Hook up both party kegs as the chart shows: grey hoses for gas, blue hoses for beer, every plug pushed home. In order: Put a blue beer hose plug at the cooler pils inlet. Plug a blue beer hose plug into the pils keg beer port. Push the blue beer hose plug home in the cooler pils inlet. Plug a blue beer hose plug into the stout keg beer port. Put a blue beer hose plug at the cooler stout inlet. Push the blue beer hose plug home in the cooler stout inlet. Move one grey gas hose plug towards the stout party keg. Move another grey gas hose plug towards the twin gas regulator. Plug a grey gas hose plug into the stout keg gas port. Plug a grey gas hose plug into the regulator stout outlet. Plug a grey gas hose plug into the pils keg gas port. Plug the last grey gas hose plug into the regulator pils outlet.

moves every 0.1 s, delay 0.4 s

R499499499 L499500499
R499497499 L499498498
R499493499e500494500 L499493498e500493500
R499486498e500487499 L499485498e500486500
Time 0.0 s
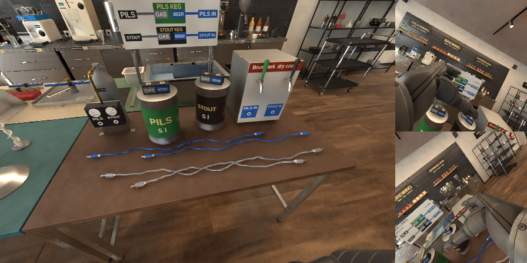C540 R589507323421513560560500580080t513490603i518589604m503590605r489590602l476588586e626559231 L472489310568512572563540433081t513510603i518411604m503411605r489410602l476412586e388519246 E484541

R499478498e500479499 L500478499e500478500
R499472498e500474501 L500472499e501475500
R499469499e501472504 L499469498e501474500
R499471499e501474503 L499471498e501475500
R500475499e500476501 L499475499e500476500
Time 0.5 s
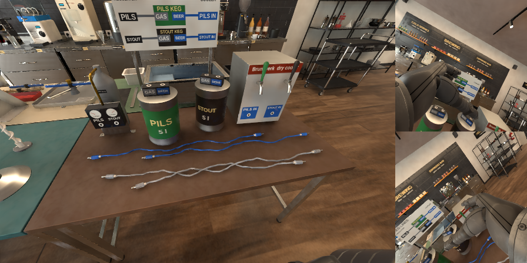C540 R589507323421513560560500580080t513490603i518589604m503590605r489590602l476588586e626559231 L471488310568512572563540433081t513510603i518411604m503411605r489410602l476412586e388519246 E484541

R500476498e500477499 L499477499e500476500
R500475498e500476499 L499476499e500476500
R499475499e500476500 L499476498e500476500
R499475499e500476500 L499476498e500476500
R499475499e500476500 L500476498e500476500
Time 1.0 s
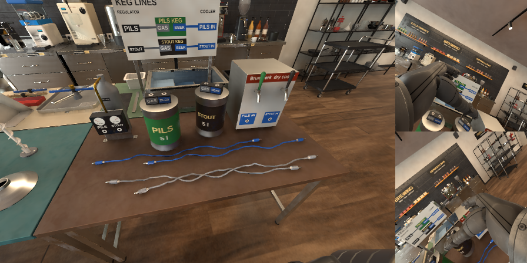C540 R589505323421513560560500580080t513490603i518589604m503590605r489590602l476588586e626559232 L472487310568512572563540433081t513510603i518411604m503411605r489410602l476412586e389520246 E484541

R499476498e500476500 L499476499e500476500
R499475498e500476500 L499475499e500476500
R499475498e500476500 L499476499e500476500
R499476499e500476499 L499476498e500476500
R499477499e500477499 L499477498e500476500
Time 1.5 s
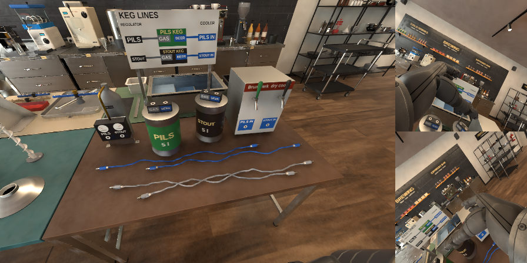C540 R589505323421513560560500580080t513490603i518589604m503590605r489590602l476588586e626559232 L472487310568512572563540433081t513510603i518411604m503411605r489410602l476412586e389520246 E484541

R500480499e499479496 L499480498e499477500
R500486498e499484496 L499487499e499483500
hold
hold
hold
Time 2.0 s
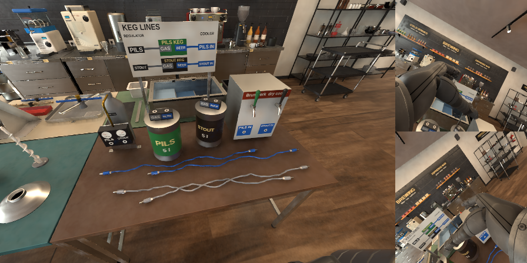C540 R589505323421513560560500580080t513490603i518589604m503590605r489590602l476588586e626559232 L472487310568512572563540433081t513510603i518411604m503411605r489410602l476412586e389520246 E484541

hold
R499499499 B502495499
B506486497
L502499500 B511473494
B515462491
B518453489
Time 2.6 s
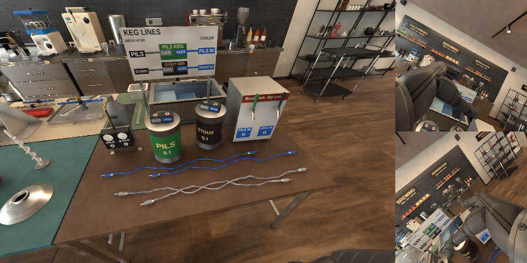C540 R589507323421513560560500580080t513490603i518589604m503590605r489590602l476588586e626559231 L471489311568512572563540433081t513510603i518411604m503411605r489410602l476412586e388519246 E484541

B521446488
B522442487
B523442487
B522445487
B520450488
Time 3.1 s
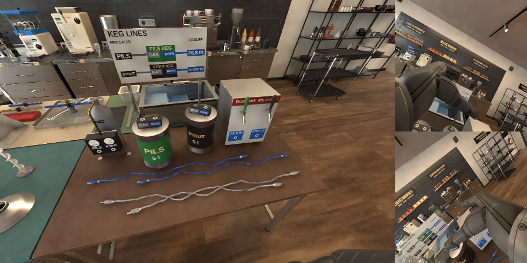C540 R590507323421513560560500580080t513490603i518589604m503590605r489590602l476588586e627559231 L472489311568512572563540433081t513510603i518411604m503411605r489410602l476412586e390519247 E484541

B516457490
B513467493
B508479495
B504491498
hold
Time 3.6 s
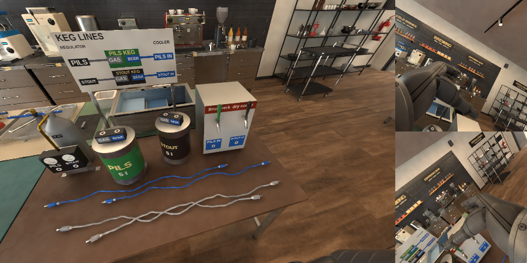C540 R589507323421513560560500580080t513490603i518589604m503590605r489590602l476588586e625559230 L472489311568512572563540433081t513510603i518411604m503411605r489410602l476412586e388519246 E484541

L495499496
hold
hold
hold
hold
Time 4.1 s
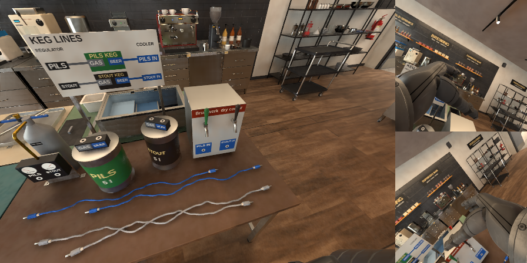C540 R588507322421513560560500580080t513490603i518589604m503590605r489590602l476588586e625559230 L471488310568512572563540433081t513510603i518411604m503411605r489410602l476412586e387520245 E484541

hold
hold
hold
R499499499
hold
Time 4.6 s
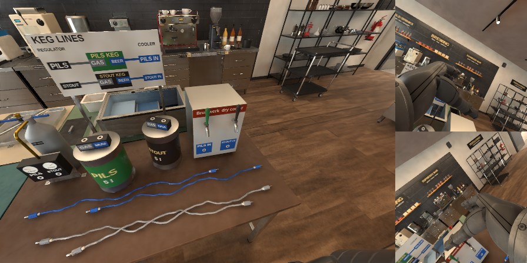C540 R589507323421513560560500580080t513490603i518589604m503590605r489590602l476588586e625559231 L472489311568512572563540433081t513510603i518411604m503411605r489410602l476412586e388519246 E484541

E502501
E518506
E542513
E562520
E561520
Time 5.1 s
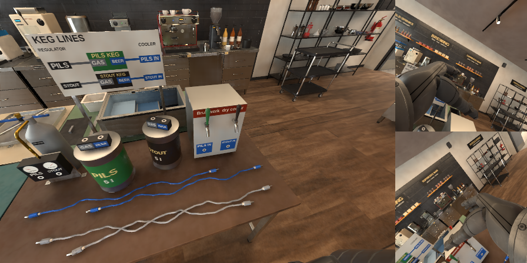C540 R589507323421513560560500580080t513490603i518589604m503590605r489590602l476588586e626559231 L472488310568512572563540433081t513510603i518411604m503411605r489410602l476412586e388519246 E484541

E542514
hold
hold
hold
hold
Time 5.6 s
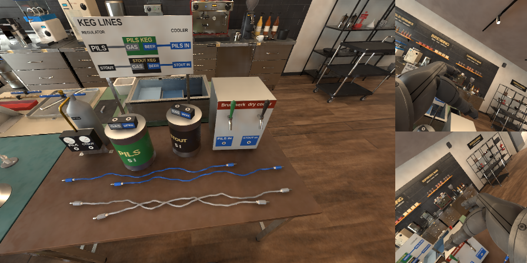C544 R606505304435513575575500566080t513490603i518589604m503590605r489590602l476588586e623558207 L488487316581512557548540422081t513510603i518411604m503411605r489410602l476412586e394518270 E496544

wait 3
Lr500503501
Li501500500m501500500r500520500l501510505
Li502500500r501549484l504536503
Lm502500500r502552463l506553484
Lr502535457l505544462
Ll502520462
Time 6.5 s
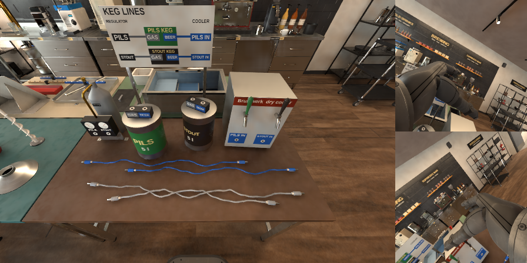C546 R611505296440513579580500560080t513490603i518589604m503590605r489590602l476588586e621557198 L495487317585512550542540419081t513510603i518411604m503411605r489410602l476412586e397518278 E500546

Ll501503479
hold
Lr500499496l500500497
Rr500497501
Ri501500500m501500500r500480500l501490505
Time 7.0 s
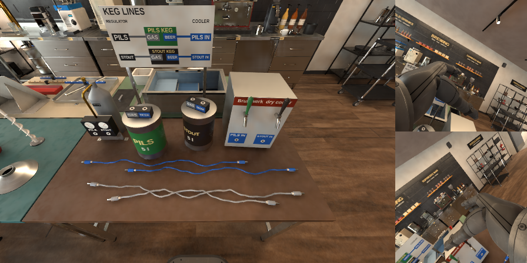C546 R611505296440513579580500560080t513490603i518589604m503590605r489590602l476588586e621557198 L495487317585512550542540419081t513510603i520411604m505411605r491467565l482468564e397518278 E500546

Ri502500500r501451484l504464503
Rm502500500r502449462l506447484
Rr502466456l505456462
Rr501489470l502480462
Rl501497479
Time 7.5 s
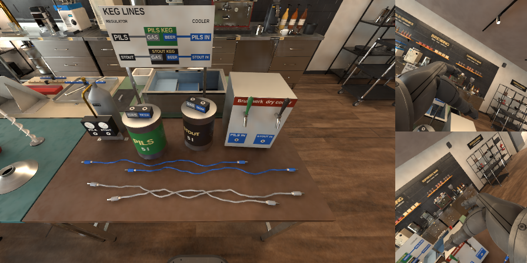C546 R611505296440513579580500560080t513490603i518589604m504590605r489578603l477583588e621557198 L495487317585512550542540419081t513511603i520411604m505411605r492466556l482467550e397518278 E500546

Rr500500498l500501493
R498501501500500499500t500503501i500493501m500496500r500500497l500500497 L497502500500500501500t500496501i500507501m500504500
R496506507499499496500t500509501i500488501m500491500 L492507504499500503500t500491501i500512501m500509500
R492512516497498493500t500511501i500486501m500488500 L485515509498499507500t500489501i500514501m500512500
R488519527495498489500t500511500i500488500m500488500 L476525516496498511500t500487500i500512500m500512500
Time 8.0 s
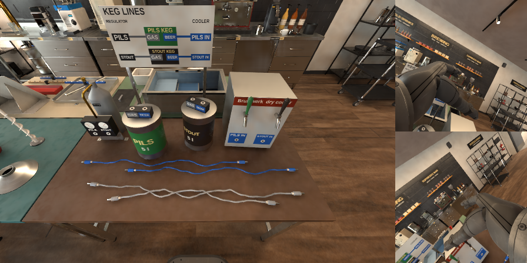C546 R611505296440513579580500560080t513489603i520589604m505590605r491533559l482532553e621557198 L495487317585512550542540419081t513511603i520411604m505411605r492466555l482468550e397518278 E500546

R484525536493497485500t500511500i500489500m500488500 L470534522495497515500t500488500i500511500m500512500
R481529543492496482500t500512500i500489500m500488500 L465540526494497517500t500488500i500511500m500512500
R480533547492496481500t500514500i500489500m500488500 L463543528494497519500t500486500i500511500m500512500e477523481
R480534548492496480500t500512500i500495500m500488500 L462544529494497519500t500488500i500505500m500511500
R480534548492496480500t500509500i500495500m500495500 L462544528494497520500t500497500i500505500m500505500
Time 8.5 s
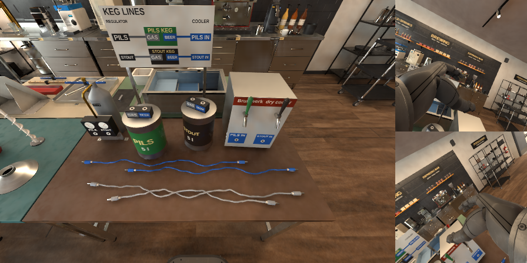C546 R609510303440522577578495562060t513502604i520573606m505576605r491533556l482532550e622556200 L489493321583522551540541418059t513497604i520427606m505424605r492466555l482468550e393521276 E500546

R480535548491496479500t500503500m500496500 L462544528493497520500t500497500m500504500
R479536547491496479500t500499500i500498500 L462544528493497520500t500497499i500504499m500503499
R479538545491496480500t500508498i500494498m500494498r500501498l501500499 L462544529493497519500t500501500i500501500m500501500
R479539542492496480500t500501500i500499500m500499500r500501499l501500500 L463545528494497519500t500498500i500502500m500502500
R479541539492496480500i500501500 L463545527494497519500t501488498i500506499m500506499r500500498l501499499
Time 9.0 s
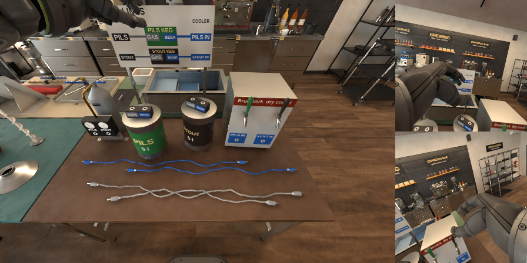C546 R600526324446548569570480569030t513518605i520561606m505561605r491533556l482532550e628549214 L473513333571548551531544416031t513483605i520439606m505439605r492466555l482468550e384532268 E500546

R479544535492496479500i500503501 L463545526494497520500t500499500i500499500m500499500r501500500l501500500e495510495
R479548532492496479500t500499500 L462546525494497519500t500501500i500498500m500499500r500500501e497508496
R479551528492496480500 L462546523494497519500r500500501e497508497
R479554524491496480500 L462547521494497518500e498510499
R479555521491496480500 L461548520494497518500e498509499
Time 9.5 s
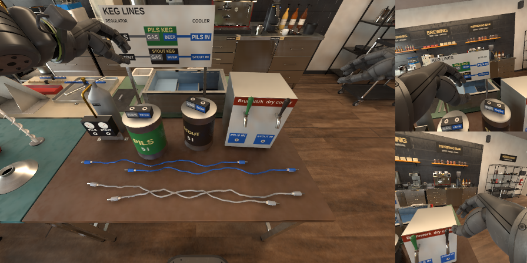C546 R591544343460571558557470576026t513520604i520559605m505559605r491534555l482532550e632549237 L456534346551572548522542412020t513476604i520445605m505444605r492466555l482467550e380539264 E500546

R479557517492496480500e489516537 L461549518495497517500
R480559514492496481500 L461549516495497517500
R480560510493496481500 L461549514495497516500
R481561507492497482500 L460550512495497516500
R481561504493497482500 L460550510495497516500
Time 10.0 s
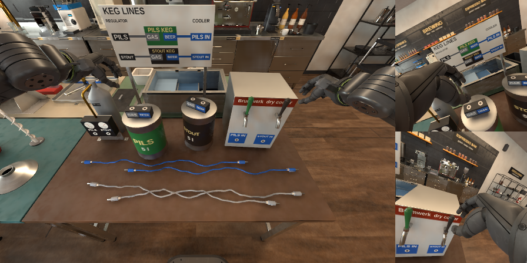C546 R584566353480586547543465583027t513520604i520560606m505559605r491534555l482532550e629556256 L440554355529586542515539409026t513480604i520441605m505441605r492466556l483467550e379543262 E500546

R482561501493497483500 L460550508496498515500
R483562499493496483500e483523523 L460551505496498514500
R483562497493496484500e482523522 L459551503496498513500
R483562497493496484500e480524522 L459551501496498513500
R483563496493497484500 L459551499496498512500
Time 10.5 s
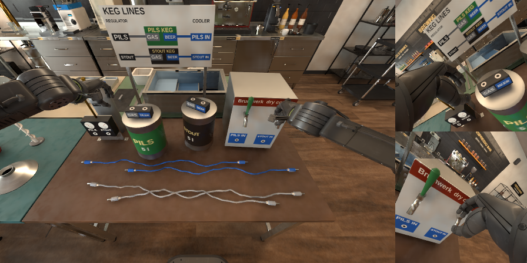C546 R575596358506594535526465590027t513520604i520560606m505559605r491534555l482532550e624565269 L420579362503594535509534406026t513480604i520441605m505441605r492466556l483467550e378548262 E500546

R483563497493497484500 L460551497497498512500
R483563496493497484500 L460552494497498511500
R483563496493496484500e469529519 L460551492497498511500e500509501
R483561496493496484500e468521522 L460551490497498510500e501509502
R485556496494497486500e467509527 L460550490497498509500
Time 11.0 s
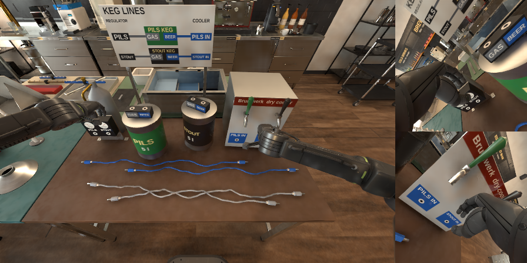C546 R569624357528593525513470594027t513520604i520560606m505559605r491534555l482532550e616576278 L401602363484595528505529404026t513480604i520441605m505441605r492466556l483467550e377553261 E500546

R488547497495497488500e468503527 L460551489497498509500
R492534498496498491500e475501520 L459551489497499510500
R495522498497499494500 L460551489498499510500
R497511498 L460551490498499510500
L462549490498498509500
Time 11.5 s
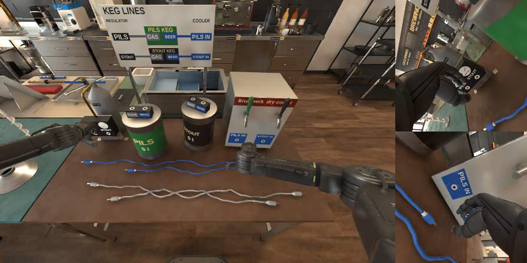C546 R562649356547586519503477597027t513520604i520560606m505559605r491534555l482532550e602587287 L384623360470593523504526403026t513480604i520441605m505441605r492466556l483467550e378558260 E500546

L465545490497498508500
L471539491498499507500
L478529494499499506500
L485519496
L493509498500499502500
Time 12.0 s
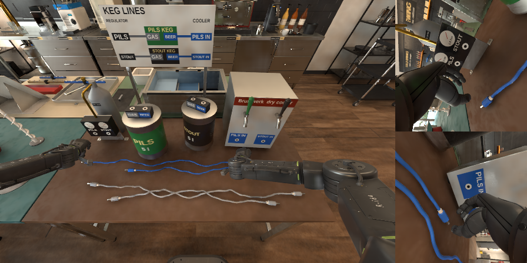C546 R560658355554582516499481598027t513520604i520560606m505559605r491534555l482532550e595588293 L364648355456588518502521402026t513480604i520441605m505441605r492466556l483467550e380566264 E500546

hold
L501499499
hold
hold
hold
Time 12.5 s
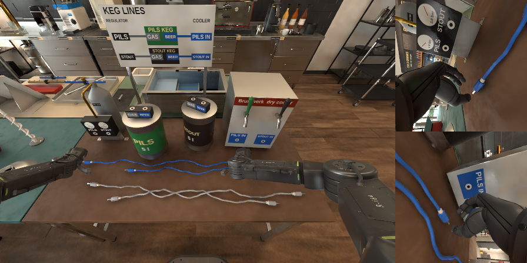C546 R560658355554582516499481598027t513520604i520560606m505559605r491534555l482532550e595588292 L356659353450585516502519402026t513480604i520441605m505441605r492466556l483467550e384575267 E500546

hold
R502499499 L501498499
L502497498
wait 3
R498506502500499500500t500501500i500498500m500499500 L503505503t500499500i500501500m500501500
R496513505t500503500m500498500e489504505 L506512506500501501500t500497500
R495520507t501509499i500495499m500495499r500500499l500501499 L507519507t501490498i500505499m500504499r500500498l500500499
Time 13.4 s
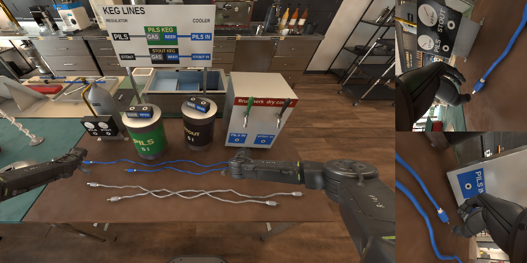C546 R560658355554582516499481598027t513520604i520560606m505559605r491534555l482532550e595588292 L356658352450585516502519402026t513480604i520441605m505441605r492466556l483467550e383574267 E500546

R495522506501499500500t500502500i500498500m500498500r500499500l500501500 L507521505t500497500i500501500m500501500r500500499l499500500
R497520503t500499500i500501500m500501500 L505519503t500502500r500500501
R499515500t499499500i500498500m500498500r500500501l500500501 L503514500t499502501i500501501m500501501r500500501l500500501
R500509499t500502500i500498500m500498500 L501509499i500501500m500501500l501500500
R501505499t500509498i500495499m500495499r500501498l500500499 L501505499t500492498i500504499m500504499r500500498l501500499
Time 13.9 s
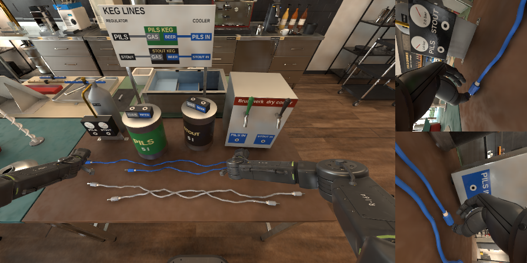C546 R559662357554582517498481598022t513522604i520557605m505557605r491534555l482533550e592589294 L357662354450585516501519402022t513477604i520443605m505443605r492466555l483467550e386578270 E500546

Rt501499500i501500500m500501500r501500500l500499500 Lt502484495i499508497m500508497l501500498
Rt502505499i500496499m500497499r500500499l500500499 Lt503481493i499509497m499509496r500500497
R501502500t503512497i499493498m500493497r500500498l500500498 Lt503484495l501500498
Rt504518494i498490497m499490496l501500498 Li499508498r500500498l500500498
Rl501500498 L501500499r500500498
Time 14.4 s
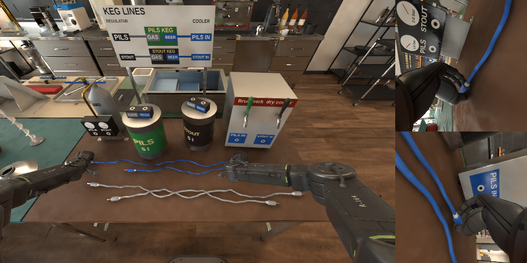C546 R558668358554582518497480598015t511527603i520554605m505554605r492534555l482533550e588593294 L358668356449585516501519402015t511474603i520446605m505446605r492466555l482467550e389583273 E500546

Ri499490497r500500498l501501498 Lr500500498l500500498
Rm500491497r500500498l501500498 Lr500500498
Rr500500498l500500498
Lr500500498l500499498
Rr500500498l500500498
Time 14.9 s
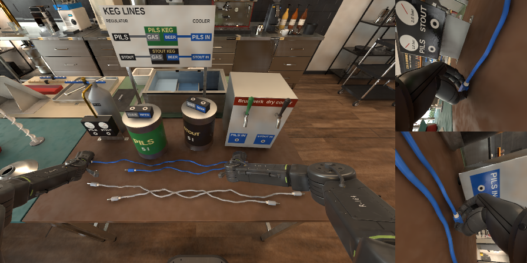C546 R558669358554582518497480598012t511528603i519553605m505553604r492534552l482533547e588593294 L358668356449585516501519402012t511471603i520447605m504447604r492467551l482467547e390583273 E500546

hold
Rt504519493i498489497m499490496r500500498 Lt504482493i499510497m500509497r500499499l500499499
Rt504521491i498488496m499489495r500501498l500501499e502511491 Lt504480492i499511496m500510496
R500502499t505523491i498487496m500488495e503523481 Lt505479491i498512496m500511496
Rm500488495e502531473 Lr499499499l500499499
Rr499501499l500501499e499534470 Li498512496
Rt505523490e495534468
Re491534468
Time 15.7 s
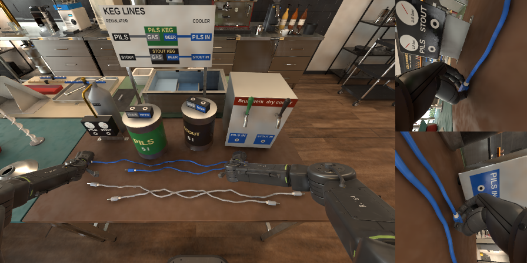C546 R558668358554582518497480598011t511528603i519552605m504552605r492534548l482533544e588594293 L358668356449585516501519402012t511471603i520447605m505447604r492466548l482466544e390583273 E500546

R502502499e487533468 Lr500499499
Re482532468
Re477531468
Re472530468
R502501499e467528469
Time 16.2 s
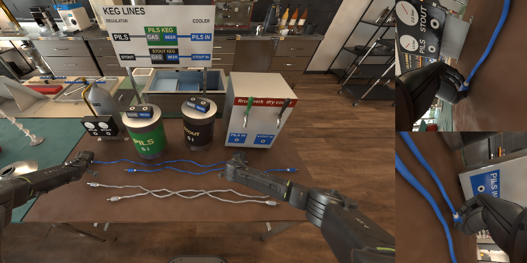C546 R558668358554582518498481598011t511528603i519552605m505552605r491535547l482535543e588608281 L358668356449585516501519402011t511471603i519447605m505447604r491465547l482465543e389583273 E500546

Re462525471
R502500499e461520474 L501499499
R502492499e472513482 L501494499
R502481498501499499500 L501488499e495488500
R499465497504497498500 L502480499502500499500t503482493i499511496m500509496r500499500
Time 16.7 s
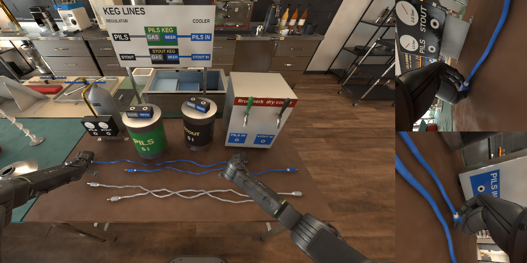C546 R558668358554582518498481598011t511528603i519552605m505552605r491535547l482535543e578621267 L358668356449585516501519402011t511471603i519447605m505447604r491464547l482465543e390583273 E500546

R495453495507494496500t502516494i499490496m500492497r500501500 L503474499504500499500t502486495i499509497m500507497
R491444492511490494500t502517494 L505470499506499498500t501486495
R488439491513487493500t502520492i498489495m500491496 L506468499509499498500m500507498
R486437490515485493500t503522490i498488495m499489495e515500487 L508467499512498497500
R486436491515485492500t504524490e515499490 L509467499514498496500t502484494m500507497
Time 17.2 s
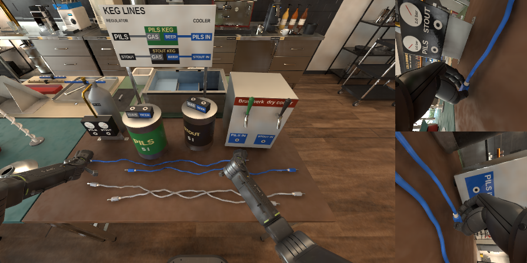C546 R558663357554582519496480598011t512528604i520552605m505552605r491535547l482535543e570626258 L358666355450585517501520402011t512471603i519447605m505447604r491464547l482465543e388580271 E500546

R486437491516485492500i498488496e517497494 L510466500515498496500t503481493i499511496m500509496
R487437491516485492500e520494499 L510466500515498496500t503479492i499512496m500510496
R487437491516485492500e521492502 L511466500516498495500t503478491m499511496
R487436491515485492500e521490506 L511466500516498495500t503477491i498513496
R487436491515485492500e521488509 L511465500516498495500m499512495
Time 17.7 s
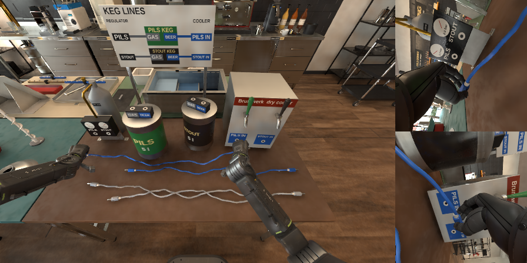C546 R552637355555571544476463590011t511528604i520552605m505552605r491536547l482535543e576626253 L361652356452583527504533406012t511472603i519447605m505447605r492464547l482465543e382574264 E500546

R487437491515486493500e521487512 L511465500516497496500
R489437492516486493500 L511464500517497495500
R489437493515486493500 L512464500517497495500
R490436494515486493500 L514464500517498494500t506477490
R491436495514487493500 L516464501516498493500
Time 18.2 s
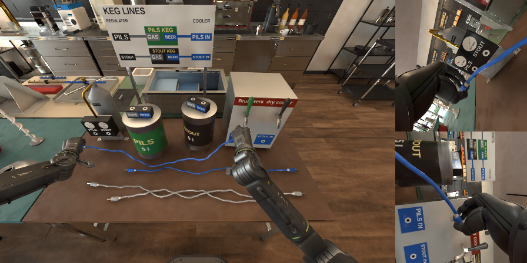C546 R546608352549551570452449571011t512528604i520552605m505552605r491536547l482535543e585623254 L365637357456578545510554416011t510471604i520448605m505447605r492464547l482465543e378570257 E500546

R492436496514488494500 L517463501515498491500
R493436496514488494500e519472529 L519462502515497490500
R494436497513489494500e519468530 L521462502514497489500
R494436498513489494500e518465530 L524463503513498487500
R495436499513490495500 L527464504511499485500
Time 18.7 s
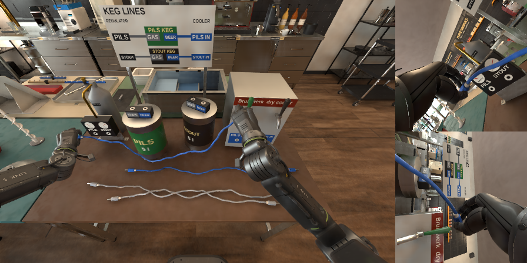C546 R540580350537528589434441546011t512528604i520552605m505552605r491536547l482535543e594616263 L371621358460568561519572433011t510472604i520448605m506447605r492464547l482465543e377567253 E500546

R496436499512490495500 L529467504508500484500t505484494i498508497m499508497
R497435500512490495500 L530469504506500483500
R497435500512490495500t503523490i498487495 L531472504504501482500t505482493m499509496
R498435501512491496500 L531475505502502481500t505483494m500508497
R498435502511492496500 L531478505501502481500t504482493e502494510
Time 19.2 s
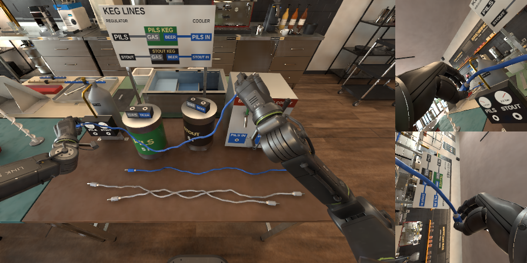C546 R536551350523507597422441523011t512528604i520552605m505552605r491536547l482535543e601602276 L380605360469561573535579449011t510472604i520448605m506447605r492464547l482465543e376565252 E500546

R499435503510492496500 L531481505499503481500t504480492i499511496m500510496e502494510
R500434503510493496500 L531482505498504481500t504484494i499509497m499508497
R501434504510493497500 L531485505497505480500
R501434504510493497500 L531486504496504480500t504481493i498510496m499509496
R501435505510494498500 L530487505496504480500t505479491i498511496m500510495
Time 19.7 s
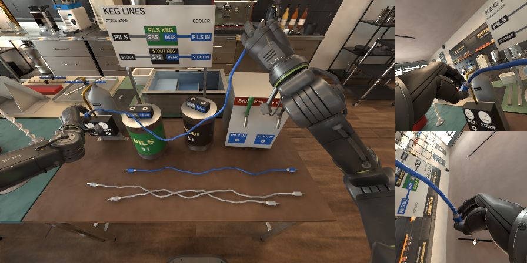C546 R534525351511490599417444503011t511528604i520552605m505552605r491536547l482535543e605584287 L392594362485562577553571453012t511472604i519447605m505447605r492464547l482465543e376564254 E500546

R502435506510494497500 L530487505495505481500t504481492i499510496m500509496
R502435506510494497500 L531488505495505481500t504483494i499508497m500507497
R502435506510494497500 L531487505495505480500
R501435506510494498500 L531488505496505480500m499507497
R501435506509494498500 L532487506496505479500
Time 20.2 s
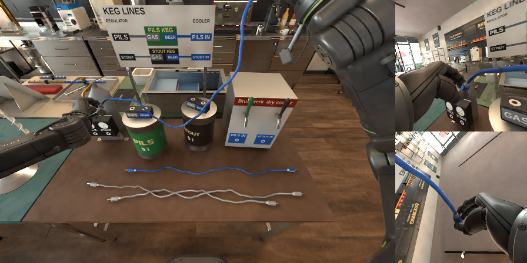C546 R533492353499474597414450485011t511528604i520552605m505552605r491536547l482535543e606563293 L408587365511566575570548447012t511472604i519448605m505448605r492464547l482465543e377562258 E500546

R500435506509494497500 L532488507495505480500t504482493i499509497m499508497
R501436506509495497500 L533489509495505480500t504483494i499508497m499507497
R504440505509496498500e485422465 L534494514496504484500e513501525
R507446503508497499500e477436471 L534497519498503488500
R505459502506498498500 L528500520499502493500
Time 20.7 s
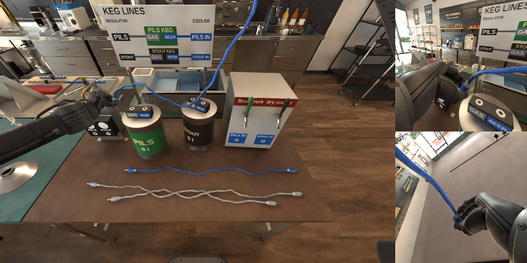C546 R532463356488461591414457471011t511528604i520551605m505552605r491536547l482535543e604539293 L422582368536563569577522440012t511472604i520448605m505448605r492464547l482465543e379562263 E500546

R503472502504498498500 L520502517t504481493i498510497m500508497
R501485501 L510502509t504478491i498511496m500510496
Rt504520492i497489496m500490496 L504501503t504480493i498510497m500509497
Rt504516494i498491497m500493497 Lt503484494i499509497m500507497
R501499498
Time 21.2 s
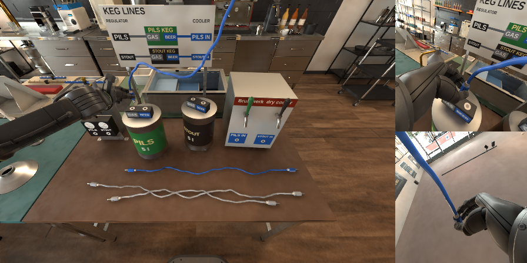C546 R533438359481450584416465460011t510528604i520551605m505552605r491536547l482535543e598508281 L437579375554556563576501435012t512472604i520448605m505448604r492464547l482465543e384563274 E500546

hold
hold
hold
hold
hold
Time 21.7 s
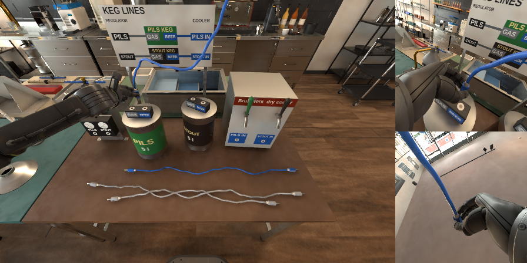C546 R533434359479449583416466458011t511528604i520552605m505552605r491536547l482535543e595505279 L440580378554556563576500434012t512472604i520447605m505447605r492464547l482465543e386564276 E500546

L500499498
hold
hold
hold
hold
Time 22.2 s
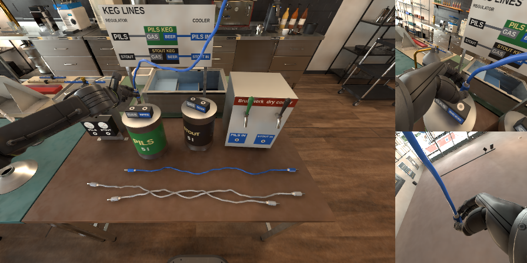C546 R533434359479449583416466458011t511528604i520552605m505552605r491536547l482535543e595505279 L440580378554556563576500434012t512472604i520447605m505447605r492464547l482465543e386564276 E500546

hold
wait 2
L502505499498500499500
L504511500496500499500
L506516501494500498500
L506517501494500498500
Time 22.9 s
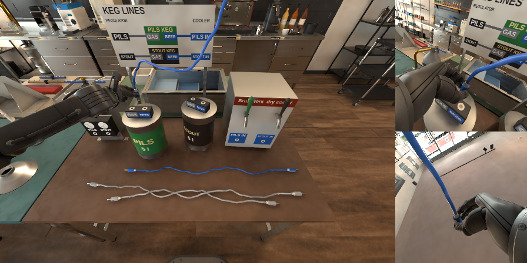C546 R533434359479449583416466458011t511528604i520552605m505552605r491536547l482535543e595505279 L440580378554556563576500434012t511472604i520447605m506447605r492464547l482465543e386564276 E500546

L506516501495500498500
L505513500496500499500
L503508499497499499500
hold
hold
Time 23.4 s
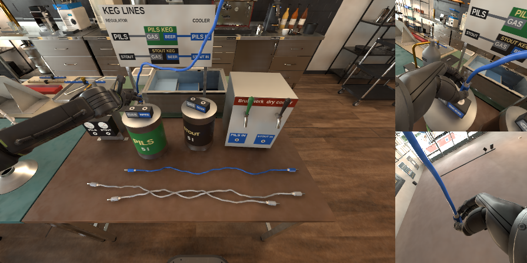C546 R533434359480449583416466458011t511528604i520552605m505552605r491536547l482535543e595505279 L441586378556559559575494435012t511472604i520447605m506447605r492464547l482465543e387565278 E500546

hold
hold
hold
hold
L500502499
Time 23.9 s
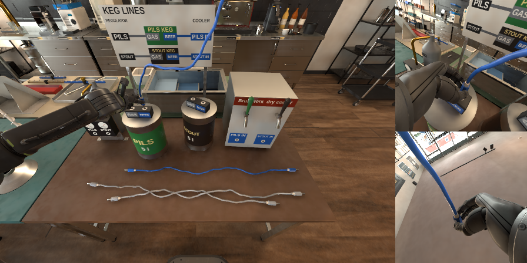C546 R533434359479449583416466458011t511528604i520552605m505552605r491536547l482535543e595505279 L442589378556560557576491435012t511472604i520447605m506447605r492464547l482465543e388566279 E500546

L500505499
L500508499
L500507499
L500505499
hold
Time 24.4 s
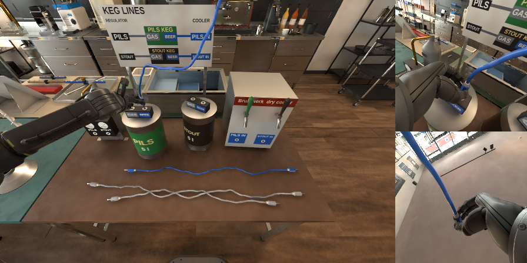C546 R533434359479449583416466458011t511528604i520552605m505552605r491536547l482535543e595505279 L442589379556560557576491436012t511472604i520447605m506447605r492464547l482465543e388566279 E500546

Lt503482493i498510497m499508497
Lt503480491i498511496m499509496
Lt503477490i498512496m499510496
Li498513495m500511495
L501500499
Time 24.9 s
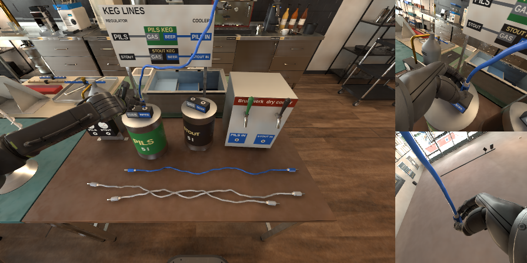C546 R533434359479449583416466458011t511528604i520552605m505552605r491536547l482535543e595505280 L442591379556560557576491435012t512472604i520447605m506447605r492464547l482465543e388567279 E500546

Li497513495e500497501
L501501499501501502500t505471486i497516494m499514494
L502503499501500505500t505470484m498515493
L503505499501500506500t505472486i497516494m498514494
Rt502516494i498489496m500492497 L502507499t505469484i496518493m498516493
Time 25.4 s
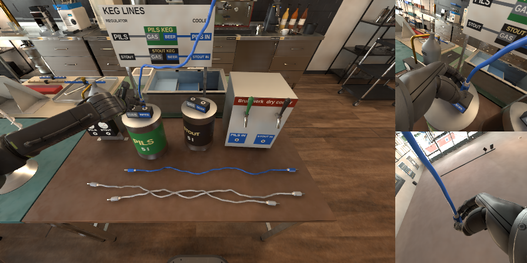C546 R533434359480449583416466458011t511528604i520552605m505552605r491536547l482535543e595505280 L442591379556560557576491435011t512471604i521448605m506447605r492464547l482465543e388567279 E500546

L501509499m499517492
L501508499500500501500
L501508499501500501500m498516492
L501509499501500502500
L502510499501500502500
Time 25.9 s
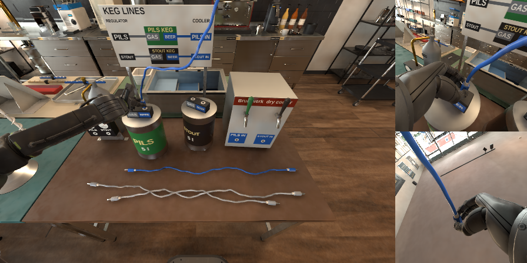C546 R533434359480449583416466458011t511528604i520552605m505552605r491536547l482535543e594505280 L442593379553562558576496435010t512471603i520447605m506447605r492464547l482465543e389567280 E500546

L502511499501500503500t503470485
L502512499
L502513499500500502500t503471485i496517493
L502513499500500502500
L502511499
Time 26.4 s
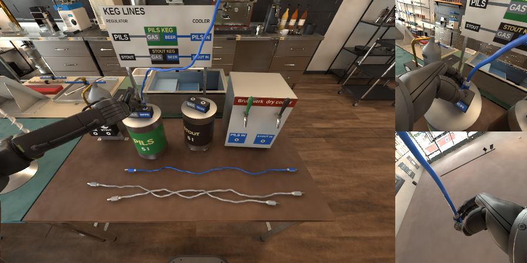C546 R533434359480449583416466458011t511528603i520552605m505552605r491536547l482535543e594505280 L442594379551562560576500435011t514470604i521447605m507447605r492464547l482465543e389568280 E500546

L502510499500500501500
hold
Lt501472484i498520492
hold
hold
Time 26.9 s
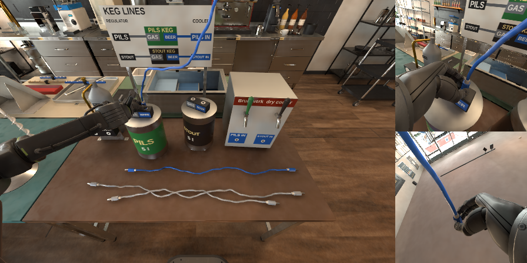C546 R533434360479449583416466458011t511528603i520552605m505552605r491536547l482535543e594505280 L443596379549562561576504435011t516469603i519445606m507446605r492464547l482465543e389569280 E500546

R495508501499500500500 L501506500t501474487i497519493m497517492
R490518502 L501503500499500500500t500475488i497518493m497516492
R482531503498500500500t504516494i498490496 L501500500t500477489i497518494m497516493
R477540503497500499500 L502497500500500500500i497517494m498515493
R474549502496500498500 L502496500t500477489
R476555500495500498500 Lt500482493i497512496m499510496
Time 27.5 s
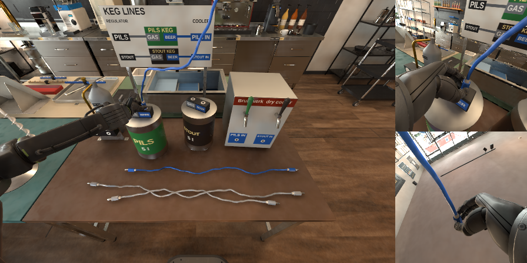C546 R532435360480449584416466459011t511528603i520552605m505552605r491536547l482535543e594505281 L443596379549562562576504435010t517468603i521445606m507446606r492464547l482465543e389570280 E500546

R482559498494501497500t504518494 Lt500494498i499504499m500503499
R490561497493501497500t504521492i498489496m500491496 L502498499t501500500i500499500m500499500
R495562497492501497500t504523490i498488495m500490495 Lt501501500i501498500m500498500
R498563497491500497500t504524490i498487495 L501498498501501499500t501499500i501500500m500499500
R501564497491500496500 L496493493503501498500t501500500i501500500m500499500
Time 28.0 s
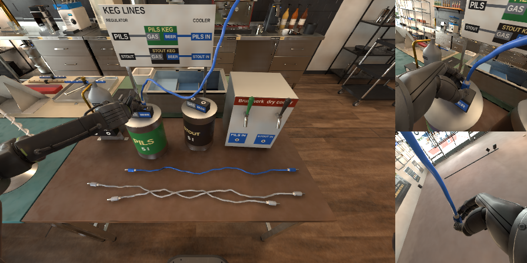C546 R522455360479455587415465461011t511527604i519551605m505552605r491536547l482535543e599522291 L443595378549562562576504435011t515470603i520445606m505447605r492464547l482465543e389569279 E500546

R502564496490501496500m499490496 L490488486505500496500t501503500i500497500m500496500
R503564495490501496500 L484481474507500495500t499509500i499495499m500494499r500500502l500501501
R504563495489501496500 L481479462507500495500t498509500i498496499m500497499r500502505l500502505e476489463
R505563495489501496500 L482485452504501499500t497506501i499500500m500499500r500501503l500501503e476485459
R507563496488501496500 L485496448501502505500t498503501i499502500r500502505l501502503e479485459
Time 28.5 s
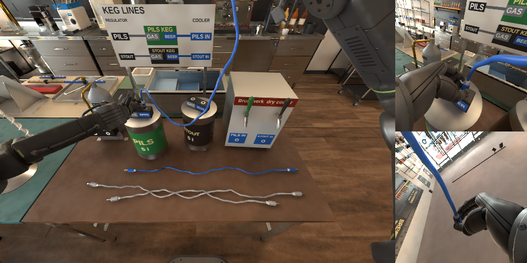C546 R520484360478467592412466467011t511527604i519551605m506551604r491536547l482535543e601546296 L442594377550560562576504435015t516471604i522443606m506444606r492464547l482465543e388569278 E500546

R508563496488501496500 L489510455497504512500r500500503l501501503
R509563497488501495500 L492519465494506517500l501501504
R509563497489501495500 L493525473493506520500r500500502
R508563497489500495500 L494526476493506521500l500500501
R508562496489500496500 L493526477493506521500
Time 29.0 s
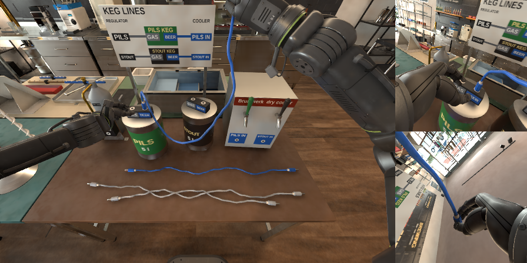C546 R522513359479484596410466474011t511527604i519551605m506551605r491536547l482535543e608562291 L435588360551555566575508435027t513480605i520440606m506440605r492466552l482467547e379565263 E500546

R508562496488501496500 L494526477493506521500t499500500r500501501
R509562496488501496500 L493526477493506521500
R509563496488501495500 L494526477493506521500
R509562497488501495500 L494526477493506521500
R510562498488502495500 L494526477493506521500
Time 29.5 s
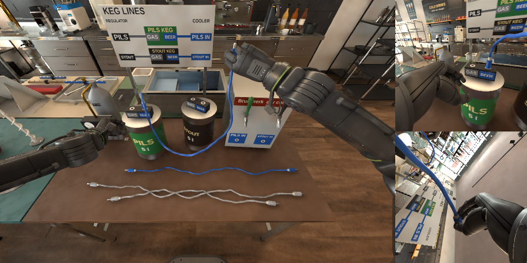C546 R526539358479500598407469480011t511527604i519551605m506551605r491536547l482535543e615571282 L432599348539573556566521428027t513481605i520441605m506440605r492466554l482468550e376563255 E500546

R510562498487502495500 L494527477493506521500
R510562499487501495500 L494527477493506521500
R511562499486501495500t503522491i499489496m499491496 L494527477493506521500
R512562501486501495500t504524489i499488495m499490495 L494527477493506521500
R513562501485502494500 L494528477493506521500
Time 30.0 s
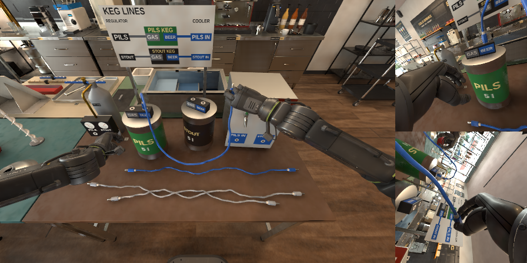C546 R530567357481519596405472487011t511527604i519551605m506551605r491536547l482535543e618577274 L428611338517588545550531419027t512481605i520441605m506440605r492466555l482468550e375564252 E500546

R514561503485502494500 L495527477493506521500
R515560504484502494500t504524490 L495527477493506521500
R515557505484501494500e496494511 L494526478493506520500e503509507
R513547504486501494500e496493512 L495522482495505516500
R510535504489501495500e496493512 L498517486496504512500e503511501
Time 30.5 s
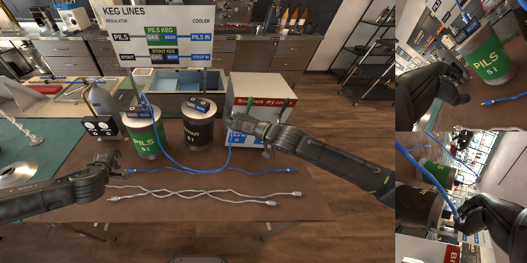C546 R535598357486541590402479495011t511528603i520552605m505551604r491536547l482535543e619579270 L424625327489593534529536411027t512481605i520441605m506440605r492466555l482468550e376566252 E500546

R508526503491501496500e495491512 L499513489497503509500e503522489
R507524503492501497500e495491513 L499511490497502508500e504531480
R508525503492501497500 L497511489497502509500e505534473
R509532505489501496500t503520492i498489496m500491496 L495513488497502510500e507535470
R512539507487501495500t503523491i498488496m500490496e486480528 L495515486497503512500e509534470
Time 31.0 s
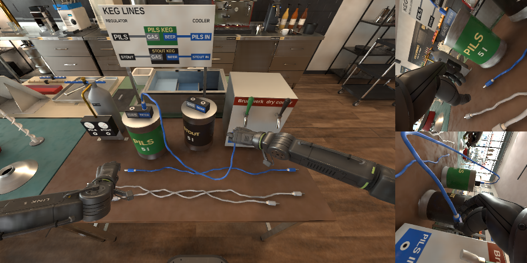C546 R541621360492560580401487500011t512528604i520552605m505551604r491536547l482535543e618577274 L422635319468590528513533407027t512481605i520441605m506440605r492466555l482468550e377570253 E500546

R515543509486502494500t503524490i498487496e484491525 L495515487497503511500e509528474
R516543509486502494500m499490496e484509516 L496513489498502509500e508521481
R513537506487502495500i498487495e486519509 L498508492499501506500e505512489
R510529504490501496500e488518506 Le503507495
R506517502e492511504
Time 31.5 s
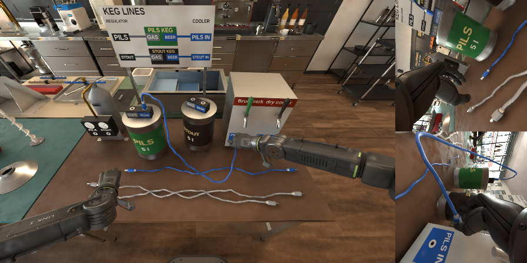C546 R545636362497572570400493503011t512528604i519552605m506552605r491536547l482535543e615571282 L420640315455586524505529405027t512481605i520441605m506440605r492466555l482468550e379584243 E500546

R503508501497500499500 L500500499
Rt502516494i499491497m499493497 L500500499500500500500
hold
L500499499
hold
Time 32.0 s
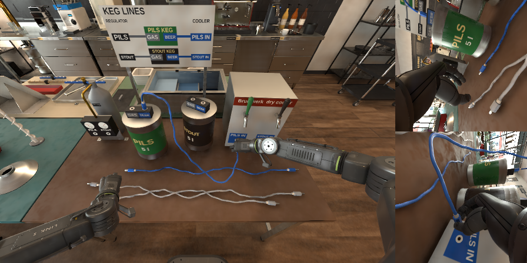C546 R550649364503581558400500505011t511528604i519552605m506552605r491536547l482535543e609576286 L419643312450583524501528404027t512481605i520441605m506440605r492466555l482468550e382590237 E500546

hold
hold
hold
hold
R503502506501500500500
R507504513502500500500
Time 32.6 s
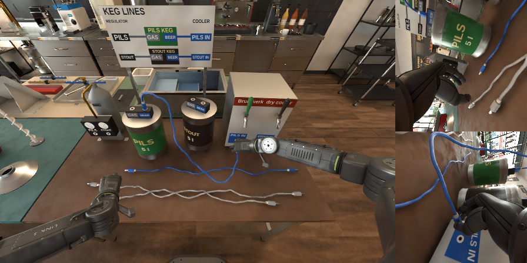C546 R550650364503582557400500505011t511528604i520552605m505552605r491536547l482535543e609577287 L419643312450583524501528404027t512481605i520441605m506440605r492466555l482468550e382590237 E500546

R509506518503500500500
R508505518
R505503515
R503501512501501499500t502519493i498489496m500492497
R501499510t502517494i498491497m500493497
R501499508
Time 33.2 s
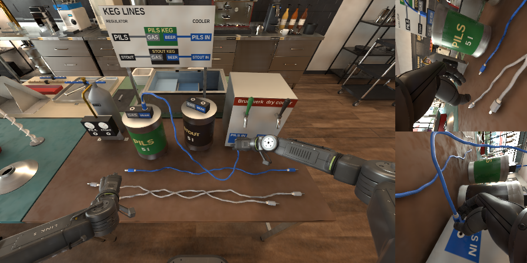C546 R552652369503581559400500505011t511528604i520552605m505552605r491536547l482535543e607580287 L419643312450583524501528404027t512481605i520441605m506440605r492466555l482468550e382590237 E500546

hold
R501499502
Rt502518493i499490496m499492497
Rt502520492i499489496m499491496
Rt503523490i498488495m499490495
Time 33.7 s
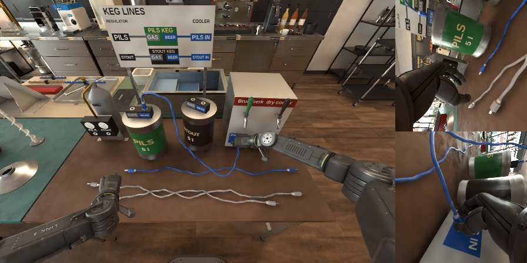C546 R553653375504580560400500506012t511528604i519552605m506552605r491536547l482535543e603584288 L419643312450583524501528404027t512481605i520441605m506440605r492466555l482468550e382590237 E500546

R501499500501500500500t504528487i498485494m499487494
R501500502503501500500t504530485i497483493m499486494
R501501503506501500500t504530484m499486493
R501501505
R501501507m498485493
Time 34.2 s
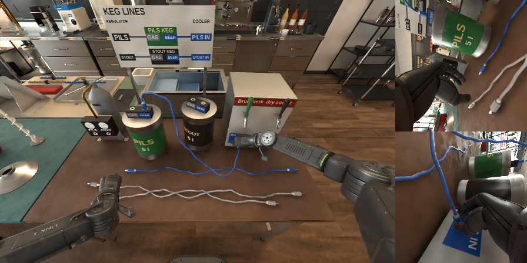C546 R553653375504580560400500506011t512528604i519552605m506552604r491536547l482535543e603584289 L419643312450583524501528404027t512481605i520441605m506440605r492466555l482468550e382590238 E500546

R502499508
R502500507501499500500
R502498507501498500500
R503499509501498500500
R503499510501498500500
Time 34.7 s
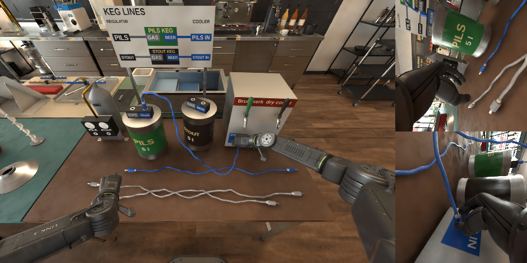C546 R553653377504577564400500506010t512529603i518552605m505552605r491536547l482535543e602586289 L419643312450583524501528404027t512481605i520441605m506440605r492466555l482468550e382590238 E500546

R503499511501498500500
R503499511501498500500t503529485m500484492
R503499511501498500500
R503500510
R503500509
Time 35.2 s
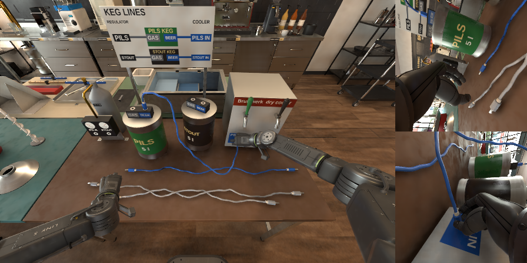C545 R554653379501577564400500502010t515530603i518554605m504552605r491536547l482535543e601588290 L419643313450583524501528404027t512481605i520441605m506440605r492466555l482468550e382590239 E500546

R503501509500500500500
hold
hold
R503501508
hold
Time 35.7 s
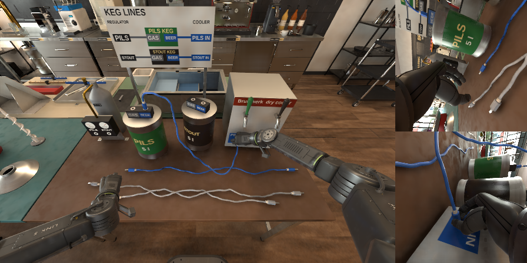C545 R554652380499577564400500499010t520530603i518554606m507552605r491536547l482535543e599589291 L419643313450583524501528404027t512481605i520441605m506440605r492466555l482468550e382590239 E500546

hold
R503500505
R502500503501500500500
R502500500500499500500
R502500498t498522490i499485495m498488494
R501499498500499500500t499508498i500495499m499496499
Rt500499500i500501500m500501500
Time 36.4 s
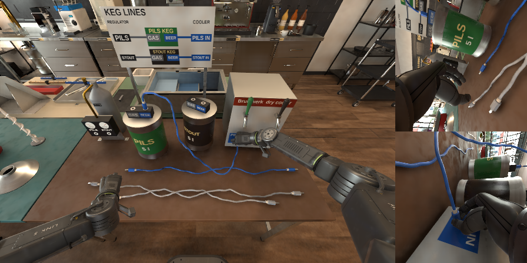C545 R554652380499577564400500498010t520530603i518554606m507553605r491536547l482535543e599589291 L419643313450583524501528404027t512481605i520441605m506440605r492466555l482468550e382590239 E500546

hold
Rt500498500i499501500m501502500
Rt500498500i499502500m501503500
Rt500497500i499503500m501504500
Ri500502500
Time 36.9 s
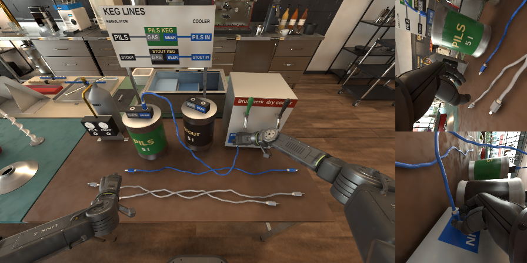C546 R554652378498577563400500497013t520529603i519556606m507553605r491536547l482535543e600588289 L419643312450583524501528404027t512481605i520441605m506440605r492466555l482468550e382590238 E500546

R500500498t497497500i501500499m499501500r500498502l500499503
R499500494501502499500t495497501i501498499r500498503
R498501489503504499500t495497501r500499505l500498505e511495494
R498502485505505499500t496497501i501499500m499500500r500499503l500500503e514493492
R497502482505505500500m499500500r500500502
R497502483505505500500t498499500r500500502l501500501
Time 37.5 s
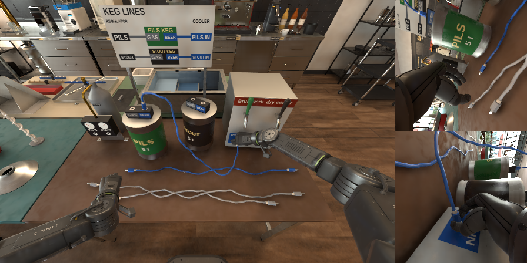C546 R554652378498577563400500497020t519525603i518559606m508557605r491536547l482535543e600588289 L419643312450583524501528404027t512481605i520441605m506440605r492466555l482468550e382590237 E500546

R497501486504504501500r500500502l500500501
R498500491t499500500
R499500495501501500500r500500502l500500501
hold
hold
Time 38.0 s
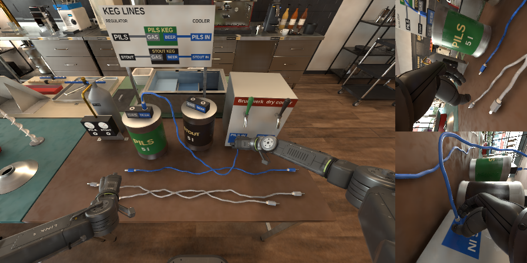C546 R553653373503573568400501504023t514522604i520557605m506557605r491534552l481534548e605585286 L419643312450583524501528404027t512481605i520441605m506440605r492466555l482468550e382590237 E500546

Rr500500501
Rl501500501
hold
hold
R499499499l500499500
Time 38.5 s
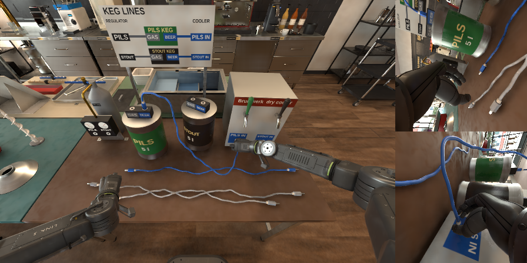C546 R553653371504572570400500506023t513522604i520557605m506557605r491534555l482534549e607584285 L419643312450583524501528404027t512481605i520441605m506440605r492466555l482468550e382590237 E500546

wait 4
R501500500t500502500i500497500m500498500
Rt500504500i500495500m500496500
Ri500496500
Rt500507499i500496499m499497499r500500499
Rt500500501i500499500m500499500r501500500
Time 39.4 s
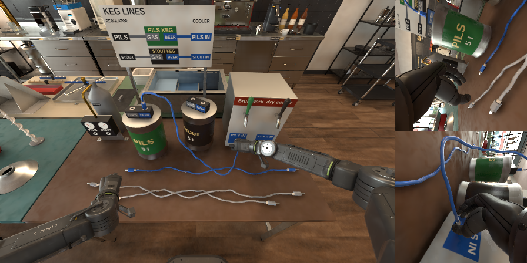C546 R552653371504572570400500506023t513522604i520557605m506557605r491534556l482533550e607584285 L419643312450583524501528404027t512481605i520441605m506440605r492466555l482468550e382590237 E500546

Rt500505499i499496499m500497499r500500499
Rt501513495i499492497m500492497r500500498l501501498
Rt500503500i500497500m500497500r499500500l500500501
Rt500505499i500499500m500499500l501500500
Rt502517493i499494498m499493497r500500499l500500499
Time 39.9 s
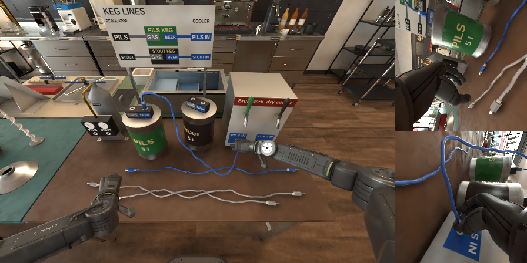C546 R553653371504572569400500506013t513527604i520552605m505553605r492534555l482533550e606584285 L419643312450583524501528404027t512481605i520441605m506440605r492466555l482468550e382590237 E500546

Rt504530485i498486494m499486493r500500497
hold
Rr500500498l501500498
R499499499t502526487i496489496r500500498
Rt501519492i496493498m498489496r500500498l501501498
R500498502t500512496i497496499m498493498r500500498l500500498
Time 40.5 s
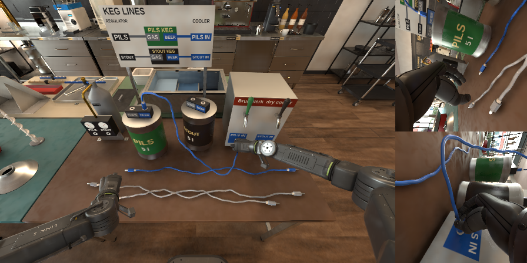C546 R553653371504572570400500506004t513532603i520547604m506551605r491534554l482533548e606584285 L419643312450583524501528404027t512481605i520441605m506440605r492466555l482468550e382590237 E500546

R500498505t500507498i500497499m498496499r500500498
R501498508t500507498i500497499r500501498l500501499
R501498510m499496499r500501499
R501499510t500506498i499498499
R501499511m500496499r500501500
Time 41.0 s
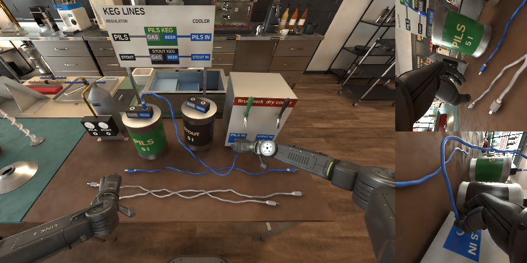C546 R552653371504572569400501505003t513532604i519547605m506549605r492534551l482534546e607584285 L419643312450583524501528404027t512481605i520441605m506440605r492466555l482468550e382590238 E500546

Rm500495498
Rt498509497i499496499m499494498r500501499
Rt497512496i499494498m499493497l500500499
Rt496514495i499493498m499492497r500501498
Rt496515495
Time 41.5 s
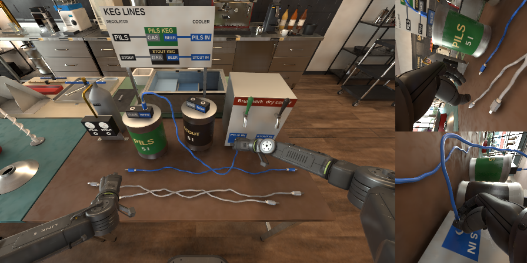C545 R552653373504572569400501505005t515531604i520547605m506551605r492534549l482534545e605585287 L419643313450583524501528404027t512481605i520441605m506440605r492466555l482468550e382590239 E500546

R501499504l500501499
R501498504t496514495m500493497
R502497504t496513496i499494498
R502497506t496511496
R502497508t496510497i499495498m500494498
R501498509
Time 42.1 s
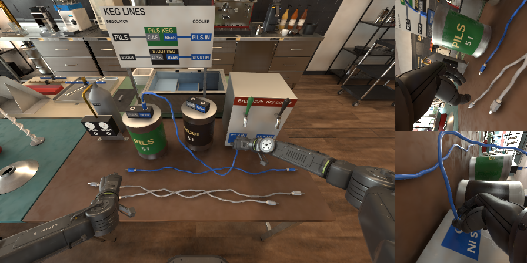C545 R553653374504572569400501505006t518530604i520548605m505550605r492536547l482535543e605586287 L419643313450583524501528404027t512481605i520441605m506440605r492466555l482468550e382590238 E500546

R502498510t495509497m499495498
R502498511i499495499
R502498512
Rt493510497i498494498m500493498
Rt493510497
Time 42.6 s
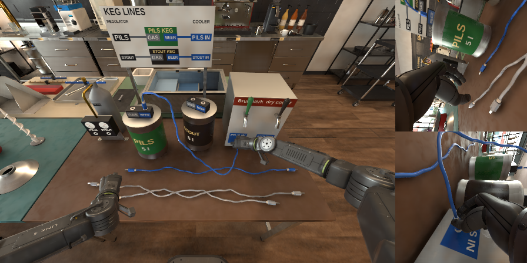C545 R553652375504572569400501505006t520530604i520548605m506550605r492536547l482536543e604586287 L419643313450583524501528404027t512481605i520441605m506440605r492466555l482468550e382590239 E500546

hold
Rt493510497
Rt493509497m499494497
Rt493508498
Ri499495498m500495497l500499500
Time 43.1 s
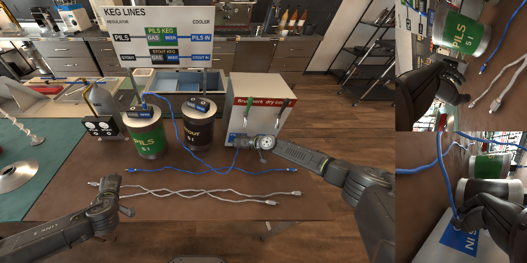C545 R553652377504572569400501505006t521531604i521549606m506550606r492536547l482536543e604587288 L419643313450583524501528404027t512481605i520441605m506440605r492466555l482468550e382590239 E500546

Ri499494498m500495498
Rt493510497m500494498
R501499509t493511497i498493498
R501499511
Rt493510497
Rt492509497i498494498
R501499507t492508498m500495498
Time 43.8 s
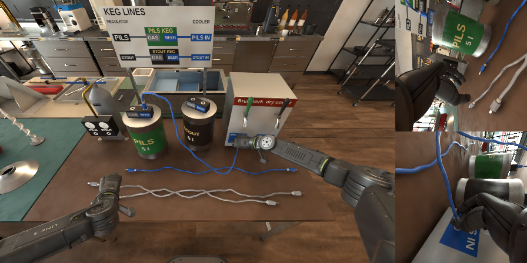C545 R553652377504572569400501505007t521531604i521549605m505551606r492536547l481535543e603587288 L419643313450583524501528404027t512481605i520441605m506440605r492466555l482468550e382590239 E500546

R501499502500500500500t491507498i498495498
R501499499r500500501l501500501
R500499497499500500500t492506498i498495499
R500499497t493507498
R500498497
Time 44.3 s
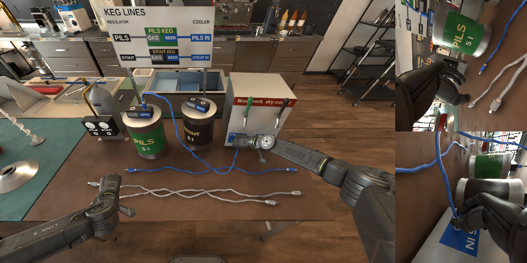C545 R553652377504573569400501505007t522531604i521550606m505550606r492536547l481535543e603587289 L419643313450583524501528404027t512481605i520441605m506440605r492466555l482468550e382590239 E500546

Rt494505499i499498499m500497499r500500501l500500501
R500498500t494499499i500503499m500502499r500498503l500500502
Rt494494500i500507500m500505500r500498506l500499502
R500498500t494499500i500501500m500500499r500499503l500498505
R500493494t495494500i500505500m500504500r500500502
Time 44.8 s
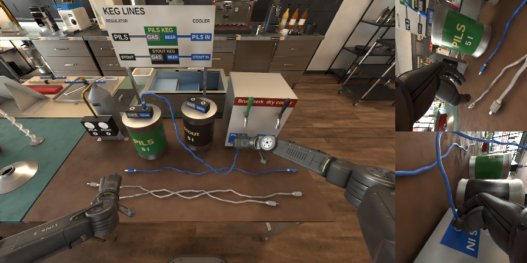C546 R553652375504573568400501505007t519530605i520548606m506550606r492536548l482535544e604585286 L419643312450583523501528404027t512481605i520441605m506440605r492466555l482468550e382590237 E500546

R499486487t497492500i500506500m500506500r500500502
R498479476t499492499e519468497
R498474467t500496500
R497478461t501499500r500500501e522463491
R498485464499502502500t501501500e520491479
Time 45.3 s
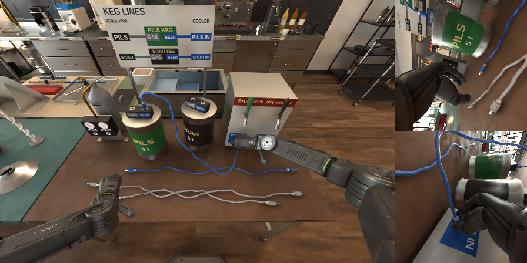C546 R553652375504573568400501505014t513526605i520552605m506553605r492534553l482533549e605585286 L419643312450583524501528404027t512481605i520441605m506440605r492466555l482468550e382590237 E500546

R498492468499504502500e518515469
R500495472500506502500e514524467
R502496474501508502500e511523468
R505497477501512503500e508527466
R508499480501517504500e505529465
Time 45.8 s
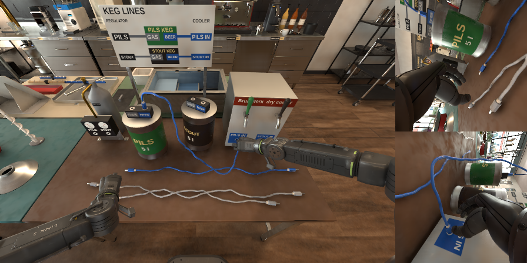C546 R553642362504573568400501506027t512519604i520559605m506559605r492534555l482533550e614571282 L419643312450583524501528404027t512481605i520441605m506440605r492466555l482468550e382590237 E500546

R510500483501521505500
R512500484501523506500
R511500484502523506500
R511500484502523506500
R511500484502523506500
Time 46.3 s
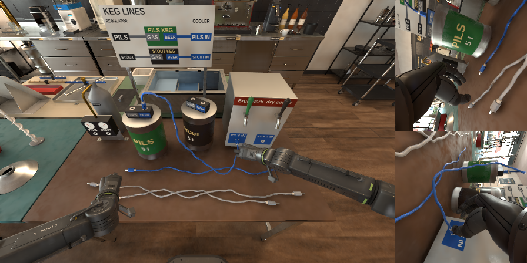C546 R554641351511573567402496521027t512520604i520559605m506559605r492534555l482533550e619583267 L419643312450583524501528404027t512481605i520441605m506440605r492466555l482468550e382590238 E500546

R511501484502523506500
R511501483501523506500
R511501483501523506500
R512501482501522505500
R513501481501522505500
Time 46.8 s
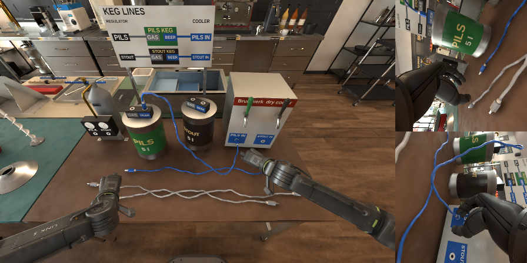C546 R560641344527574561416487553027t512520604i520559605m506559605r492534555l482533550e619594254 L419643312450583524501528404027t512481605i520441605m506440605r492466555l482468550e382590238 E500546

R514502479501522505500
R515502477501523506500e493511482
R516502475501523506500
R518501473501523506500
R521502470501522505500
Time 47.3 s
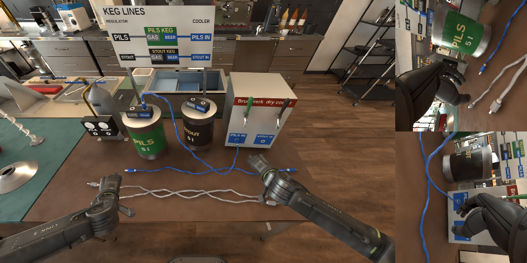C546 R566642337539577551440479577027t512520604i520559605m506559605r492534555l482533550e616601245 L419643312450583524501528404027t512481605i520441605m506440605r492466555l482468550e382590238 E500546

R523502468500522505500
R523502468500520505500
R520502472500518504500e496502476
R515502478500513503500e493505478
R510502485500509501500e491507483
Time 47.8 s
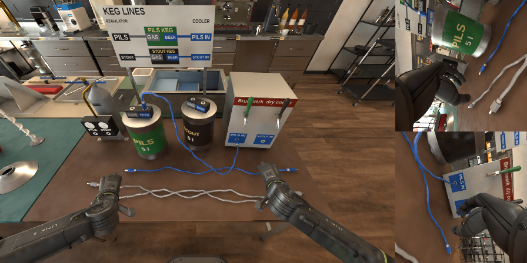C546 R574642326547580537472473592027t512520604i520559605m506559605r492534555l482533550e614604235 L419643312450583524501528404027t512481605i520441605m506440605r492466555l482468550e382590238 E500546

R504501491500505501500
hold
hold
hold
hold
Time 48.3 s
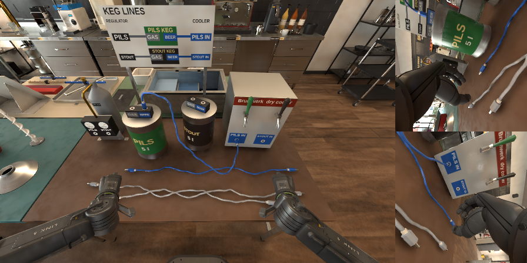C546 R583643315549583526497472596027t512520604i520559605m506559605r492534555l482533550e613604225 L419643313450583524501528404027t512481605i520441605m506440605r492466555l482468550e382590238 E500546

hold
R500501499
hold
hold
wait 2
B500495500
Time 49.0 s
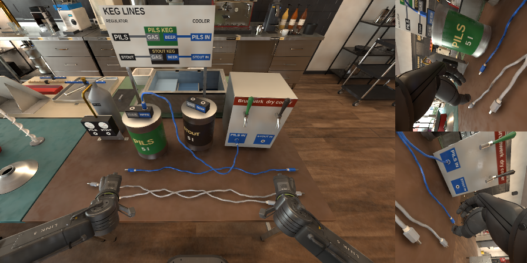C546 R583643314550583525499472596027t512520604i520559605m506559605r492534555l482533550e612604224 L419643313450583524501528404027t512481605i520441605m506440605r492466555l482468550e382590238 E500546

B500484500
B500470501
B501457501
B501447501
B501441501
B500440501
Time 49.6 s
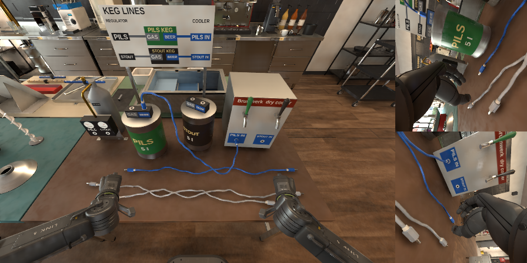C546 R584643314550583525499472596027t512520604i520559605m506559605r492534555l482533550e614605224 L420643313450584524501528404027t512481605i520441605m506440605r492466555l482468550e384590238 E500546

B501442501
B501448501
B501457501
B500469501
B500484501
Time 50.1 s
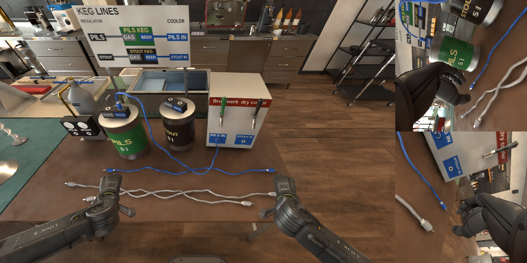C546 R583643314550583525499472596027t512520604i520559605m506559605r492534555l482533550e615604224 L419643312450583524501528404027t512481605i520441605m506440605r492466555l482468550e384590238 E500546

R496498499500500499500
hold
hold
hold
hold
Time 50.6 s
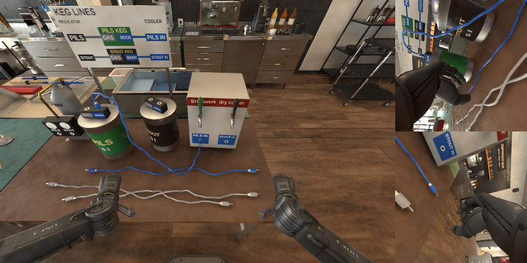C546 R582644314549583525499472596027t512520604i520559605m506559605r492534555l482533550e610605224 L418643312449583523501528404027t512481605i520441605m506440605r492466555l482468550e379590238 E500546

hold
hold
hold
R497503507e490511502 L491502496
R494507517499500499500e480522507 L482505493
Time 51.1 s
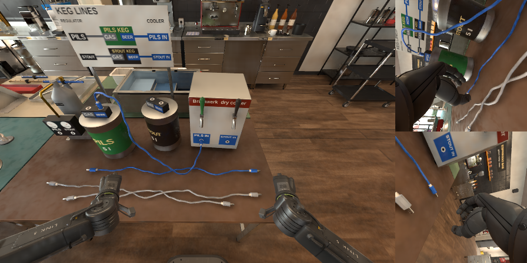C546 R583643314550583525499472596027t512520604i520559605m506559605r492534555l482533550e612605224 L419643312450583524501528404027t512481605i520441605m506440605r492466555l482468550e382590238 E500546

R490513530497500499500e472530520 L468509488499500500500
R485517540497500498500e470531533 L457512486498500500500
R482521548496500498500 L448515491
R481522552496500498500 L444516500498500500500
R482521550496500498500 L445515515497500500500
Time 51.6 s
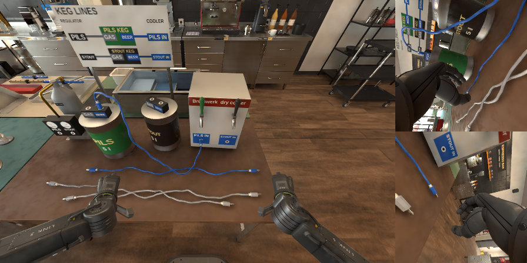C546 R582644316550583524499472596027t512520604i520559605m506559605r492534555l482533550e609608225 L417644312450583524501528404027t512481605i520441605m506440605r492466555l482468550e380587237 E500546

R484518544497500499500 L449513529
R488514533498499499500 L455511540497499500500
R492510523 L460510546
L464509551498500500500
R499502504500500500500 L468508552498500500500
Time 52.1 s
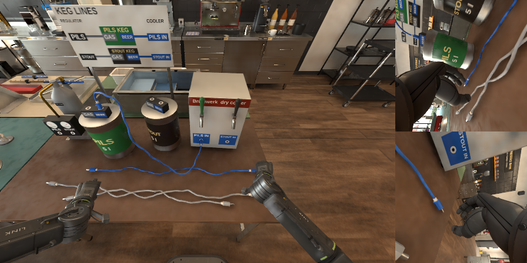C546 R576652334553582519499478598027t512520604i520559605m506559605r492534555l482533550e595620243 L398650309450584522501526403027t512481605i520441605m506440605r492466555l482468550e375571236 E500546

L472507549
L476505543499500500500
L482504533499501501500
L488502523
L495501513
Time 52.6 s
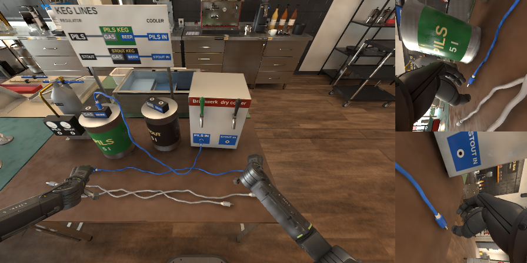C546 R571658346555582517498481598027t512520604i520559605m506559605r492534555l482533550e588622251 L376656330450585517502521402027t512481605i520441605m506440605r492467555l482468550e378580240 E500546

hold
hold
L501499499500500500500
L501499499
hold
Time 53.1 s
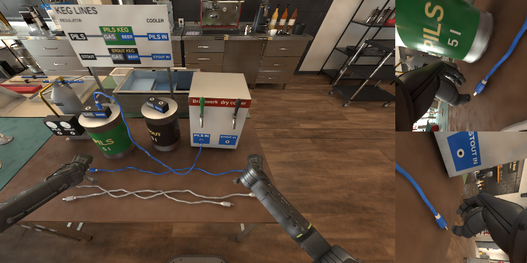C546 R571658346555582517498481598027t512520604i520559605m506559605r492534555l482533550e588622251 L368658343450585516501519402027t512481605i520441605m506440605r492467555l482468550e382588248 E500546

hold
hold
hold
L502499499
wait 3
R500507499500500501500t500501500i500499500m500498500 L503505499t500499500m500501500
R499514499t501505499i500497499m500497499 L506512500t501494499i500503500m500503499
R499521499t500501500i500499500m500498500 L508519500500501500500t500499500i500502500m500502500
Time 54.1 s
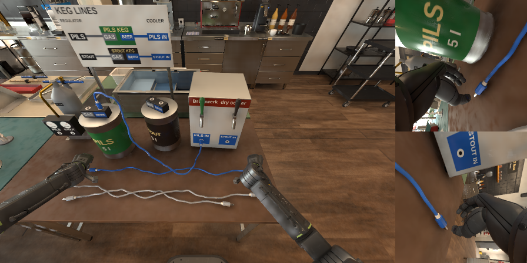C546 R571658346555582517498481598027t512520604i520559605m506559605r492534555l482533550e588622251 L368658344450585516501519402027t512481605i520441605m506440605r492467555l482468550e382588248 E500546

R499523499t501506499i500497499m500497499 L507522499i500501500
R499521499t500499500i500501500m500501500 L505519499
R499516499t500500501i500498500m500498500 L502515499t500498500i500503500m500503500
R500510499t500499500i500501500m499500500 L501509499t500496499i500502499m500502499
Rt501507499i499497500m500496499r500500499l501500499 L501505499t501490498i500505499m500505499r500500499l500499499
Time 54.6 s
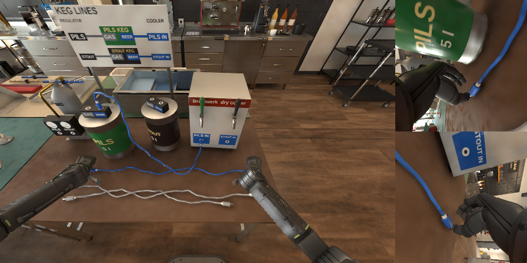C546 R571663346554582517498481598022t513522604i520557605m506557605r492534555l482533550e587623251 L370663344450585516501519402022t513478604i520443605m506443605r492467555l482468550e384591249 E500546

R501503499t501502500i500497500m500498500r500500501l501500500 Lt501499500i500501500m500501500r500499500l500499500
Rt502506499m500498500r499500500 Lt502493498i500503499m500504499r500500499
Rt502511497i500495499m500495499r500500498l500501498 Lt503488496i499507498m499507497r500500498l500500498
Rt504518494i499492498m499492497l500500498 Lt504483494i499509497m499509496l501500498
Rt504516494i499492497 Lr500500497
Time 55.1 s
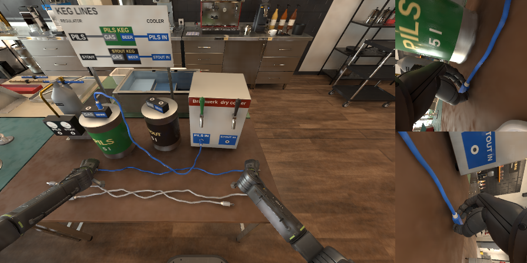C546 R570668346554582517498481598017t511525604i520556605m505555604r492534555l482533549e585624251 L370668344450585516500519402015t511474604i520446605m506446605r492466555l482467549e387596250 E500546

Rt503516494i499491497m499490496r500500498l500500498 Li499508498l501499498
Rm500490496r500500498 Lt504484495m500508497r500500498
Rr500500498l501501498 Li499509498r500500498l500500498
R501501499r500500498l501501498 Lr500500498l500500498
hold
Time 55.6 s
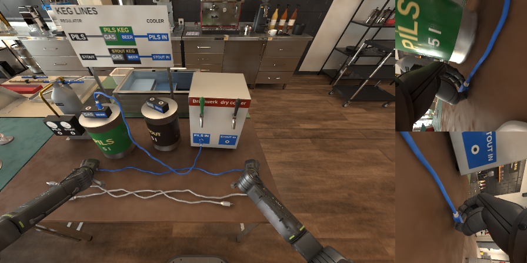C546 R570668346554582517498481598012t512529603i520554605m505553605r492534553l482533548e584624251 L370668344450585516500519402012t511472603i520447604m505447604r492466552l482467547e387596250 E500546

Rr500500498l500500498 Lr500500498l500500498
R501500498t503518493i498489497m499489496r500500498 L501499499t504481492i498510496m499510496r500499498l500499498
R502494495t504520492i498488496m499488495l500500499e507497498 L500493496t504479491i498511496m499511496e495492498
R503487490t504521492r499501499l500501499 L499487491t504477490i498513495m499512495e490485493
R503481481t503518493i499490497m500490496r499501499 L498481481t504481492i498511496m500510496r499499499e484478486
R503481472t502515495i499492497m501493497 L498480472t503485495i499509497m500508497e482474481
R502483467t502517494i499490497m501492497r500501499l500501499 L499482466t503482494i498510497m500509497
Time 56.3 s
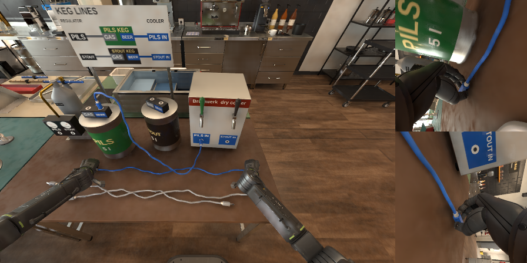C546 R570668346554582517498481598012t512529603i520554605m505553604r492534549l482534544e585624251 L370668344450585516500519402012t511472603i520448605m505447604r492466549l482466544e387596250 E500546

R502486465t502520492i498489496m500490496 L499485465t503479492i498511496m499510496r500499499
R502489466t502523490i498488496m499489495r500501499e506497471 L499488466t503476490i498513495m499511495
R502491468e500500468 L499490467
R502493473r500501500e496501471 L499492472500500500500t503477490
R502494479e496502478 L499494479
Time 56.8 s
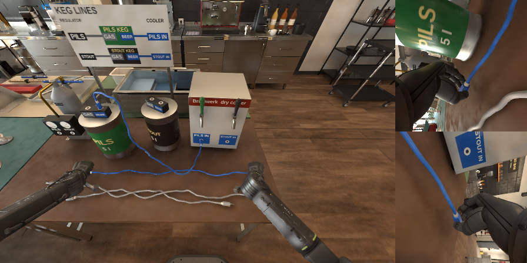C546 R571662339554583517498481598012t513528604i520553605m505552604r491535548l482535543e590622244 L370662337450585516500519402012t512472603i520448605m505448605r491465547l482465543e381586244 E500546

R501496488e497501487 L500495488
Rt501515494i499492497m500493497
R501500498t500515495 Lt503484494i498509497m500508497
hold
L500499499
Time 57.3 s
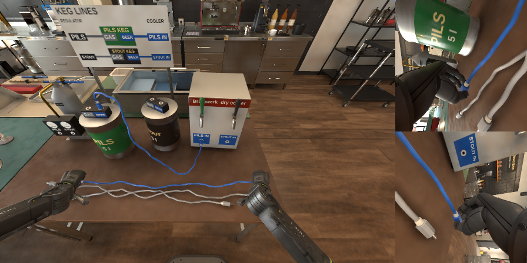C546 R572658325554583517498481598011t512529603i520553605m505552604r492536547l482535542e592622232 L369658323450585517500519402011t511472604i520448605m505448605r491464547l482465543e376575238 E500546

Lt502484494
hold
hold
hold
hold
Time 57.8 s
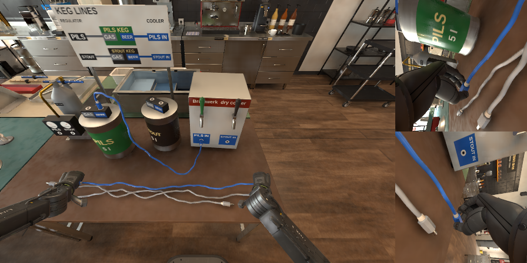C546 R572658323554582517498481598012t512528604i520553605m505552604r492536547l482535542e591622230 L369657322450585516500519402012t512472604i520448605m505448605r491464547l482465543e376574238 E500546

hold
hold
hold
hold
hold
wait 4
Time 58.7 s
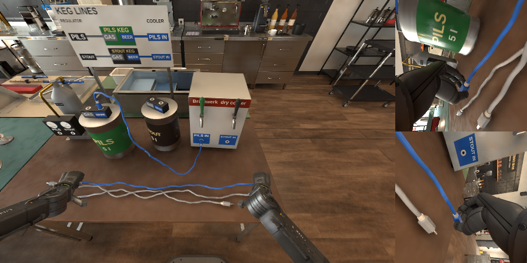C546 R572658323554582517498481598012t512528604i520553605m505552604r492536547l482535542e591622230 L369657322450585516500519402012t512472604i520448605m505448605r491464547l482465543e376573238 E500546

hold
hold
hold
hold
Lt501484495
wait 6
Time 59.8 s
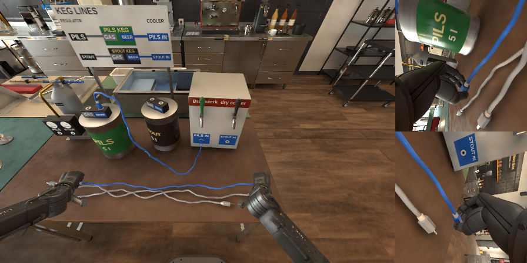C546 R572658323554582517498481598012t511528604i520553605m505552604r492536547l482535542e591622230 L369657322450585516500519402012t511473604i520448605m505448605r491464547l482465543e376574238 E500546

hold
hold
hold
hold
Rt501517493i499493498
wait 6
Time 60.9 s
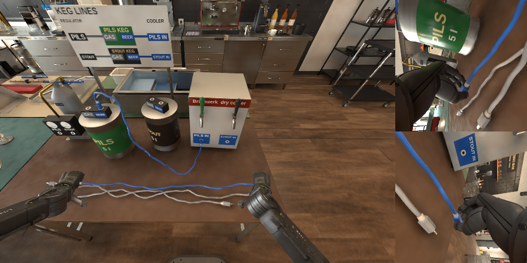C546 R572658323554582517498481598012t511528604i520553605m505552604r492536547l482535542e591622230 L369657322450585516500519402012t511473604i520448605m505448605r491464547l482465543e376574238 E500546

Rt501515495i498492498m500492497
hold
hold
hold
hold
hold
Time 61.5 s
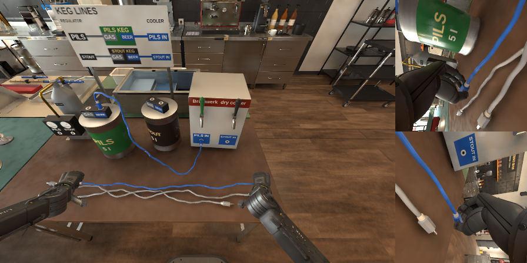C546 R572658323554582517498481598012t511529603i520553605m505553605r492536547l482535542e591622230 L369657322450585516500519402012t511473604i520448605m505448605r491464547l482465543e376574238 E500546

hold
hold
hold
hold
hold
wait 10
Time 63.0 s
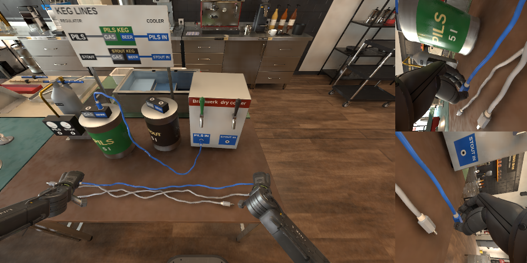C546 R572658323554582517498481598012t511528604i519553605m505553605r492536547l482535542e591622230 L369657322450585516500519402012t511473604i520448605m505448605r491464547l482465543e376574238 E500546

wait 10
R501498499 L501498499
R501490499e495502497 L501494499
R500479500501499500500e489505495 L501489499
R499464504504498497500e480509492 L501484499
R497453509507495494500e473511493 L502481500501499499500
R496445514511493491500t501517493i499491497e470512496 L506476501503497498500t503483494m500507497
R495441517513491489500t502520492i499490496m500490496e481508504 L510472503505496496500
R495439519515491488500t502522491i499489496e496503513 L514469504507495495500
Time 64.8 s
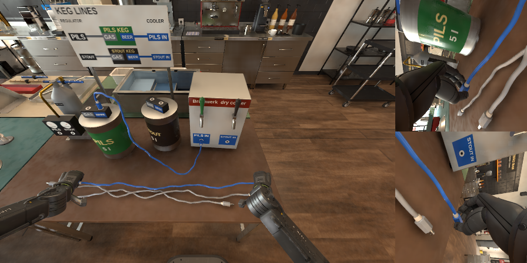C546 R572655323554582517498481598012t511528604i519553605m505553605r492536547l482535542e590623229 L369656322450585516500519402012t511473604i520448605m505448605r491464547l482465543e375572238 E500546

R494438520515490487500t503523490i498488496m500488495 L516467505508494494500t503482493
R494438520515490487500i498489496 L518466505509493494500
R494438520515490487500 L519465506509493493500
R495438520515490488500 L519465506510493493500t502483494
R495439520515490488500 L520464507510492493500
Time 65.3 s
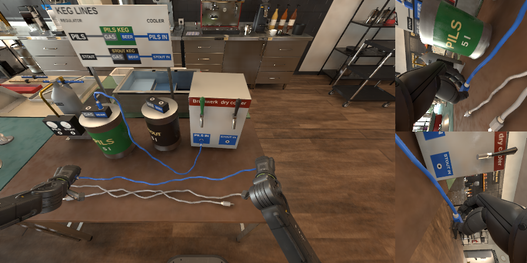C546 R570631330561571535485467593011t510529604i520553605m506553605r492536547l482535542e581627229 L372645323453586519505524403012t511473604i520448605m506448605r491464547l482465543e374563239 E500546

R494439520515490488500e519489533 L521463507511492492500t503481493i498510497m499509497
R494439519515490488500 L522463507511492492500t504478491i498511496m499510496
R495438518515490488500t505522490 L522462507511492492500t504481492i498510496m499509496
R495438517514490488500 L523462507510492491500t503483494i498509497m499508497
R495437517514490489500 L524461509510492490500t503484494
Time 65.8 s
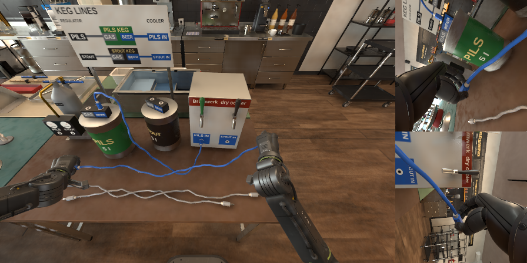C546 R567603340565549558464453580011t510529603i519552605m507553605r492536547l482535542e586625242 L380631326459587526519537409012t511473604i520448605m506448605r491464547l482465543e373555240 E500546

R495437516513491489500 L526462510510492489500t504481493i499510497m499509497
R495437515513491490500 L527462512510493489500t503483494i499509497m500507497
R495437514512492490500 L528463514510494488500t503482493m500508496
R495436513512492491500e517466535 L530463515510494487500
R495438512511492491500e516465533 L530465516509495487500
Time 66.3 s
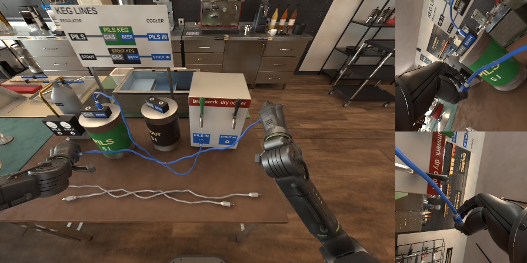C546 R563575350562523575444445562011t510529603i519553605m507553605r492536547l482535542e594618257 L390614330466587536535547419012t510473604i519448605m505448605r491464547l482465543e373553240 E500546

R496451508508494494500t506522490m498488494e512472524 L526473513507497489500m499508497e506525519
R498467505505496496500 L518482510504499492500t505480492i498511496m499509496e502496518
R499478502504497497500 L512488506503499495500t505477491i498512496m499511496e499475517
R499482501503497498500t504519492i499490496m499490495 L508490504502499496500t505476490i498513495m499512495e498473513
R499483501503498498500t503515495i499492498m499492497 L508489503502499495500e499475512
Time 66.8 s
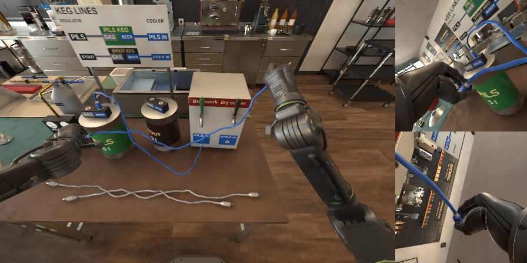C546 R561546357554499584429445545011t510529603i519553605m507553605r492536547l482535542e600604274 L403598337478586546552550431012t510472604i519448605m506448605r491464547l482465543e375567243 E500546

R499483502503498498500 L508490504502499495500t505480492i499511496m500510496e500478512
R499483502503498498500 L508490504502499495500t504484494i499509497m500508497e501480512
R498473503504497497500 L513486508503499493500
R497458505506496495500t502517493i499491497 L523479514504500489500m500507497
R496443506508495494500 L531475520505500485500t504483494
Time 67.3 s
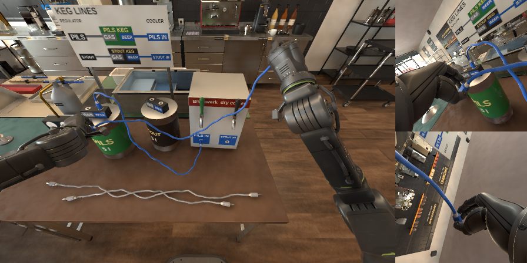C546 R559535359549492587425446538011t512529603i520553605m506552604r492536547l482535542e602598279 L409592341486586549558548434012t510472604i519448605m505448605r491464547l482465543e375562250 E500546

R495436507508494493500t503520492i498490496m500491496 L536473524505501482500
R494434506508494494500t503522490i498489495m500489495 L537474526505501481500t504481493i499510496m499508497
R494433504508494494500t503523490i498488496 L538474526504502481500t505478491i499511495m499510496
R494433503507495494500m499489495 L537475526504503481500t505476490i499512495m499511496
R494432502507495494500 L538476527504504480500
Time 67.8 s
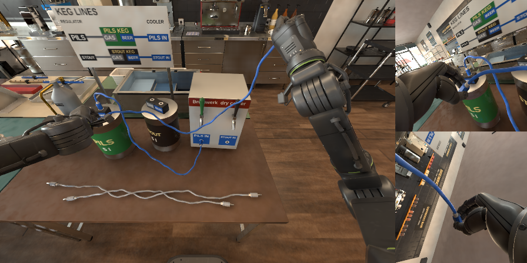C546 R558521361545482588420448530012t512528604i520553605m505552604r492536547l482535542e603589285 L417586347497584554565543437012t510473604i519448605m506448605r491464547l482465543e377557258 E500546

R494433502507495495500 L538477527505504480500
R494433502507495495500 L539478528504504479500m499511495
R494433502507495495500 L538480529504504479500
R494432502507495494500 L538482531504504479500
R494433501506495495500 L534491533504504481500
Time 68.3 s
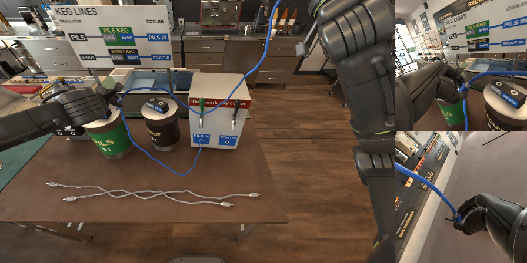C546 R554491364536469588413454519011t512529604i519553605m506552604r492536547l482535542e603568295 L434575359522578558573526437012t510473604i520449605m506448605r491464547l482465543e382555271 E500546

R493433501506495495500 L529505537504503483500
R493436501506495495500 L518520537503502487500
R494441501506496495500 L506532532e511492513
R495451500505497496500 L497534524502501497500
R497463499504498497500 L492528516
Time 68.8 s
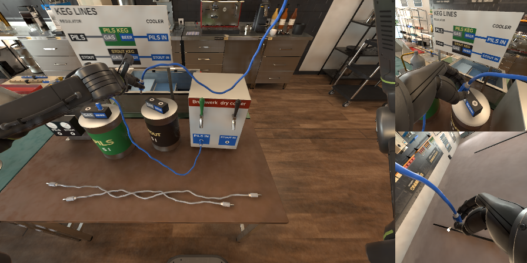C546 R552464366528459587409459509011t512529604i519553605m506552604r492536547l482535542e599545298 L450567372546565560575508434012t510473604i520449605m505448605r491464547l482465543e391556283 E500546

R498477498e492481495 L494519508e504491503
R499489498e494490498 L497510503
Rt503516494i499492497m499492497 Lt506478491i498511496m499510496
Ri499493497 Lt506476490i498512496m499511495
Lt506483494i498508497m500508497
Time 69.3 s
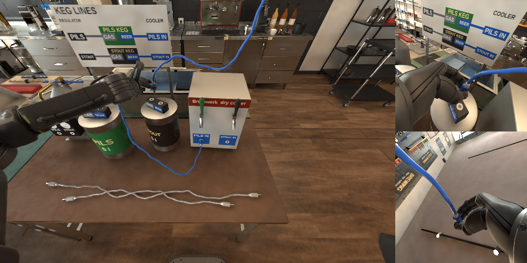C546 R549437367519450584406465500011t512529604i519553605m506552604r492536547l482535542e593523295 L455577387557556561573500432011t510473604i520449605m505448605r491464547l482465543e396556289 E500546

Lt505483494
hold
L499499499i499509497m499507497
R500499497 L499499499
hold
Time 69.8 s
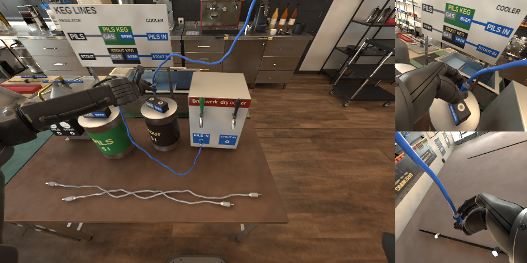C546 R548434367518449584406466500011t512528604i520553605m505552605r492536547l482535542e592521294 L454579388556556561573500432012t511473604i519449605m505448605r491464547l482465543e396554289 E500546

R499499497
L500499498
Rt501515495
hold
Lt503483494
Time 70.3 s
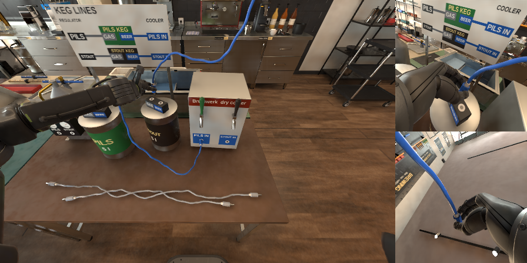C546 R548434367518449584406466500011t512529604i520553605m505552605r492536547l482535542e592521294 L454579388556556561573500432012t512473604i519448605m505448605r491464547l482465543e396554289 E500546

hold
hold
hold
hold
L502506499501500498500
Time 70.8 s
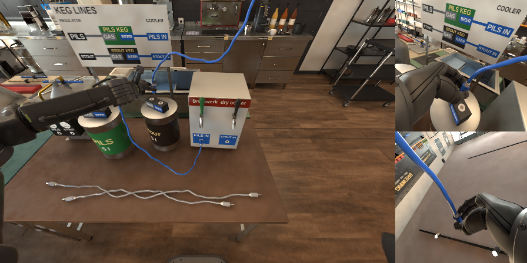C546 R548434367518449584406466500012t511528604i520553605m505552605r492536547l482535542e592521294 L454579388556556561573500432012t512473604i519448605m505448605r491464547l482465543e396554289 E500546

L504512500502500496500
L506518500503500494500
L507519500503500494500t502483494
L507518500503500494500e504512503
L506515500503499495500
hold
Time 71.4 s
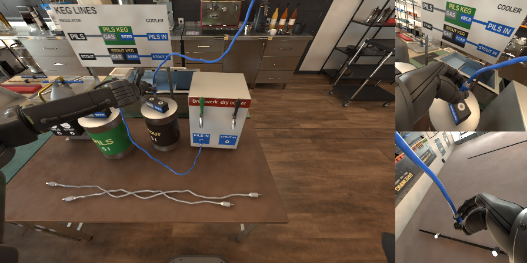C546 R548434367518449584406466500012t511528604i520553605m505552605r492536547l482535542e592521294 L454581388557554562573499432012t511473604i519448605m505448605r491464547l482465543e396555289 E500546

hold
L500500498500500500500
hold
hold
L500499499
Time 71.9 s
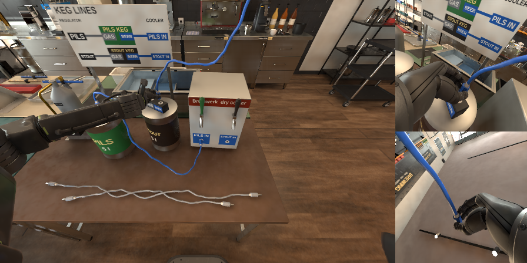C546 R548434367518449584406466500012t511528604i520553605m505552605r492536547l482535542e592520294 L457588389561547564574497432012t510473604i519448605m505448605r491464547l482465543e397561290 E500546

Rt502516493i499493498
hold
hold
L501499499498500499500
L501500500497500498500
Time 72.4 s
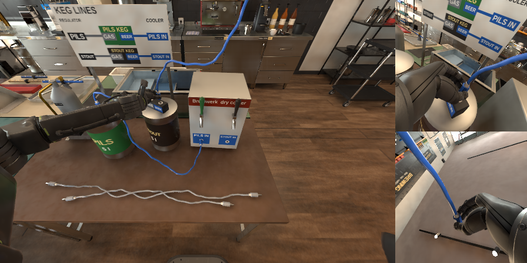C546 R548434367518449584406466500012t511528604i520553605m505552605r492536547l482535542e592521294 L457589389561547564574497432012t510473604i519448605m505448605r491464547l482465543e397561290 E500546

L501502500497500498500
L500504500498500499500
L500506499
Rt501515495m500492496 L500506499
hold
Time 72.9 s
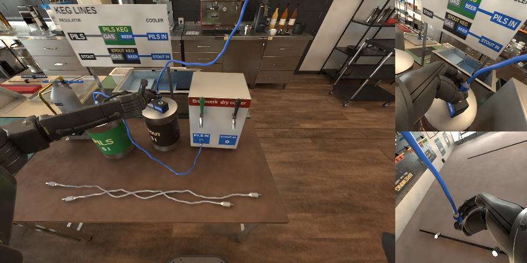C546 R548434367518449584406466500011t512529603i520553605m505552605r492536547l482535542e592521294 L457589389561547563574495433012t510473604i519448605m505448605r491464547l482465543e397560290 E500546

hold
Lt503482494m500508497
Lt503480492i499511496m500509496
R500500499 Lt503477491i499512496m500510496
Lt503476489i499512495m499511495
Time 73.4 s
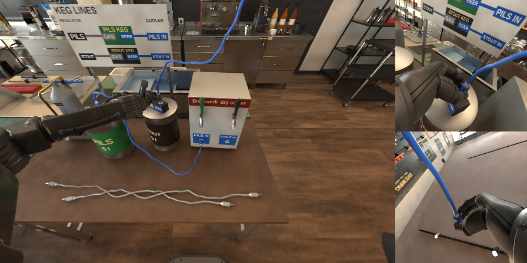C546 R548434367518449584406466500012t511528603i520553605m505552604r492536547l482535542e592520294 L457591390562548562574493433012t511473604i519448605m505448605r491464547l482465543e398561291 E500546

Lt503476490
Lt504474489i498513495
L500502499501500501500t505470485i497515493m499514493
L501504498502500502500t505468484i497517493m499516493
L501506498
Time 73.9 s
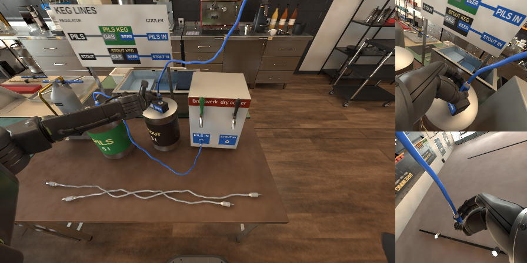C546 R548434367518449584406466500012t511528603i519553605m505552604r492536547l482535542e592521294 L457591390562548562574493433012t511473604i520449605m506448605r491464547l482465543e398561291 E500546

L500508499502500501500
L500509500
L500510500
L500509500501500501500t505469485i495515494m497514494
L500509499501500502500
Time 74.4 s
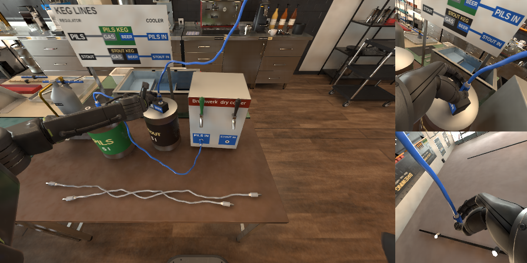C546 R548434367518449584406466500012t511528603i519553605m505552604r492536547l482535542e592521295 L458592389561548563574495432011t511473604i522450604m508448605r491464547l482465543e398562291 E500546

L501510499500500504500t503471486m496513494
L502511500499500505500
L502511500498500506500t501473487i494516493m497513494
L502511500497500506500
L503510500497500506500t501472486i495516494m500515493
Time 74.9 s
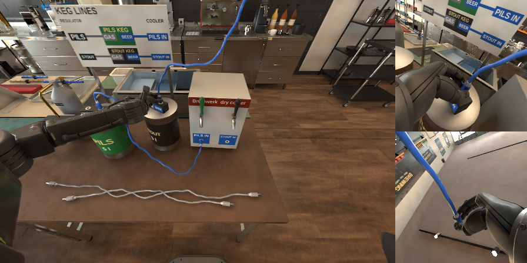C546 R548434367518449584406466500012t511528603i519553605m505552604r492536547l482535542e592521295 L457594390561547564574498432011t514472604i523449605m508448605r491464547l482465543e398564291 E500546

Rt503516494 L503509500496500506500t501470485i496518493m500516492
Lt501469484
Lm499517492
Lt499470484i497519492
hold
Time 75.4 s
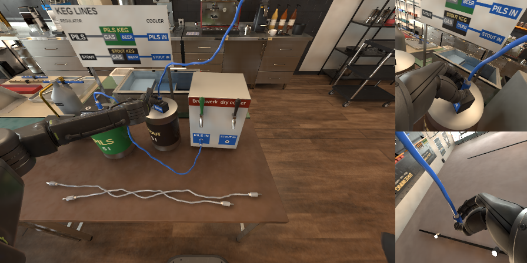C546 R548434367518449584406466500012t511528603i519553605m505552604r492536547l482535542e592521295 L457596390557552564574502433011t516471604i521447606m505448605r491464547l482465543e399564292 E500546

hold
Lt497471485i496518493m495518491
hold
hold
Lt497472486i497517493
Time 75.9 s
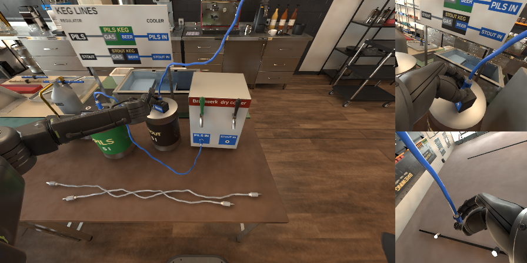C546 R548434367518449584406466500012t511528603i520553605m505552604r492536547l482535542e592521295 L458596389554556563574504433011t519471603i520447606m509447605r491464547l482465543e400563293 E500546

hold
hold
hold
hold
hold
hold
Lt497471486m495519490
hold
hold
hold
L502507500
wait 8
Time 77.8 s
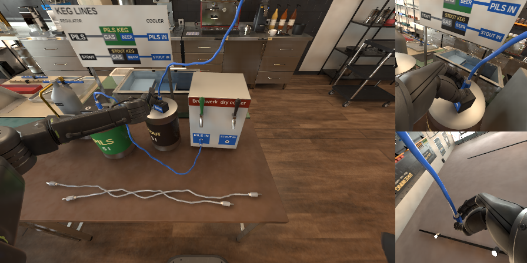C546 R548434367518449584406466500012t511528603i520553605m505552604r492536547l482535542e592521295 L458596390554556563574504433011t518470604i520446606m507447605r491464547l482465543e400563293 E500546

R494506495499499500500 L502505500t498473487i498516494m497518491
R486513490497499500500 L501503500499500499500t498474488i498515495m497517492
R477523482495499499500 L501501500t497475489
R470530477493499499500t502519493i499492498m500491496 L500500499t498476489i498514495m498516492
R464536471492499499500t503521491i498491497m500490495 L500502498499500499500t501476489i498513495m501513494
R460539468491499499500t503523490i498489497m499489495 L500502498t501481492i498509497m502509496e501497501
R462544469490499499500i498489496 Lt500493498i499503499m500503499
R467550472489498498500 L500502499t499500500i499500500m499500500
R475556477487498498500m500488495 L500502499t499502500i500499500m499499500
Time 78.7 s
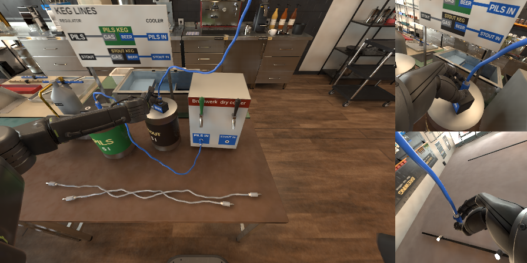C546 R541441362517453587406466500012t511528603i520553605m505552604r492536547l482535542e593526297 L458595389555555563574504432011t514471604i521447606m502448605r491464547l482465543e399563292 E500546

R480559482486498498500 L499501498t499500500
R485561486485498498500 L494497492502500498500t500501500m499499500
R489563489485498498500 L487492484504500496500t500504500i500496500m499495501
R493564490485498498500 L477486473506500494500t499508500i499494499m500491500r500500503l500500502
R496564491485498498500 L470482463507500495500t499507500i498496499m502493500r500501503l500501502
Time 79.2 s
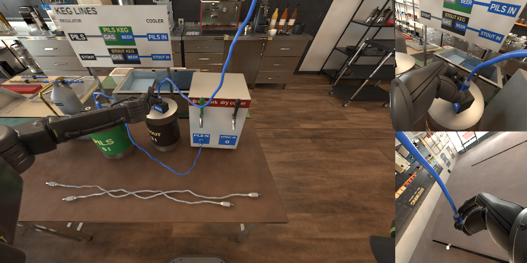C546 R526462349514467593405469503011t511529603i519553605m505552604r492536547l482535542e594534299 L458595389555555563574503432014t514473604i521445606m503448605r491464547l482465543e399562292 E500546

R499564493485498498500 L467488454504501499500m503498500r500502506l500502505
R501565496485498498500 L468497451501502505500i499501500r500501503l500501503e468493456
R503565499485498498500 L475509456497504512500e476492464
R504566500485498498500 L482518463495505518500r500500502l500500501e484493474
R505566500485498497500e517524485 L487523469494505521500l500500501
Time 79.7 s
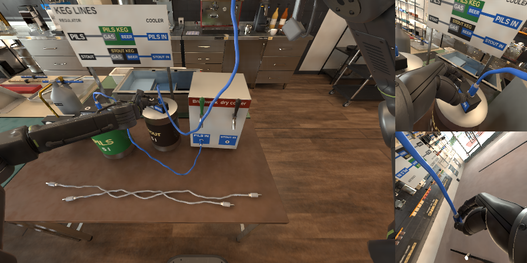C546 R521491344511487599404473507011t511529603i519553605m506552604r492536547l482535542e599544298 L451591381558548566574503433026t513479604i521440605m503440605r492465549l482465544e391563283 E500546

R506565500485498498500 L489524471493506522500
R506564499485498498500 L489524472493506523500r500500502l501500501
R505564499484498498500 L489524471493506523500l501500501
R505565499484498498500 L490525471493505522500l501500501
R505566500485498498500 L490525472493505522500l500500501
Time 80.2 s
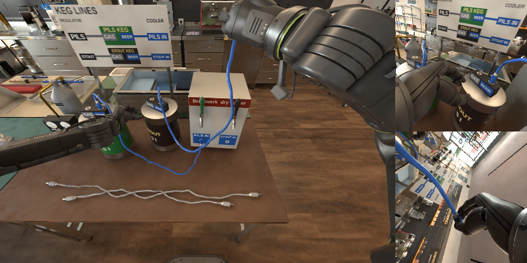C546 R522520344507509599403478509011t511529603i519553605m506552604r492536547l482535542e606557294 L441595363551560561569514429027t513481604i520441605m505441605r492466553l481467548e381560268 E500546

R506565501485498498500 L491525472493505522500l500500501
R506565502485498498500 L490525472493506522500
R506565502485498498500 L491525472493506522500
R506565503486498498500 L490526472493506522500e499502496
R507565504486498498500 L490525472493505522500e500500500
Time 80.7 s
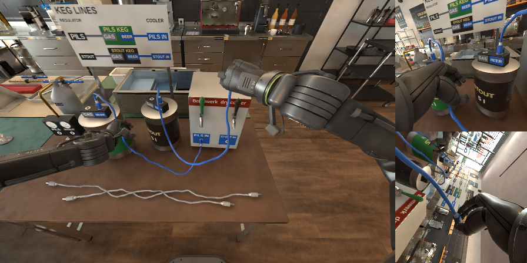C546 R524550344505531595402483510011t511529603i519553605m506552604r492536547l482535542e612567286 L435607350532580550556527421027t513481604i520441605m505441605r492466555l482467549e378560262 E500546

R507565505486498498500 L490526472493505522500e500503500
R508565506486498498500 L491526472493505522500e501505502
R508564508487498498500 L491526472493505522500
R508564510487499498500 L491526471493505522500
R508561510488499498500 L491525472494505521500
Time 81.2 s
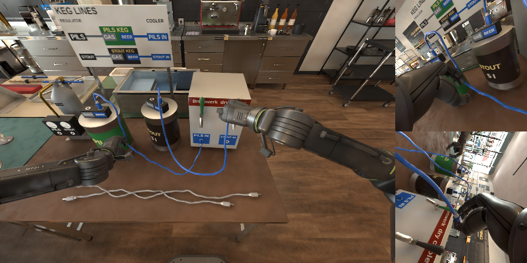C546 R527580346503550586401489510011t511529603i519553605m506552604r492536547l482535542e615575279 L430619338506592539538534414027t513481604i520441605m505441605r492466555l482467550e377561260 E500546

R507548509491499499500 L493520478495504517500
R506533506494499499500 L495514485496503511500
R504521504496499499500 L501510490497503507500e501515495
R503517504497500499500t504520492i500492497m499490495 L500508491498502506500e500528482
R503517504497500500500t504516494i500494498m499491496 L498508491498502506500e499535472
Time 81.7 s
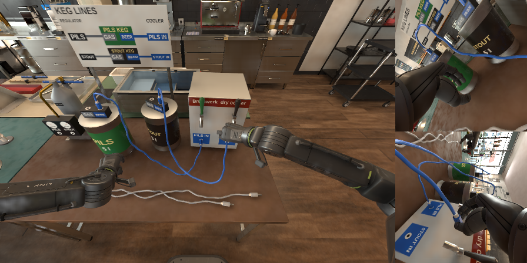C546 R530609350503567575401494509011t511529603i519553605m506552604r492536547l482535542e615581277 L425631325478593530519535408027t513481604i520441605m505441605r492466555l482467550e378564260 E500546

R503518504497500500500 L495507491498501507500e499534469
R504521506496499500500i499493498m499492496 L495508490498502508500e503534469
R507534510494499499500t502516494 L494512486498502510500e507538464
R509545514492499499500 L492516483497503512500e509538461
R510550515492499498500i499491497m500491496 L492515483497502512500e509531467
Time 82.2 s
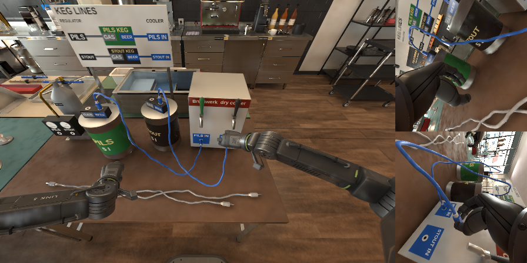C546 R532622352503572570400496509011t512529603i520553605m506552604r492536547l482535542e613583277 L424636320466590527511532406027t513481604i520441605m505441605r492466555l482467550e378573256 E500546

R509547514492499499500t501519492i499490497m500490496 L494511486498501510500e508521477
R507537511494499499500t501522491i498489496m499489495 L497506492e504511488
R505527508496500499500t501523490i498488496 L499503496
R503514503498500499500
Rm500488495
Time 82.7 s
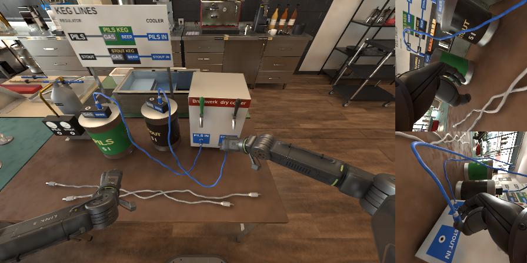C546 R535638357503578562400498507012t513529603i520554605m505552604r492536547l482535542e609585281 L421641315454586524503528404027t513481604i520441605m505441605r492466555l482467550e381588241 E500546

R501500499t502519493i499490497m500490496
Rt501515495i499492498m500492497
hold
Rt501515494
hold
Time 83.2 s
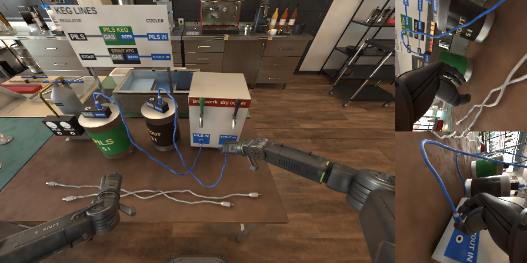C546 R537649361504582558400500507011t512529603i519554605m505552604r492536547l482535542e605587284 L420643313450583523501528404027t513481604i520441605m505441605r492466555l482467550e382590238 E500546

R500499500
L501499500
hold
hold
L500500499
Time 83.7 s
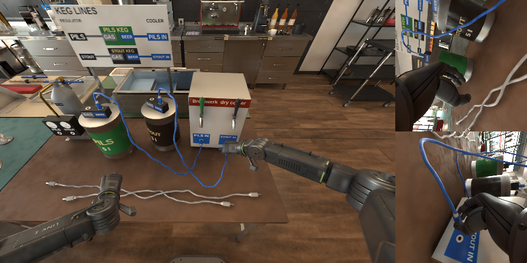C546 R537649361504582558400500507012t512529604i519554605m505552604r492536547l482535542e605587284 L420643313450583523501528404027t513481604i520441605m505441605r492466555l482467550e382590238 E500546

hold
hold
R504502506499499500500
R507505513499497500500
R509506519499497500500
R509506519499497500500e488500511
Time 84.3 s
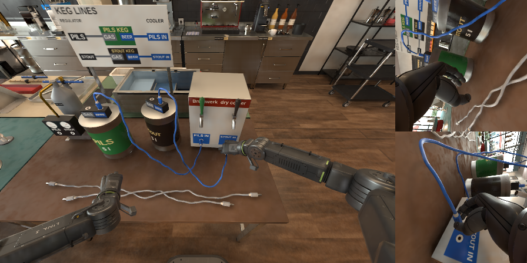C546 R537649361504582558400500507012t512529603i519554605m505552604r492536547l482535542e605587285 L420643313450583523501528404027t513481604i520441605m505441605r492466555l482467550e382591238 E500546

R507503516e490500509
R504501512t500515494
R502500509
R501499508500500500500
R501500505
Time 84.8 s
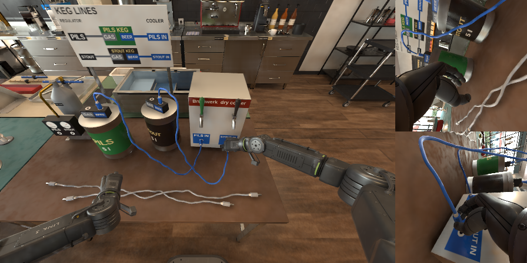C546 R540652368502583556400500503012t512529603i519554605m505552604r492536547l482535542e602587288 L420643313450583523501528404027t513481604i520441605m505441605r492466555l482467550e382591238 E500546

hold
Rt500516494i499491497
Rt501519493i499490497m500490496
Rt501521491i499489496m500489495
Rt501522491i499488496
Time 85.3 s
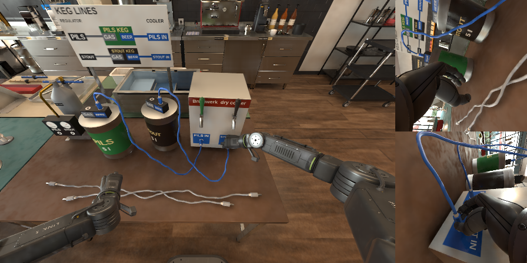C546 R540652371501583556400500502011t511529603i519553605m505552604r492536547l482535542e599587290 L420643313450583523501528404027t513481604i520441605m505441605r492466555l482467550e382591238 E500546

hold
Ri498489496
R500499501501500500500t503528486i497486494m499486493
R500499503503501500500t503529485i497485494
R500499505t503531484i497484493m498484492
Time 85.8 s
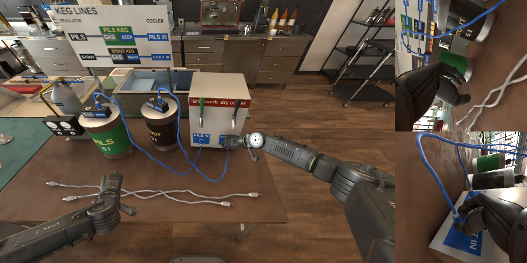C546 R540652372501583556400500502011t511529603i520553605m506552604r492536547l482535542e599587290 L420643313450583523501528404027t513481604i520441605m505441605r492466555l482467550e382591238 E500546

R500500506502501500500
R501499508
R502499507501499500500i499483494m501483492
R502498507
R503499508501498500500
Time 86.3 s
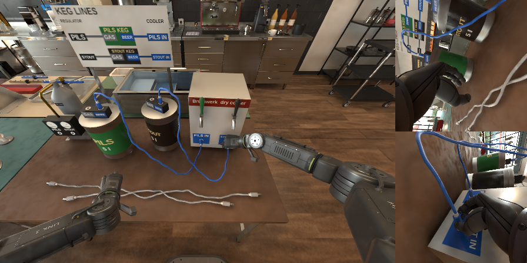C546 R540652372502582558400500503011t512529603i519553605m506552604r492536547l482535542e599588290 L420643313450583524501528404027t513481604i520441605m505441605r492466555l482467550e382591238 E500546

R502499509501498500500t501529485i497481492m505482491
R503499510502498500500
R503500510502498500500
R504501511502498500500t502529485i498481493m504486493
R504501511502498500500
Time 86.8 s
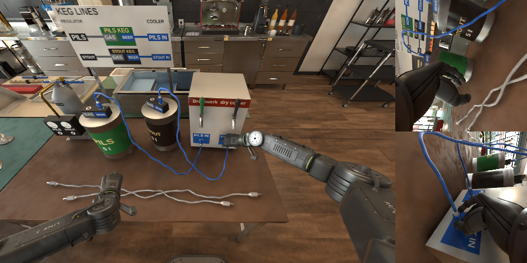C545 R540652375500581558400500501009t514530603i521554606m499551604r492536547l482535542e597589292 L420643314450583524501528404027t513481604i520441605m505441605r492466555l482467550e382591239 E500546

R504502511502499499500
hold
hold
R503504507501501500500
hold
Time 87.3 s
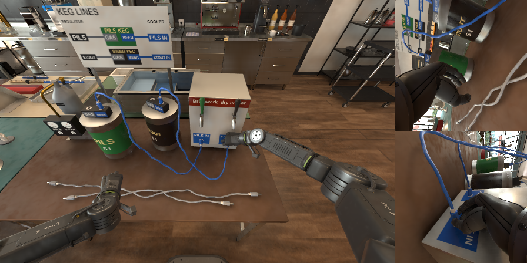C545 R541651377497580560400499496009t520531603i520555606m506551604r492536547l482535542e596590292 L420643314450583524501528404027t513481604i520441605m505441605r492466555l482467550e383591240 E500546

hold
hold
hold
R503503505500500500500
R502502502499500500500
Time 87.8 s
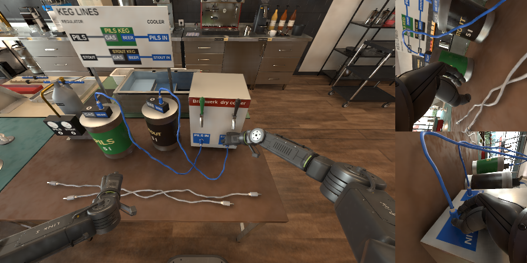C545 R541651378497579561400499496009t521531603i520555606m507551604r492536547l482535542e596590292 L420643314450583524501528404027t513481604i520441605m505441605r492466555l482467550e383591240 E500546

R501501500499499500500
R501500499499499500500t497522490i498485495m498488495
R501500498t499508498i499495499m499496499
Rt500499500i500501500m501501500
Ri500501500m501502500
Rt500499500i500502500m501503500
Rt500498500i500502500m500503500
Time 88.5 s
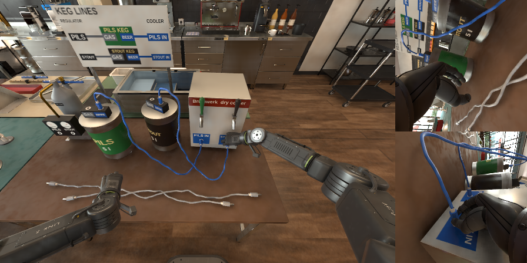C546 R541651376496580559400499495009t521531603i520555606m506551605r492536547l482535542e596590291 L420643313450583523501528404027t513481604i520441605m505441605r492466555l482467550e382591238 E500546

Rt500496500i500503500m500504500
R500499499
Rt499497500i500500499r500499501l500499501
Rt496497501m499501500r500500503l501498502
Rt494497501i500498499r500499504l500499503
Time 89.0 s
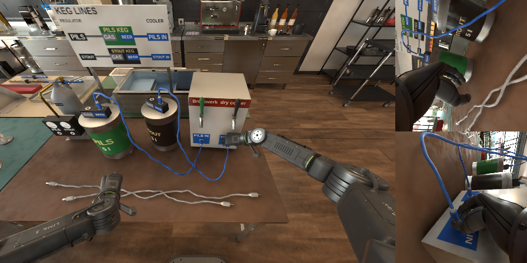C546 R541651376496580559400499495015t521528603i520558606m507554605r492536547l482535542e596590290 L420643313450583523501528404027t513481604i520441605m505441605r492466555l482467550e382591238 E500546

R500500495501502500500t494497501r500497504l501498504
R499502491503504499500t496498500r500498504l500499505
R498503487505505499500t497498500
R497503486506505499500r500500502
R498503486506506500500r500500502l500500501
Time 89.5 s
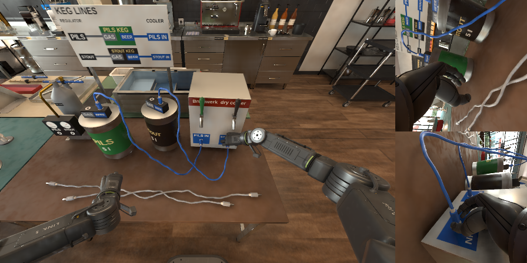C546 R541651375496580560400499495021t517524604i520558605m506557605r492535550l482534545e596590290 L420643313450583523501528404027t513481604i520441605m505441605r492466555l482467550e382591238 E500546

R496502485506505500500l500500501e509493496
R496502486505504500500e508498494
R496501488504503500500e505503493
R498501492503502501500e503506494
Re501503497
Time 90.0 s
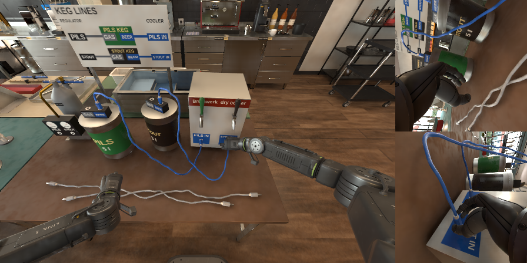C546 R540652371502576565400501502023t513521604i520558605m506557605r492533554l482533549e601588288 L420643313450583523501528404027t513481604i520441605m505441605r492466555l482467550e382591238 E500546

hold
R500499498500500500500
hold
R500499499
hold
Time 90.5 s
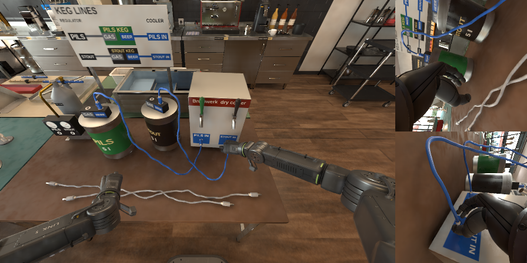C546 R539653367504572569400500507023t513521604i520558605m506557605r492533555l482533550e603589285 L420643313450583523501528404027t513481604i520441605m505441605r492466555l482467550e382591238 E500546

R500500500
R501501499
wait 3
Rt500502500i500498500m500498500
Rt500504500i500496500m500496500
Ri500496500
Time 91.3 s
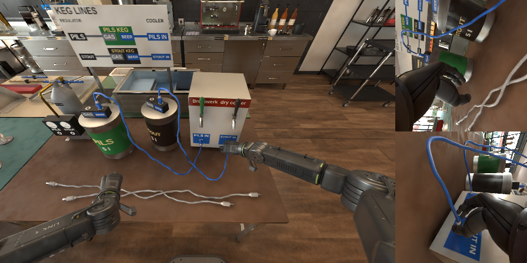C546 R539653367504572569400500507023t513521604i520558605m506557605r492533555l482533550e603589285 L420643313450583523501528404027t513481604i520441605m505441605r492466555l482467550e382591238 E500546

Ri499499500m500499500
Rt501514496i499494498m499494498r500501499l500500499
Rt500501500i500499500m500499500r500500501l501500500
Rt501510497i499494499m499494498r500500499l500500499
Rt501512496i499494499m500493498r500500498l501500498
Rt502516493i499491497m500491496
Rt503525487i498488495m499486493r500500498l501500498
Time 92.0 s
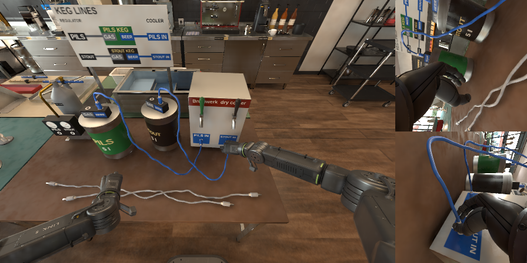C546 R539653367504572569400500507013t513527604i520554605m505553605r492534555l482533550e603589285 L420643313450583523501528404027t513481604i520441605m505441605r492466555l482467550e382591238 E500546

Rt503527486i498488495m499484493r500500498l500500498
R500499499i498488495m499484492r500500498
R499498500r500500498l500500498
R500498502t502522489i499490496m497487494r500500498
R500498505t501518492i499492497m496490496r500500498l500501498
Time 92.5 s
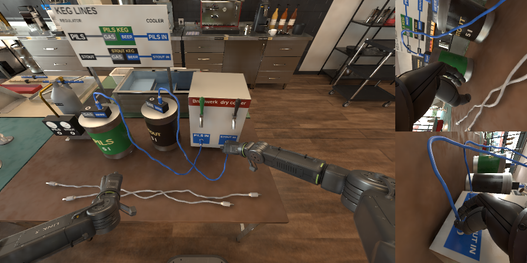C546 R539653367504572569400500507004t514532603i519547604m505551604r492534553l483533547e603589285 L420643313450583523501528404027t513481604i520441605m505441605r492466555l482467550e382591238 E500546

R500498507t500512496i499495499m497493498r500501498
R501498510t500511497
R502498512t501512496l500501500
R503498514t500508498i500496499m498495499r499501500
Rt500504499i500498500m498496500r499501501l500500501
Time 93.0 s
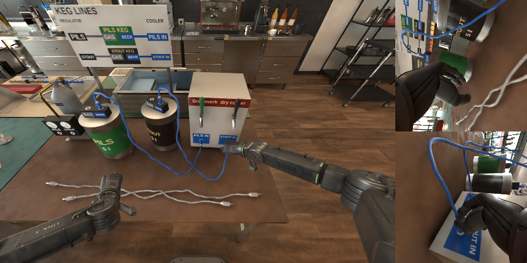C546 R539653368504572569400500506003t514533603i519547604m507549604r492534550l482533545e603589286 L420643313450583524501528404027t513481604i520441605m505441605r492466555l482467550e382591238 E500546

Rr500500502
Rt500506498i500497499
Rt500508497i500496498m498495499r500500501
Rt500509497r500501499
Rt500510497i499495499m498494499r500501498l500501499
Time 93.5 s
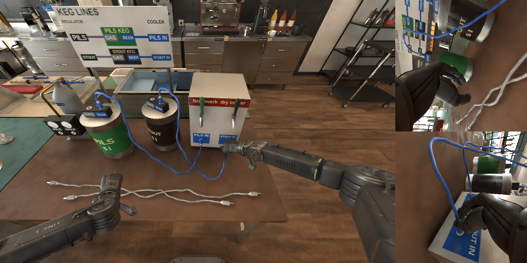C545 R539653370504573568400500506004t514532604i519548605m507549604r491535549l482534544e602587290 L420643314450583524501528404027t513481604i520441605m505441605r492466555l482467550e382591240 E500546

Rt500511496i499495498
R502501513t500512496i499494498m498493499
R502503513
hold
Rt498514495m499490496r500500499l500500499
R501501506t497513495
R501501507t496512496i498495498m499491497
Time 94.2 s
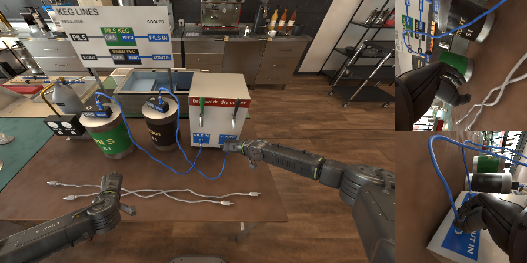C545 R539653370504573569400500506005t516532604i520548605m506551605r492536549l482535544e602587290 L420643314450583524501528404027t513481604i520441605m505441605r492466555l482467550e382591240 E500546

Rr499501499
hold
hold
hold
Rt496513495i499494498
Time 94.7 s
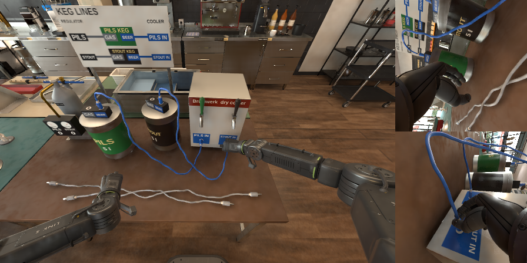C545 R539653371504572569400500506005t518531604i520547605m506551605r492535548l481535543e601587290 L420643314450583524501528404027t513481604i520441605m505441605r492466555l482467550e382591239 E500546

hold
R502500504
R503499504
R503499507t496514495m499490496
R503498510
R503498512e494492510
R503498514e494492509
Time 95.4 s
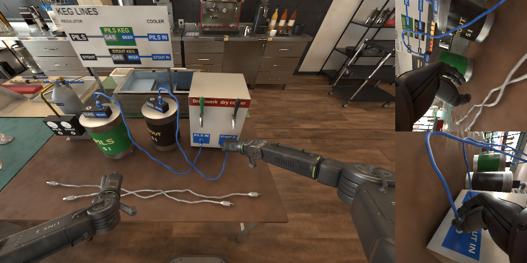C545 R539653371504572569400500506005t519531604i520548605m506551606r491536547l481535543e601586290 L420643314450583524501528404027t513481604i520441605m505441605r492466555l482467550e382591239 E500546

hold
hold
hold
hold
hold
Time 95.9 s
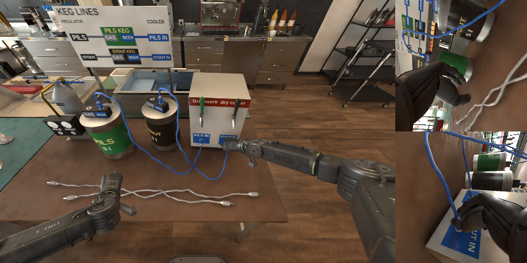C545 R540653373504573569400500506005t521532604i520548605m505551605r491536547l481535543e601584292 L420643314450583524501528404027t513481604i520441605m505441605r492466555l482467550e382591240 E500546

hold
hold
R502500510
R502500511
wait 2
R502500507
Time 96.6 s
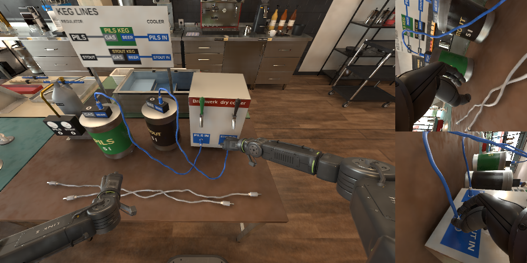C545 R540653373504573569400500506005t521531604i520548605m505550605r491536547l481535543e600584292 L420643314450583524501528404027t513481604i520441605m505441605r492466555l482467550e382591239 E500546

R502500502500500500500
R501500500499499500500
R501499498
R501499498499499501500
R501499498t495513495
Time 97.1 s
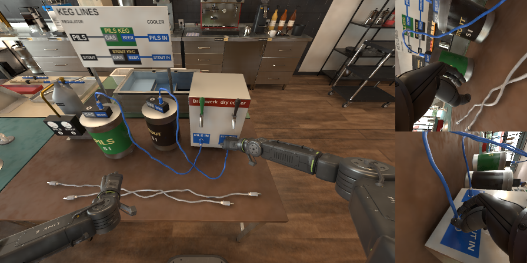C545 R540653374504573568400500506005t521531604i520548605m505550605r491536547l481535543e600584293 L420643314450583524501528404027t513481604i520441605m505441605r492466555l482467550e382591240 E500546

Rt494508497i499497499m500495498r500500501l501500501
R501499499t494499499i500504500m500501499r500499502l501498503
Rt493493500i500508500m500505500r501498507l501498506
R500498499t493496500i500504500m500502500r500499504
R499492493t494490501i500508501m500507501e505495498
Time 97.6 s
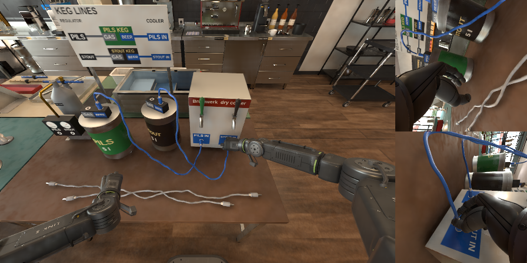C546 R540653371502574567400499504005t520531604i520548605m505550605r491536547l481535543e601584290 L420643313450583523501528404027t513481604i520441605m505441605r492466555l482467550e382591238 E500546

R498485484t496490500m500506500r500500502e512495492
R498476471t499493500i500505500l500500501e522499479
R498473460500501500500t500498500l500500501
R500477451500504501500t501501500r500500501
R503484449500509502500
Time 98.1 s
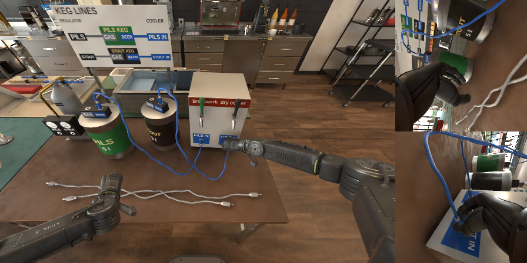C546 R540652371502574567400499504017t513525604i520554605m505554605r491535552l482533549e602583290 L420643313450583523501528404027t513481604i520441605m505441605r492466555l482467550e382591238 E500546

R509492459501515504500r500499501
R513497472501519505500
R515500481501522505500
R516500484501523505500
R516500485501523506500
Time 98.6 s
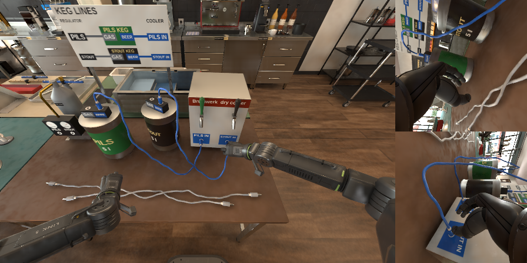C546 R539643357504574567400499507028t512519604i520559605m505560605r492535554l482533550e612586276 L420643313450583523501528404027t513481604i520441605m505441605r492466555l482467550e382591238 E500546

R516500485502523506500
R516501485501523506500
R516501484501523505500
R517501484501523505500
R517501484501523505500
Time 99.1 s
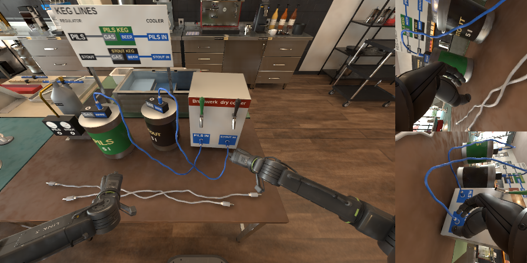C546 R547642345520574564408490539027t512519604i520559605m505560605r492534555l482533550e615596260 L420643313450583523501528404027t513481604i520441605m505441605r492466555l482467550e382591238 E500546

R519502483501523505500
R519501482501523505500
R521502480501523505500
R522501479500523505500
R525502477500523505500
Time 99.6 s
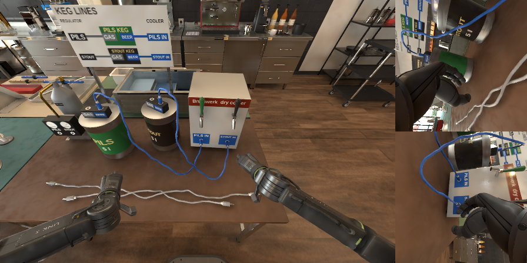C546 R554642339532576557426483565027t512519604i520559605m505560605r492534555l482533550e613604249 L420643313450583523501528404027t513481604i520441605m505441605r492466555l482467550e382591238 E500546

R528502475500523505500e499501478
R531502472500523506500
R534502470500522505500
R534502470500521505500
R531502472500519504500e500496473
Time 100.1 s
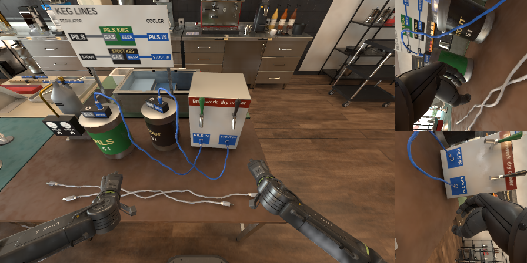C546 R565642330544579543457476587027t512519604i520559605m505560605r492534555l482533550e610608239 L420643313450583523501528404027t513481604i520441605m505441605r492466555l482467550e382591238 E500546

R524502478500515503500e496500475
R517502484500510501500e493503480
R510501490e494503488
R504501495499503500500e497503494
hold
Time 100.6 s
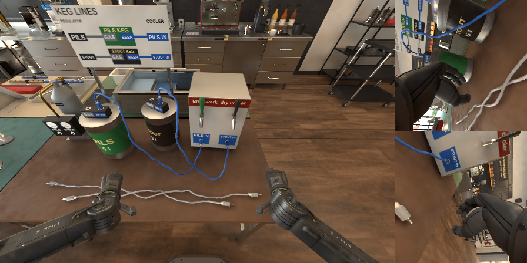C546 R579642318548583529490473596027t512519604i520559605m505560605r492534555l482533550e612605228 L420643313450583523501528404027t513481604i520441605m505441605r492466555l482467550e382591239 E500546

hold
R500500499500500500500
hold
B500506500
B500517500
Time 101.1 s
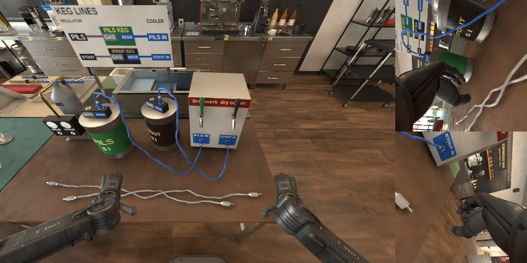C546 R584643314550583524499473596027t512519604i520559605m505560605r492534555l482533550e610606223 L420643314450583523501528404027t513481604i520441605m505441605r492466555l482467550e382591239 E500546

L498500499500501500500 B500529500
B500540500
B499549500
B499557500
B500561501
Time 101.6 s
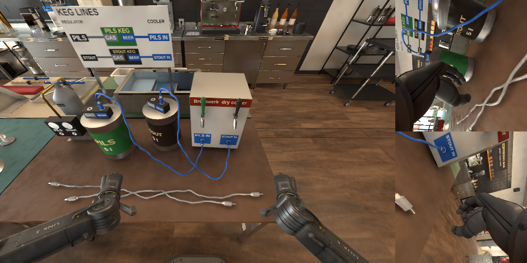C546 R583643314549584524500473596027t512519604i520559605m505560605r492534555l482533550e609606223 L419642313450583523501528404027t513481604i520441605m505441605r492466555l482467550e381591238 E500546

B500564501
B500564500
B500562500
B500557500
B499550500
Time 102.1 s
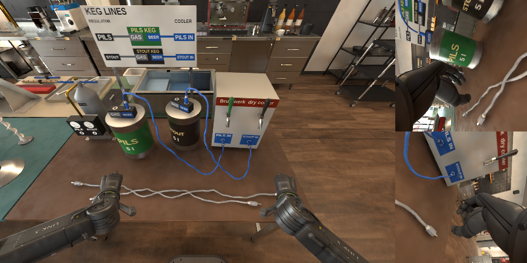C546 R584643314550583524499473596027t512519604i520559605m505560605r492534555l482533550e613606223 L420643314450583524500528404027t513481604i520441605m505441605r492466555l482467550e385590239 E500546

B499541500
B500530501
B500518500
hold
hold
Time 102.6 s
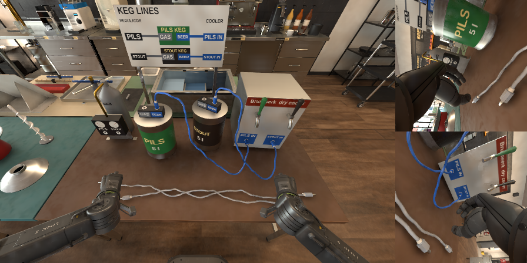C546 R584643314550583524499473596027t512519604i520559605m505560605r492534555l482533550e614606222 L420643313450583524500528404027t513481604i520441605m505441605r492466555l482467550e385590239 E500546

hold
hold
hold
hold
hold
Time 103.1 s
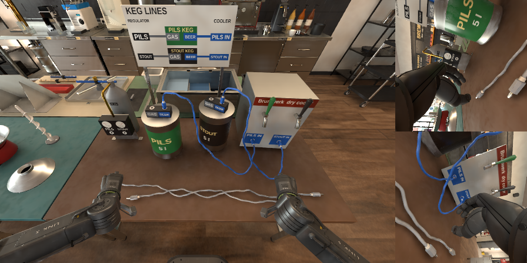C546 R584643314550583524500473596027t512519604i520559605m505560605r492534555l482533550e610606222 L420643313450583524500528404027t513481604i520441605m505441605r492466555l482467550e382591239 E500546

hold
hold
R502500501
R506500506499500499500e495505500
R516500514496500497500e488512500
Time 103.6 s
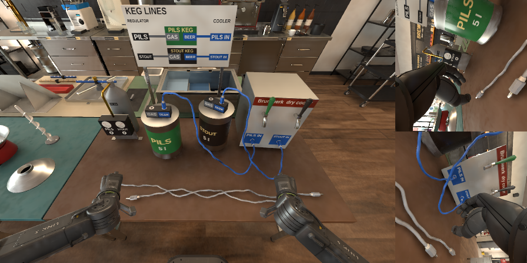C546 R584643314550583524499473596027t512519604i520559605m505560605r492534555l482533550e611606222 L420643313450583524500528404027t513481604i520441605m505441605r492466555l482467550e382591238 E500546

R527500522494499496500e479520500
R540500527493499496500e472525501
R551500527493498497500e464530503
R561503522493498498500e457532504
R567508512495498500500e452532506
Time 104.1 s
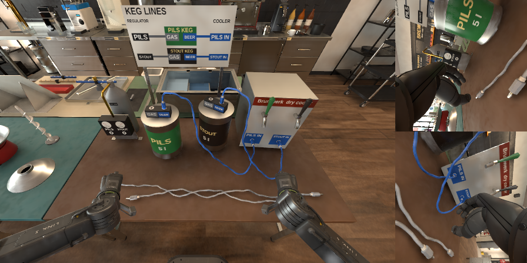C546 R587643317551583521499476597027t512519604i520559605m505560605r492534555l482533550e609608223 L420643313450583524500528404027t513481604i520441605m505441605r492466555l482467550e382591239 E500546

R568514501498499502500e448529507
R564521489502500503500e448525508
R555525479504502502500e450521508
R544528474504503501500e455516507
R532526474503504501500e463511507
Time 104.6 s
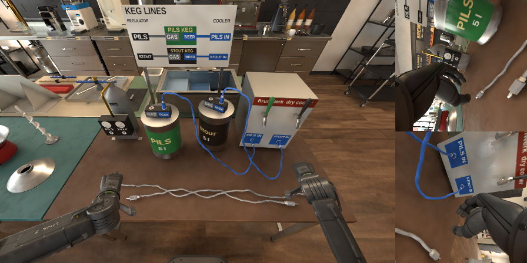C546 R611645327553584514495486599027t512519604i520559605m505560605r492534555l482533550e593620224 L420643313450583524500528404027t513481604i520441605m505441605r492466555l482467550e382590238 E500546

R520519480503503500500e474507506
R510511488
hold
hold
hold
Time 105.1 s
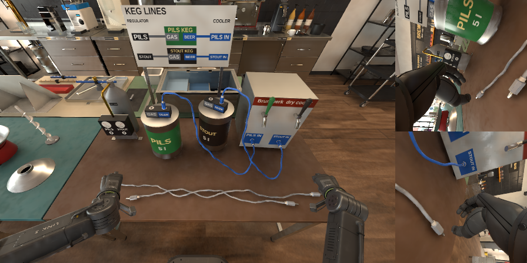C546 R632656319549585517498482598027t512519604i520559605m505560605r492534555l482533550e574628227 L420643313450583524500528404027t513481604i520441605m505441605r492466555l482467550e382591238 E500546

L505505499499498500500e511520489
L510511498498496501500e525541477
L516520496497493502500e546562465
L518525494496491503500e560566463
L520528493495491503500e566559468
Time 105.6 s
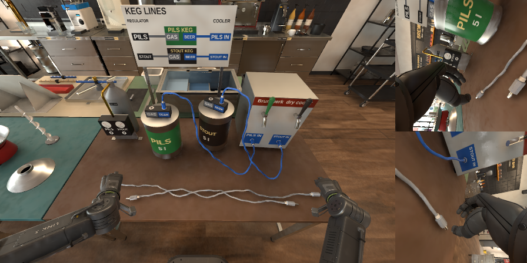C546 R633658317550585517499481598027t512519604i520559605m505560605r492534555l482533550e570629227 L420643313450583524500528404027t513481604i520441605m505441605r492466555l482467550e382590238 E500546

L519526493495491503500e563546476
L517521495496493503500e550532485
L512515496498495502500e535520492
L507509498499497501500e519510496
hold
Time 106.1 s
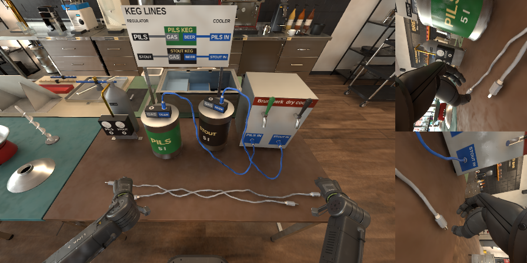C546 R633658317550585517499481598027t512519604i520559605m505560605r492534555l482533550e570629228 L427652312446583513510522403027t513481604i520441605m505441605r492466555l482467550e401613227 E500546

hold
hold
hold
hold
hold
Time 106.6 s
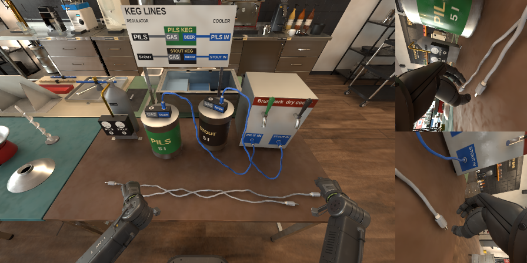C546 R633658317550585517499481598027t512519604i520559605m505560605r492534555l482533550e570629228 L431658311443582507516519403027t513481604i520441605m505441605r492466555l482467550e416622223 E500546

L499499500
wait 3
R498507499t500502500i500499500m500498500e503499496 L502507500t500498500i500501500m500501500e508503495
R496514499t501505499i500498499m500498499e507498492 L504514500500501500500t500496500i500502500m500502500e516506491
R496521499t500501500i500499500m500498500e510497489 L505521500t500499500i500501500m500501500e523508488
R496523499t501506499i500497499m500498499e511496490 L505523500501501500500t500496499i500503499m500503499e523508488
R497521499t501512497i499494499m500494498r500500498l500500498e510496492 L503521500t500501500i501500500m501500500e520506490
R498516499t500502501i500497501m500497501r500500501l501500500e509497495 L501516499t500499500i500502500m500502500e515504492
R499509499t500499501m500498501r500500501l500500501e506498497 L500510499t500501500i500499500m500500501e509502495
R499506499t500498501i500501500m500501501r500500501l500500501e503499499 L500506499t500493499i499503499m500504499r500500499l500500499
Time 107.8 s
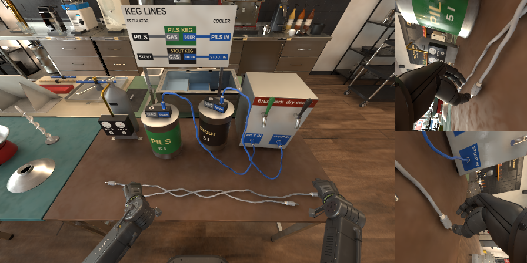C546 R633662317550585517499481598023t513522604i520557605m505558605r492534555l482533550e572629225 L431662311443582507515519403023t513478604i520442605m505442605r492466555l482467550e420624221 E500546

Rt501509497i500496498m500497498r500500498l500500498e501500500 Lt501498501i500503500m500503500r500500501l500500501
Rt502514495i499493497m500494497 Lt502496500i500502500m500503499r500501500l501500500
Rt503514495m500493497r500500497 Lt503491497i499505499m500505498r500500498l500500498
Ri499493498l501501498 Lt504484494i499508497m499509496l501500498
Rt503514495i499492498m500491497r500500498 Ll500500498
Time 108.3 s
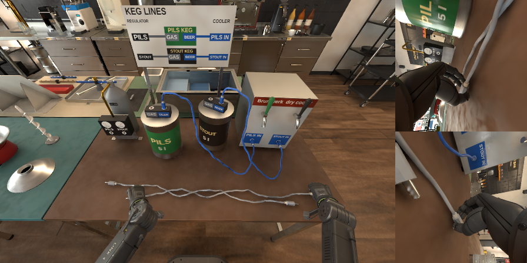C546 R632668317550585517499481598015t512527604i520555606m505555605r492534556l482533550e575627223 L432668311443582508515520403020t511476603i520444605m505444605r492466555l482467550e426626218 E500546

Rr500500498l501501498 Lt504485495i499509498m499509497r500500498l501500498
Rt503515495i499491498r500500498l500500498 Lm500509497r500500498
Lr500500498l500500498
Rm499492497r500500498l500500498 L499501500r500500498l500500498
hold
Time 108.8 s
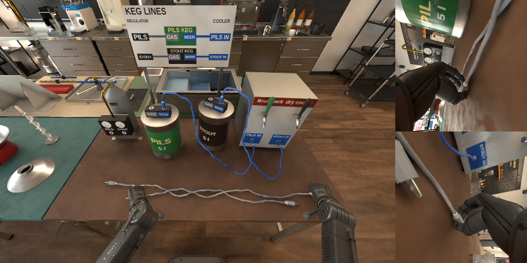C546 R632669317550585517499481598012t512529603i519554604m505554604r492533553l482533547e575627223 L432668311443582508515520403012t511472603i519447604m505447604r492466553l482467548e427626218 E500546

R500501500 Lr500500498l500499498
R500499500t504518493i499490497m500490497r500501498l500501499 L499500500t503482493i499509497m500509496r500500498
R500492500499500498500t504520492i499489496m500489496 L500492500499500502500t504480492i499510497m500510496r500499498e507501497
R499483499499500496500t504522491i498488496m500488496e499499495 L501483501499500504500t504478491i499512496m499512495l500499499e515503494
R496474493500502494500t503519493i498489497m499490496r499501499e499497487 L500474504500502506500t503481493i499510497m499511496e519504495
R493472485500503493500t502515495i499491497m499492497e497496479 L497472509500504507500t502485495i499508497m499508497r500499499l500499499e515504499
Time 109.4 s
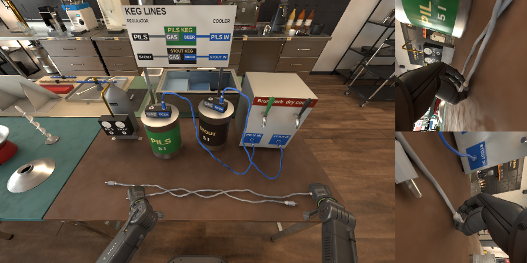C546 R632669317550585517499480598012t512529603i520554605m505554604r492533549l482534544e575627223 L433668311444582508515520403012t511472603i519447605m505448604r492466550l482467545e427626218 E500546

R488477475500506494500t502516494e491495472 L492477516500506506500t503482494i498509497m500509497e503502507
R484484467500508496500t502519492i499489496m500491496r500501499e485494468 L488484523501508505500t503479492i498510496m500510495
R481490463500510497500t503522490i498488496m500490495e482492465 L487490527501509503500t504477490i498511496m500512495r499499499
R480492462500510498500t503523490m500489495e480491466 L487493528501510502500t503484494i499508497m500508496
R477494465500510498500r500501500e477491469 L485493529500510501500t503482493i499509497m499509496
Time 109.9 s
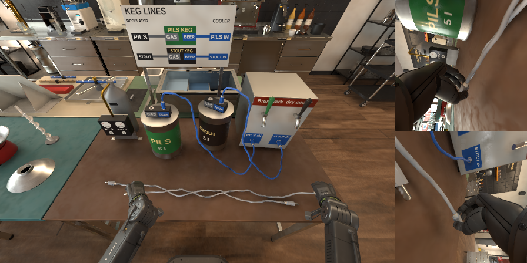C546 R630660314556581515500481598012t513529604i520554605m505553605r491535547l482535543e574627219 L432660313438578509510520403012t511472603i520448605m505448605r492465548l482465543e432627217 E500546

R472495468500509498500e475491472 L482494529500509501500t503479492i498510497m499510496
R466497475500508499500e474492477 L476495529501508501500t503477490i498511496m499512495
R461498483500507500500e475493482 L470497528501507501500
R458499492500505500500e479495489 L464499525501506500500
R456501498499504500500e484497494 L462501523500504499500
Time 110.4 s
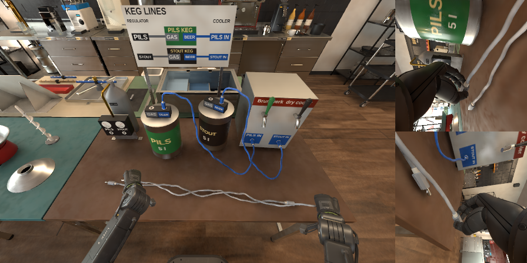C546 R622656298561579507514481597011t513529604i520553605m506552605r492536547l482535543e567623205 L426656326437575518496520402012t511472603i520448605m506448605r491464547l482465543e426627224 E500546

R456502504500503501500e490499498 L460501520500503499500
R457503507500502501500e496500501 L460502519500502499500
R458504508500501501500e500501503 L459502517
R459504508500501501500e504503505 L460503517500501499500
R460506508500501502500e507504507 L461504516500501498500
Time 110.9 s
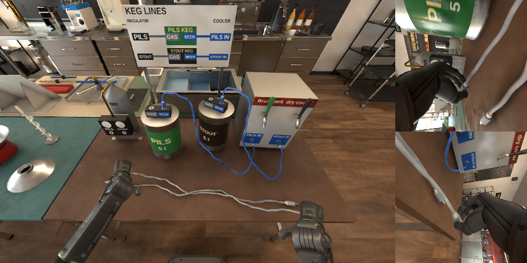C546 R605655293563578501522481596011t513529604i520553605m506552605r492536547l482535543e557621197 L412655338438575524487520403011t511472603i520448605m506448605r491464547l482465543e415623232 E500546

R461507508501501503500e510505509 L462505516500502498500
R462508508501501503500e512506512 L463507515500501498500
R463509507501501503500e513507514 L464507514500501498500
R465510507500501503500e509507515 L465509513499501497500
R466511506500501503500e498506514 L466510512499501497500
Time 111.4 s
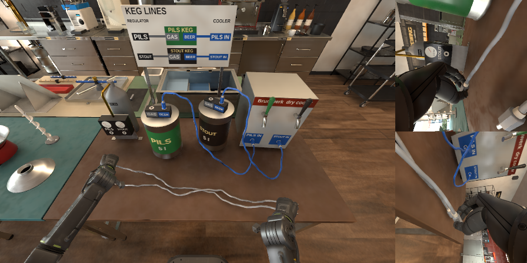C546 R586657296561579500525481595011t513529604i520553605m506552605r492536547l482535543e557621198 L394657345440576525485520403011t510472603i520448605m506448605r491464547l482465543e406617238 E500546

R468512506501501504500e487505511 L467511512499501497500
R468512505501501504500e481505509 L469511512499501497500t505478491m498513494
R473510505501500504500 L473508510
R479508503 L479505507500501498500
R489505502 L488502503
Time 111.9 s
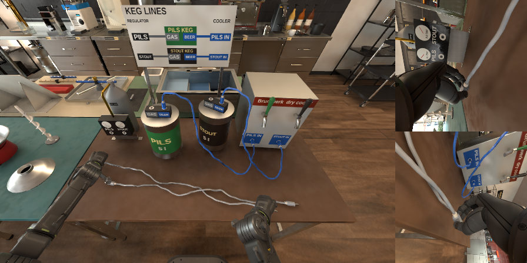C546 R570661299559581500527481594011t513529604i520553605m506552605r492536547l482535543e560624204 L378662352444579525484520403011t510472603i520448605m506448605r491464547l482465543e400612245 E500546

R496502500500500501500t502516494i499492497m499493497
Lt503484494i498508497m501508496
Lm501507497
hold
Lt502484494
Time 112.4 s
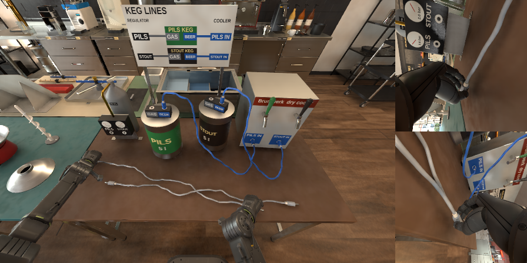C546 R560665301556583500528481594011t513529604i520553605m506552605r492536547l482535543e554626207 L368665355446580525484520403011t511472604i520448605m504449605r491464547l482465543e398607253 E500546

hold
R501500499 L502499499
L503499499
hold
R501500500
hold
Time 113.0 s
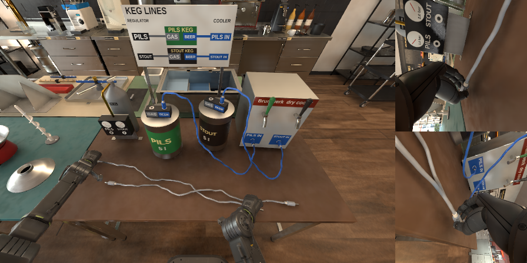C546 R560665301555583500528481594012t513529604i520553605m505553605r492536547l482535543e554626207 L368665355446581525484520403012t512472604i519447605m505448605r491464547l482465543e397607253 E500546

hold
R501500499 Lt501485495
R501502499 L500500499
R501505499501500502500 L500504500500500499500
R501508500 L500506500499500498500
R501509500501500503500 L500507501499500497500
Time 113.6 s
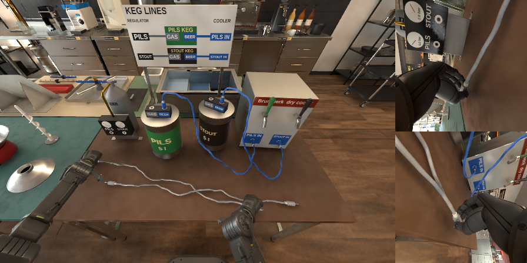C546 R560665301555583500528481594012t513529604i520553605m505553605r492536547l482535543e554626207 L369665355446581525484520403012t512472604i519447605m505448605r491464547l482465543e398608253 E500546

R502507500t501508497i499496499m500496499 L500506500t501492497i500504499m500504498
Rt501500500i500500501m500499500 Lt501500500i500500501m500501500
Rt500499500i500501500m500501500 Lt500501500i500499500m500499500
R501502499t500498501i500501500m500501500 Lt500502500i500498500m500498500
Rt501497500i500502499m500502499 Lt500502500i500498499m500498500
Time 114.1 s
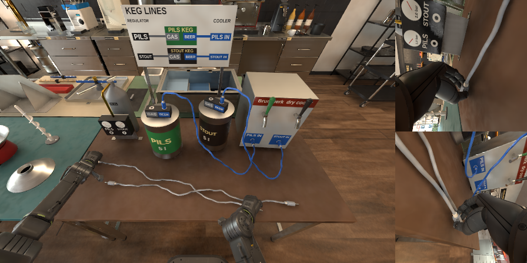C546 R560668301553585501529481594012t513529604i520553605m505553605r492536547l482535543e554626207 L369667356448582525484519403012t511473604i519448605m505448605r491464547l482465543e398607254 E500546

Rm500502500 Lt501503500i500497500m500498500
Rt501496501i500502500 L500500499m500498500
Rt502495501i500501500 Lt502504501i500499500
Rt502491501i500502500m500503500r500499502l500500501 Lt502507501i500498500m500497500r500500501l500500501
Rt502488501r500498503l501498502 Lt503509501m500497500r501503503l501503503
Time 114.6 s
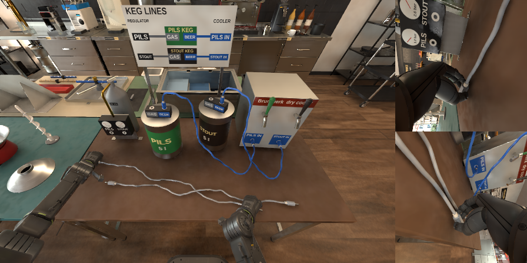C546 R560668302553585501529481594015t512528603i520556605m505555605r492536547l482535543e554626208 L369668356449582525484519403016t510474603i520446605m505446605r491464547l482465543e398607255 E500546

Rt502487502r500498506l500498504 Lt504510501i500498500r500502505l500501503
Rt503487502l500499503 Lt505509502r500501503l501502505
R501497498t504488502l500500502 L501496498t505509502r500500502
R501490498t504488502r500500502l500500501 L501488498t506508502r500499503l500500503
R503479499t504490502r500500502l500500501 L503476497t506507501l500500501
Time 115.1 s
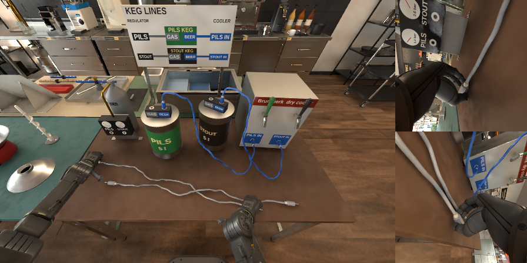C546 R560668302553585501529481594020t511526603i520558605m505559605r492535549l482534544e554626208 L368668356449582525484519403021t510476603i520442605m505442605r491465548l482465544e398607255 E500546

R505467501501499500500t501498501l500500501 L507464494501499500500t502501500r500500503l500500502
R514462506502495500500t499505500l500500501 L517463485501498499500t498496499r500500502
R526463512503491499500t498508499r500500501l500500501 L530470473501497499500t497495499
R538468518504487499500l501500501e548499506 L541479465502497499500r500500501
R544472521504485499500l501500501e563495509 L546484461502496499500
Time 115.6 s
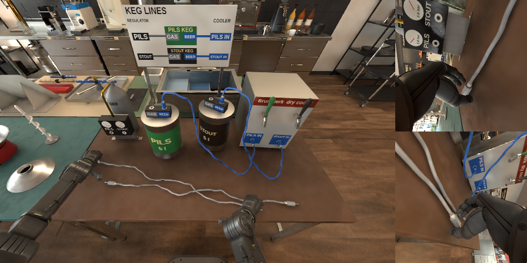C546 R560665301553585501529481594034t514512605i520559605m505560605r492534554l482533547e554626207 L369665356449582525484519403032t515486605i520441605m505441605r492466553l482467549e396606253 E500546

R543475521504484499500e565490509 L547487460502495499500t499499500
R538479519504486499500l500500501e556487507 L547488459502495498500
R529483515504489500500 L546488459502496499500
R521488510503492500500 L546488459502496498500
R513492506502495500500 L546488459502496499500
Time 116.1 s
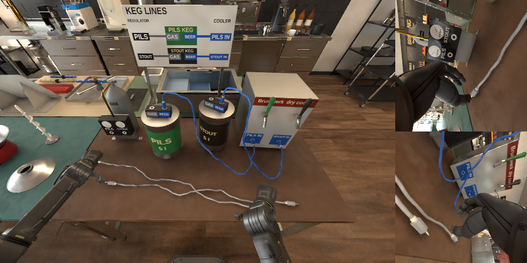C546 R571650308552585512515477596028t513519604i520559605m505560605r492534555l482533549e568625209 L382653345449583525488522403028t513482604i520441605m505441605r492466555l482467550e394606239 E500546

R507496503 L546488459502495498500
L544489462502495499500
L539490466502496499500e522509475
L532492472501497499500
R500500499 L523494479
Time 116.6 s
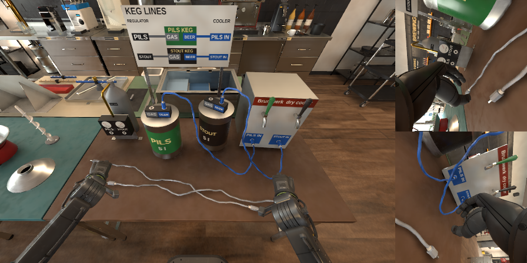C546 R583643315550584524500473596027t513519604i520559605m505560605r492534555l482533550e586620211 L402647328450583524495525403027t513481604i520441605m505441605r492466555l482467550e400612223 E500546

L515497487500498499500
hold
hold
hold
hold
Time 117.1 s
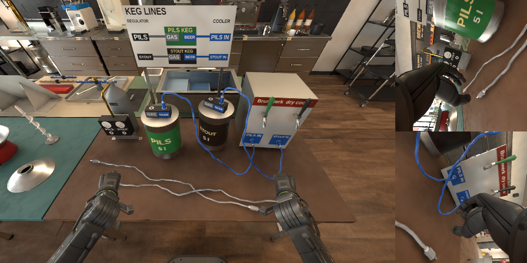C546 R584643315549583524499472596027t513519604i520559605m505560605r492534555l482533550e587620212 L417643315450583524500528404027t513481604i520441605m505441605r492466555l482467550e409616213 E500546

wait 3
L499500500
hold
hold
L500500499
hold
B500501500
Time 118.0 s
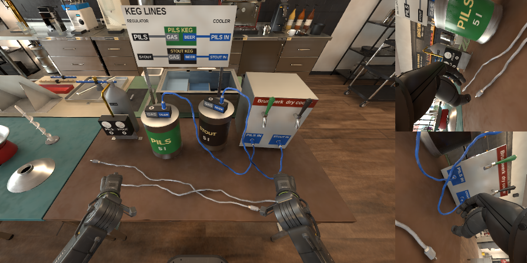C546 R584643315549583524499473596027t513519604i520559605m505560605r492534555l482533550e587620211 L420643313450583523502528404027t513481604i520441605m505441605r492466555l482467550e411616212 E500546

B500507500
B500519500
B501533499
B501545499
B501554499
B501559499
B501561498
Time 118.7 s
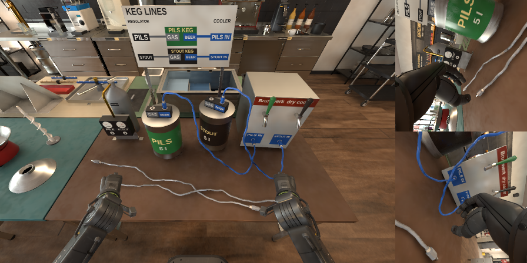C546 R583644315549584524499473596027t513519604i520559605m505560605r492534555l482533550e584620211 L419643313449583523502528404027t513481604i520441605m505441605r492466555l482467550e409616211 E500546

B500560498
B500555499
B501547499
B501536499
B500523499
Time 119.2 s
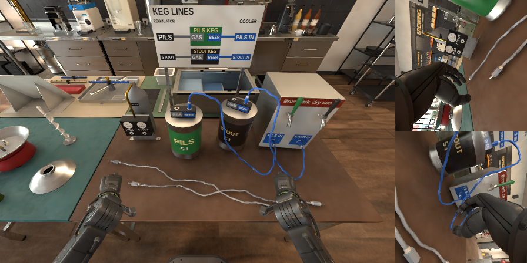C546 R584643315550583524499472596027t513519604i520559605m505560605r492534555l482533550e587620211 L420643313450583523502528404027t513481604i520441605m505441605r492466555l482467550e411616211 E500546

hold
hold
hold
hold
hold
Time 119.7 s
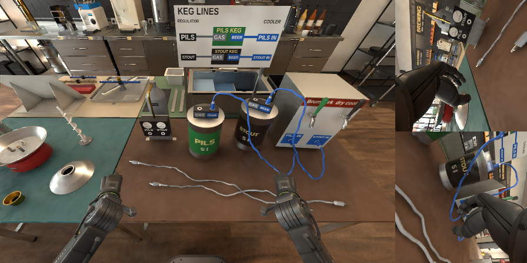C546 R585643315550583524499473596027t513519604i520559605m505560605r492534555l482533550e589620211 L421644313450584523502528404027t513481604i520441605m505441605r492466555l482467550e413616211 E500546

hold
hold
hold
hold
hold
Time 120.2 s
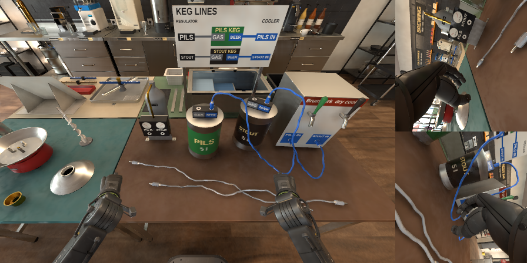C546 R584643315549583524499473596027t513519604i520559605m505560605r492534555l482533550e586620211 L419643313450583523502528404027t513481604i520441605m505441605r492466555l482467550e410616211 E500546

hold
hold
hold
hold
hold
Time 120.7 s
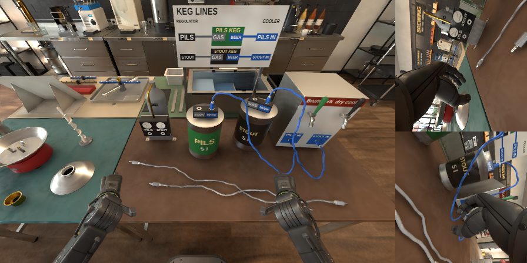C546 R584643315549583524499473596027t513519604i520559605m505560605r492534555l482533550e586620211 L420643313450583523502528404027t513481604i520441605m505441605r492466555l482467550e411616211 E500546

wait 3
R501500499 L501500500
R509502499 L508503503499501500500
R520504498499501500500 L517507507499502501500
R534507496499502500500 L530513512498503502500
R545509495498503500500 L541518516497504502500
R555511494498503500500 L549521519496504502500
R560512493498503500500 L552523521496505502500
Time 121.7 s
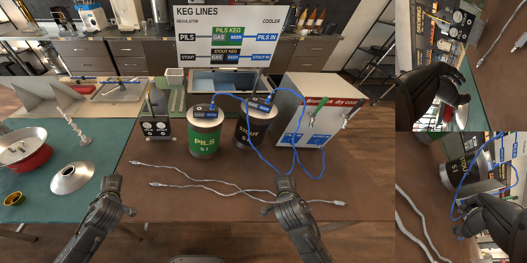C546 R584643315549583524499472596027t513519604i520559605m505560605r492534555l482533550e587620211 L420643313450583523502528404027t513481604i520441605m505441605r492466555l482467550e411617212 E500546

R563512493498503500500e527477494 L550522520497505502500
R563512492498503500500e526478497 L544519518497505502500
R563512493498504500500e525479500 L534514513
R562512492498504500500e523481503 L523510509498503501500
R562512492498504499500e521482505 L512505504
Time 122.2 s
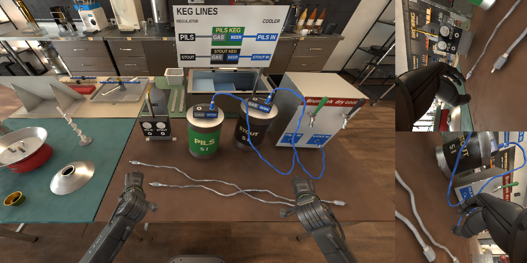C546 R604648313550584520502475597027t513519604i520559605m505560605r492534555l482533550e596613208 L437651320448583522496523403027t513481604i520441605m505441605r492466555l482467550e423626222 E500546

R561511493498503499500 L505502502
R556510493498503499500
R549509494498503500500
R536507495
R525504497
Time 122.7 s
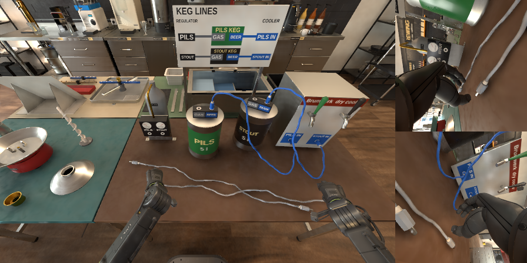C546 R632654310551585515508478597027t513519604i520559605m505560605r492534555l482533550e607603208 L451657326447582521490519402027t513481604i520441605m505441605r492466555l482467550e433629230 E500546

R513502497
R505500498500501499500
hold
hold
R499499500 L499500499
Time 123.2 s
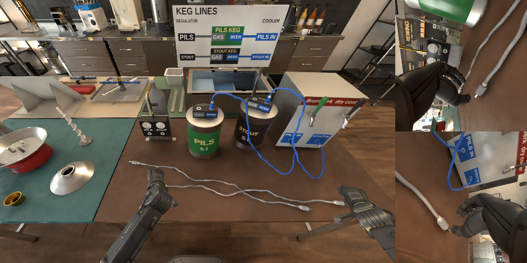C546 R652658309551585511511481598027t513519604i520559605m505560605r492534555l482533550e613598213 L452658327447582521490519402027t513481604i520441605m505441605r492466555l482467550e433629230 E500546

hold
hold
R498499500 L498500499
R498498500
hold
hold
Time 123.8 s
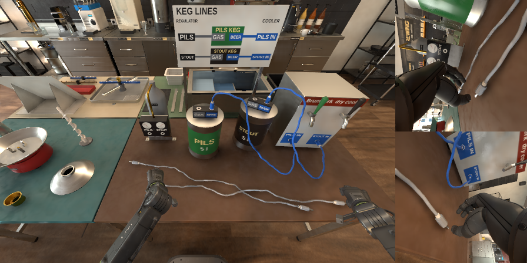C546 R654658308552585511512481597027t513519604i520559605m505560605r492534555l482533550e613598213 L452658326447582521490519402027t513481604i520441605m505441605r492466555l482467550e433629230 E500546

hold
R497506499500499500500t500502500i500499500m500498500 L501507499t500498500i500501500m500501500
R495514499t500504499i499499500 L503514499t500496500m500502500
R494521499500499500500t500501500 L504521499t500499500m500501500
R495522499500499500500t500505499i499498500m500498500 L504522499t500495499i500502500m500503499
R497519500t501512497i499495499m500495498r500500498l500500498 L502520499t500501500i500500501m500500501
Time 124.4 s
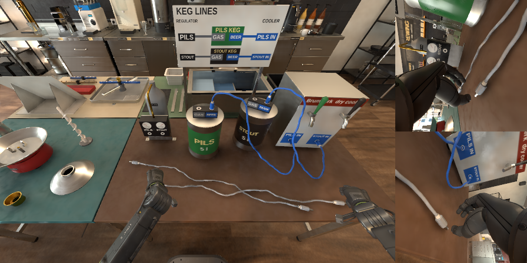C546 R654658308552585511511481597027t513519604i520559605m505560605r492534555l482533550e614598213 L451658326447582521490519402027t513481604i520441605m505441605r492466555l482467550e433629230 E500546

R498515500t500501500i501500500m500499500r500499500l501500500 L501516499501501499500t500499500i500501500m500502500
R499509499t500505499i500497499m500497499r500500499l500500499 L500510500m500500501e497499501
R499505499t500503500i500497500m500498500r500500498l500500499 L499506500t501493499i500504499m500504499r500500499l500500499
Rt501506498m500496499l500500498 Lt501498501i500503500m500503500r500501500l501500500
Rt501507498i500496499m500495499r500500498 Lt502495500m500503499r500500499
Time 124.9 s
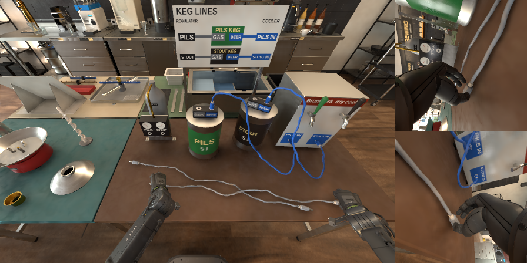C546 R652667309551585511510481598015t513528603i519555604m505555604r492534555l482533549e610603215 L453666326447582521490519402022t513477604i520443606m505443605r492466555l482467550e435630229 E500546

Rt502508498i500494499m500494499r500500498l501501498 Lt503489497i499506499m500506498r500500498l500500498
Rt502509497i499494498r500500498 Lt504483494i499509497m500509496l500500498
Rt502511497i499493498m499493498r500500498l500500498 Lr500500497
Rt502513496i499493498m499493497r500500498l500500498 Lt504483494i499509497m499510496l501500498
Rt503514496m499492497 Lr500500498
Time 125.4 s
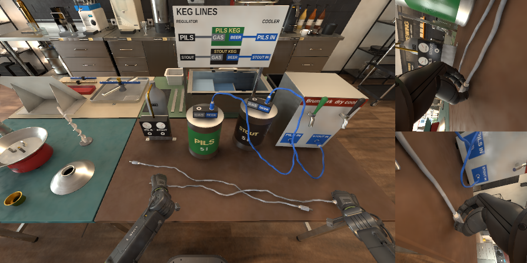C545 R652669309551585512510481598013t512529603i520555605m505554604r492534553l482533547e609605216 L453668327448582522489520403015t511474604i520446605m505446605r492466555l482467550e434630230 E500546

Rt503515495i499492498m500492497r500501498 Lr500500498l501500498
Rt503516494i499491497m500491497l500501499 Lr500500498l500500498
R500501499
Lr500500498l500500498
R500500499t503519493i498489497m500490496r500501499l500501499 L499499499t504481492i499510497m500511496l500499498
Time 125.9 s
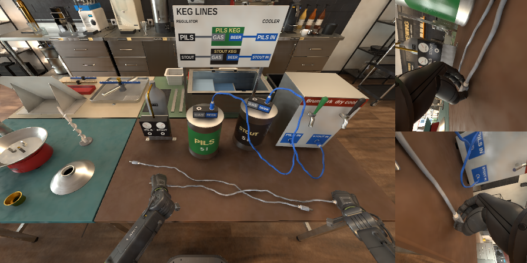C546 R652669309551585512510481598012t512529603i520554605m505553604r492534550l482534545e609605216 L453668327448582523489520403012t511472603i520447605m505447604r492466551l483467547e434630230 E500546

R499492499t504520491i498488496m500489495 L499491499t504479491i498511496m500512495r500499498
R499482500t504521491m499488495 L499480500500500501500t504478491i498512496
R497469501504501502500t503518493i499490497m499490496r499501499 L500464504502501503500t502485495i499509498m500509497l500499499
R494461502508503505500t502514495i499492497m499493497 L500452508505502506500r500499499
R491456504513505507500t502515494i499491497m500493497 L501443513508503509500e505502510
R490454505515506508500t502518493i499490497m500492497 L501439516510503511500t503483494i498509497m499509496e511503511
R489455506517507509500t502521491i499488496m500490496 L501438518511504513500t503480492i498510496m499510495r499499500e510502515
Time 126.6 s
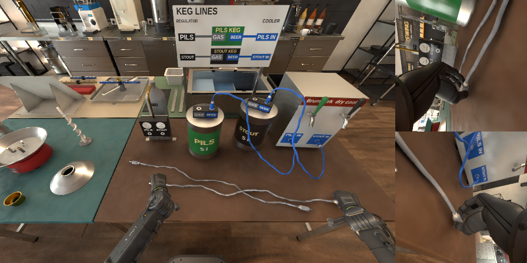C546 R652667308551585511510481598011t513529603i519554605m506553604r492535548l482535543e610603215 L453667326448582522489520403011t512472603i520447605m505448605r492466548l482466544e434630229 E500546

R490455506517507510500t502522491 L501438519512504513500t503477491i498511496m499511495e505500520
R489455506518508510500t502523490i498486495m499488495 L500437519512504513500t503476490m499511495e500499525
R488454506518507510500 L500437518512504513500i498511496e498498528
R488455505518507510500 L500437518511504513500
R488455506518507510500 L500438518511504513500
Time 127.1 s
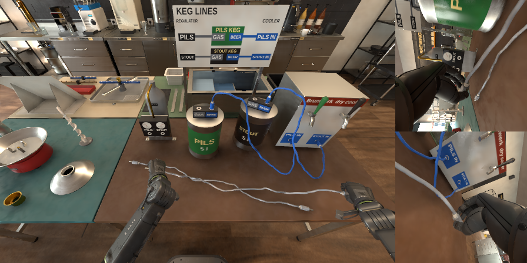C546 R649648311544587523519466592011t514529603i520554605m505552604r491536547l482535543e610600208 L454641333439572533482528406012t511473604i520448605m505448605r492465547l482465543e436630234 E500546

R488455506518508510500e485515501 L501438519511505513500e502495531
R488455506518508510500t502520492i498489496m500490496 L501438519512505513500
R487455507518508510500t502522491i498488496m500489496 L500437519512505513500
R486455508518507511500t503523490i498487496m500488495 L499437518511504513500e502491534
R483455510518507511500t502520492i498489497m500490496 L499437519511504512500
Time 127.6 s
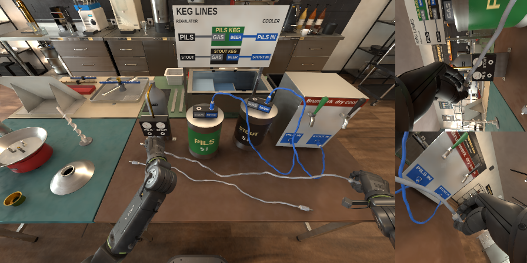C546 R644628314533585542536448577011t513529603i520553605m504552605r491536547l482535543e604604205 L454613341429551548469538413011t511472604i519448605m505448605r491464547l482465543e436629246 E500546

R481456512517508511500t502518493i499491497m500491496 L500437519511504512500
R479457515517509512500t502517494m500492497 L500438519511504512500
R476457518516509512500 L499438519510504512500
R472457522515508513500i498492497e486521552 L499438519510504511500
R468458526514508514500e486517559 L499437519510504510500
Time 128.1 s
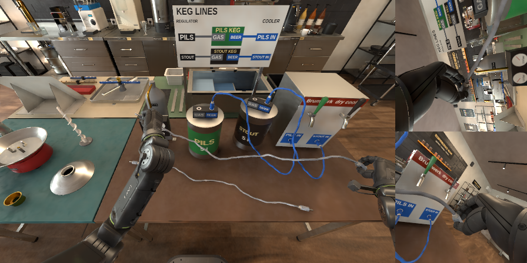C546 R638609318526576560554437556011t512528604i520553605m505552605r491536547l482535543e597612209 L454585351424528559455544422011t511472604i519448605m505448605r491464547l482465543e437626261 E500546

R465461529513508514500t504520492i498492497m499491496e484513567 L500437520510504510500
R462463532512508515500t505523490i499490496m499490495e479508573 L499437520509504510500
R460467535511508515500t505525489i499489496m499488495e473503576 L499438520508504510500
R459470538509507515500t505525489e458498580 L499437520508504509500
R457474540507506514500e452492577 L499437520508504509500
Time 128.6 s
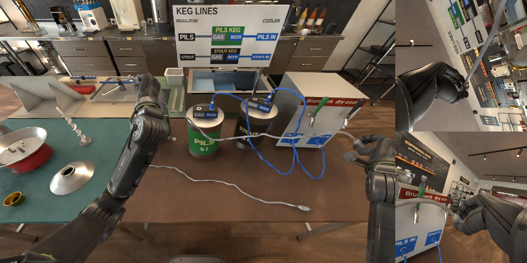C546 R627590327521565573572439533012t511528604i519552605m506552605r491536547l482535543e590623229 L455556360425505566443546432011t511472604i519448605m505448605r491464547l482465543e435616279 E500546

R455476541505506514500e448485571 L499437521508504508500
R455479541504505514500t504517493i498492497m500491496e442479563 L499438521508503508500
R455481542503505514500m500492496e436474556 L500437521507503508500
R454483543503504514500t505518493m500491496e436470548 L500437521507503508500
R454484543502504514500e442466540 L500437521506503507500
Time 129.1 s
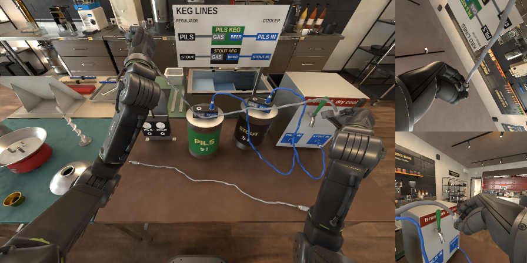C546 R611577342517558580586452516011t512528604i520552605m505552605r491536547l482535543e575624262 L455531369428487569434545440011t511472604i519448605m505448605r491464547l482465543e432599295 E500546

R454484543502504514500t504517494m499492497e449464534 L500438522506503507500
R454484543502504513500e456462529 L501438522506504507500
R455485543502505513500t503520492i499490497m499491496e462461525 L501438522506503507500
R456489544502505513500t503523491i499489497m500490496 L501437522506503506500
R463501544502504513500t503525489i499488496m500489495e486470518 L501437522505503506500
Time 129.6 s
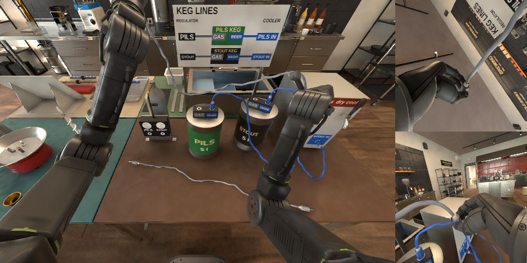C546 R589568363510557582596474506012t513528604i519553605m506552605r491536547l482535543e549613285 L455500380434470569426542447011t511472604i519448605m505448605r491464547l482465543e431578305 E500546

R473516543502503511500e504482514 L502439521505504507500
R489531535t503524489i498487495e520498507 L502443520505503507500e513439494
R503539525501501504500e529510501 L502450517505503506500e516442492
R510536515e531513498 L502461513504502504500
R510528508e527511498 L501473507
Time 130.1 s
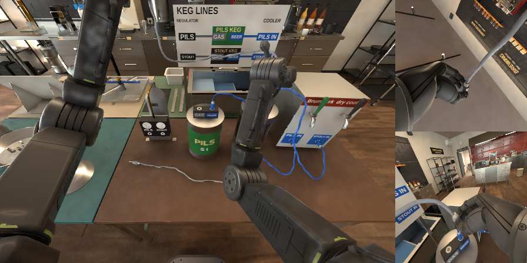C546 R569563382505557582600493498011t513529604i520553605m505552605r491536547l482535543e533596296 L455472390440458568420539454011t511472604i519448605m505448605r491464547l482465543e435554309 E500546

R507516503e518506499 L501486503501501502500
hold
Rt503517493i498491497m499492496 L499499499t502483493i499507497m500507497r500499499
Lt502483494
hold
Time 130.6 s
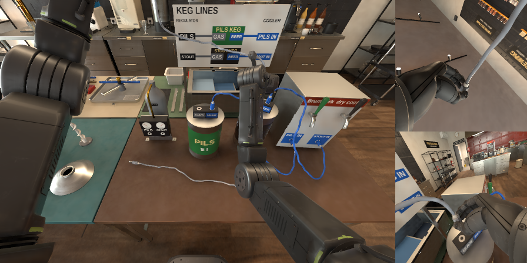C546 R567576394503556583600500496011t513529604i520553605m505552605r491536547l482535543e542598297 L455451398446449567416535458011t511472604i519448605m505448605r491464547l482465543e441531307 E500546

Rm500492497 Lt502484494
hold
R501499498 L501499497
R501499497 L502499497
hold
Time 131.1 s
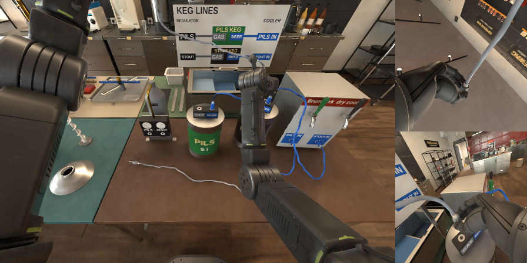C546 R568578394503556583600500496011t513528604i520553605m505552605r491536547l482535543e545599297 L456450398447448567416534459012t510472604i519448605m505448605r491463547l482465543e442529306 E500546

hold
hold
hold
hold
hold
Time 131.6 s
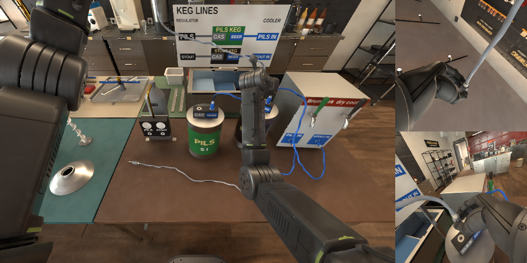C546 R568578394503556583600500496011t513528604i520553605m505552605r491536547l482535543e545599297 L456450398447448567415534459012t510472603i519448605m505448605r491463547l482465543e442529306 E500546

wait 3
R500506501501500501500e507502499
R499513503503500502500e513505498
R498520505504500502500e517508496
R498521505504500502500e517508496
R499520504504500502500e512507496
R499517503
R499513501
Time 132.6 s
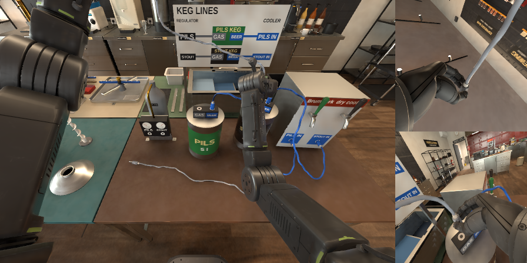C546 R568581395502555584600501496011t513528604i520553605m505552605r491536547l482535543e547600297 L456450398447448567416534459012t510472603i519448605m505447605r491463547l482465543e442529306 E500546

R499511500501499501500
R499509499
R500507498
R500504498500500500500
Rt503518493m499491496
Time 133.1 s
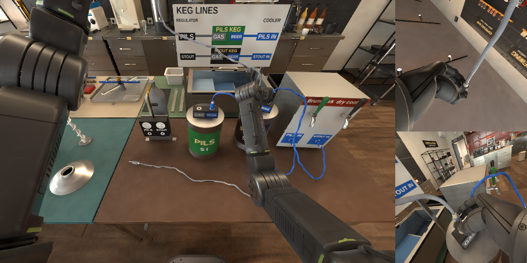C546 R567589397502551586600503496011t513528604i520553605m505552605r491536547l482535543e551603295 L456449398447448567415534459012t510472603i519448605m505447605r491463547l482465543e442529306 E500546

R500501499t503520491i498489496m499490495
Rt503523490i498488496m499489495 Lt503483494
Rt504524489i498487495m500488494
hold
hold
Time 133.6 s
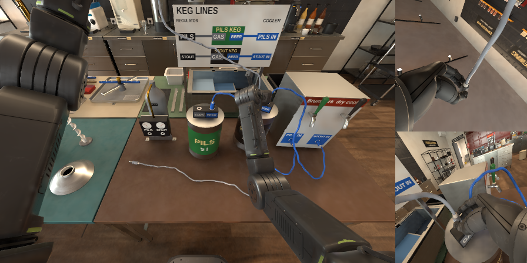C546 R567591397501550586600504497011t513528604i520553605m505552605r491536547l482535543e551605294 L456449398447448567416534459012t510472603i519448605m505447605r491463547l482465543e442529306 E500546

hold
R499502500496500499500t504529485i498485494m498485493
R499504502492500498500t504530484i498484493e504490508
R499506502m498484492e505491507
R500507501495500499500t504530484i497483493
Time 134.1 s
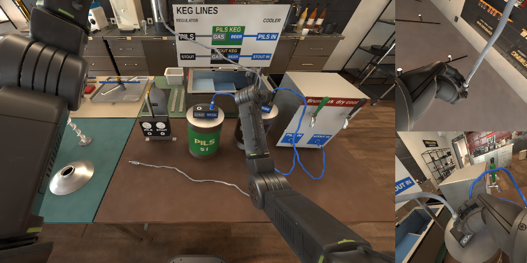C546 R567591397501551586600504497011t513529604i520553605m507552605r491536547l482535543e551605294 L456449398447448567416534459012t510472604i519448605m505447605r491463547l482465543e442529306 E500546

R500509500498500499500
R500507499
R500509499500500498500
R500510500499500498500
R499510501498500497500
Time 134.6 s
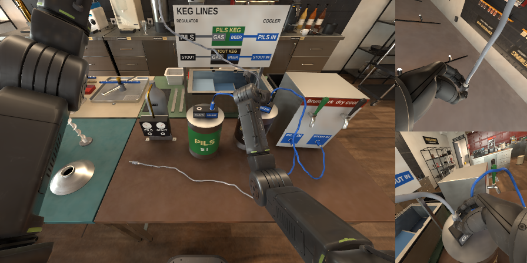C546 R567593398502557582600501496010t514529603i521552605m508552605r491536547l482535543e552603295 L456450398447448567416534459012t510472604i519448605m505447605r491463547l482465543e442529307 E500546

R499511501496500497500
R499511501495500498500
R499512501495500498500
R499512502495500499500 Lt504483494i500507498m499509497
R499512502495500499500
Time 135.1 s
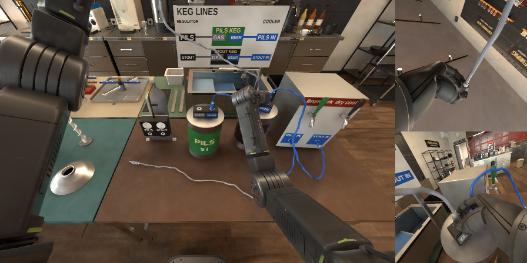C546 R567595398505556583600497496010t516530603i522553605m508553605r491536547l482535543e553604296 L456450399447448567416534459012t510472604i519448605m505447605r491463547l482465543e442529307 E500546

R499509501
hold
hold
hold
hold
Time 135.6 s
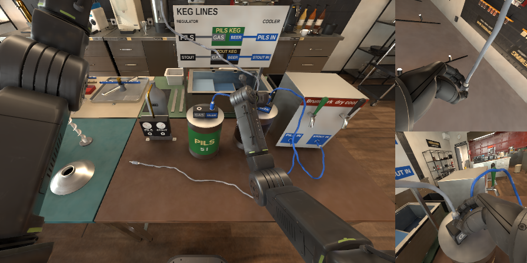C546 R567596398507560580600494496010t517531603i522555605m509554605r491536547l482535543e552603296 L456450399447448567416534459012t511472604i520448605m505448605r491463547l482465543e442529307 E500546

hold
hold
hold
hold
hold
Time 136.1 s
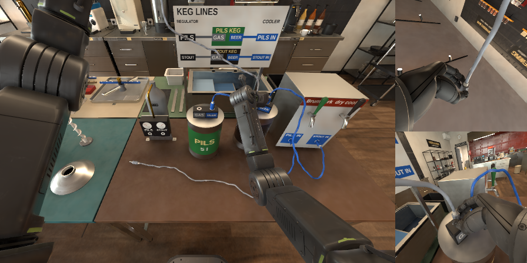C546 R567596399507560579600493496010t518531603i522555605m509554605r491536547l482535543e552603297 L456450399447448567416534459012t512472604i521447605m504448605r491463547l482465543e442529308 E500546

hold
hold
hold
hold
Lt501483494m500508497
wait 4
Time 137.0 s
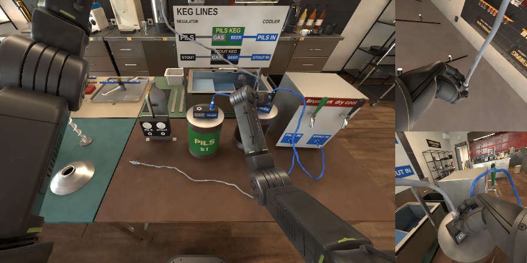C546 R567596399507560579600493496010t518531603i522555605m509554605r491536547l482535543e552603297 L456450399447448567416534459012t512472604i521447605m504448605r491463547l482465543e442529308 E500546

hold
hold
hold
hold
hold
hold
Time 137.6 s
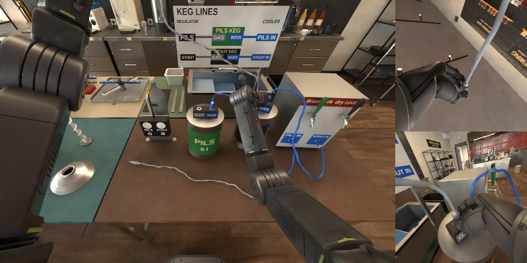C546 R567596399507560579600493496010t518531603i522555605m509554605r491536547l482535543e552603297 L456450399447448567416534459011t511472604i521448605m505448606r491463547l482465543e442529308 E500546

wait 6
R500506501499500501500 L505504493
R501503500t499525487i496482493m496483492 L510509484499500500500
R502501499500500501500t499524488i496483494m496484493 L518515472
R502499499t499523489i496484494m496485493 L524520462498501500500t503481492i498509497m500510495
R502498499t499522490i496484495 L529523453t504479491i497510497m500511495
Rt500517493i497488496m498489495 L531524447498501500500t504476489i497512496m500513494
Rt501506498i500496499m500497499 L533525445
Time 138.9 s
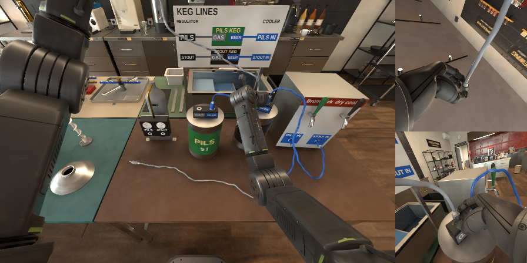C546 R567596398507561579600494496010t518531603i522555605m509554605r491536547l482535543e552603296 L457451396446449567416534459011t511472604i521448605m505448606r491463547l482465543e440532308 E500546

R501501498t501500499i501501500m501501500 L533526445498501499500
Rt501500499i501502500m501503500 L532529446498501499500
R501500497501500500500i500501500m501501500 L531532448497501499500
R500494491503500500500t500501500i500501500m501502500 L529537451495501500500
R499488481506500500500t500497500i500504500m501505500 L527542455494502500500
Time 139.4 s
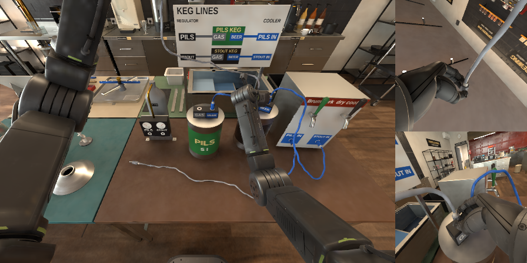C546 R567595398506561579600494497011t516530603i521555605m506553605r491536547l482535543e552603295 L470461377448451569415533459011t511471603i520447605m505448605r491463547l482465543e434546309 E500546

R495482468509500499500t498492501i499505500m500506500r500499503l500500502 L524547459492503499500
R490479457509500498500t497492501i499502500m499504500l500498504e487526474 L521552464491503499500
R485483449505498496500t497494501i498500500m498502500r500498506l501497504e474528468 L517556469489503499500
R484491446500496494500l501498504e467526465 L514559474488504499500e522550494
R490499452494493490500t498498501m499500500r500500503l500500502e479523466 L510562480487504499500e542571485
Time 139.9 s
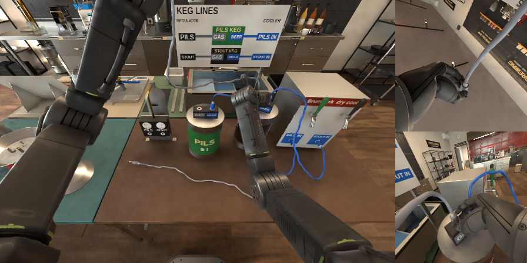C546 R567595396506559580600494496014t517529603i522557606m507555605r491536547l482535543e553605293 L482474357449454573414531459011t511471603i520447605m506448605r491463547l482465543e437556310 E500546

R498505460490491487500i500499500r500500502l500500502e494520470 L508563484487505499500e552583474
R505508466488490485500e505517474 L506564489486504499500e543577466
R506509469488489484500e509516475 L505565492486504499500e526565464
R505509469488488484500r500500501l501500501e511515475 L502565494486504499500e507554465
R504509470488488484500e511514475 L499566496486505499500
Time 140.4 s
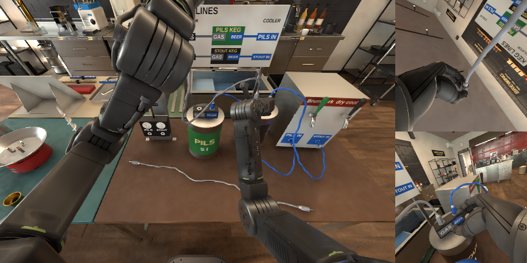C546 R562588375505554584599488501027t514520604i520560606m506560605r491534553l482533548e544617280 L491501343454467583412525461011t511471603i520447605m506448605r491463547l482465543e445575308 E500546

R504509470488489484500e511512475 L498565498485505499500
R504509470488489484500e511511475 L499565499485505499500
R505510470487489484500e512510475 L499565500485505499500
R505511470487488484500e513509474 L498565500485505499500
R506512471487488484500e514508473 L496565501484506499500
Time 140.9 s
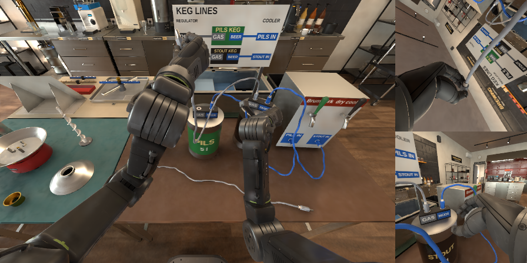C546 R564592362506565576593469520027t513519605i520559606m506560605r491534555l482533550e547624268 L493528340460484590409519463011t511471603i520447605m506448605r491463547l482465543e454603294 E500546

R506513471488488484500e516508472 L494564502484506499500t504480491i498511496m499512494e467518468
R506515472488489485500 L492564504484506499500t505477490i498512496m499513494e463513471
R507517472487489485500 L490563506484506499500e463509473
R507520473487489485500 L487563509483506499500e466505474
R508522473487488485500 L484562511482507499500t503479491i499511496m499511495e466501478
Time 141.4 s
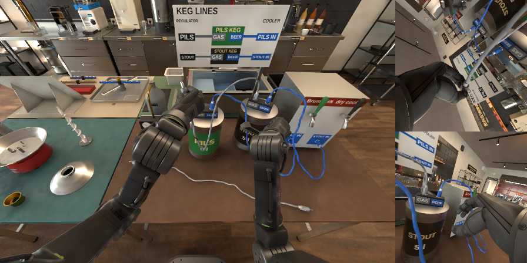C546 R567597347512577562576452545027t513519605i520559606m506560605r491534555l482533550e553629256 L492561341468507594406512467011t511471603i520447605m506448605r491463547l482465543e445618278 E500546

R509524474487488485500 L481560512482507499500t503482493i499510497m499510496
R510527474487489485500e522497462 L478558514482507499500t503479491i499511496m499511495
R511530476487489485500e513496460 L474556518481507499500t503477490i498512496m500512494
R511534476486489486500e506495458 L471554521481508500500
R512537477486489486500e506493458 L466550524481508500500
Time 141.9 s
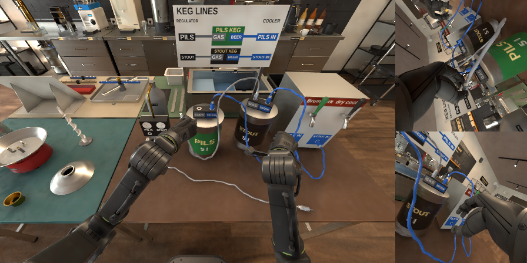C546 R570606335521584550553447566027t513519605i520559606m506560605r491534555l482533550e565630242 L488590344477531592404506474011t512471603i520447605m505448605r491463547l482465543e429622265 E500546

R513541478486489486500e513490460 L463548526481507499500i498512495
R514544479486488486500 L461546528480507499500
R515544479486489486500 L462544528480507499500
R514541480487490487500 L465540526482507499500e494483521
R512536482489491488500 L469535522485506499500
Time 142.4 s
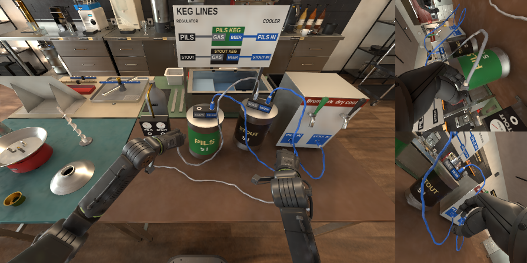C546 R576619325533587537528453584027t513519605i520559606m505560605r491534555l482533550e572629224 L477616352488556582401501485011t512471603i520447605m506448605r491463547l482465543e414616263 E500546

R509528486491493491500 L477526517488504499500
R507519490494495494500 L484518511492503499500
R504510494 L492509505
L496504501498501500500t502480492i498510497m499510496
Lt501484494i498508498m499508497
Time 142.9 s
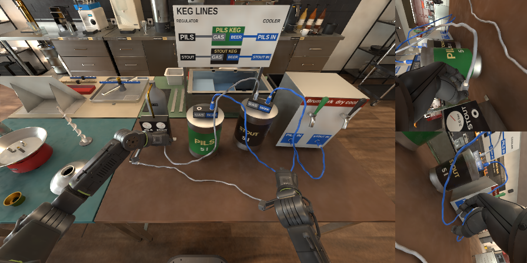C546 R582638316546584527505467594027t513519605i520559606m505560605r491534555l482533550e581622210 L461636364497577564400500495011t512471603i521447605m506448605r491463547l482465543e407608271 E500546

hold
hold
hold
L500499500
R499500500
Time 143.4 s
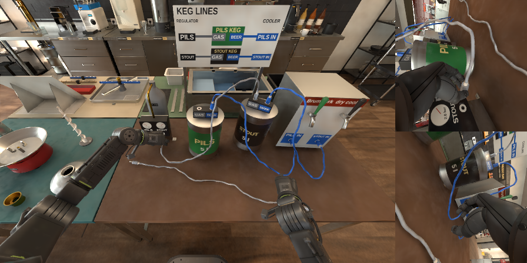C546 R584643313550583525499472596027t513519605i520559606m505560605r491534555l482533550e584620208 L457641367499582558400501498011t512471603i520447605m506448605r491463547l482465543e409606274 E500546

R499500501 L500499501
L500499500
hold
hold
hold
L498502504501501500500
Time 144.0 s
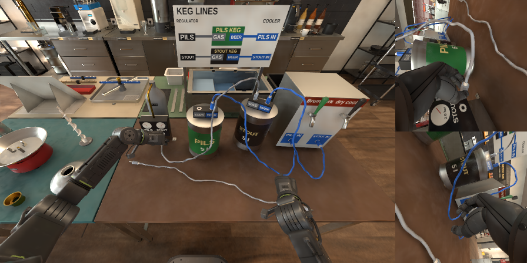C546 R584643313550583525499472596027t513519605i520559606m505560605r491534555l482533550e584620208 L457641367499582558400500498011t512472603i520447606m506448605r491463547l482465543e409606274 E500546

L496504510503502500500
L494506515504504500500
L493506516505504500500
L493505514504504500500t500485494
L495504511504503500500
L497502506
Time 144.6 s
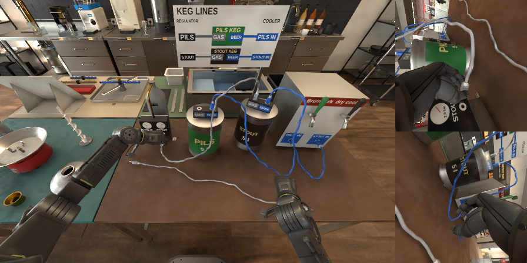C546 R584643314550583525499472596027t513519605i520559606m505560605r491534555l482533550e584620209 L456642369500581559400500499011t512472603i520447606m506448605r491463547l482465543e410606275 E500546

hold
hold
hold
L501500502
L501500505501500501500
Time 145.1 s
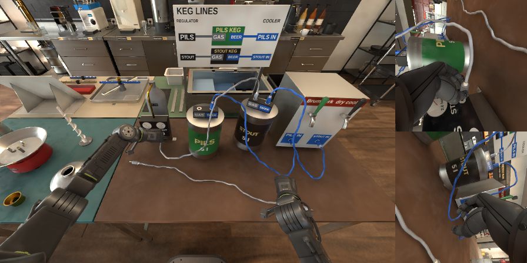C546 R584643314550583525499472596027t513519605i520559606m505560605r491534555l482533550e584620208 L453644375503577563400501505011t512472603i520447606m506448605r491463547l482465543e413606279 E500546

L501500508
L500499507
L500499505
hold
R500499499 Lt500484494i499509497m499509496
Lt500481492i498511496m499510495
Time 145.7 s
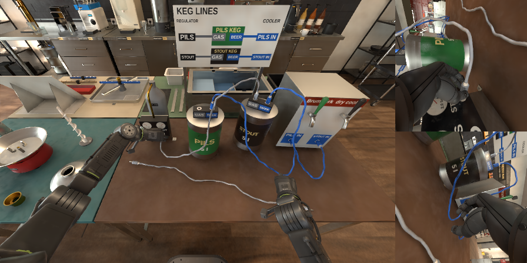C546 R584643314550583525499472596027t513519605i520559606m505560605r491534555l482533550e584620208 L453645377503577564400500505011t512472603i520447606m505448605r491463547l482465543e414605280 E500546

Lt501479491i498512495m499512494
Lt502474487i497514494m500514493
L499499502501500500500t502471486i498516494m500515493
L499500504502501500500t503470485i498517494m499516492
L499500506
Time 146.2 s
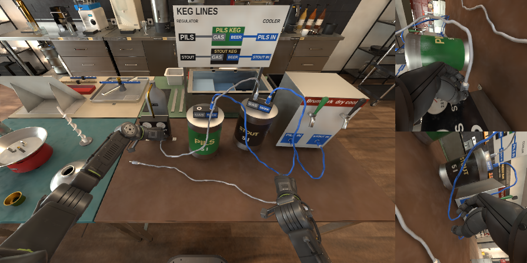C546 R584643314550583525499472596027t513519605i520559606m505560605r491534555l482533550e584620209 L453644378503577564400500505011t512472603i520447605m505448605r491463547l482465543e415605282 E500546

L500500508t503470484
L500499509500502500500
L500499507500503500500
L499499508500503500500t503472485i495518492m501517491
L499500509500503500500
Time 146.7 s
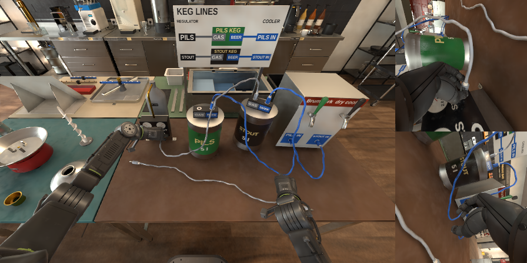C546 R584643314550583525499472596027t513519605i520559606m505560605r491534555l482533550e584620209 L453644380503576565400499506010t511471603i522448605m504448605r491463547l482465543e416605282 E500546

L499500509501503500500
L499500509501503500500t500473486i494520491
L499501510500502500500
L499501510500502500500t503473486i493518493
hold
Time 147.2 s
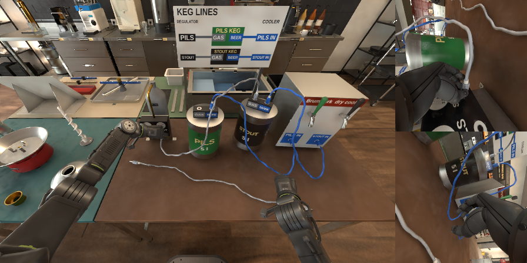C545 R584643314550583525499472596027t513519605i520559606m505560605r491534555l482533550e584620210 L453644382506576565400500510009t514469602i524446606m506447605r491463547l482465543e418603286 E500546

hold
R500501502
hold
hold
hold
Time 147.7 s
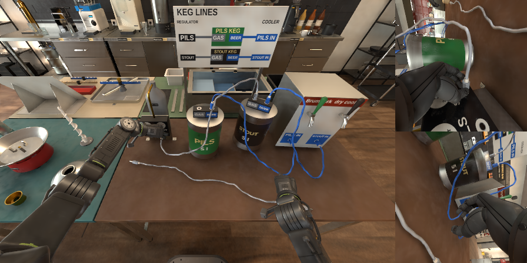C545 R584643314550583525499472596027t513519605i520559606m505560605r491534555l482533550e584620210 L453644384509576565401500513010t516468602i524445606m507447605r491463547l482465543e419602289 E500546

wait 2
L500501503
L501500502
L501500500500500500500
L502499499
L502499498
Lt500479491i496515495m498513494
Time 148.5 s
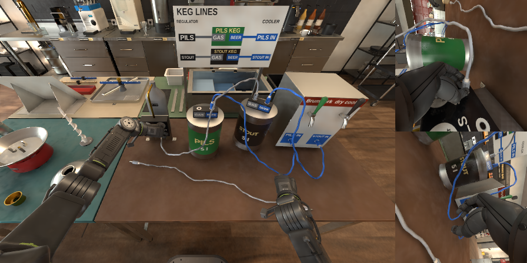C545 R584643314550583525499472596027t513519605i520559606m505560605r491534555l482533550e584620210 L453644384509576564401500514010t517468602i522445606m507447605r491463547l482465543e419601289 E500546

Lt500492497i499505498m499504498
L501499500t501500500i500499500m500499500
Lt501501500i501498500m501498500
L501498499t500499499i500499500
L500493494t500500499i500499500m501498500
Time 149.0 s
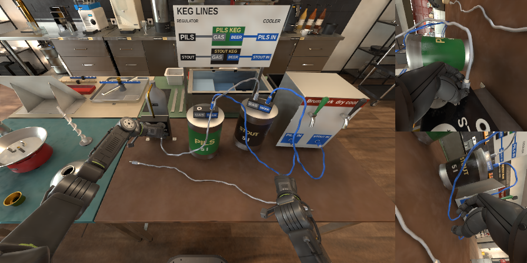C546 R584643314550583525499472596027t513519605i520559606m505560605r491534555l482533550e584620209 L453644382509576564401500514010t516469603i522445606m506448605r491463547l482465543e419602287 E500546

L499485486t500503500i500496500m500496500
L497476474t498507501i499496500m499495500r500502503l500500502
L496472463t497508502i499498499r500501503l500501502
L495477453500497499500i498500499r500502506l501502505
L495485449500493498500t498503501i499501499m499499500r500501503l500501503
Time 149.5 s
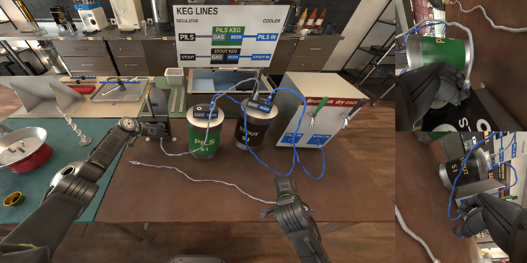C546 R584643314550583525499472596027t513519605i520559606m505560605r491534555l482533550e584620208 L453643382509576564401500514015t517472603i522443606m507446605r491463547l482465543e418602286 E500546

L494494456500487497500t499502500i499501500r500502503
L493499467500483496500t499501500r500501503l500500501
L492502477500480495500
L492503481501479494500l501500501
L492503483501478495500l500500501
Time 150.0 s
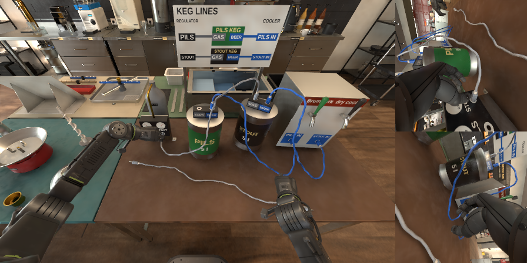C546 R584643314550583525499472596027t513519605i520559606m505560605r491534555l482533550e584620208 L452634367506576565400500510026t514479604i520440605m506441605r491466552l482467547e405604272 E500546

L491502483501478495500r500499501l500500501
L491502483501478495500l500500501
L492503483501479495500l501500501
L492503483501479495500
L491503483501478496500
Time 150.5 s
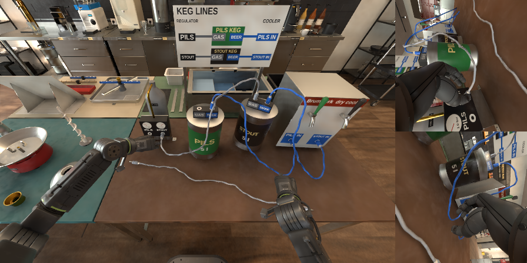C546 R584643314550583525499472596027t513519605i520559606m505560605r491534555l482533550e584620209 L448634355492575565402507480027t513480604i520441605m505441605r491467555l482467548e398607257 E500546

L490503482501478496500l500500501
L489503481501477496500
L489503480501478496500
L489504480501478495500
L488504479501478496500
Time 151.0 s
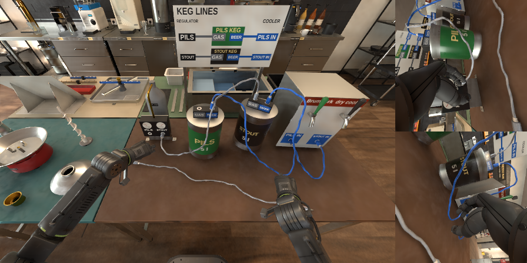C546 R584643314550583525499472596027t513519605i520559606m505560605r491534555l482533550e584620209 L444635349479576562413514453027t513480604i520441605m505441605r491466555l482467549e403615244 E500546

L487505478501477496500
L486505476500477496500
L485505475500478496500
L483506472500478496500
L481506470501478496500e526501471
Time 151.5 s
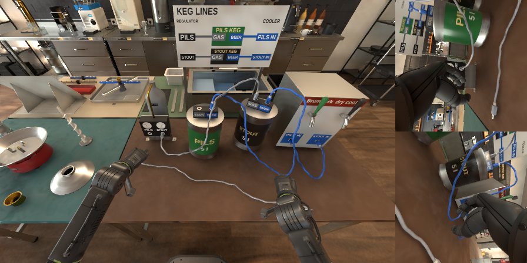C546 R584643314550583525499472596027t513519605i520559606m505560605r491534555l482533550e584620209 L438637340464577552437521425027t513480604i520441605m505441605r491466556l482467550e417624231 E500546

L479507467501478496500e513496470
L478507465500478496500e503492470
L479507466500480496500e501492472
L482507470500482496500e501492477
L486505478500487497500e500494483
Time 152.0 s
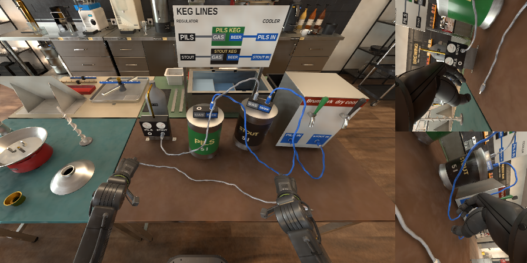C546 R584643314550583525499472596027t513519605i520559606m505560605r491534555l482533550e584620209 L430640328454580539468526409027t513480604i520441605m505441605r491466556l482467550e433628219 E500546

L490503485500491498500e499495489
L494502492500495499500e499497494
L498501496e500499498
hold
hold
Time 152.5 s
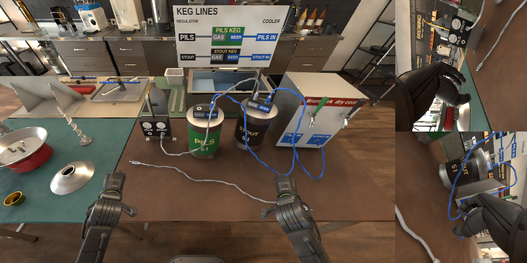C546 R584643314550583525499472596027t513519605i520559606m505560605r491534555l482533550e584620209 L422642315450582527495528404027t513480604i520441605m505441605r491466556l482467550e434624207 E500546

hold
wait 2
L499500500
hold
hold
L500500500
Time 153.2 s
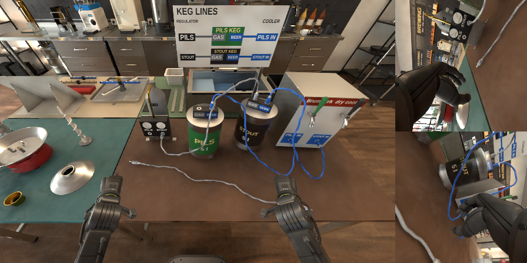C546 R584643314550583525499472596027t513519605i520559606m505560605r491534555l482533550e584620209 L420643312450583523501528404027t513480604i520441605m505441605r491466556l482467550e434624206 E500546

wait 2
L500500500 B500503500
B499512499
B499525497
B498538495
B498548494
B498556493
B497562493
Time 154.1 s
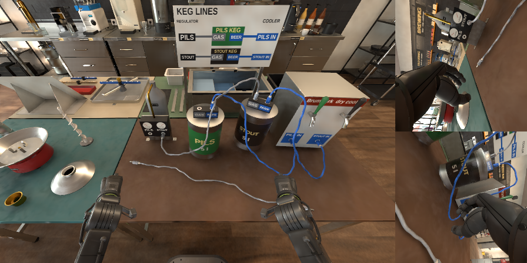C546 R583644314549584525499472596027t513519605i520559606m505560605r491534555l482533550e582620209 L420643312449583523501528404027t513480604i520441605m505441605r491466556l482467550e432624206 E500546

B497564492
B497563492
B498559493
B498553494
B498543495
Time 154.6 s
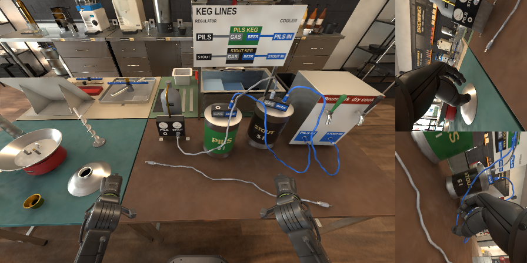C546 R584643314550583525499472596027t513519605i520559606m505560605r491534555l482533550e580620209 L420643312450583523501528404027t513480604i520441605m505441605r491466556l482467550e430624206 E500546

B498532496
B499519498
hold
hold
hold
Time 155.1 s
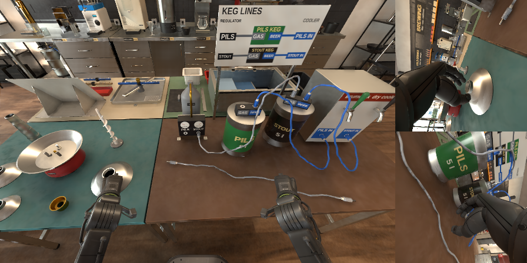C546 R584643314550583525499472596027t513519605i520559606m505560605r491534555l482533550e583620209 L421643312450583523501528404027t513480604i520441605m505441605r491466556l482467550e433624206 E500546

hold
hold
hold
hold
hold
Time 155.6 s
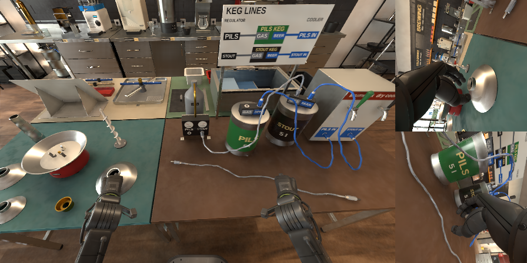C546 R584643314549583525499472596027t513519605i520559606m505560605r491534555l482533550e583620209 L420643312449583523501528404027t513480604i520441605m505441605r491466556l482467550e433624206 E500546

hold
hold
hold
hold
hold
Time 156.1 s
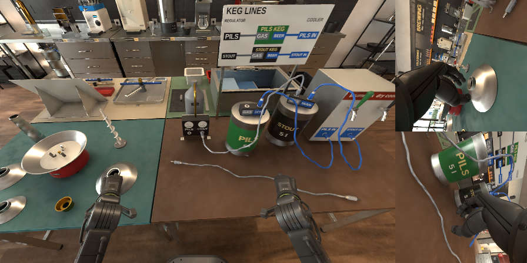C546 R584643314550583525499472596027t513519605i520559606m505560605r491534555l482533550e584620209 L420643312450583523501528404027t513480604i520441605m505441605r491466556l482467550e434624206 E500546

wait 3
R504502501499500499500
R518508506496499496500e502502506
R541516512491499493500e503504514
R569523517486499491500e505506523
R594525518484500492500e507507530
R614522514485501494500e509506536
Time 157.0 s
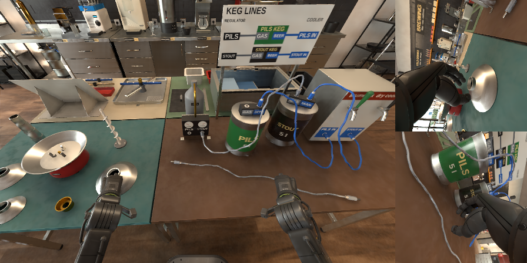C546 R585644314550583524499473596027t513519605i520559606m505560605r491534555l482533550e584620209 L420643312450583523501528404027t513480604i520441605m505441605r491466556l482467550e434624206 E500546

R623517505489502499500e509505539
R623511495496503503500e509503540
R612507486503504506500e508501538
R595504481509505506500e507500535
R573504480512506505500e505499529
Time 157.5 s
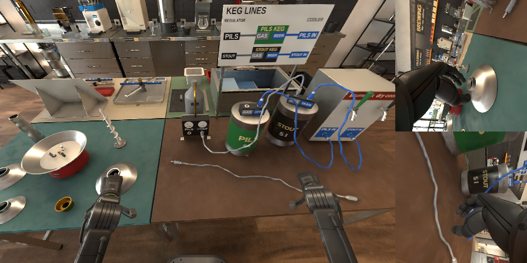C546 R621654321559580507496493600027t513519605i520559606m505560605r491534555l482533550e586623219 L420643312450583523501528404027t513480604i520441605m505441605r491466556l482467550e433624206 E500546

R551504483512506504500e503499522
R531502488509505502500e501500514
Re500500508
hold
R500499499
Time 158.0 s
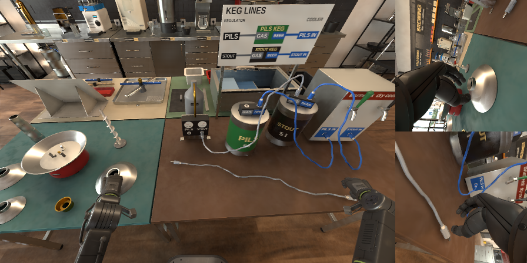C546 R664657316551585510503487599027t513519605i520559606m505560605r491534555l482533550e590623235 L420643312450583523501528404027t513480604i520441605m505441605r491466556l482467550e433624206 E500546

hold
hold
L505495504
L513490511499501500500
L522482519499502501500e500511530
L530477526498503501500e497512542
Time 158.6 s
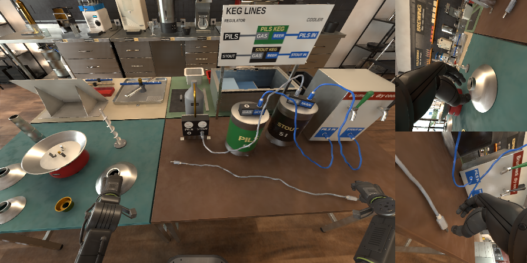C546 R670658314551585513506481598027t513519605i520559606m505560605r491534555l482533550e591622239 L420643312450583523501528404027t513480604i520441605m505441605r491466556l482467550e433624206 E500546

L536473530498504501500e502513552
L540473534497504501500e514513558
L544479537497504501500
L546488539497504502500
L547502538
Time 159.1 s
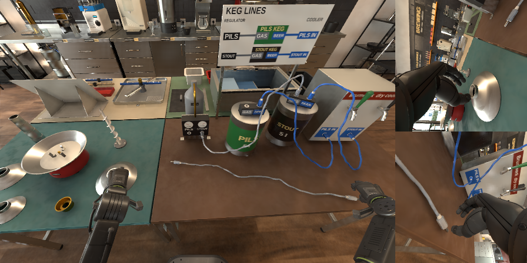C546 R670658314551585513507481598027t513519605i520559606m505560605r491534555l482533550e590623239 L425639316449583523500527404027t513480604i520441605m505441605r491466556l482467550e434627214 E500546

L545515537498503501500
L542528534
L538536532499503500500
L536542529
L534544528500502500500e511495523
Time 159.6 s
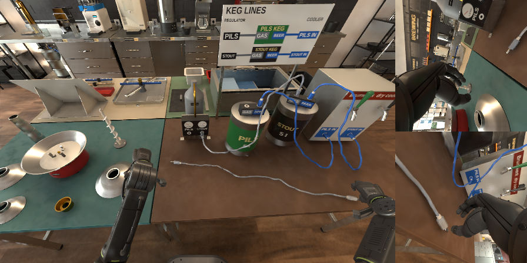C546 R670658314551585513507481598027t513519605i520559606m505560605r491534555l482533550e590623239 L446631334448582522493522403027t513480604i520441605m505441605r491466556l482467550e443631239 E500546

L531542524500502500500e504494525
L525537521e502494525
L519528516500502499500e501495521
L513520510e497495517
L507511505e495497511
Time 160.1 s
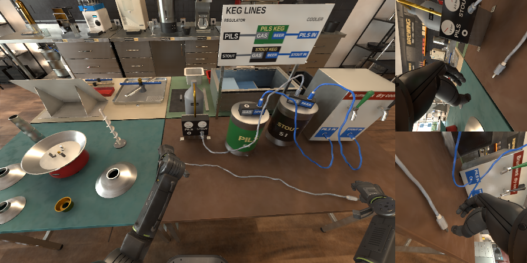C546 R669658314551585513507481598027t513519605i520559606m505560605r491534555l482533550e590623238 L463646349447582522491520402027t513480604i520441605m505441605r491466556l482467550e453630250 E500546

hold
hold
hold
L499500499
hold
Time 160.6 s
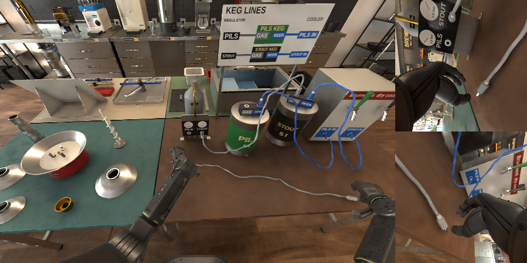C546 R669658313551585513507481598027t513519605i520559606m505560605r491534555l482533550e590623238 L472657356447582522489519403027t513480604i520441605m505441605r491466556l482467550e453627259 E500546

hold
L498500498
hold
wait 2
R499505499500503500500t500501500i500499500 L502506499t500499500i500502500m500502500
R499511500500506500500t500502500m500498500 L505513499499501500500t500495499i500503499m500503499
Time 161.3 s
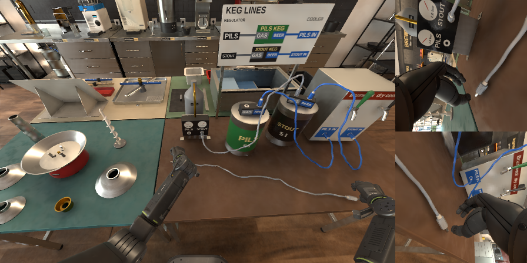C546 R669658313551585513507481598027t513519605i520559606m505560605r491534555l482533550e590623238 L472658356448582523489519403027t513480604i520441605m505441605r491466556l482467550e453627259 E500546

R498518500500509500500 L507520499t500499500i500501500m500501500
R499521500500510499500 L506522499t500494499i500503499m500503499r500500499e500498505
R498521500 L503520499t500501501i500499501m500500501r500501500e496498506
R498518500t500503500i500496500m500497500 L500515499t500500501i500501500m500502500e494498506
R498511499500501500500t500504499i500497499m500498499 L499509498t500501500i500499500m500500501e496499504
R499506499t501510497i499494498m500495498r500500499l500500499 L500505498t500492498i500505499m500504499r500500499l500500499
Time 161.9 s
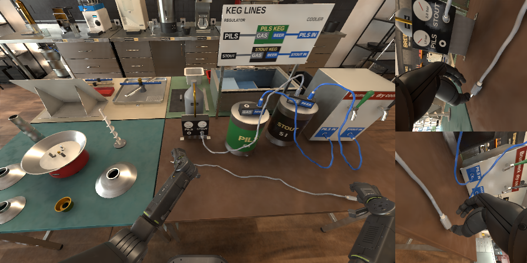C546 R669661314551585510512481597025t513521605i520558606m505558605r491534555l482533550e588623240 L473662356448582522488519402022t513478604i520443605m505443605r491466556l482467550e453627259 E500546

Rt501501500i500498500m500499500r501500500l500500501 L499503499t501499500i500500501m500501500r500499500l500501500
Rt502507498i499496499m500497499r500500499l500500499 Lt502493498i500503499m500504498r500499499l500500499
Rt503512496i499492498m499494498r500500498l500500498 Lt503487496i499506498m500506497r500500498l501500498
Rt503517494i499490497m499492497l501500498 Lt503482494i499509497m500508496
Rr500500498l501500498 Lt503484495i499507498r500500498
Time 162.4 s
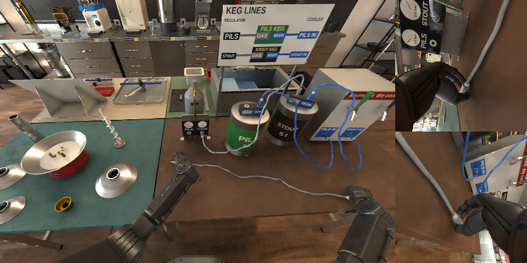C546 R669668314552585507518481596017t511525604i520554605m505555604r491534555l482533550e586624243 L475668356448582522488519403019t512476604i520444605m505444605r492467555l482467550e452627261 E500546

Rt504516495r500500498l501500498 Li499508498m499508497r500500498l501500498
Ri498491497m500493498r500500498 Lm499509497r500500498
Rr500500498l500500498 Lt503485494r500500498l500500498
Rr500500498l500500498 Lr500500498l500500498
hold
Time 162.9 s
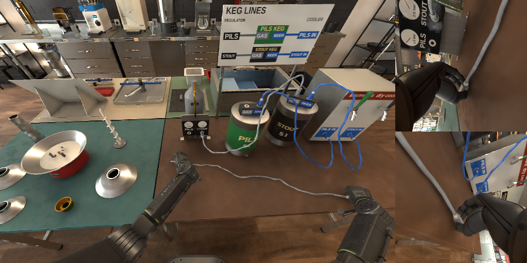C546 R669669314552585507518481596012t511528603i520552605m505553604r492534553l483533548e586624244 L475668356448582522488519403012t511471603i520446604m506446604r492466553l482467548e452627262 E500546

Ri499490497m500493497r500500498l500501498 Lr500500498l500500498
Rt504519493i499489496m500491496r500501498 Lt503482493i499509497m500510496r500499498l500499498
R500500499t504521492i499488496m500490496e513495485 Lt503480492i499510497m500511496
Rt504522491i498486495m499489495l500501499e526488472 Lt503479491i498511496m499512495
Rm499489496r500501499e536480465 Lt503478491r500499499l500499499
R499501499e539475468
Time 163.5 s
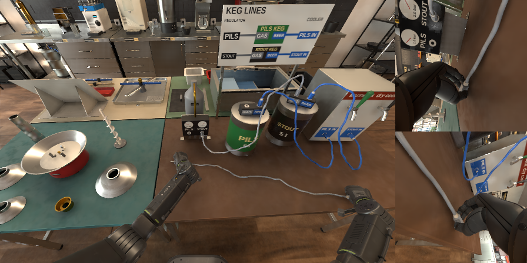C546 R669669314552585507518481596012t511528603i519553605m505553604r492534549l482533544e586624244 L475668356448582522488519403012t511471603i520447605m505447604r492467550l482467544e452627262 E500546

Rt505522491e539472473
Re538470479
R498501499e535469486 Li499512496r499499499
Re533468491
Re530468496
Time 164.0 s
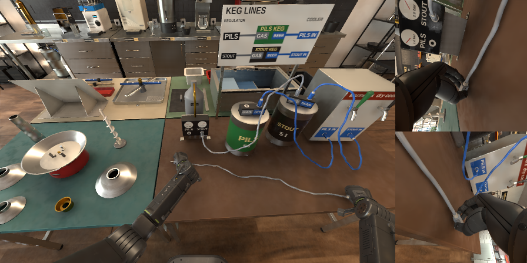C546 R670669314553585506519481596011t511528603i520552605m505552604r492535548l482535543e596619234 L474669356448582522488519403011t511471603i519447605m504447604r492465548l482465543e452627262 E500546

Re528469499
R498501499e525470503
Re523470506
R498500499e521470508 L499499499
R499493498e518472505 L499492499
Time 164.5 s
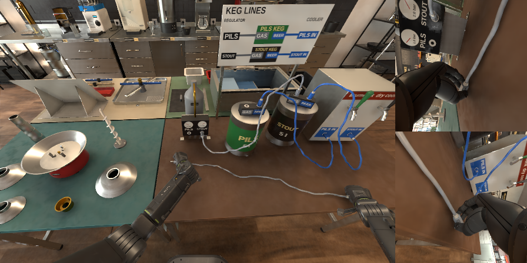C546 R670669314553585507519481596011t510528603i519552605m505552604r492535547l482535543e611607228 L474668356448582522488519403011t511471603i519447605m504447604r491464547l482465542e452627262 E500546

R499484499500499501500e515473500 L499481500t503481492i499510497m501510496
R499470502503498502500t504520492i499488496m500491496r499501499e514472495 L499465501503501502500t502486495i499508498m501508497
R499459506507496504500t503516495i499491497m500494498 L498453501505502503500
R498452511511494506500 L497443502507504505500t502484495
R499449515514492507500t503518493i498489496m500493497 L496438504509505506500t502481493i499509497m499510496
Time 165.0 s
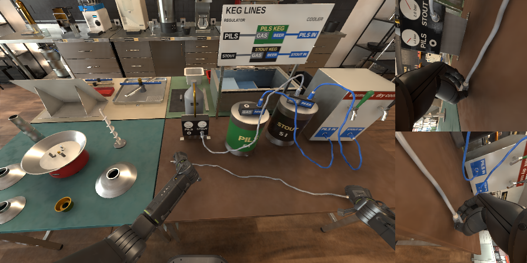C546 R669668314553585507519481596011t511528604i519552605m505552604r492535547l482535543e620594230 L474667356448583522488518402011t511471603i519447605m504447604r491464547l482465542e452627261 E500546

R499448518515491507500t503521491i498488495m500492496 L496436505510506508500t503478491i499510496
R500447519516490508500t504524490i498487495m500490495 L496436506510506508500t503477490i499511496m499511495
R499447519517490508500t504523490 L496435506510506508500t503476490i498512496m499513495e489494515
R500446519518490508500 L496435505511506508500i498512496e489493517
R500446518518491508500 L495435505511506508500e490492519
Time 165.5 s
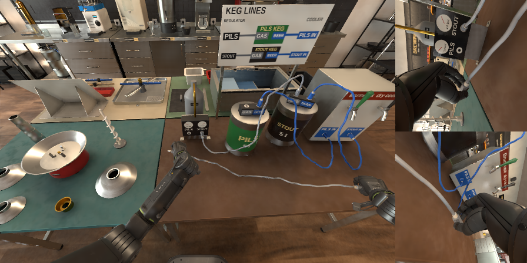C546 R669650319545587522513469594012t512528604i520552605m505552605r491536547l482535543e625582226 L473645358445577532481526405012t511471604i520447605m505447605r491464547l482465542e449627261 E500546

R500446519517491509500 L495435505511505508500e492490519
R498447519517491509500 L495436505510505507500e492488521
R497446520517491509500 L496435505511506507500t503479491i499511496m500511495
R494447520518492510500 L496436505511506507500t502482493i499509497m500509496
R491446520517492511500 L495435505511506508500t502480492i499510497m500510496
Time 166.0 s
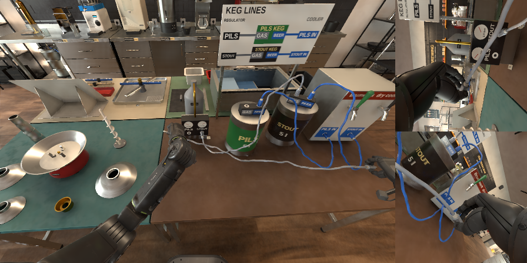C546 R668626328529582549505447585011t512528604i520552605m506552604r491536547l482535543e627575224 L472616361440563549469537413011t511471604i519447605m504448605r491464547l482465542e444624267 E500546

R485447521517494512500t503520492m499492497 L495435505510506508500t503477490i498511496m500512495
R481448522515495513500t503519493i497488496l500501500 L495435506511506508500t503476490i498512496
R474450522514497514500t503517494i498490497m499494498 L495435506511506508500
R468453522512498515500t503516495 L495436505511506507500e490474528
R462458521510501516500t503517494 L494436505511506507500
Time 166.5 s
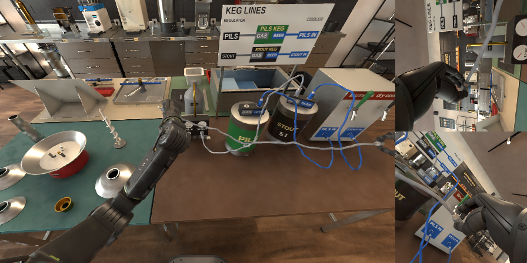C546 R665603339509570571505428570011t512528604i520552605m506552604r491536547l482535543e629572227 L470587364438548563457546422011t511471604i520447605m505447605r491464547l482465542e440618277 E500546

R457461520508502517500i498490496 L494436505511506507500
R452466519506504518500t504520492i498489496m499492497 L494435505510506507500
R448470518504505518500t505523491i498488495m499491496 L495435505510506508500
R445476516502506519500t506524490i498487495m499490496e493525514 L495435505511506508500
R442479515500507519500e493523519 L495436505511506508500
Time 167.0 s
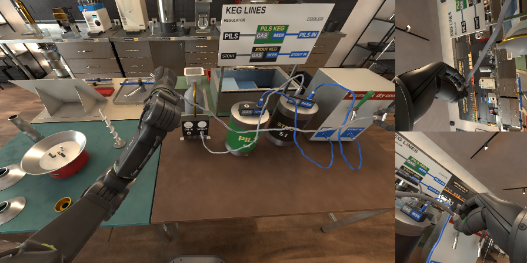C546 R652582349493556583521420556012t511527604i520551605m506552605r491536547l481536543e629572230 L469558367440529574444551435011t511471604i519447605m505447605r491464547l482465542e437608288 E500546

R440483514498508519500 L494436505511507507500
R439486513496508518500 L494436505511507507500
R438489512495509518500 L494435505511507507500
R438490512495509518500 L494435505511506507500
R438490512495509518500 L494435505511506507500
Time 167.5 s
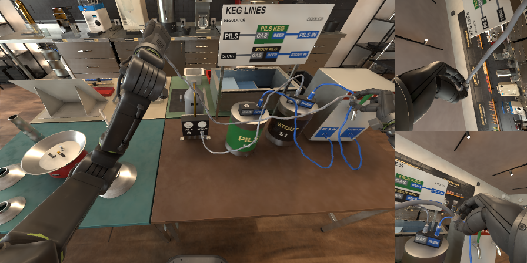C546 R629571358486550586548428550011t510528604i520551605m505552605r491536547l481536543e627581234 L467529371444510582433553448011t511471604i519447605m505447605r491464547l482465542e433593299 E500546

R439490512494509518500 L494437505511506507500
R446491510495507516500 L495446504509506507500
R456492507496505512500e474511546 L495457503507505505500
R464493506497504510500e480503537 L496465502506504504500
R464492506497503509500e504467529 L497468501506503504500
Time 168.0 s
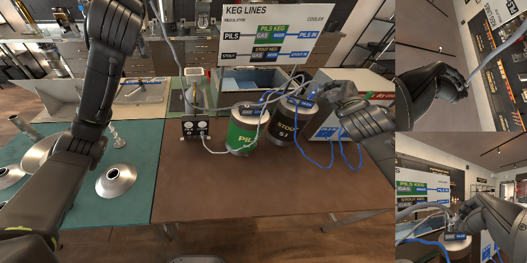C546 R602567363484552584573449546011t510528604i521551605m505552605r491536547l481536543e622589251 L466500374452491587423551463011t510471604i519448605m505447605r491464547l482465542e429575306 E500546

R463491506498501507500e522431522 L498473501505503503500
R476496503498502506500t507521491i497488495m500491496e531407510 L497478501504502502500t505476489i499511496m499513494
R488500500497503506500t507523490i497487495m500490496e524411503 L497482500503502502500t505477490i499510497m499512495
R495501498497504506500e513424502 L498483500503502502500
R492500499497503506500e502437505 L498483499503502502500t504482493i499507498m500510496e499493500
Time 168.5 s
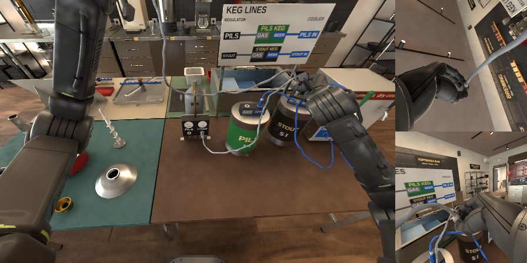C546 R582563367481554582584465542011t510528604i521551605m505552605r491536547l481536543e613591271 L465481375459478588417548473011t510471604i519448605m505447605r491464547l482465542e427561307 E500546

R490498501497503506500i498486494e495444508 L498484500503502502500e498487500
R488498502497503505500e491451510 L498484500t503483493m500509496
R486497502497503505500e488457511 L497484501503501502500t503482493
R473496504497504508500e475449520 L497472502505503503500
R458495508495506513500e459439529 L496456504507505505500
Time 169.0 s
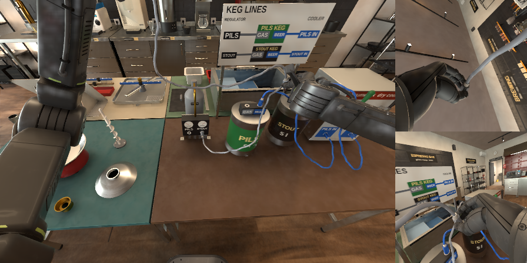C546 R575563368480554582588474539011t511528604i520551605m505552605r491536547l481536543e621556275 L464473376462473589414547478011t511471604i520447605m505447605r491464547l482465542e426555308 E500546

R453503515495508515500e451450536 L495442505509506507500
R457517521495508514500e454477538 L493437505510506507500t503479491i498509497m499511495
R473531523496506510500e467503533 L493439504510506507500t504477490i498510497m499512495
R491538522e481516524 L496445503509506506500t504475489i498511496m499513494
R504535517e492520515 L497456502508504505500
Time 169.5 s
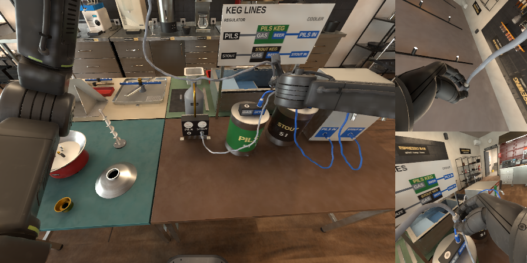C546 R564562371478555581593488534011t511528604i521551605m506552605r491536547l481536543e612533282 L464460378468465588411543484012t511472604i520447605m506447605r491464547l482465542e425546307 E500546

R507527511e498519509 L497466499506503503500
R505516505 L496479497504501502500
R502508501 L496489497t504476489
Rt506516494i497490496m499494497 Lt504483493i499507498m499509496
hold
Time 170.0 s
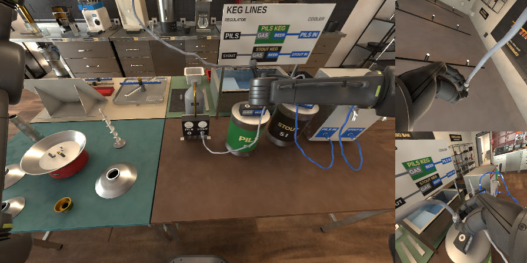C546 R556574380477556580596500528011t511528604i521551605m506552605r491536547l481536543e600531294 L463438381478452585407536496011t511471604i520448605m506447605r491464547l482465542e426521299 E500546

hold
Rt504516494m500495498
L501500496
hold
R500498498
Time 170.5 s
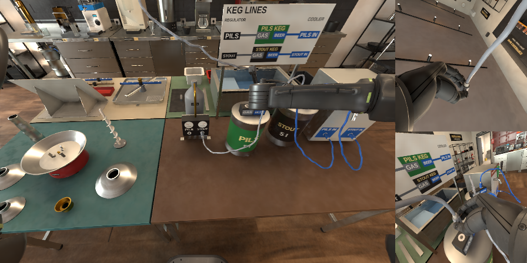C546 R557579382477556580596500528012t513527604i519552605m505551604r491536547l481536543e600534295 L462432381480449584406534498012t511472604i520447605m506447605r491464547l482465542e427514296 E500546

hold
hold
Rt502516494
hold
hold
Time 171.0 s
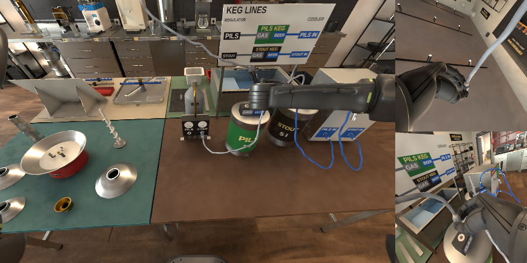C546 R557579382477556580596500528012t513527604i519552605m505551604r491536547l481536543e600534295 L462432381480449584406534498012t512472604i520447605m506448605r491464547l482465542e427514296 E500546

R499499498
hold
hold
hold
hold
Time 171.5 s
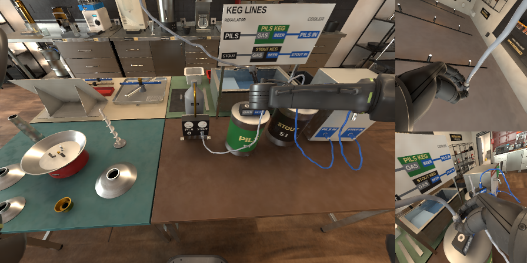C546 R557579381477556580596500528012t512527604i519552605m505552604r491536547l481536543e600534295 L462432381480449584406534498012t512472604i520447605m506448605r491464547l482465542e427514296 E500546

R499506501500500502500
R498512503499500503500e499514505
R497518505499500504500e499521507
R497520506499500504500e499523507
R498519505499500503500e498520506
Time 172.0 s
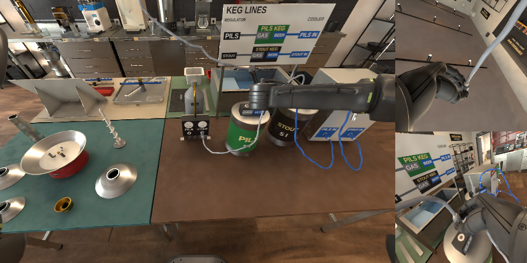C546 R557579381477556580596500528012t511527604i519552605m505552605r491536547l481536543e600534295 L462432381480449584406534498012t512472604i520447605m506448605r491464547l482465542e427514296 E500546

R498516502499500502500e499517504
R499512500e498514504
R499509499500500501500t502516495e500512502
R500508498
R499507498
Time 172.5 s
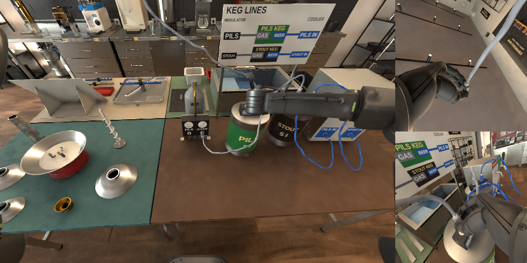C546 R556586384474556579596505528012t511528604i519552605m505552605r491536547l481536543e600542297 L462433381480449584406534498012t512472604i520447605m506448605r491464547l482465542e427514296 E500546

R500504499 Lt502482493
hold
Rt504519493m500493497
Rt504521492i499488496m500492497
Rt504524490i499487495m500491496
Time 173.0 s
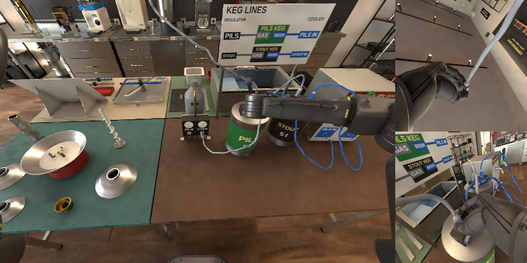C546 R556591384474556578596506528012t510527604i519551605m505552605r491536547l481536543e600546297 L462432381480449584406534498012t512472604i520447605m506448605r491464547l482465542e427514296 E500546

hold
Rt504525489i498485494m499490496
hold
R500501499499500500500t505530485i497483492m499487494
R500503500496500500500t505531484i496482492m499486494
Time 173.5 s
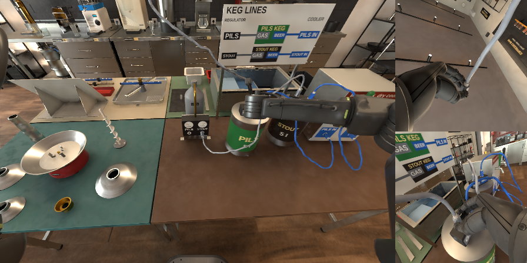C546 R556591384474556578596506528011t511528604i520551605m506552604r491536547l481536543e600546298 L462432381480449584406534498011t512471604i520447605m506448605r491464547l482465542e427514296 E500546

R500505501495500500500
R500506501
R500508501
R500508500
R500508499500500499500t507529485
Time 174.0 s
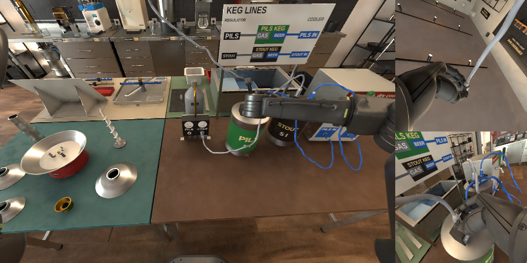C546 R556592384473558577596507528010t511528604i522551605m506552605r491536547l481536543e600546298 L462432381480449584406534498011t512471604i520447605m506448605r491464547l482465542e427514296 E500546

R500509499500500497500
R500510499500500497500
R499511500500500497500t505528486
R499511500500500497500
R499512500499500497500t503529486i496484494m498485493
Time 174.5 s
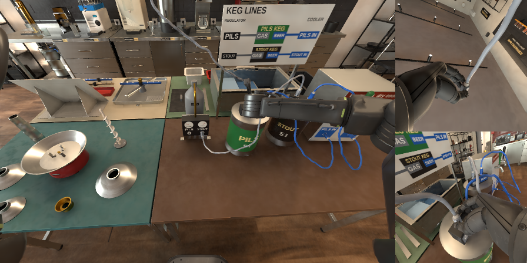C546 R555593385474559576596507528010t511529603i521551605m506552605r491536547l481536543e599547299 L462432381480449584406534498011t512471604i520447605m506448605r491464547l482465542e427514297 E500546

R499512500499500497500
R499509500
R499509500499500498500
hold
Rt502526487
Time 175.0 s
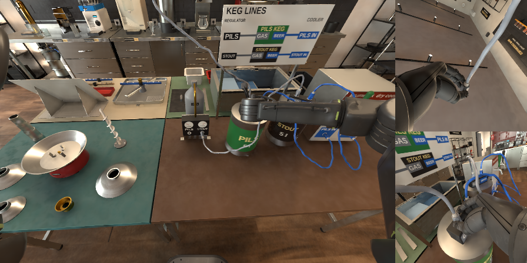C546 R555595385477560577596502528010t514529603i522553605m505552605r491536547l481536543e598548300 L462432381480449584406534498011t512471604i520447605m506448605r491464547l482465542e427515297 E500546

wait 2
R499509500
Rt502527486i495482493m500485492
hold
R500507500
R501504499499500501500t502528485i496481492
R501501499
R501498499500500501500t502529485i497480492m501484492
R501498499
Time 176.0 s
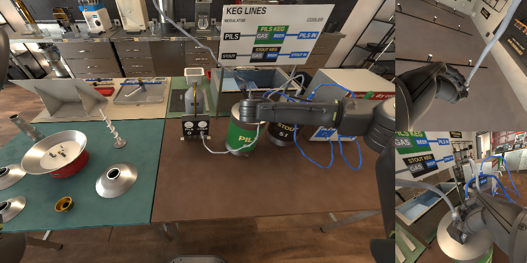C546 R555595385479560577596499527010t515530603i521554606m504553605r491536547l481536543e597548301 L462432381480449584406534498011t512471604i520447605m506448605r491464547l482465542e427515297 E500546

R501497499t502523489i497485494m501487494
R501498499t500509497i497495499m499495498
Rt500500499i498501500m497500500
Rt500499500i499502500m498502500
R501499498501500500500t500501500i499500500m499500500
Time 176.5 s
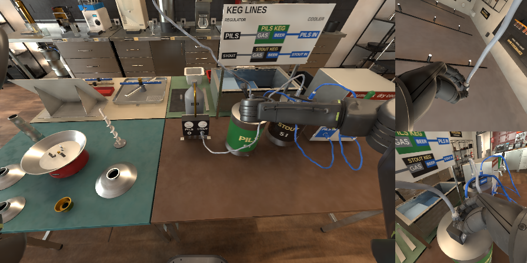C546 R555595384478560577596500528010t515530603i523553606m506552605r491536547l481536543e598548299 L462432381480449584406534498011t512471604i520447605m506448605r491464547l482465542e427514296 E500546

R502495492503500500500t500501500i499500500m499501500
R504490485505500501500t501499500i500503500m499504500
R505488482505500502500t500493500i500506499m500506500r500499503l501498502e515503489
R504491487t499492500i500504499m501505500l500499502e511504492
Rm502503500r500498506l500499503
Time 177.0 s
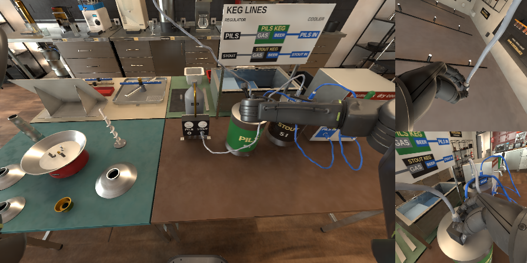C546 R556595384478559577596500528014t514527604i520555606m504553605r491536547l481536543e598548299 L462432381480449584406534498011t512471604i520447605m506448605r491464547l482465542e427514296 E500546

Rt499497500r500500504l500499502
Rt499499501r500500503l501498503
Rr500500502l501499503
Rl501499502
Rr500500502 Lm499508497
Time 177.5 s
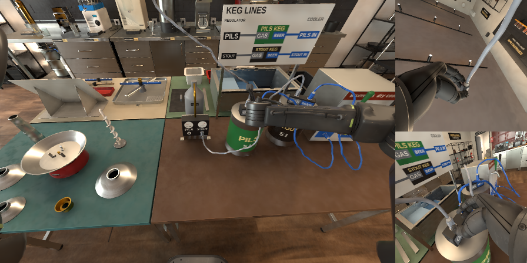C546 R557591379477555580596500528026t513521604i520559605m504559605r491535550l481534545e603549296 L462432381480449584406534498011t512471604i520447605m506448605r491464547l482465542e427514296 E500546

Rr500500501l500500501
Rr500500501l500500501
Rr500499501
Rl500500501
hold
hold
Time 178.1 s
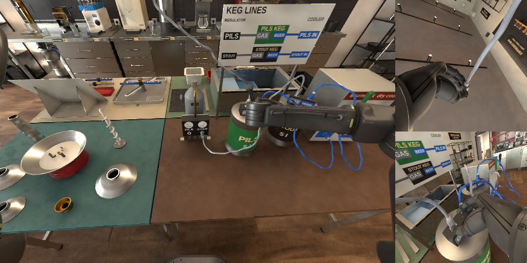C546 R557591379477555580596500528027t513520605i520559605m505559605r491534554l482532549e603549295 L462432381480449584406534498011t511471604i520447605m506447605r491464547l482465542e427514296 E500546

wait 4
R499499496499497499500 L506507492498500500500
R498499493498493499500 L512515486496501500500e487513503
R498498488495488499500 L521526477494501501500
R497497485494484499500 L526533470493501501500t502481493i499509497m499509496
R498496483492481498500 L530539466492501501500t503479491i498510496m499510495
R498496481491479498500 L530543464491501501500t504477490i498511496m499512495
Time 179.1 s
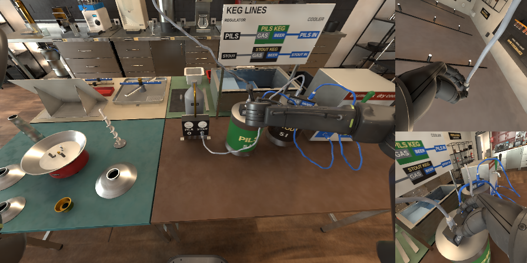C546 R557592379476555580596500528027t513520605i520559605m505559605r491534556l482532550e603549295 L462433381480449584406534498011t511471604i520447605m505447605r491464547l482465542e426515296 E500546

R500497477491478497500 L529549467489502501500t504476489i498511496m500512495
R501497473492478497500e521493472 L526554471488502502500
R504498468492478496500 L521558477487502502500
R507499465492478495500 L517561481486502502500
R512502464492479493500 L513564485485502502500
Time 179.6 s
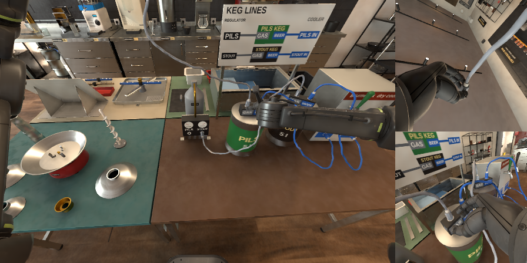C546 R556591373461564566587502550027t513520605i520559605m505559605r491534556l482532550e611547288 L474448369482459589405532496011t511471604i520447605m504448605r491464547l482465542e420528300 E500546

R516507464494480490500 L511565488485503503500
R524516464496482487500 L509566490485503503500
R530522465498484484500 L507566492485502503500
R534528467500486482500 L505567494484502502500
R534529470501487480500 L504566496484502502500
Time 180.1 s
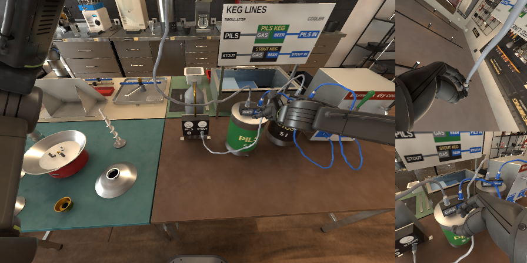C546 R558591359447574543566504575027t513520605i520559605m505559605r491534556l482532550e621545273 L483474360485476596405529493011t510471603i520448605m505447605r491464547l482465542e416540302 E500546

R532528473502488479500 L503566497484502502500e487525493
R529525476502488479500 L502566497485502503500t506476489m499513494
R525522478503488480500 L501566498485502503500
R523521480503488480500 L500566498485502502500
R521519482503489480500 L501566498485502502500
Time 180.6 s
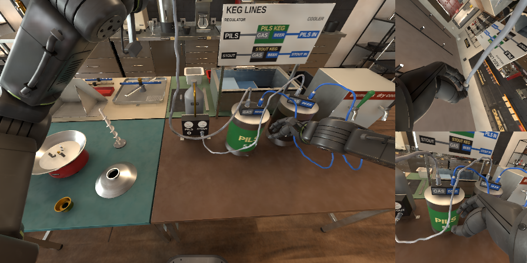C546 R571601344458586529545492589027t513520605i520559605m505559605r491534556l482532550e629552255 L487504357489498599403524490011t510471603i520448605m505447605r491464547l482465542e410553301 E500546

R519518483502489480500 L501566498485503502500
R518516483502489480500 L501565498485503502500
R517516484502488480500 L501565498485502502500
R516515485503488479500 L501565499485502502500t504478491m500511496
R515515485503488479500 L502566500485502503500t503481492i498510496m500509496
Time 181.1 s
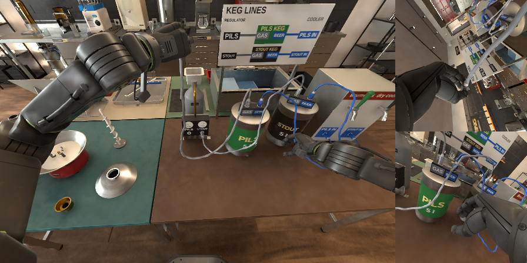C546 R583611336479594528526478594027t513520605i520559605m505559605r491534556l482532550e631557242 L488531357492518598403519489011t511471603i521447605m505448605r491464547l482465542e405565297 E500546

R515514485503489480500 L502566501485502503500t503482493i498509497
R515514485503489480500 L502566501486502502500t503483493i498508497m499508496
R515514485503489480500e500496491 L502565502486502502500t503480492i498510497m499509496
R514514486502488480500 L502565503486502502500t503482493i498509497m500508497
R513514486502489482500 L502565505486502502500t503481492i498510496m500509496
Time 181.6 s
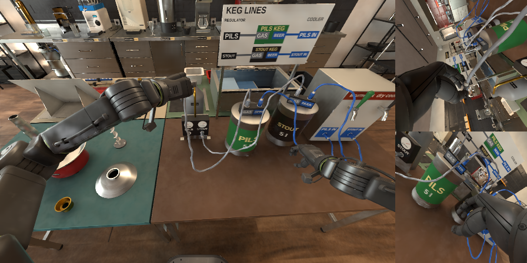C546 R593619329506595531497469595027t513520605i520559605m505559605r491534556l482532550e632559235 L489564357495541591402513489011t512471604i521447605m505448605r491464547l482465542e403576292 E500546

R512512488502491484500 L502566507486502502500t503478491i498512496m500510496
R509509490502493487500 L503565509486502502500t503476489i498513495m499512495
R506506493501495491500 L504565511486502502500
R503504496500497495500 L503564514487502502500
L504562516487502502500
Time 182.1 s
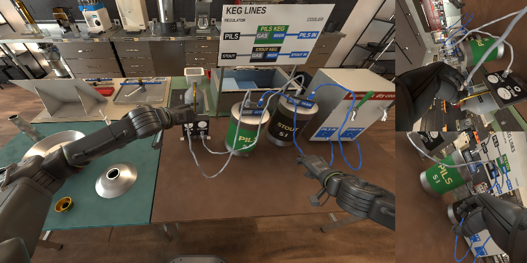C546 R600625323528588538472470591027t513520605i520559605m505559605r491534556l482532550e631558229 L490595358496559580401508490011t512471604i520447605m505448605r491464547l482465542e404585289 E500546

L503557516489502501500
R499499499 L503551514490502501500
L502539510492501501500
L502527507
L501513504497500500500
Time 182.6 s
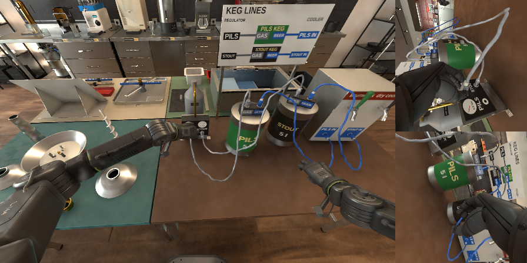C546 R603628321536583542461473588027t513520605i520559605m505559605r491534556l482532550e631558228 L492624364496575566400503492011t512471603i520447605m504448605r491464547l482465542e410591290 E500546

hold
L499500499t502480491i499511496m501510496
Lt501484494i499509497m501508497
hold
hold
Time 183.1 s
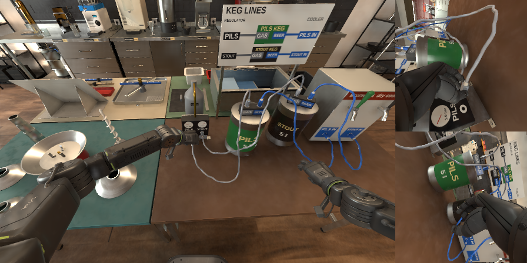C546 R603628321536583542461473588027t513520605i520559605m505559605r491534556l482532550e631558227 L493642368496582558400501493011t512471603i520447605m504448605r491464547l482465542e418593293 E500546

hold
hold
R499499500
L500498499
hold
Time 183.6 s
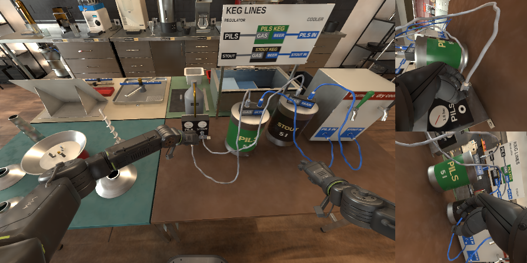C546 R603628321536583542461473588027t513520605i520559605m505559605r491534556l482532550e631558227 L493642368496582557400501493011t511471604i520447605m505448605r491464547l482465542e418593293 E500546

hold
L499499499
hold
hold
hold
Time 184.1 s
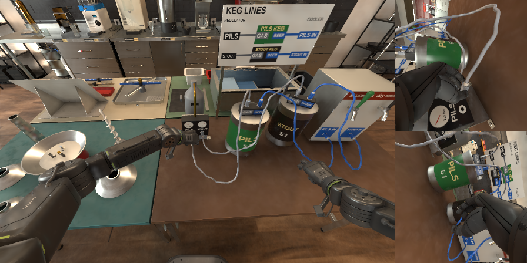C546 R603628321536583542461473588027t513520605i520559605m505559605r491534556l482532550e631558228 L493642368496582557400501493011t511471604i520447605m505448605r491464547l482465542e418593293 E500546

L496501505502500500500e501496503
L492504510503500500500
L489505515504500500500
L489506517504500501500
L491504516
L493502514503500500500
L495501511
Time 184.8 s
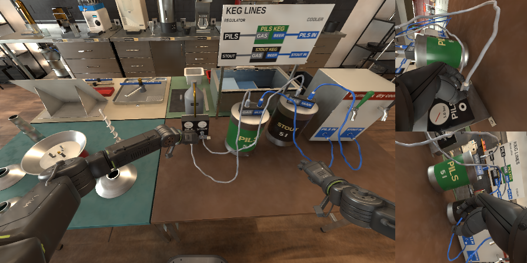C546 R603628321536583542461473588027t513520605i520559605m505559605r491534556l482532550e631558228 L492643371496581559400501493011t511471604i520447605m505448605r491464547l482465542e418592294 E500546

L497500509
L499499507
L499499506
L499499504
hold
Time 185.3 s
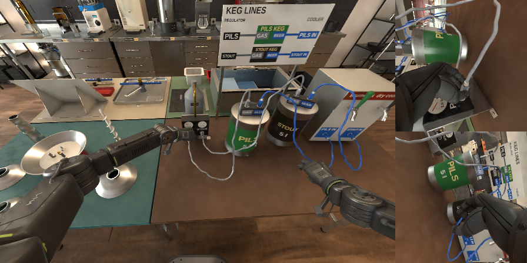C546 R603628321536583542461473588027t513520605i520559605m505559605r491534556l482532550e631558228 L489644377496578562400500493011t511471604i520447605m505448605r491464547l482465542e420592295 E500546

R498499499 Lt501480492i498510497m500509496
Lt502478491i498511497m499511496
Lt502476489i498512496m499512495
Lt503472486i498514494m499514493
L499500502503499501500t503470484i497516493m499516492
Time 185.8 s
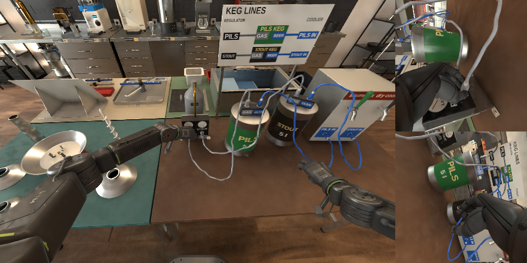C546 R603628321536583542461473588027t513520605i520559605m505559605r491534556l482532550e631558228 L489644380496578562400501493011t511471604i520447605m505448605r491464547l482465542e422591297 E500546

L499501504505499501500t504470484
L499501505i497516494
L498500507m501517491
L498499507501500500500
L497499507501501499500
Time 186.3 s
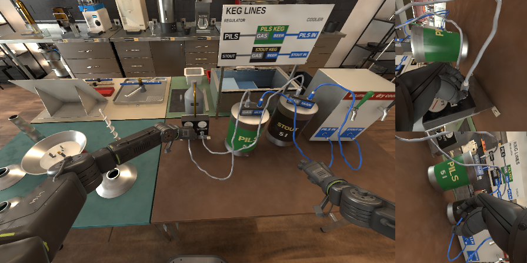C546 R603628321536583542461473588027t513520605i520559605m505559605r491534556l482532550e631558228 L489644380496577563400500493010t511470603i520447605m504448605r491464547l482465542e422591297 E500546

L497499508501502499500
L496499509501502500500
L496500510501502500500
L496500510500502500500t504471484i497518493
L496500510500502500500
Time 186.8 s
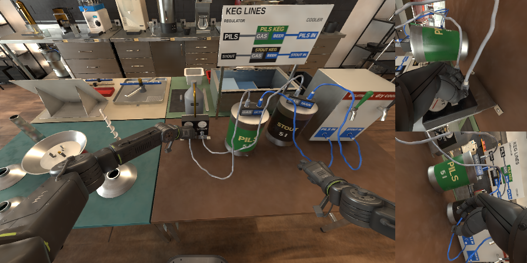C545 R603628321536583542461472588027t513520605i520559605m505559605r491534556l482532550e631558229 L489644382496575566400500494010t513470603i520446605m505448605r491464547l482465542e423592298 E500546

L496500510501502500500
L496500510501502500500
L497501508
hold
L497500507
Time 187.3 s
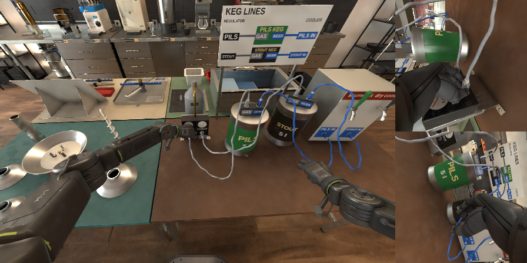C545 R603628322536583542461472588027t513520605i520559605m505559605r491534556l482532550e631558229 L488644384499576565400500498010t516469603i520445605m505447605r491464547l482465542e424591299 E500546

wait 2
L498500505
L498500502500500500500
L499499500
L500499498500501500500
hold
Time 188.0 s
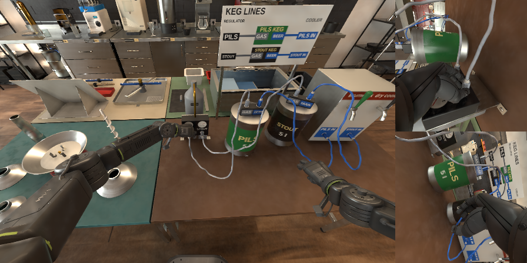C545 R603628322536583542461472588027t513520605i520559605m505559605r491534556l482532550e631558229 L488644385501575566400500501010t517469603i520445605m505448605r491464547l482465542e425591299 E500546

L500499497t500478490i499514495m500512494
L500499498t500492497i500505498m500504498
L500499499t500501500i500499500m500499500
Lt500501500i499499500m500498500
L500498498m500499500
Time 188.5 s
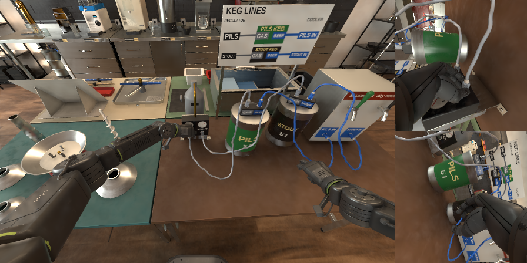C546 R603628321536583542461473588027t513520605i520559605m505559605r491534556l482532550e631558228 L488644384501576566400500501010t517469603i519445605m505448605r491464547l482465542e425591298 E500546

L500492493i500499500m500498500
L499485485t500503500i500496500m500496500
L499476473t498508500i500495500m500495500r500500503l500501503
L498472462t497508501i500498500r500501503
L494477451500497499500t497506501r500502506l500502505
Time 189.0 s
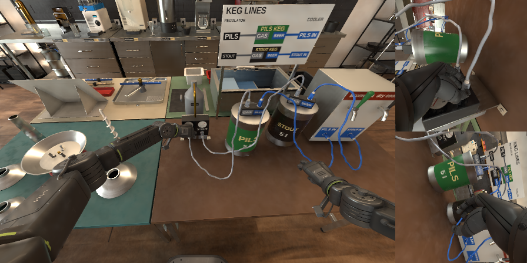C546 R603628321536583542461473588027t513520605i520559605m505559605r491534556l482532550e631558228 L489644384501575566400500502014t517472604i519443606m505446605r491464547l482465542e425591298 E500546

L489486446500493498500m501499500r500501503l500501502
L480494452500487497500r500500503
L473500461501482496500t499500500r500500502l501500501
L468504470501479495500t499500500
L466505473501477494500r500500502
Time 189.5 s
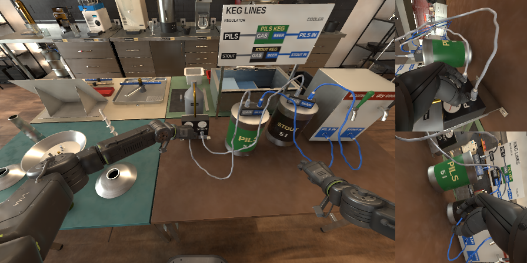C546 R603628321536583542461473588027t513520605i520559605m505559605r491534556l482532550e631558227 L489636374501575566400500501025t515479604i520440606m505442605r491465550l482466545e413588293 E500546

L465505475501477494500l500500501
L465505475501477495500r500500501l500500501
L464505475501477495500l500500501
L465505474501477495500l501500501
L465505475501478495500l501500501
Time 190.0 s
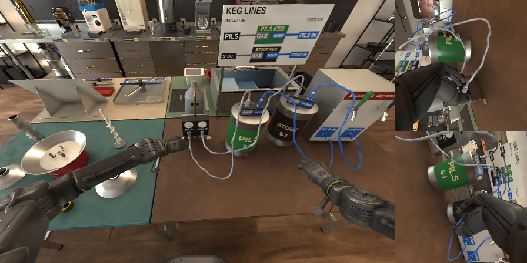C546 R603628321536583542461473588027t513520605i520559605m505559605r491534556l482532550e631558228 L478635355488575565403507475027t513480604i520440606m506441605r491466554l482467548e401597276 E500546

L465505475501478496500
L465506475501477496500l500500501e491505468
L465506475501477496500
L465506475501477495500
L465505475501477495500
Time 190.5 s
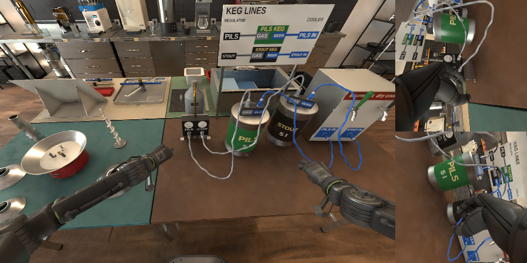C546 R603628321536583542461473588027t513520605i520559605m505559605r491534556l482532550e631558228 L462637344474576560418515445027t513480604i520440606m506441605r491466555l482467549e395603259 E500546

L465505475501477496500
L465505475501477496500
L465506475501477496500
L464506475501477495500
L464505475501477496500
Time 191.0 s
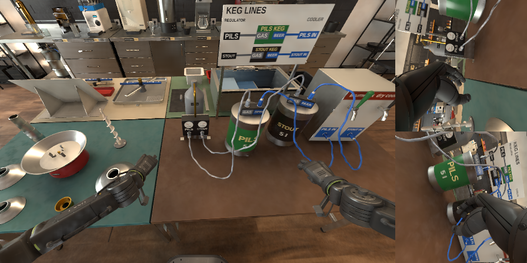C546 R603628321536583542461473588027t513520605i520559605m505559605r491534556l482532550e631558228 L447639333462578550442522421027t513480604i520440606m506441605r491466555l482467550e392604245 E500546

L465505475501477496500
L468505477500479496500
L472505480500482496500e503501478
L478503485500486498500e506505479
L484503488500490499500e508507482
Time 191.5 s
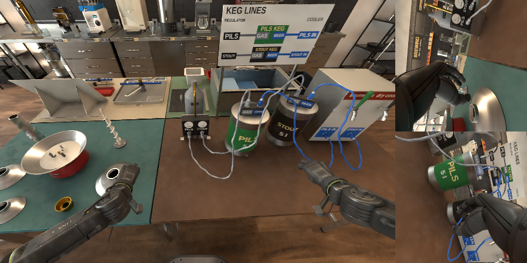C546 R603628321536583542461473588027t513520605i520559605m505559605r491534556l482532550e631558228 L434641323454580538470526408027t513480604i520440606m506441605r491466555l482467550e390603234 E500546

L490501493500494500500e506505489
L495501496e503502495
hold
hold
hold
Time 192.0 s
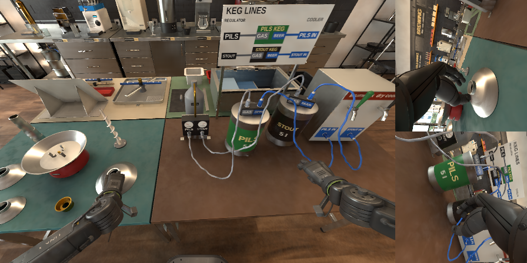C546 R603628321536583542461473588027t513520605i520559605m505559605r491534556l482532550e631558228 L421643313450583525499528404027t513480604i520440606m506441605r491466555l482467550e391603225 E500546

hold
hold
hold
hold
hold
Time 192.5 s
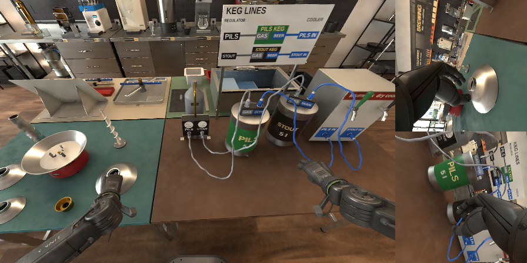C546 R603628321536583542461473588027t513520605i520559605m505559605r491534556l482532550e631558228 L420643313449583524501528404027t513480604i520440606m506441605r491466555l482467550e391603224 E500546

hold
hold
hold
hold
hold
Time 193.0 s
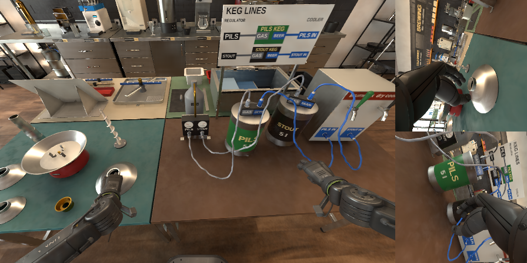C546 R603628321536583542461473588027t513520605i520559605m505559605r491534556l482532550e631558228 L420643313449583524501528404027t513480604i520440606m506441605r491466555l482467550e391603224 E500546

done
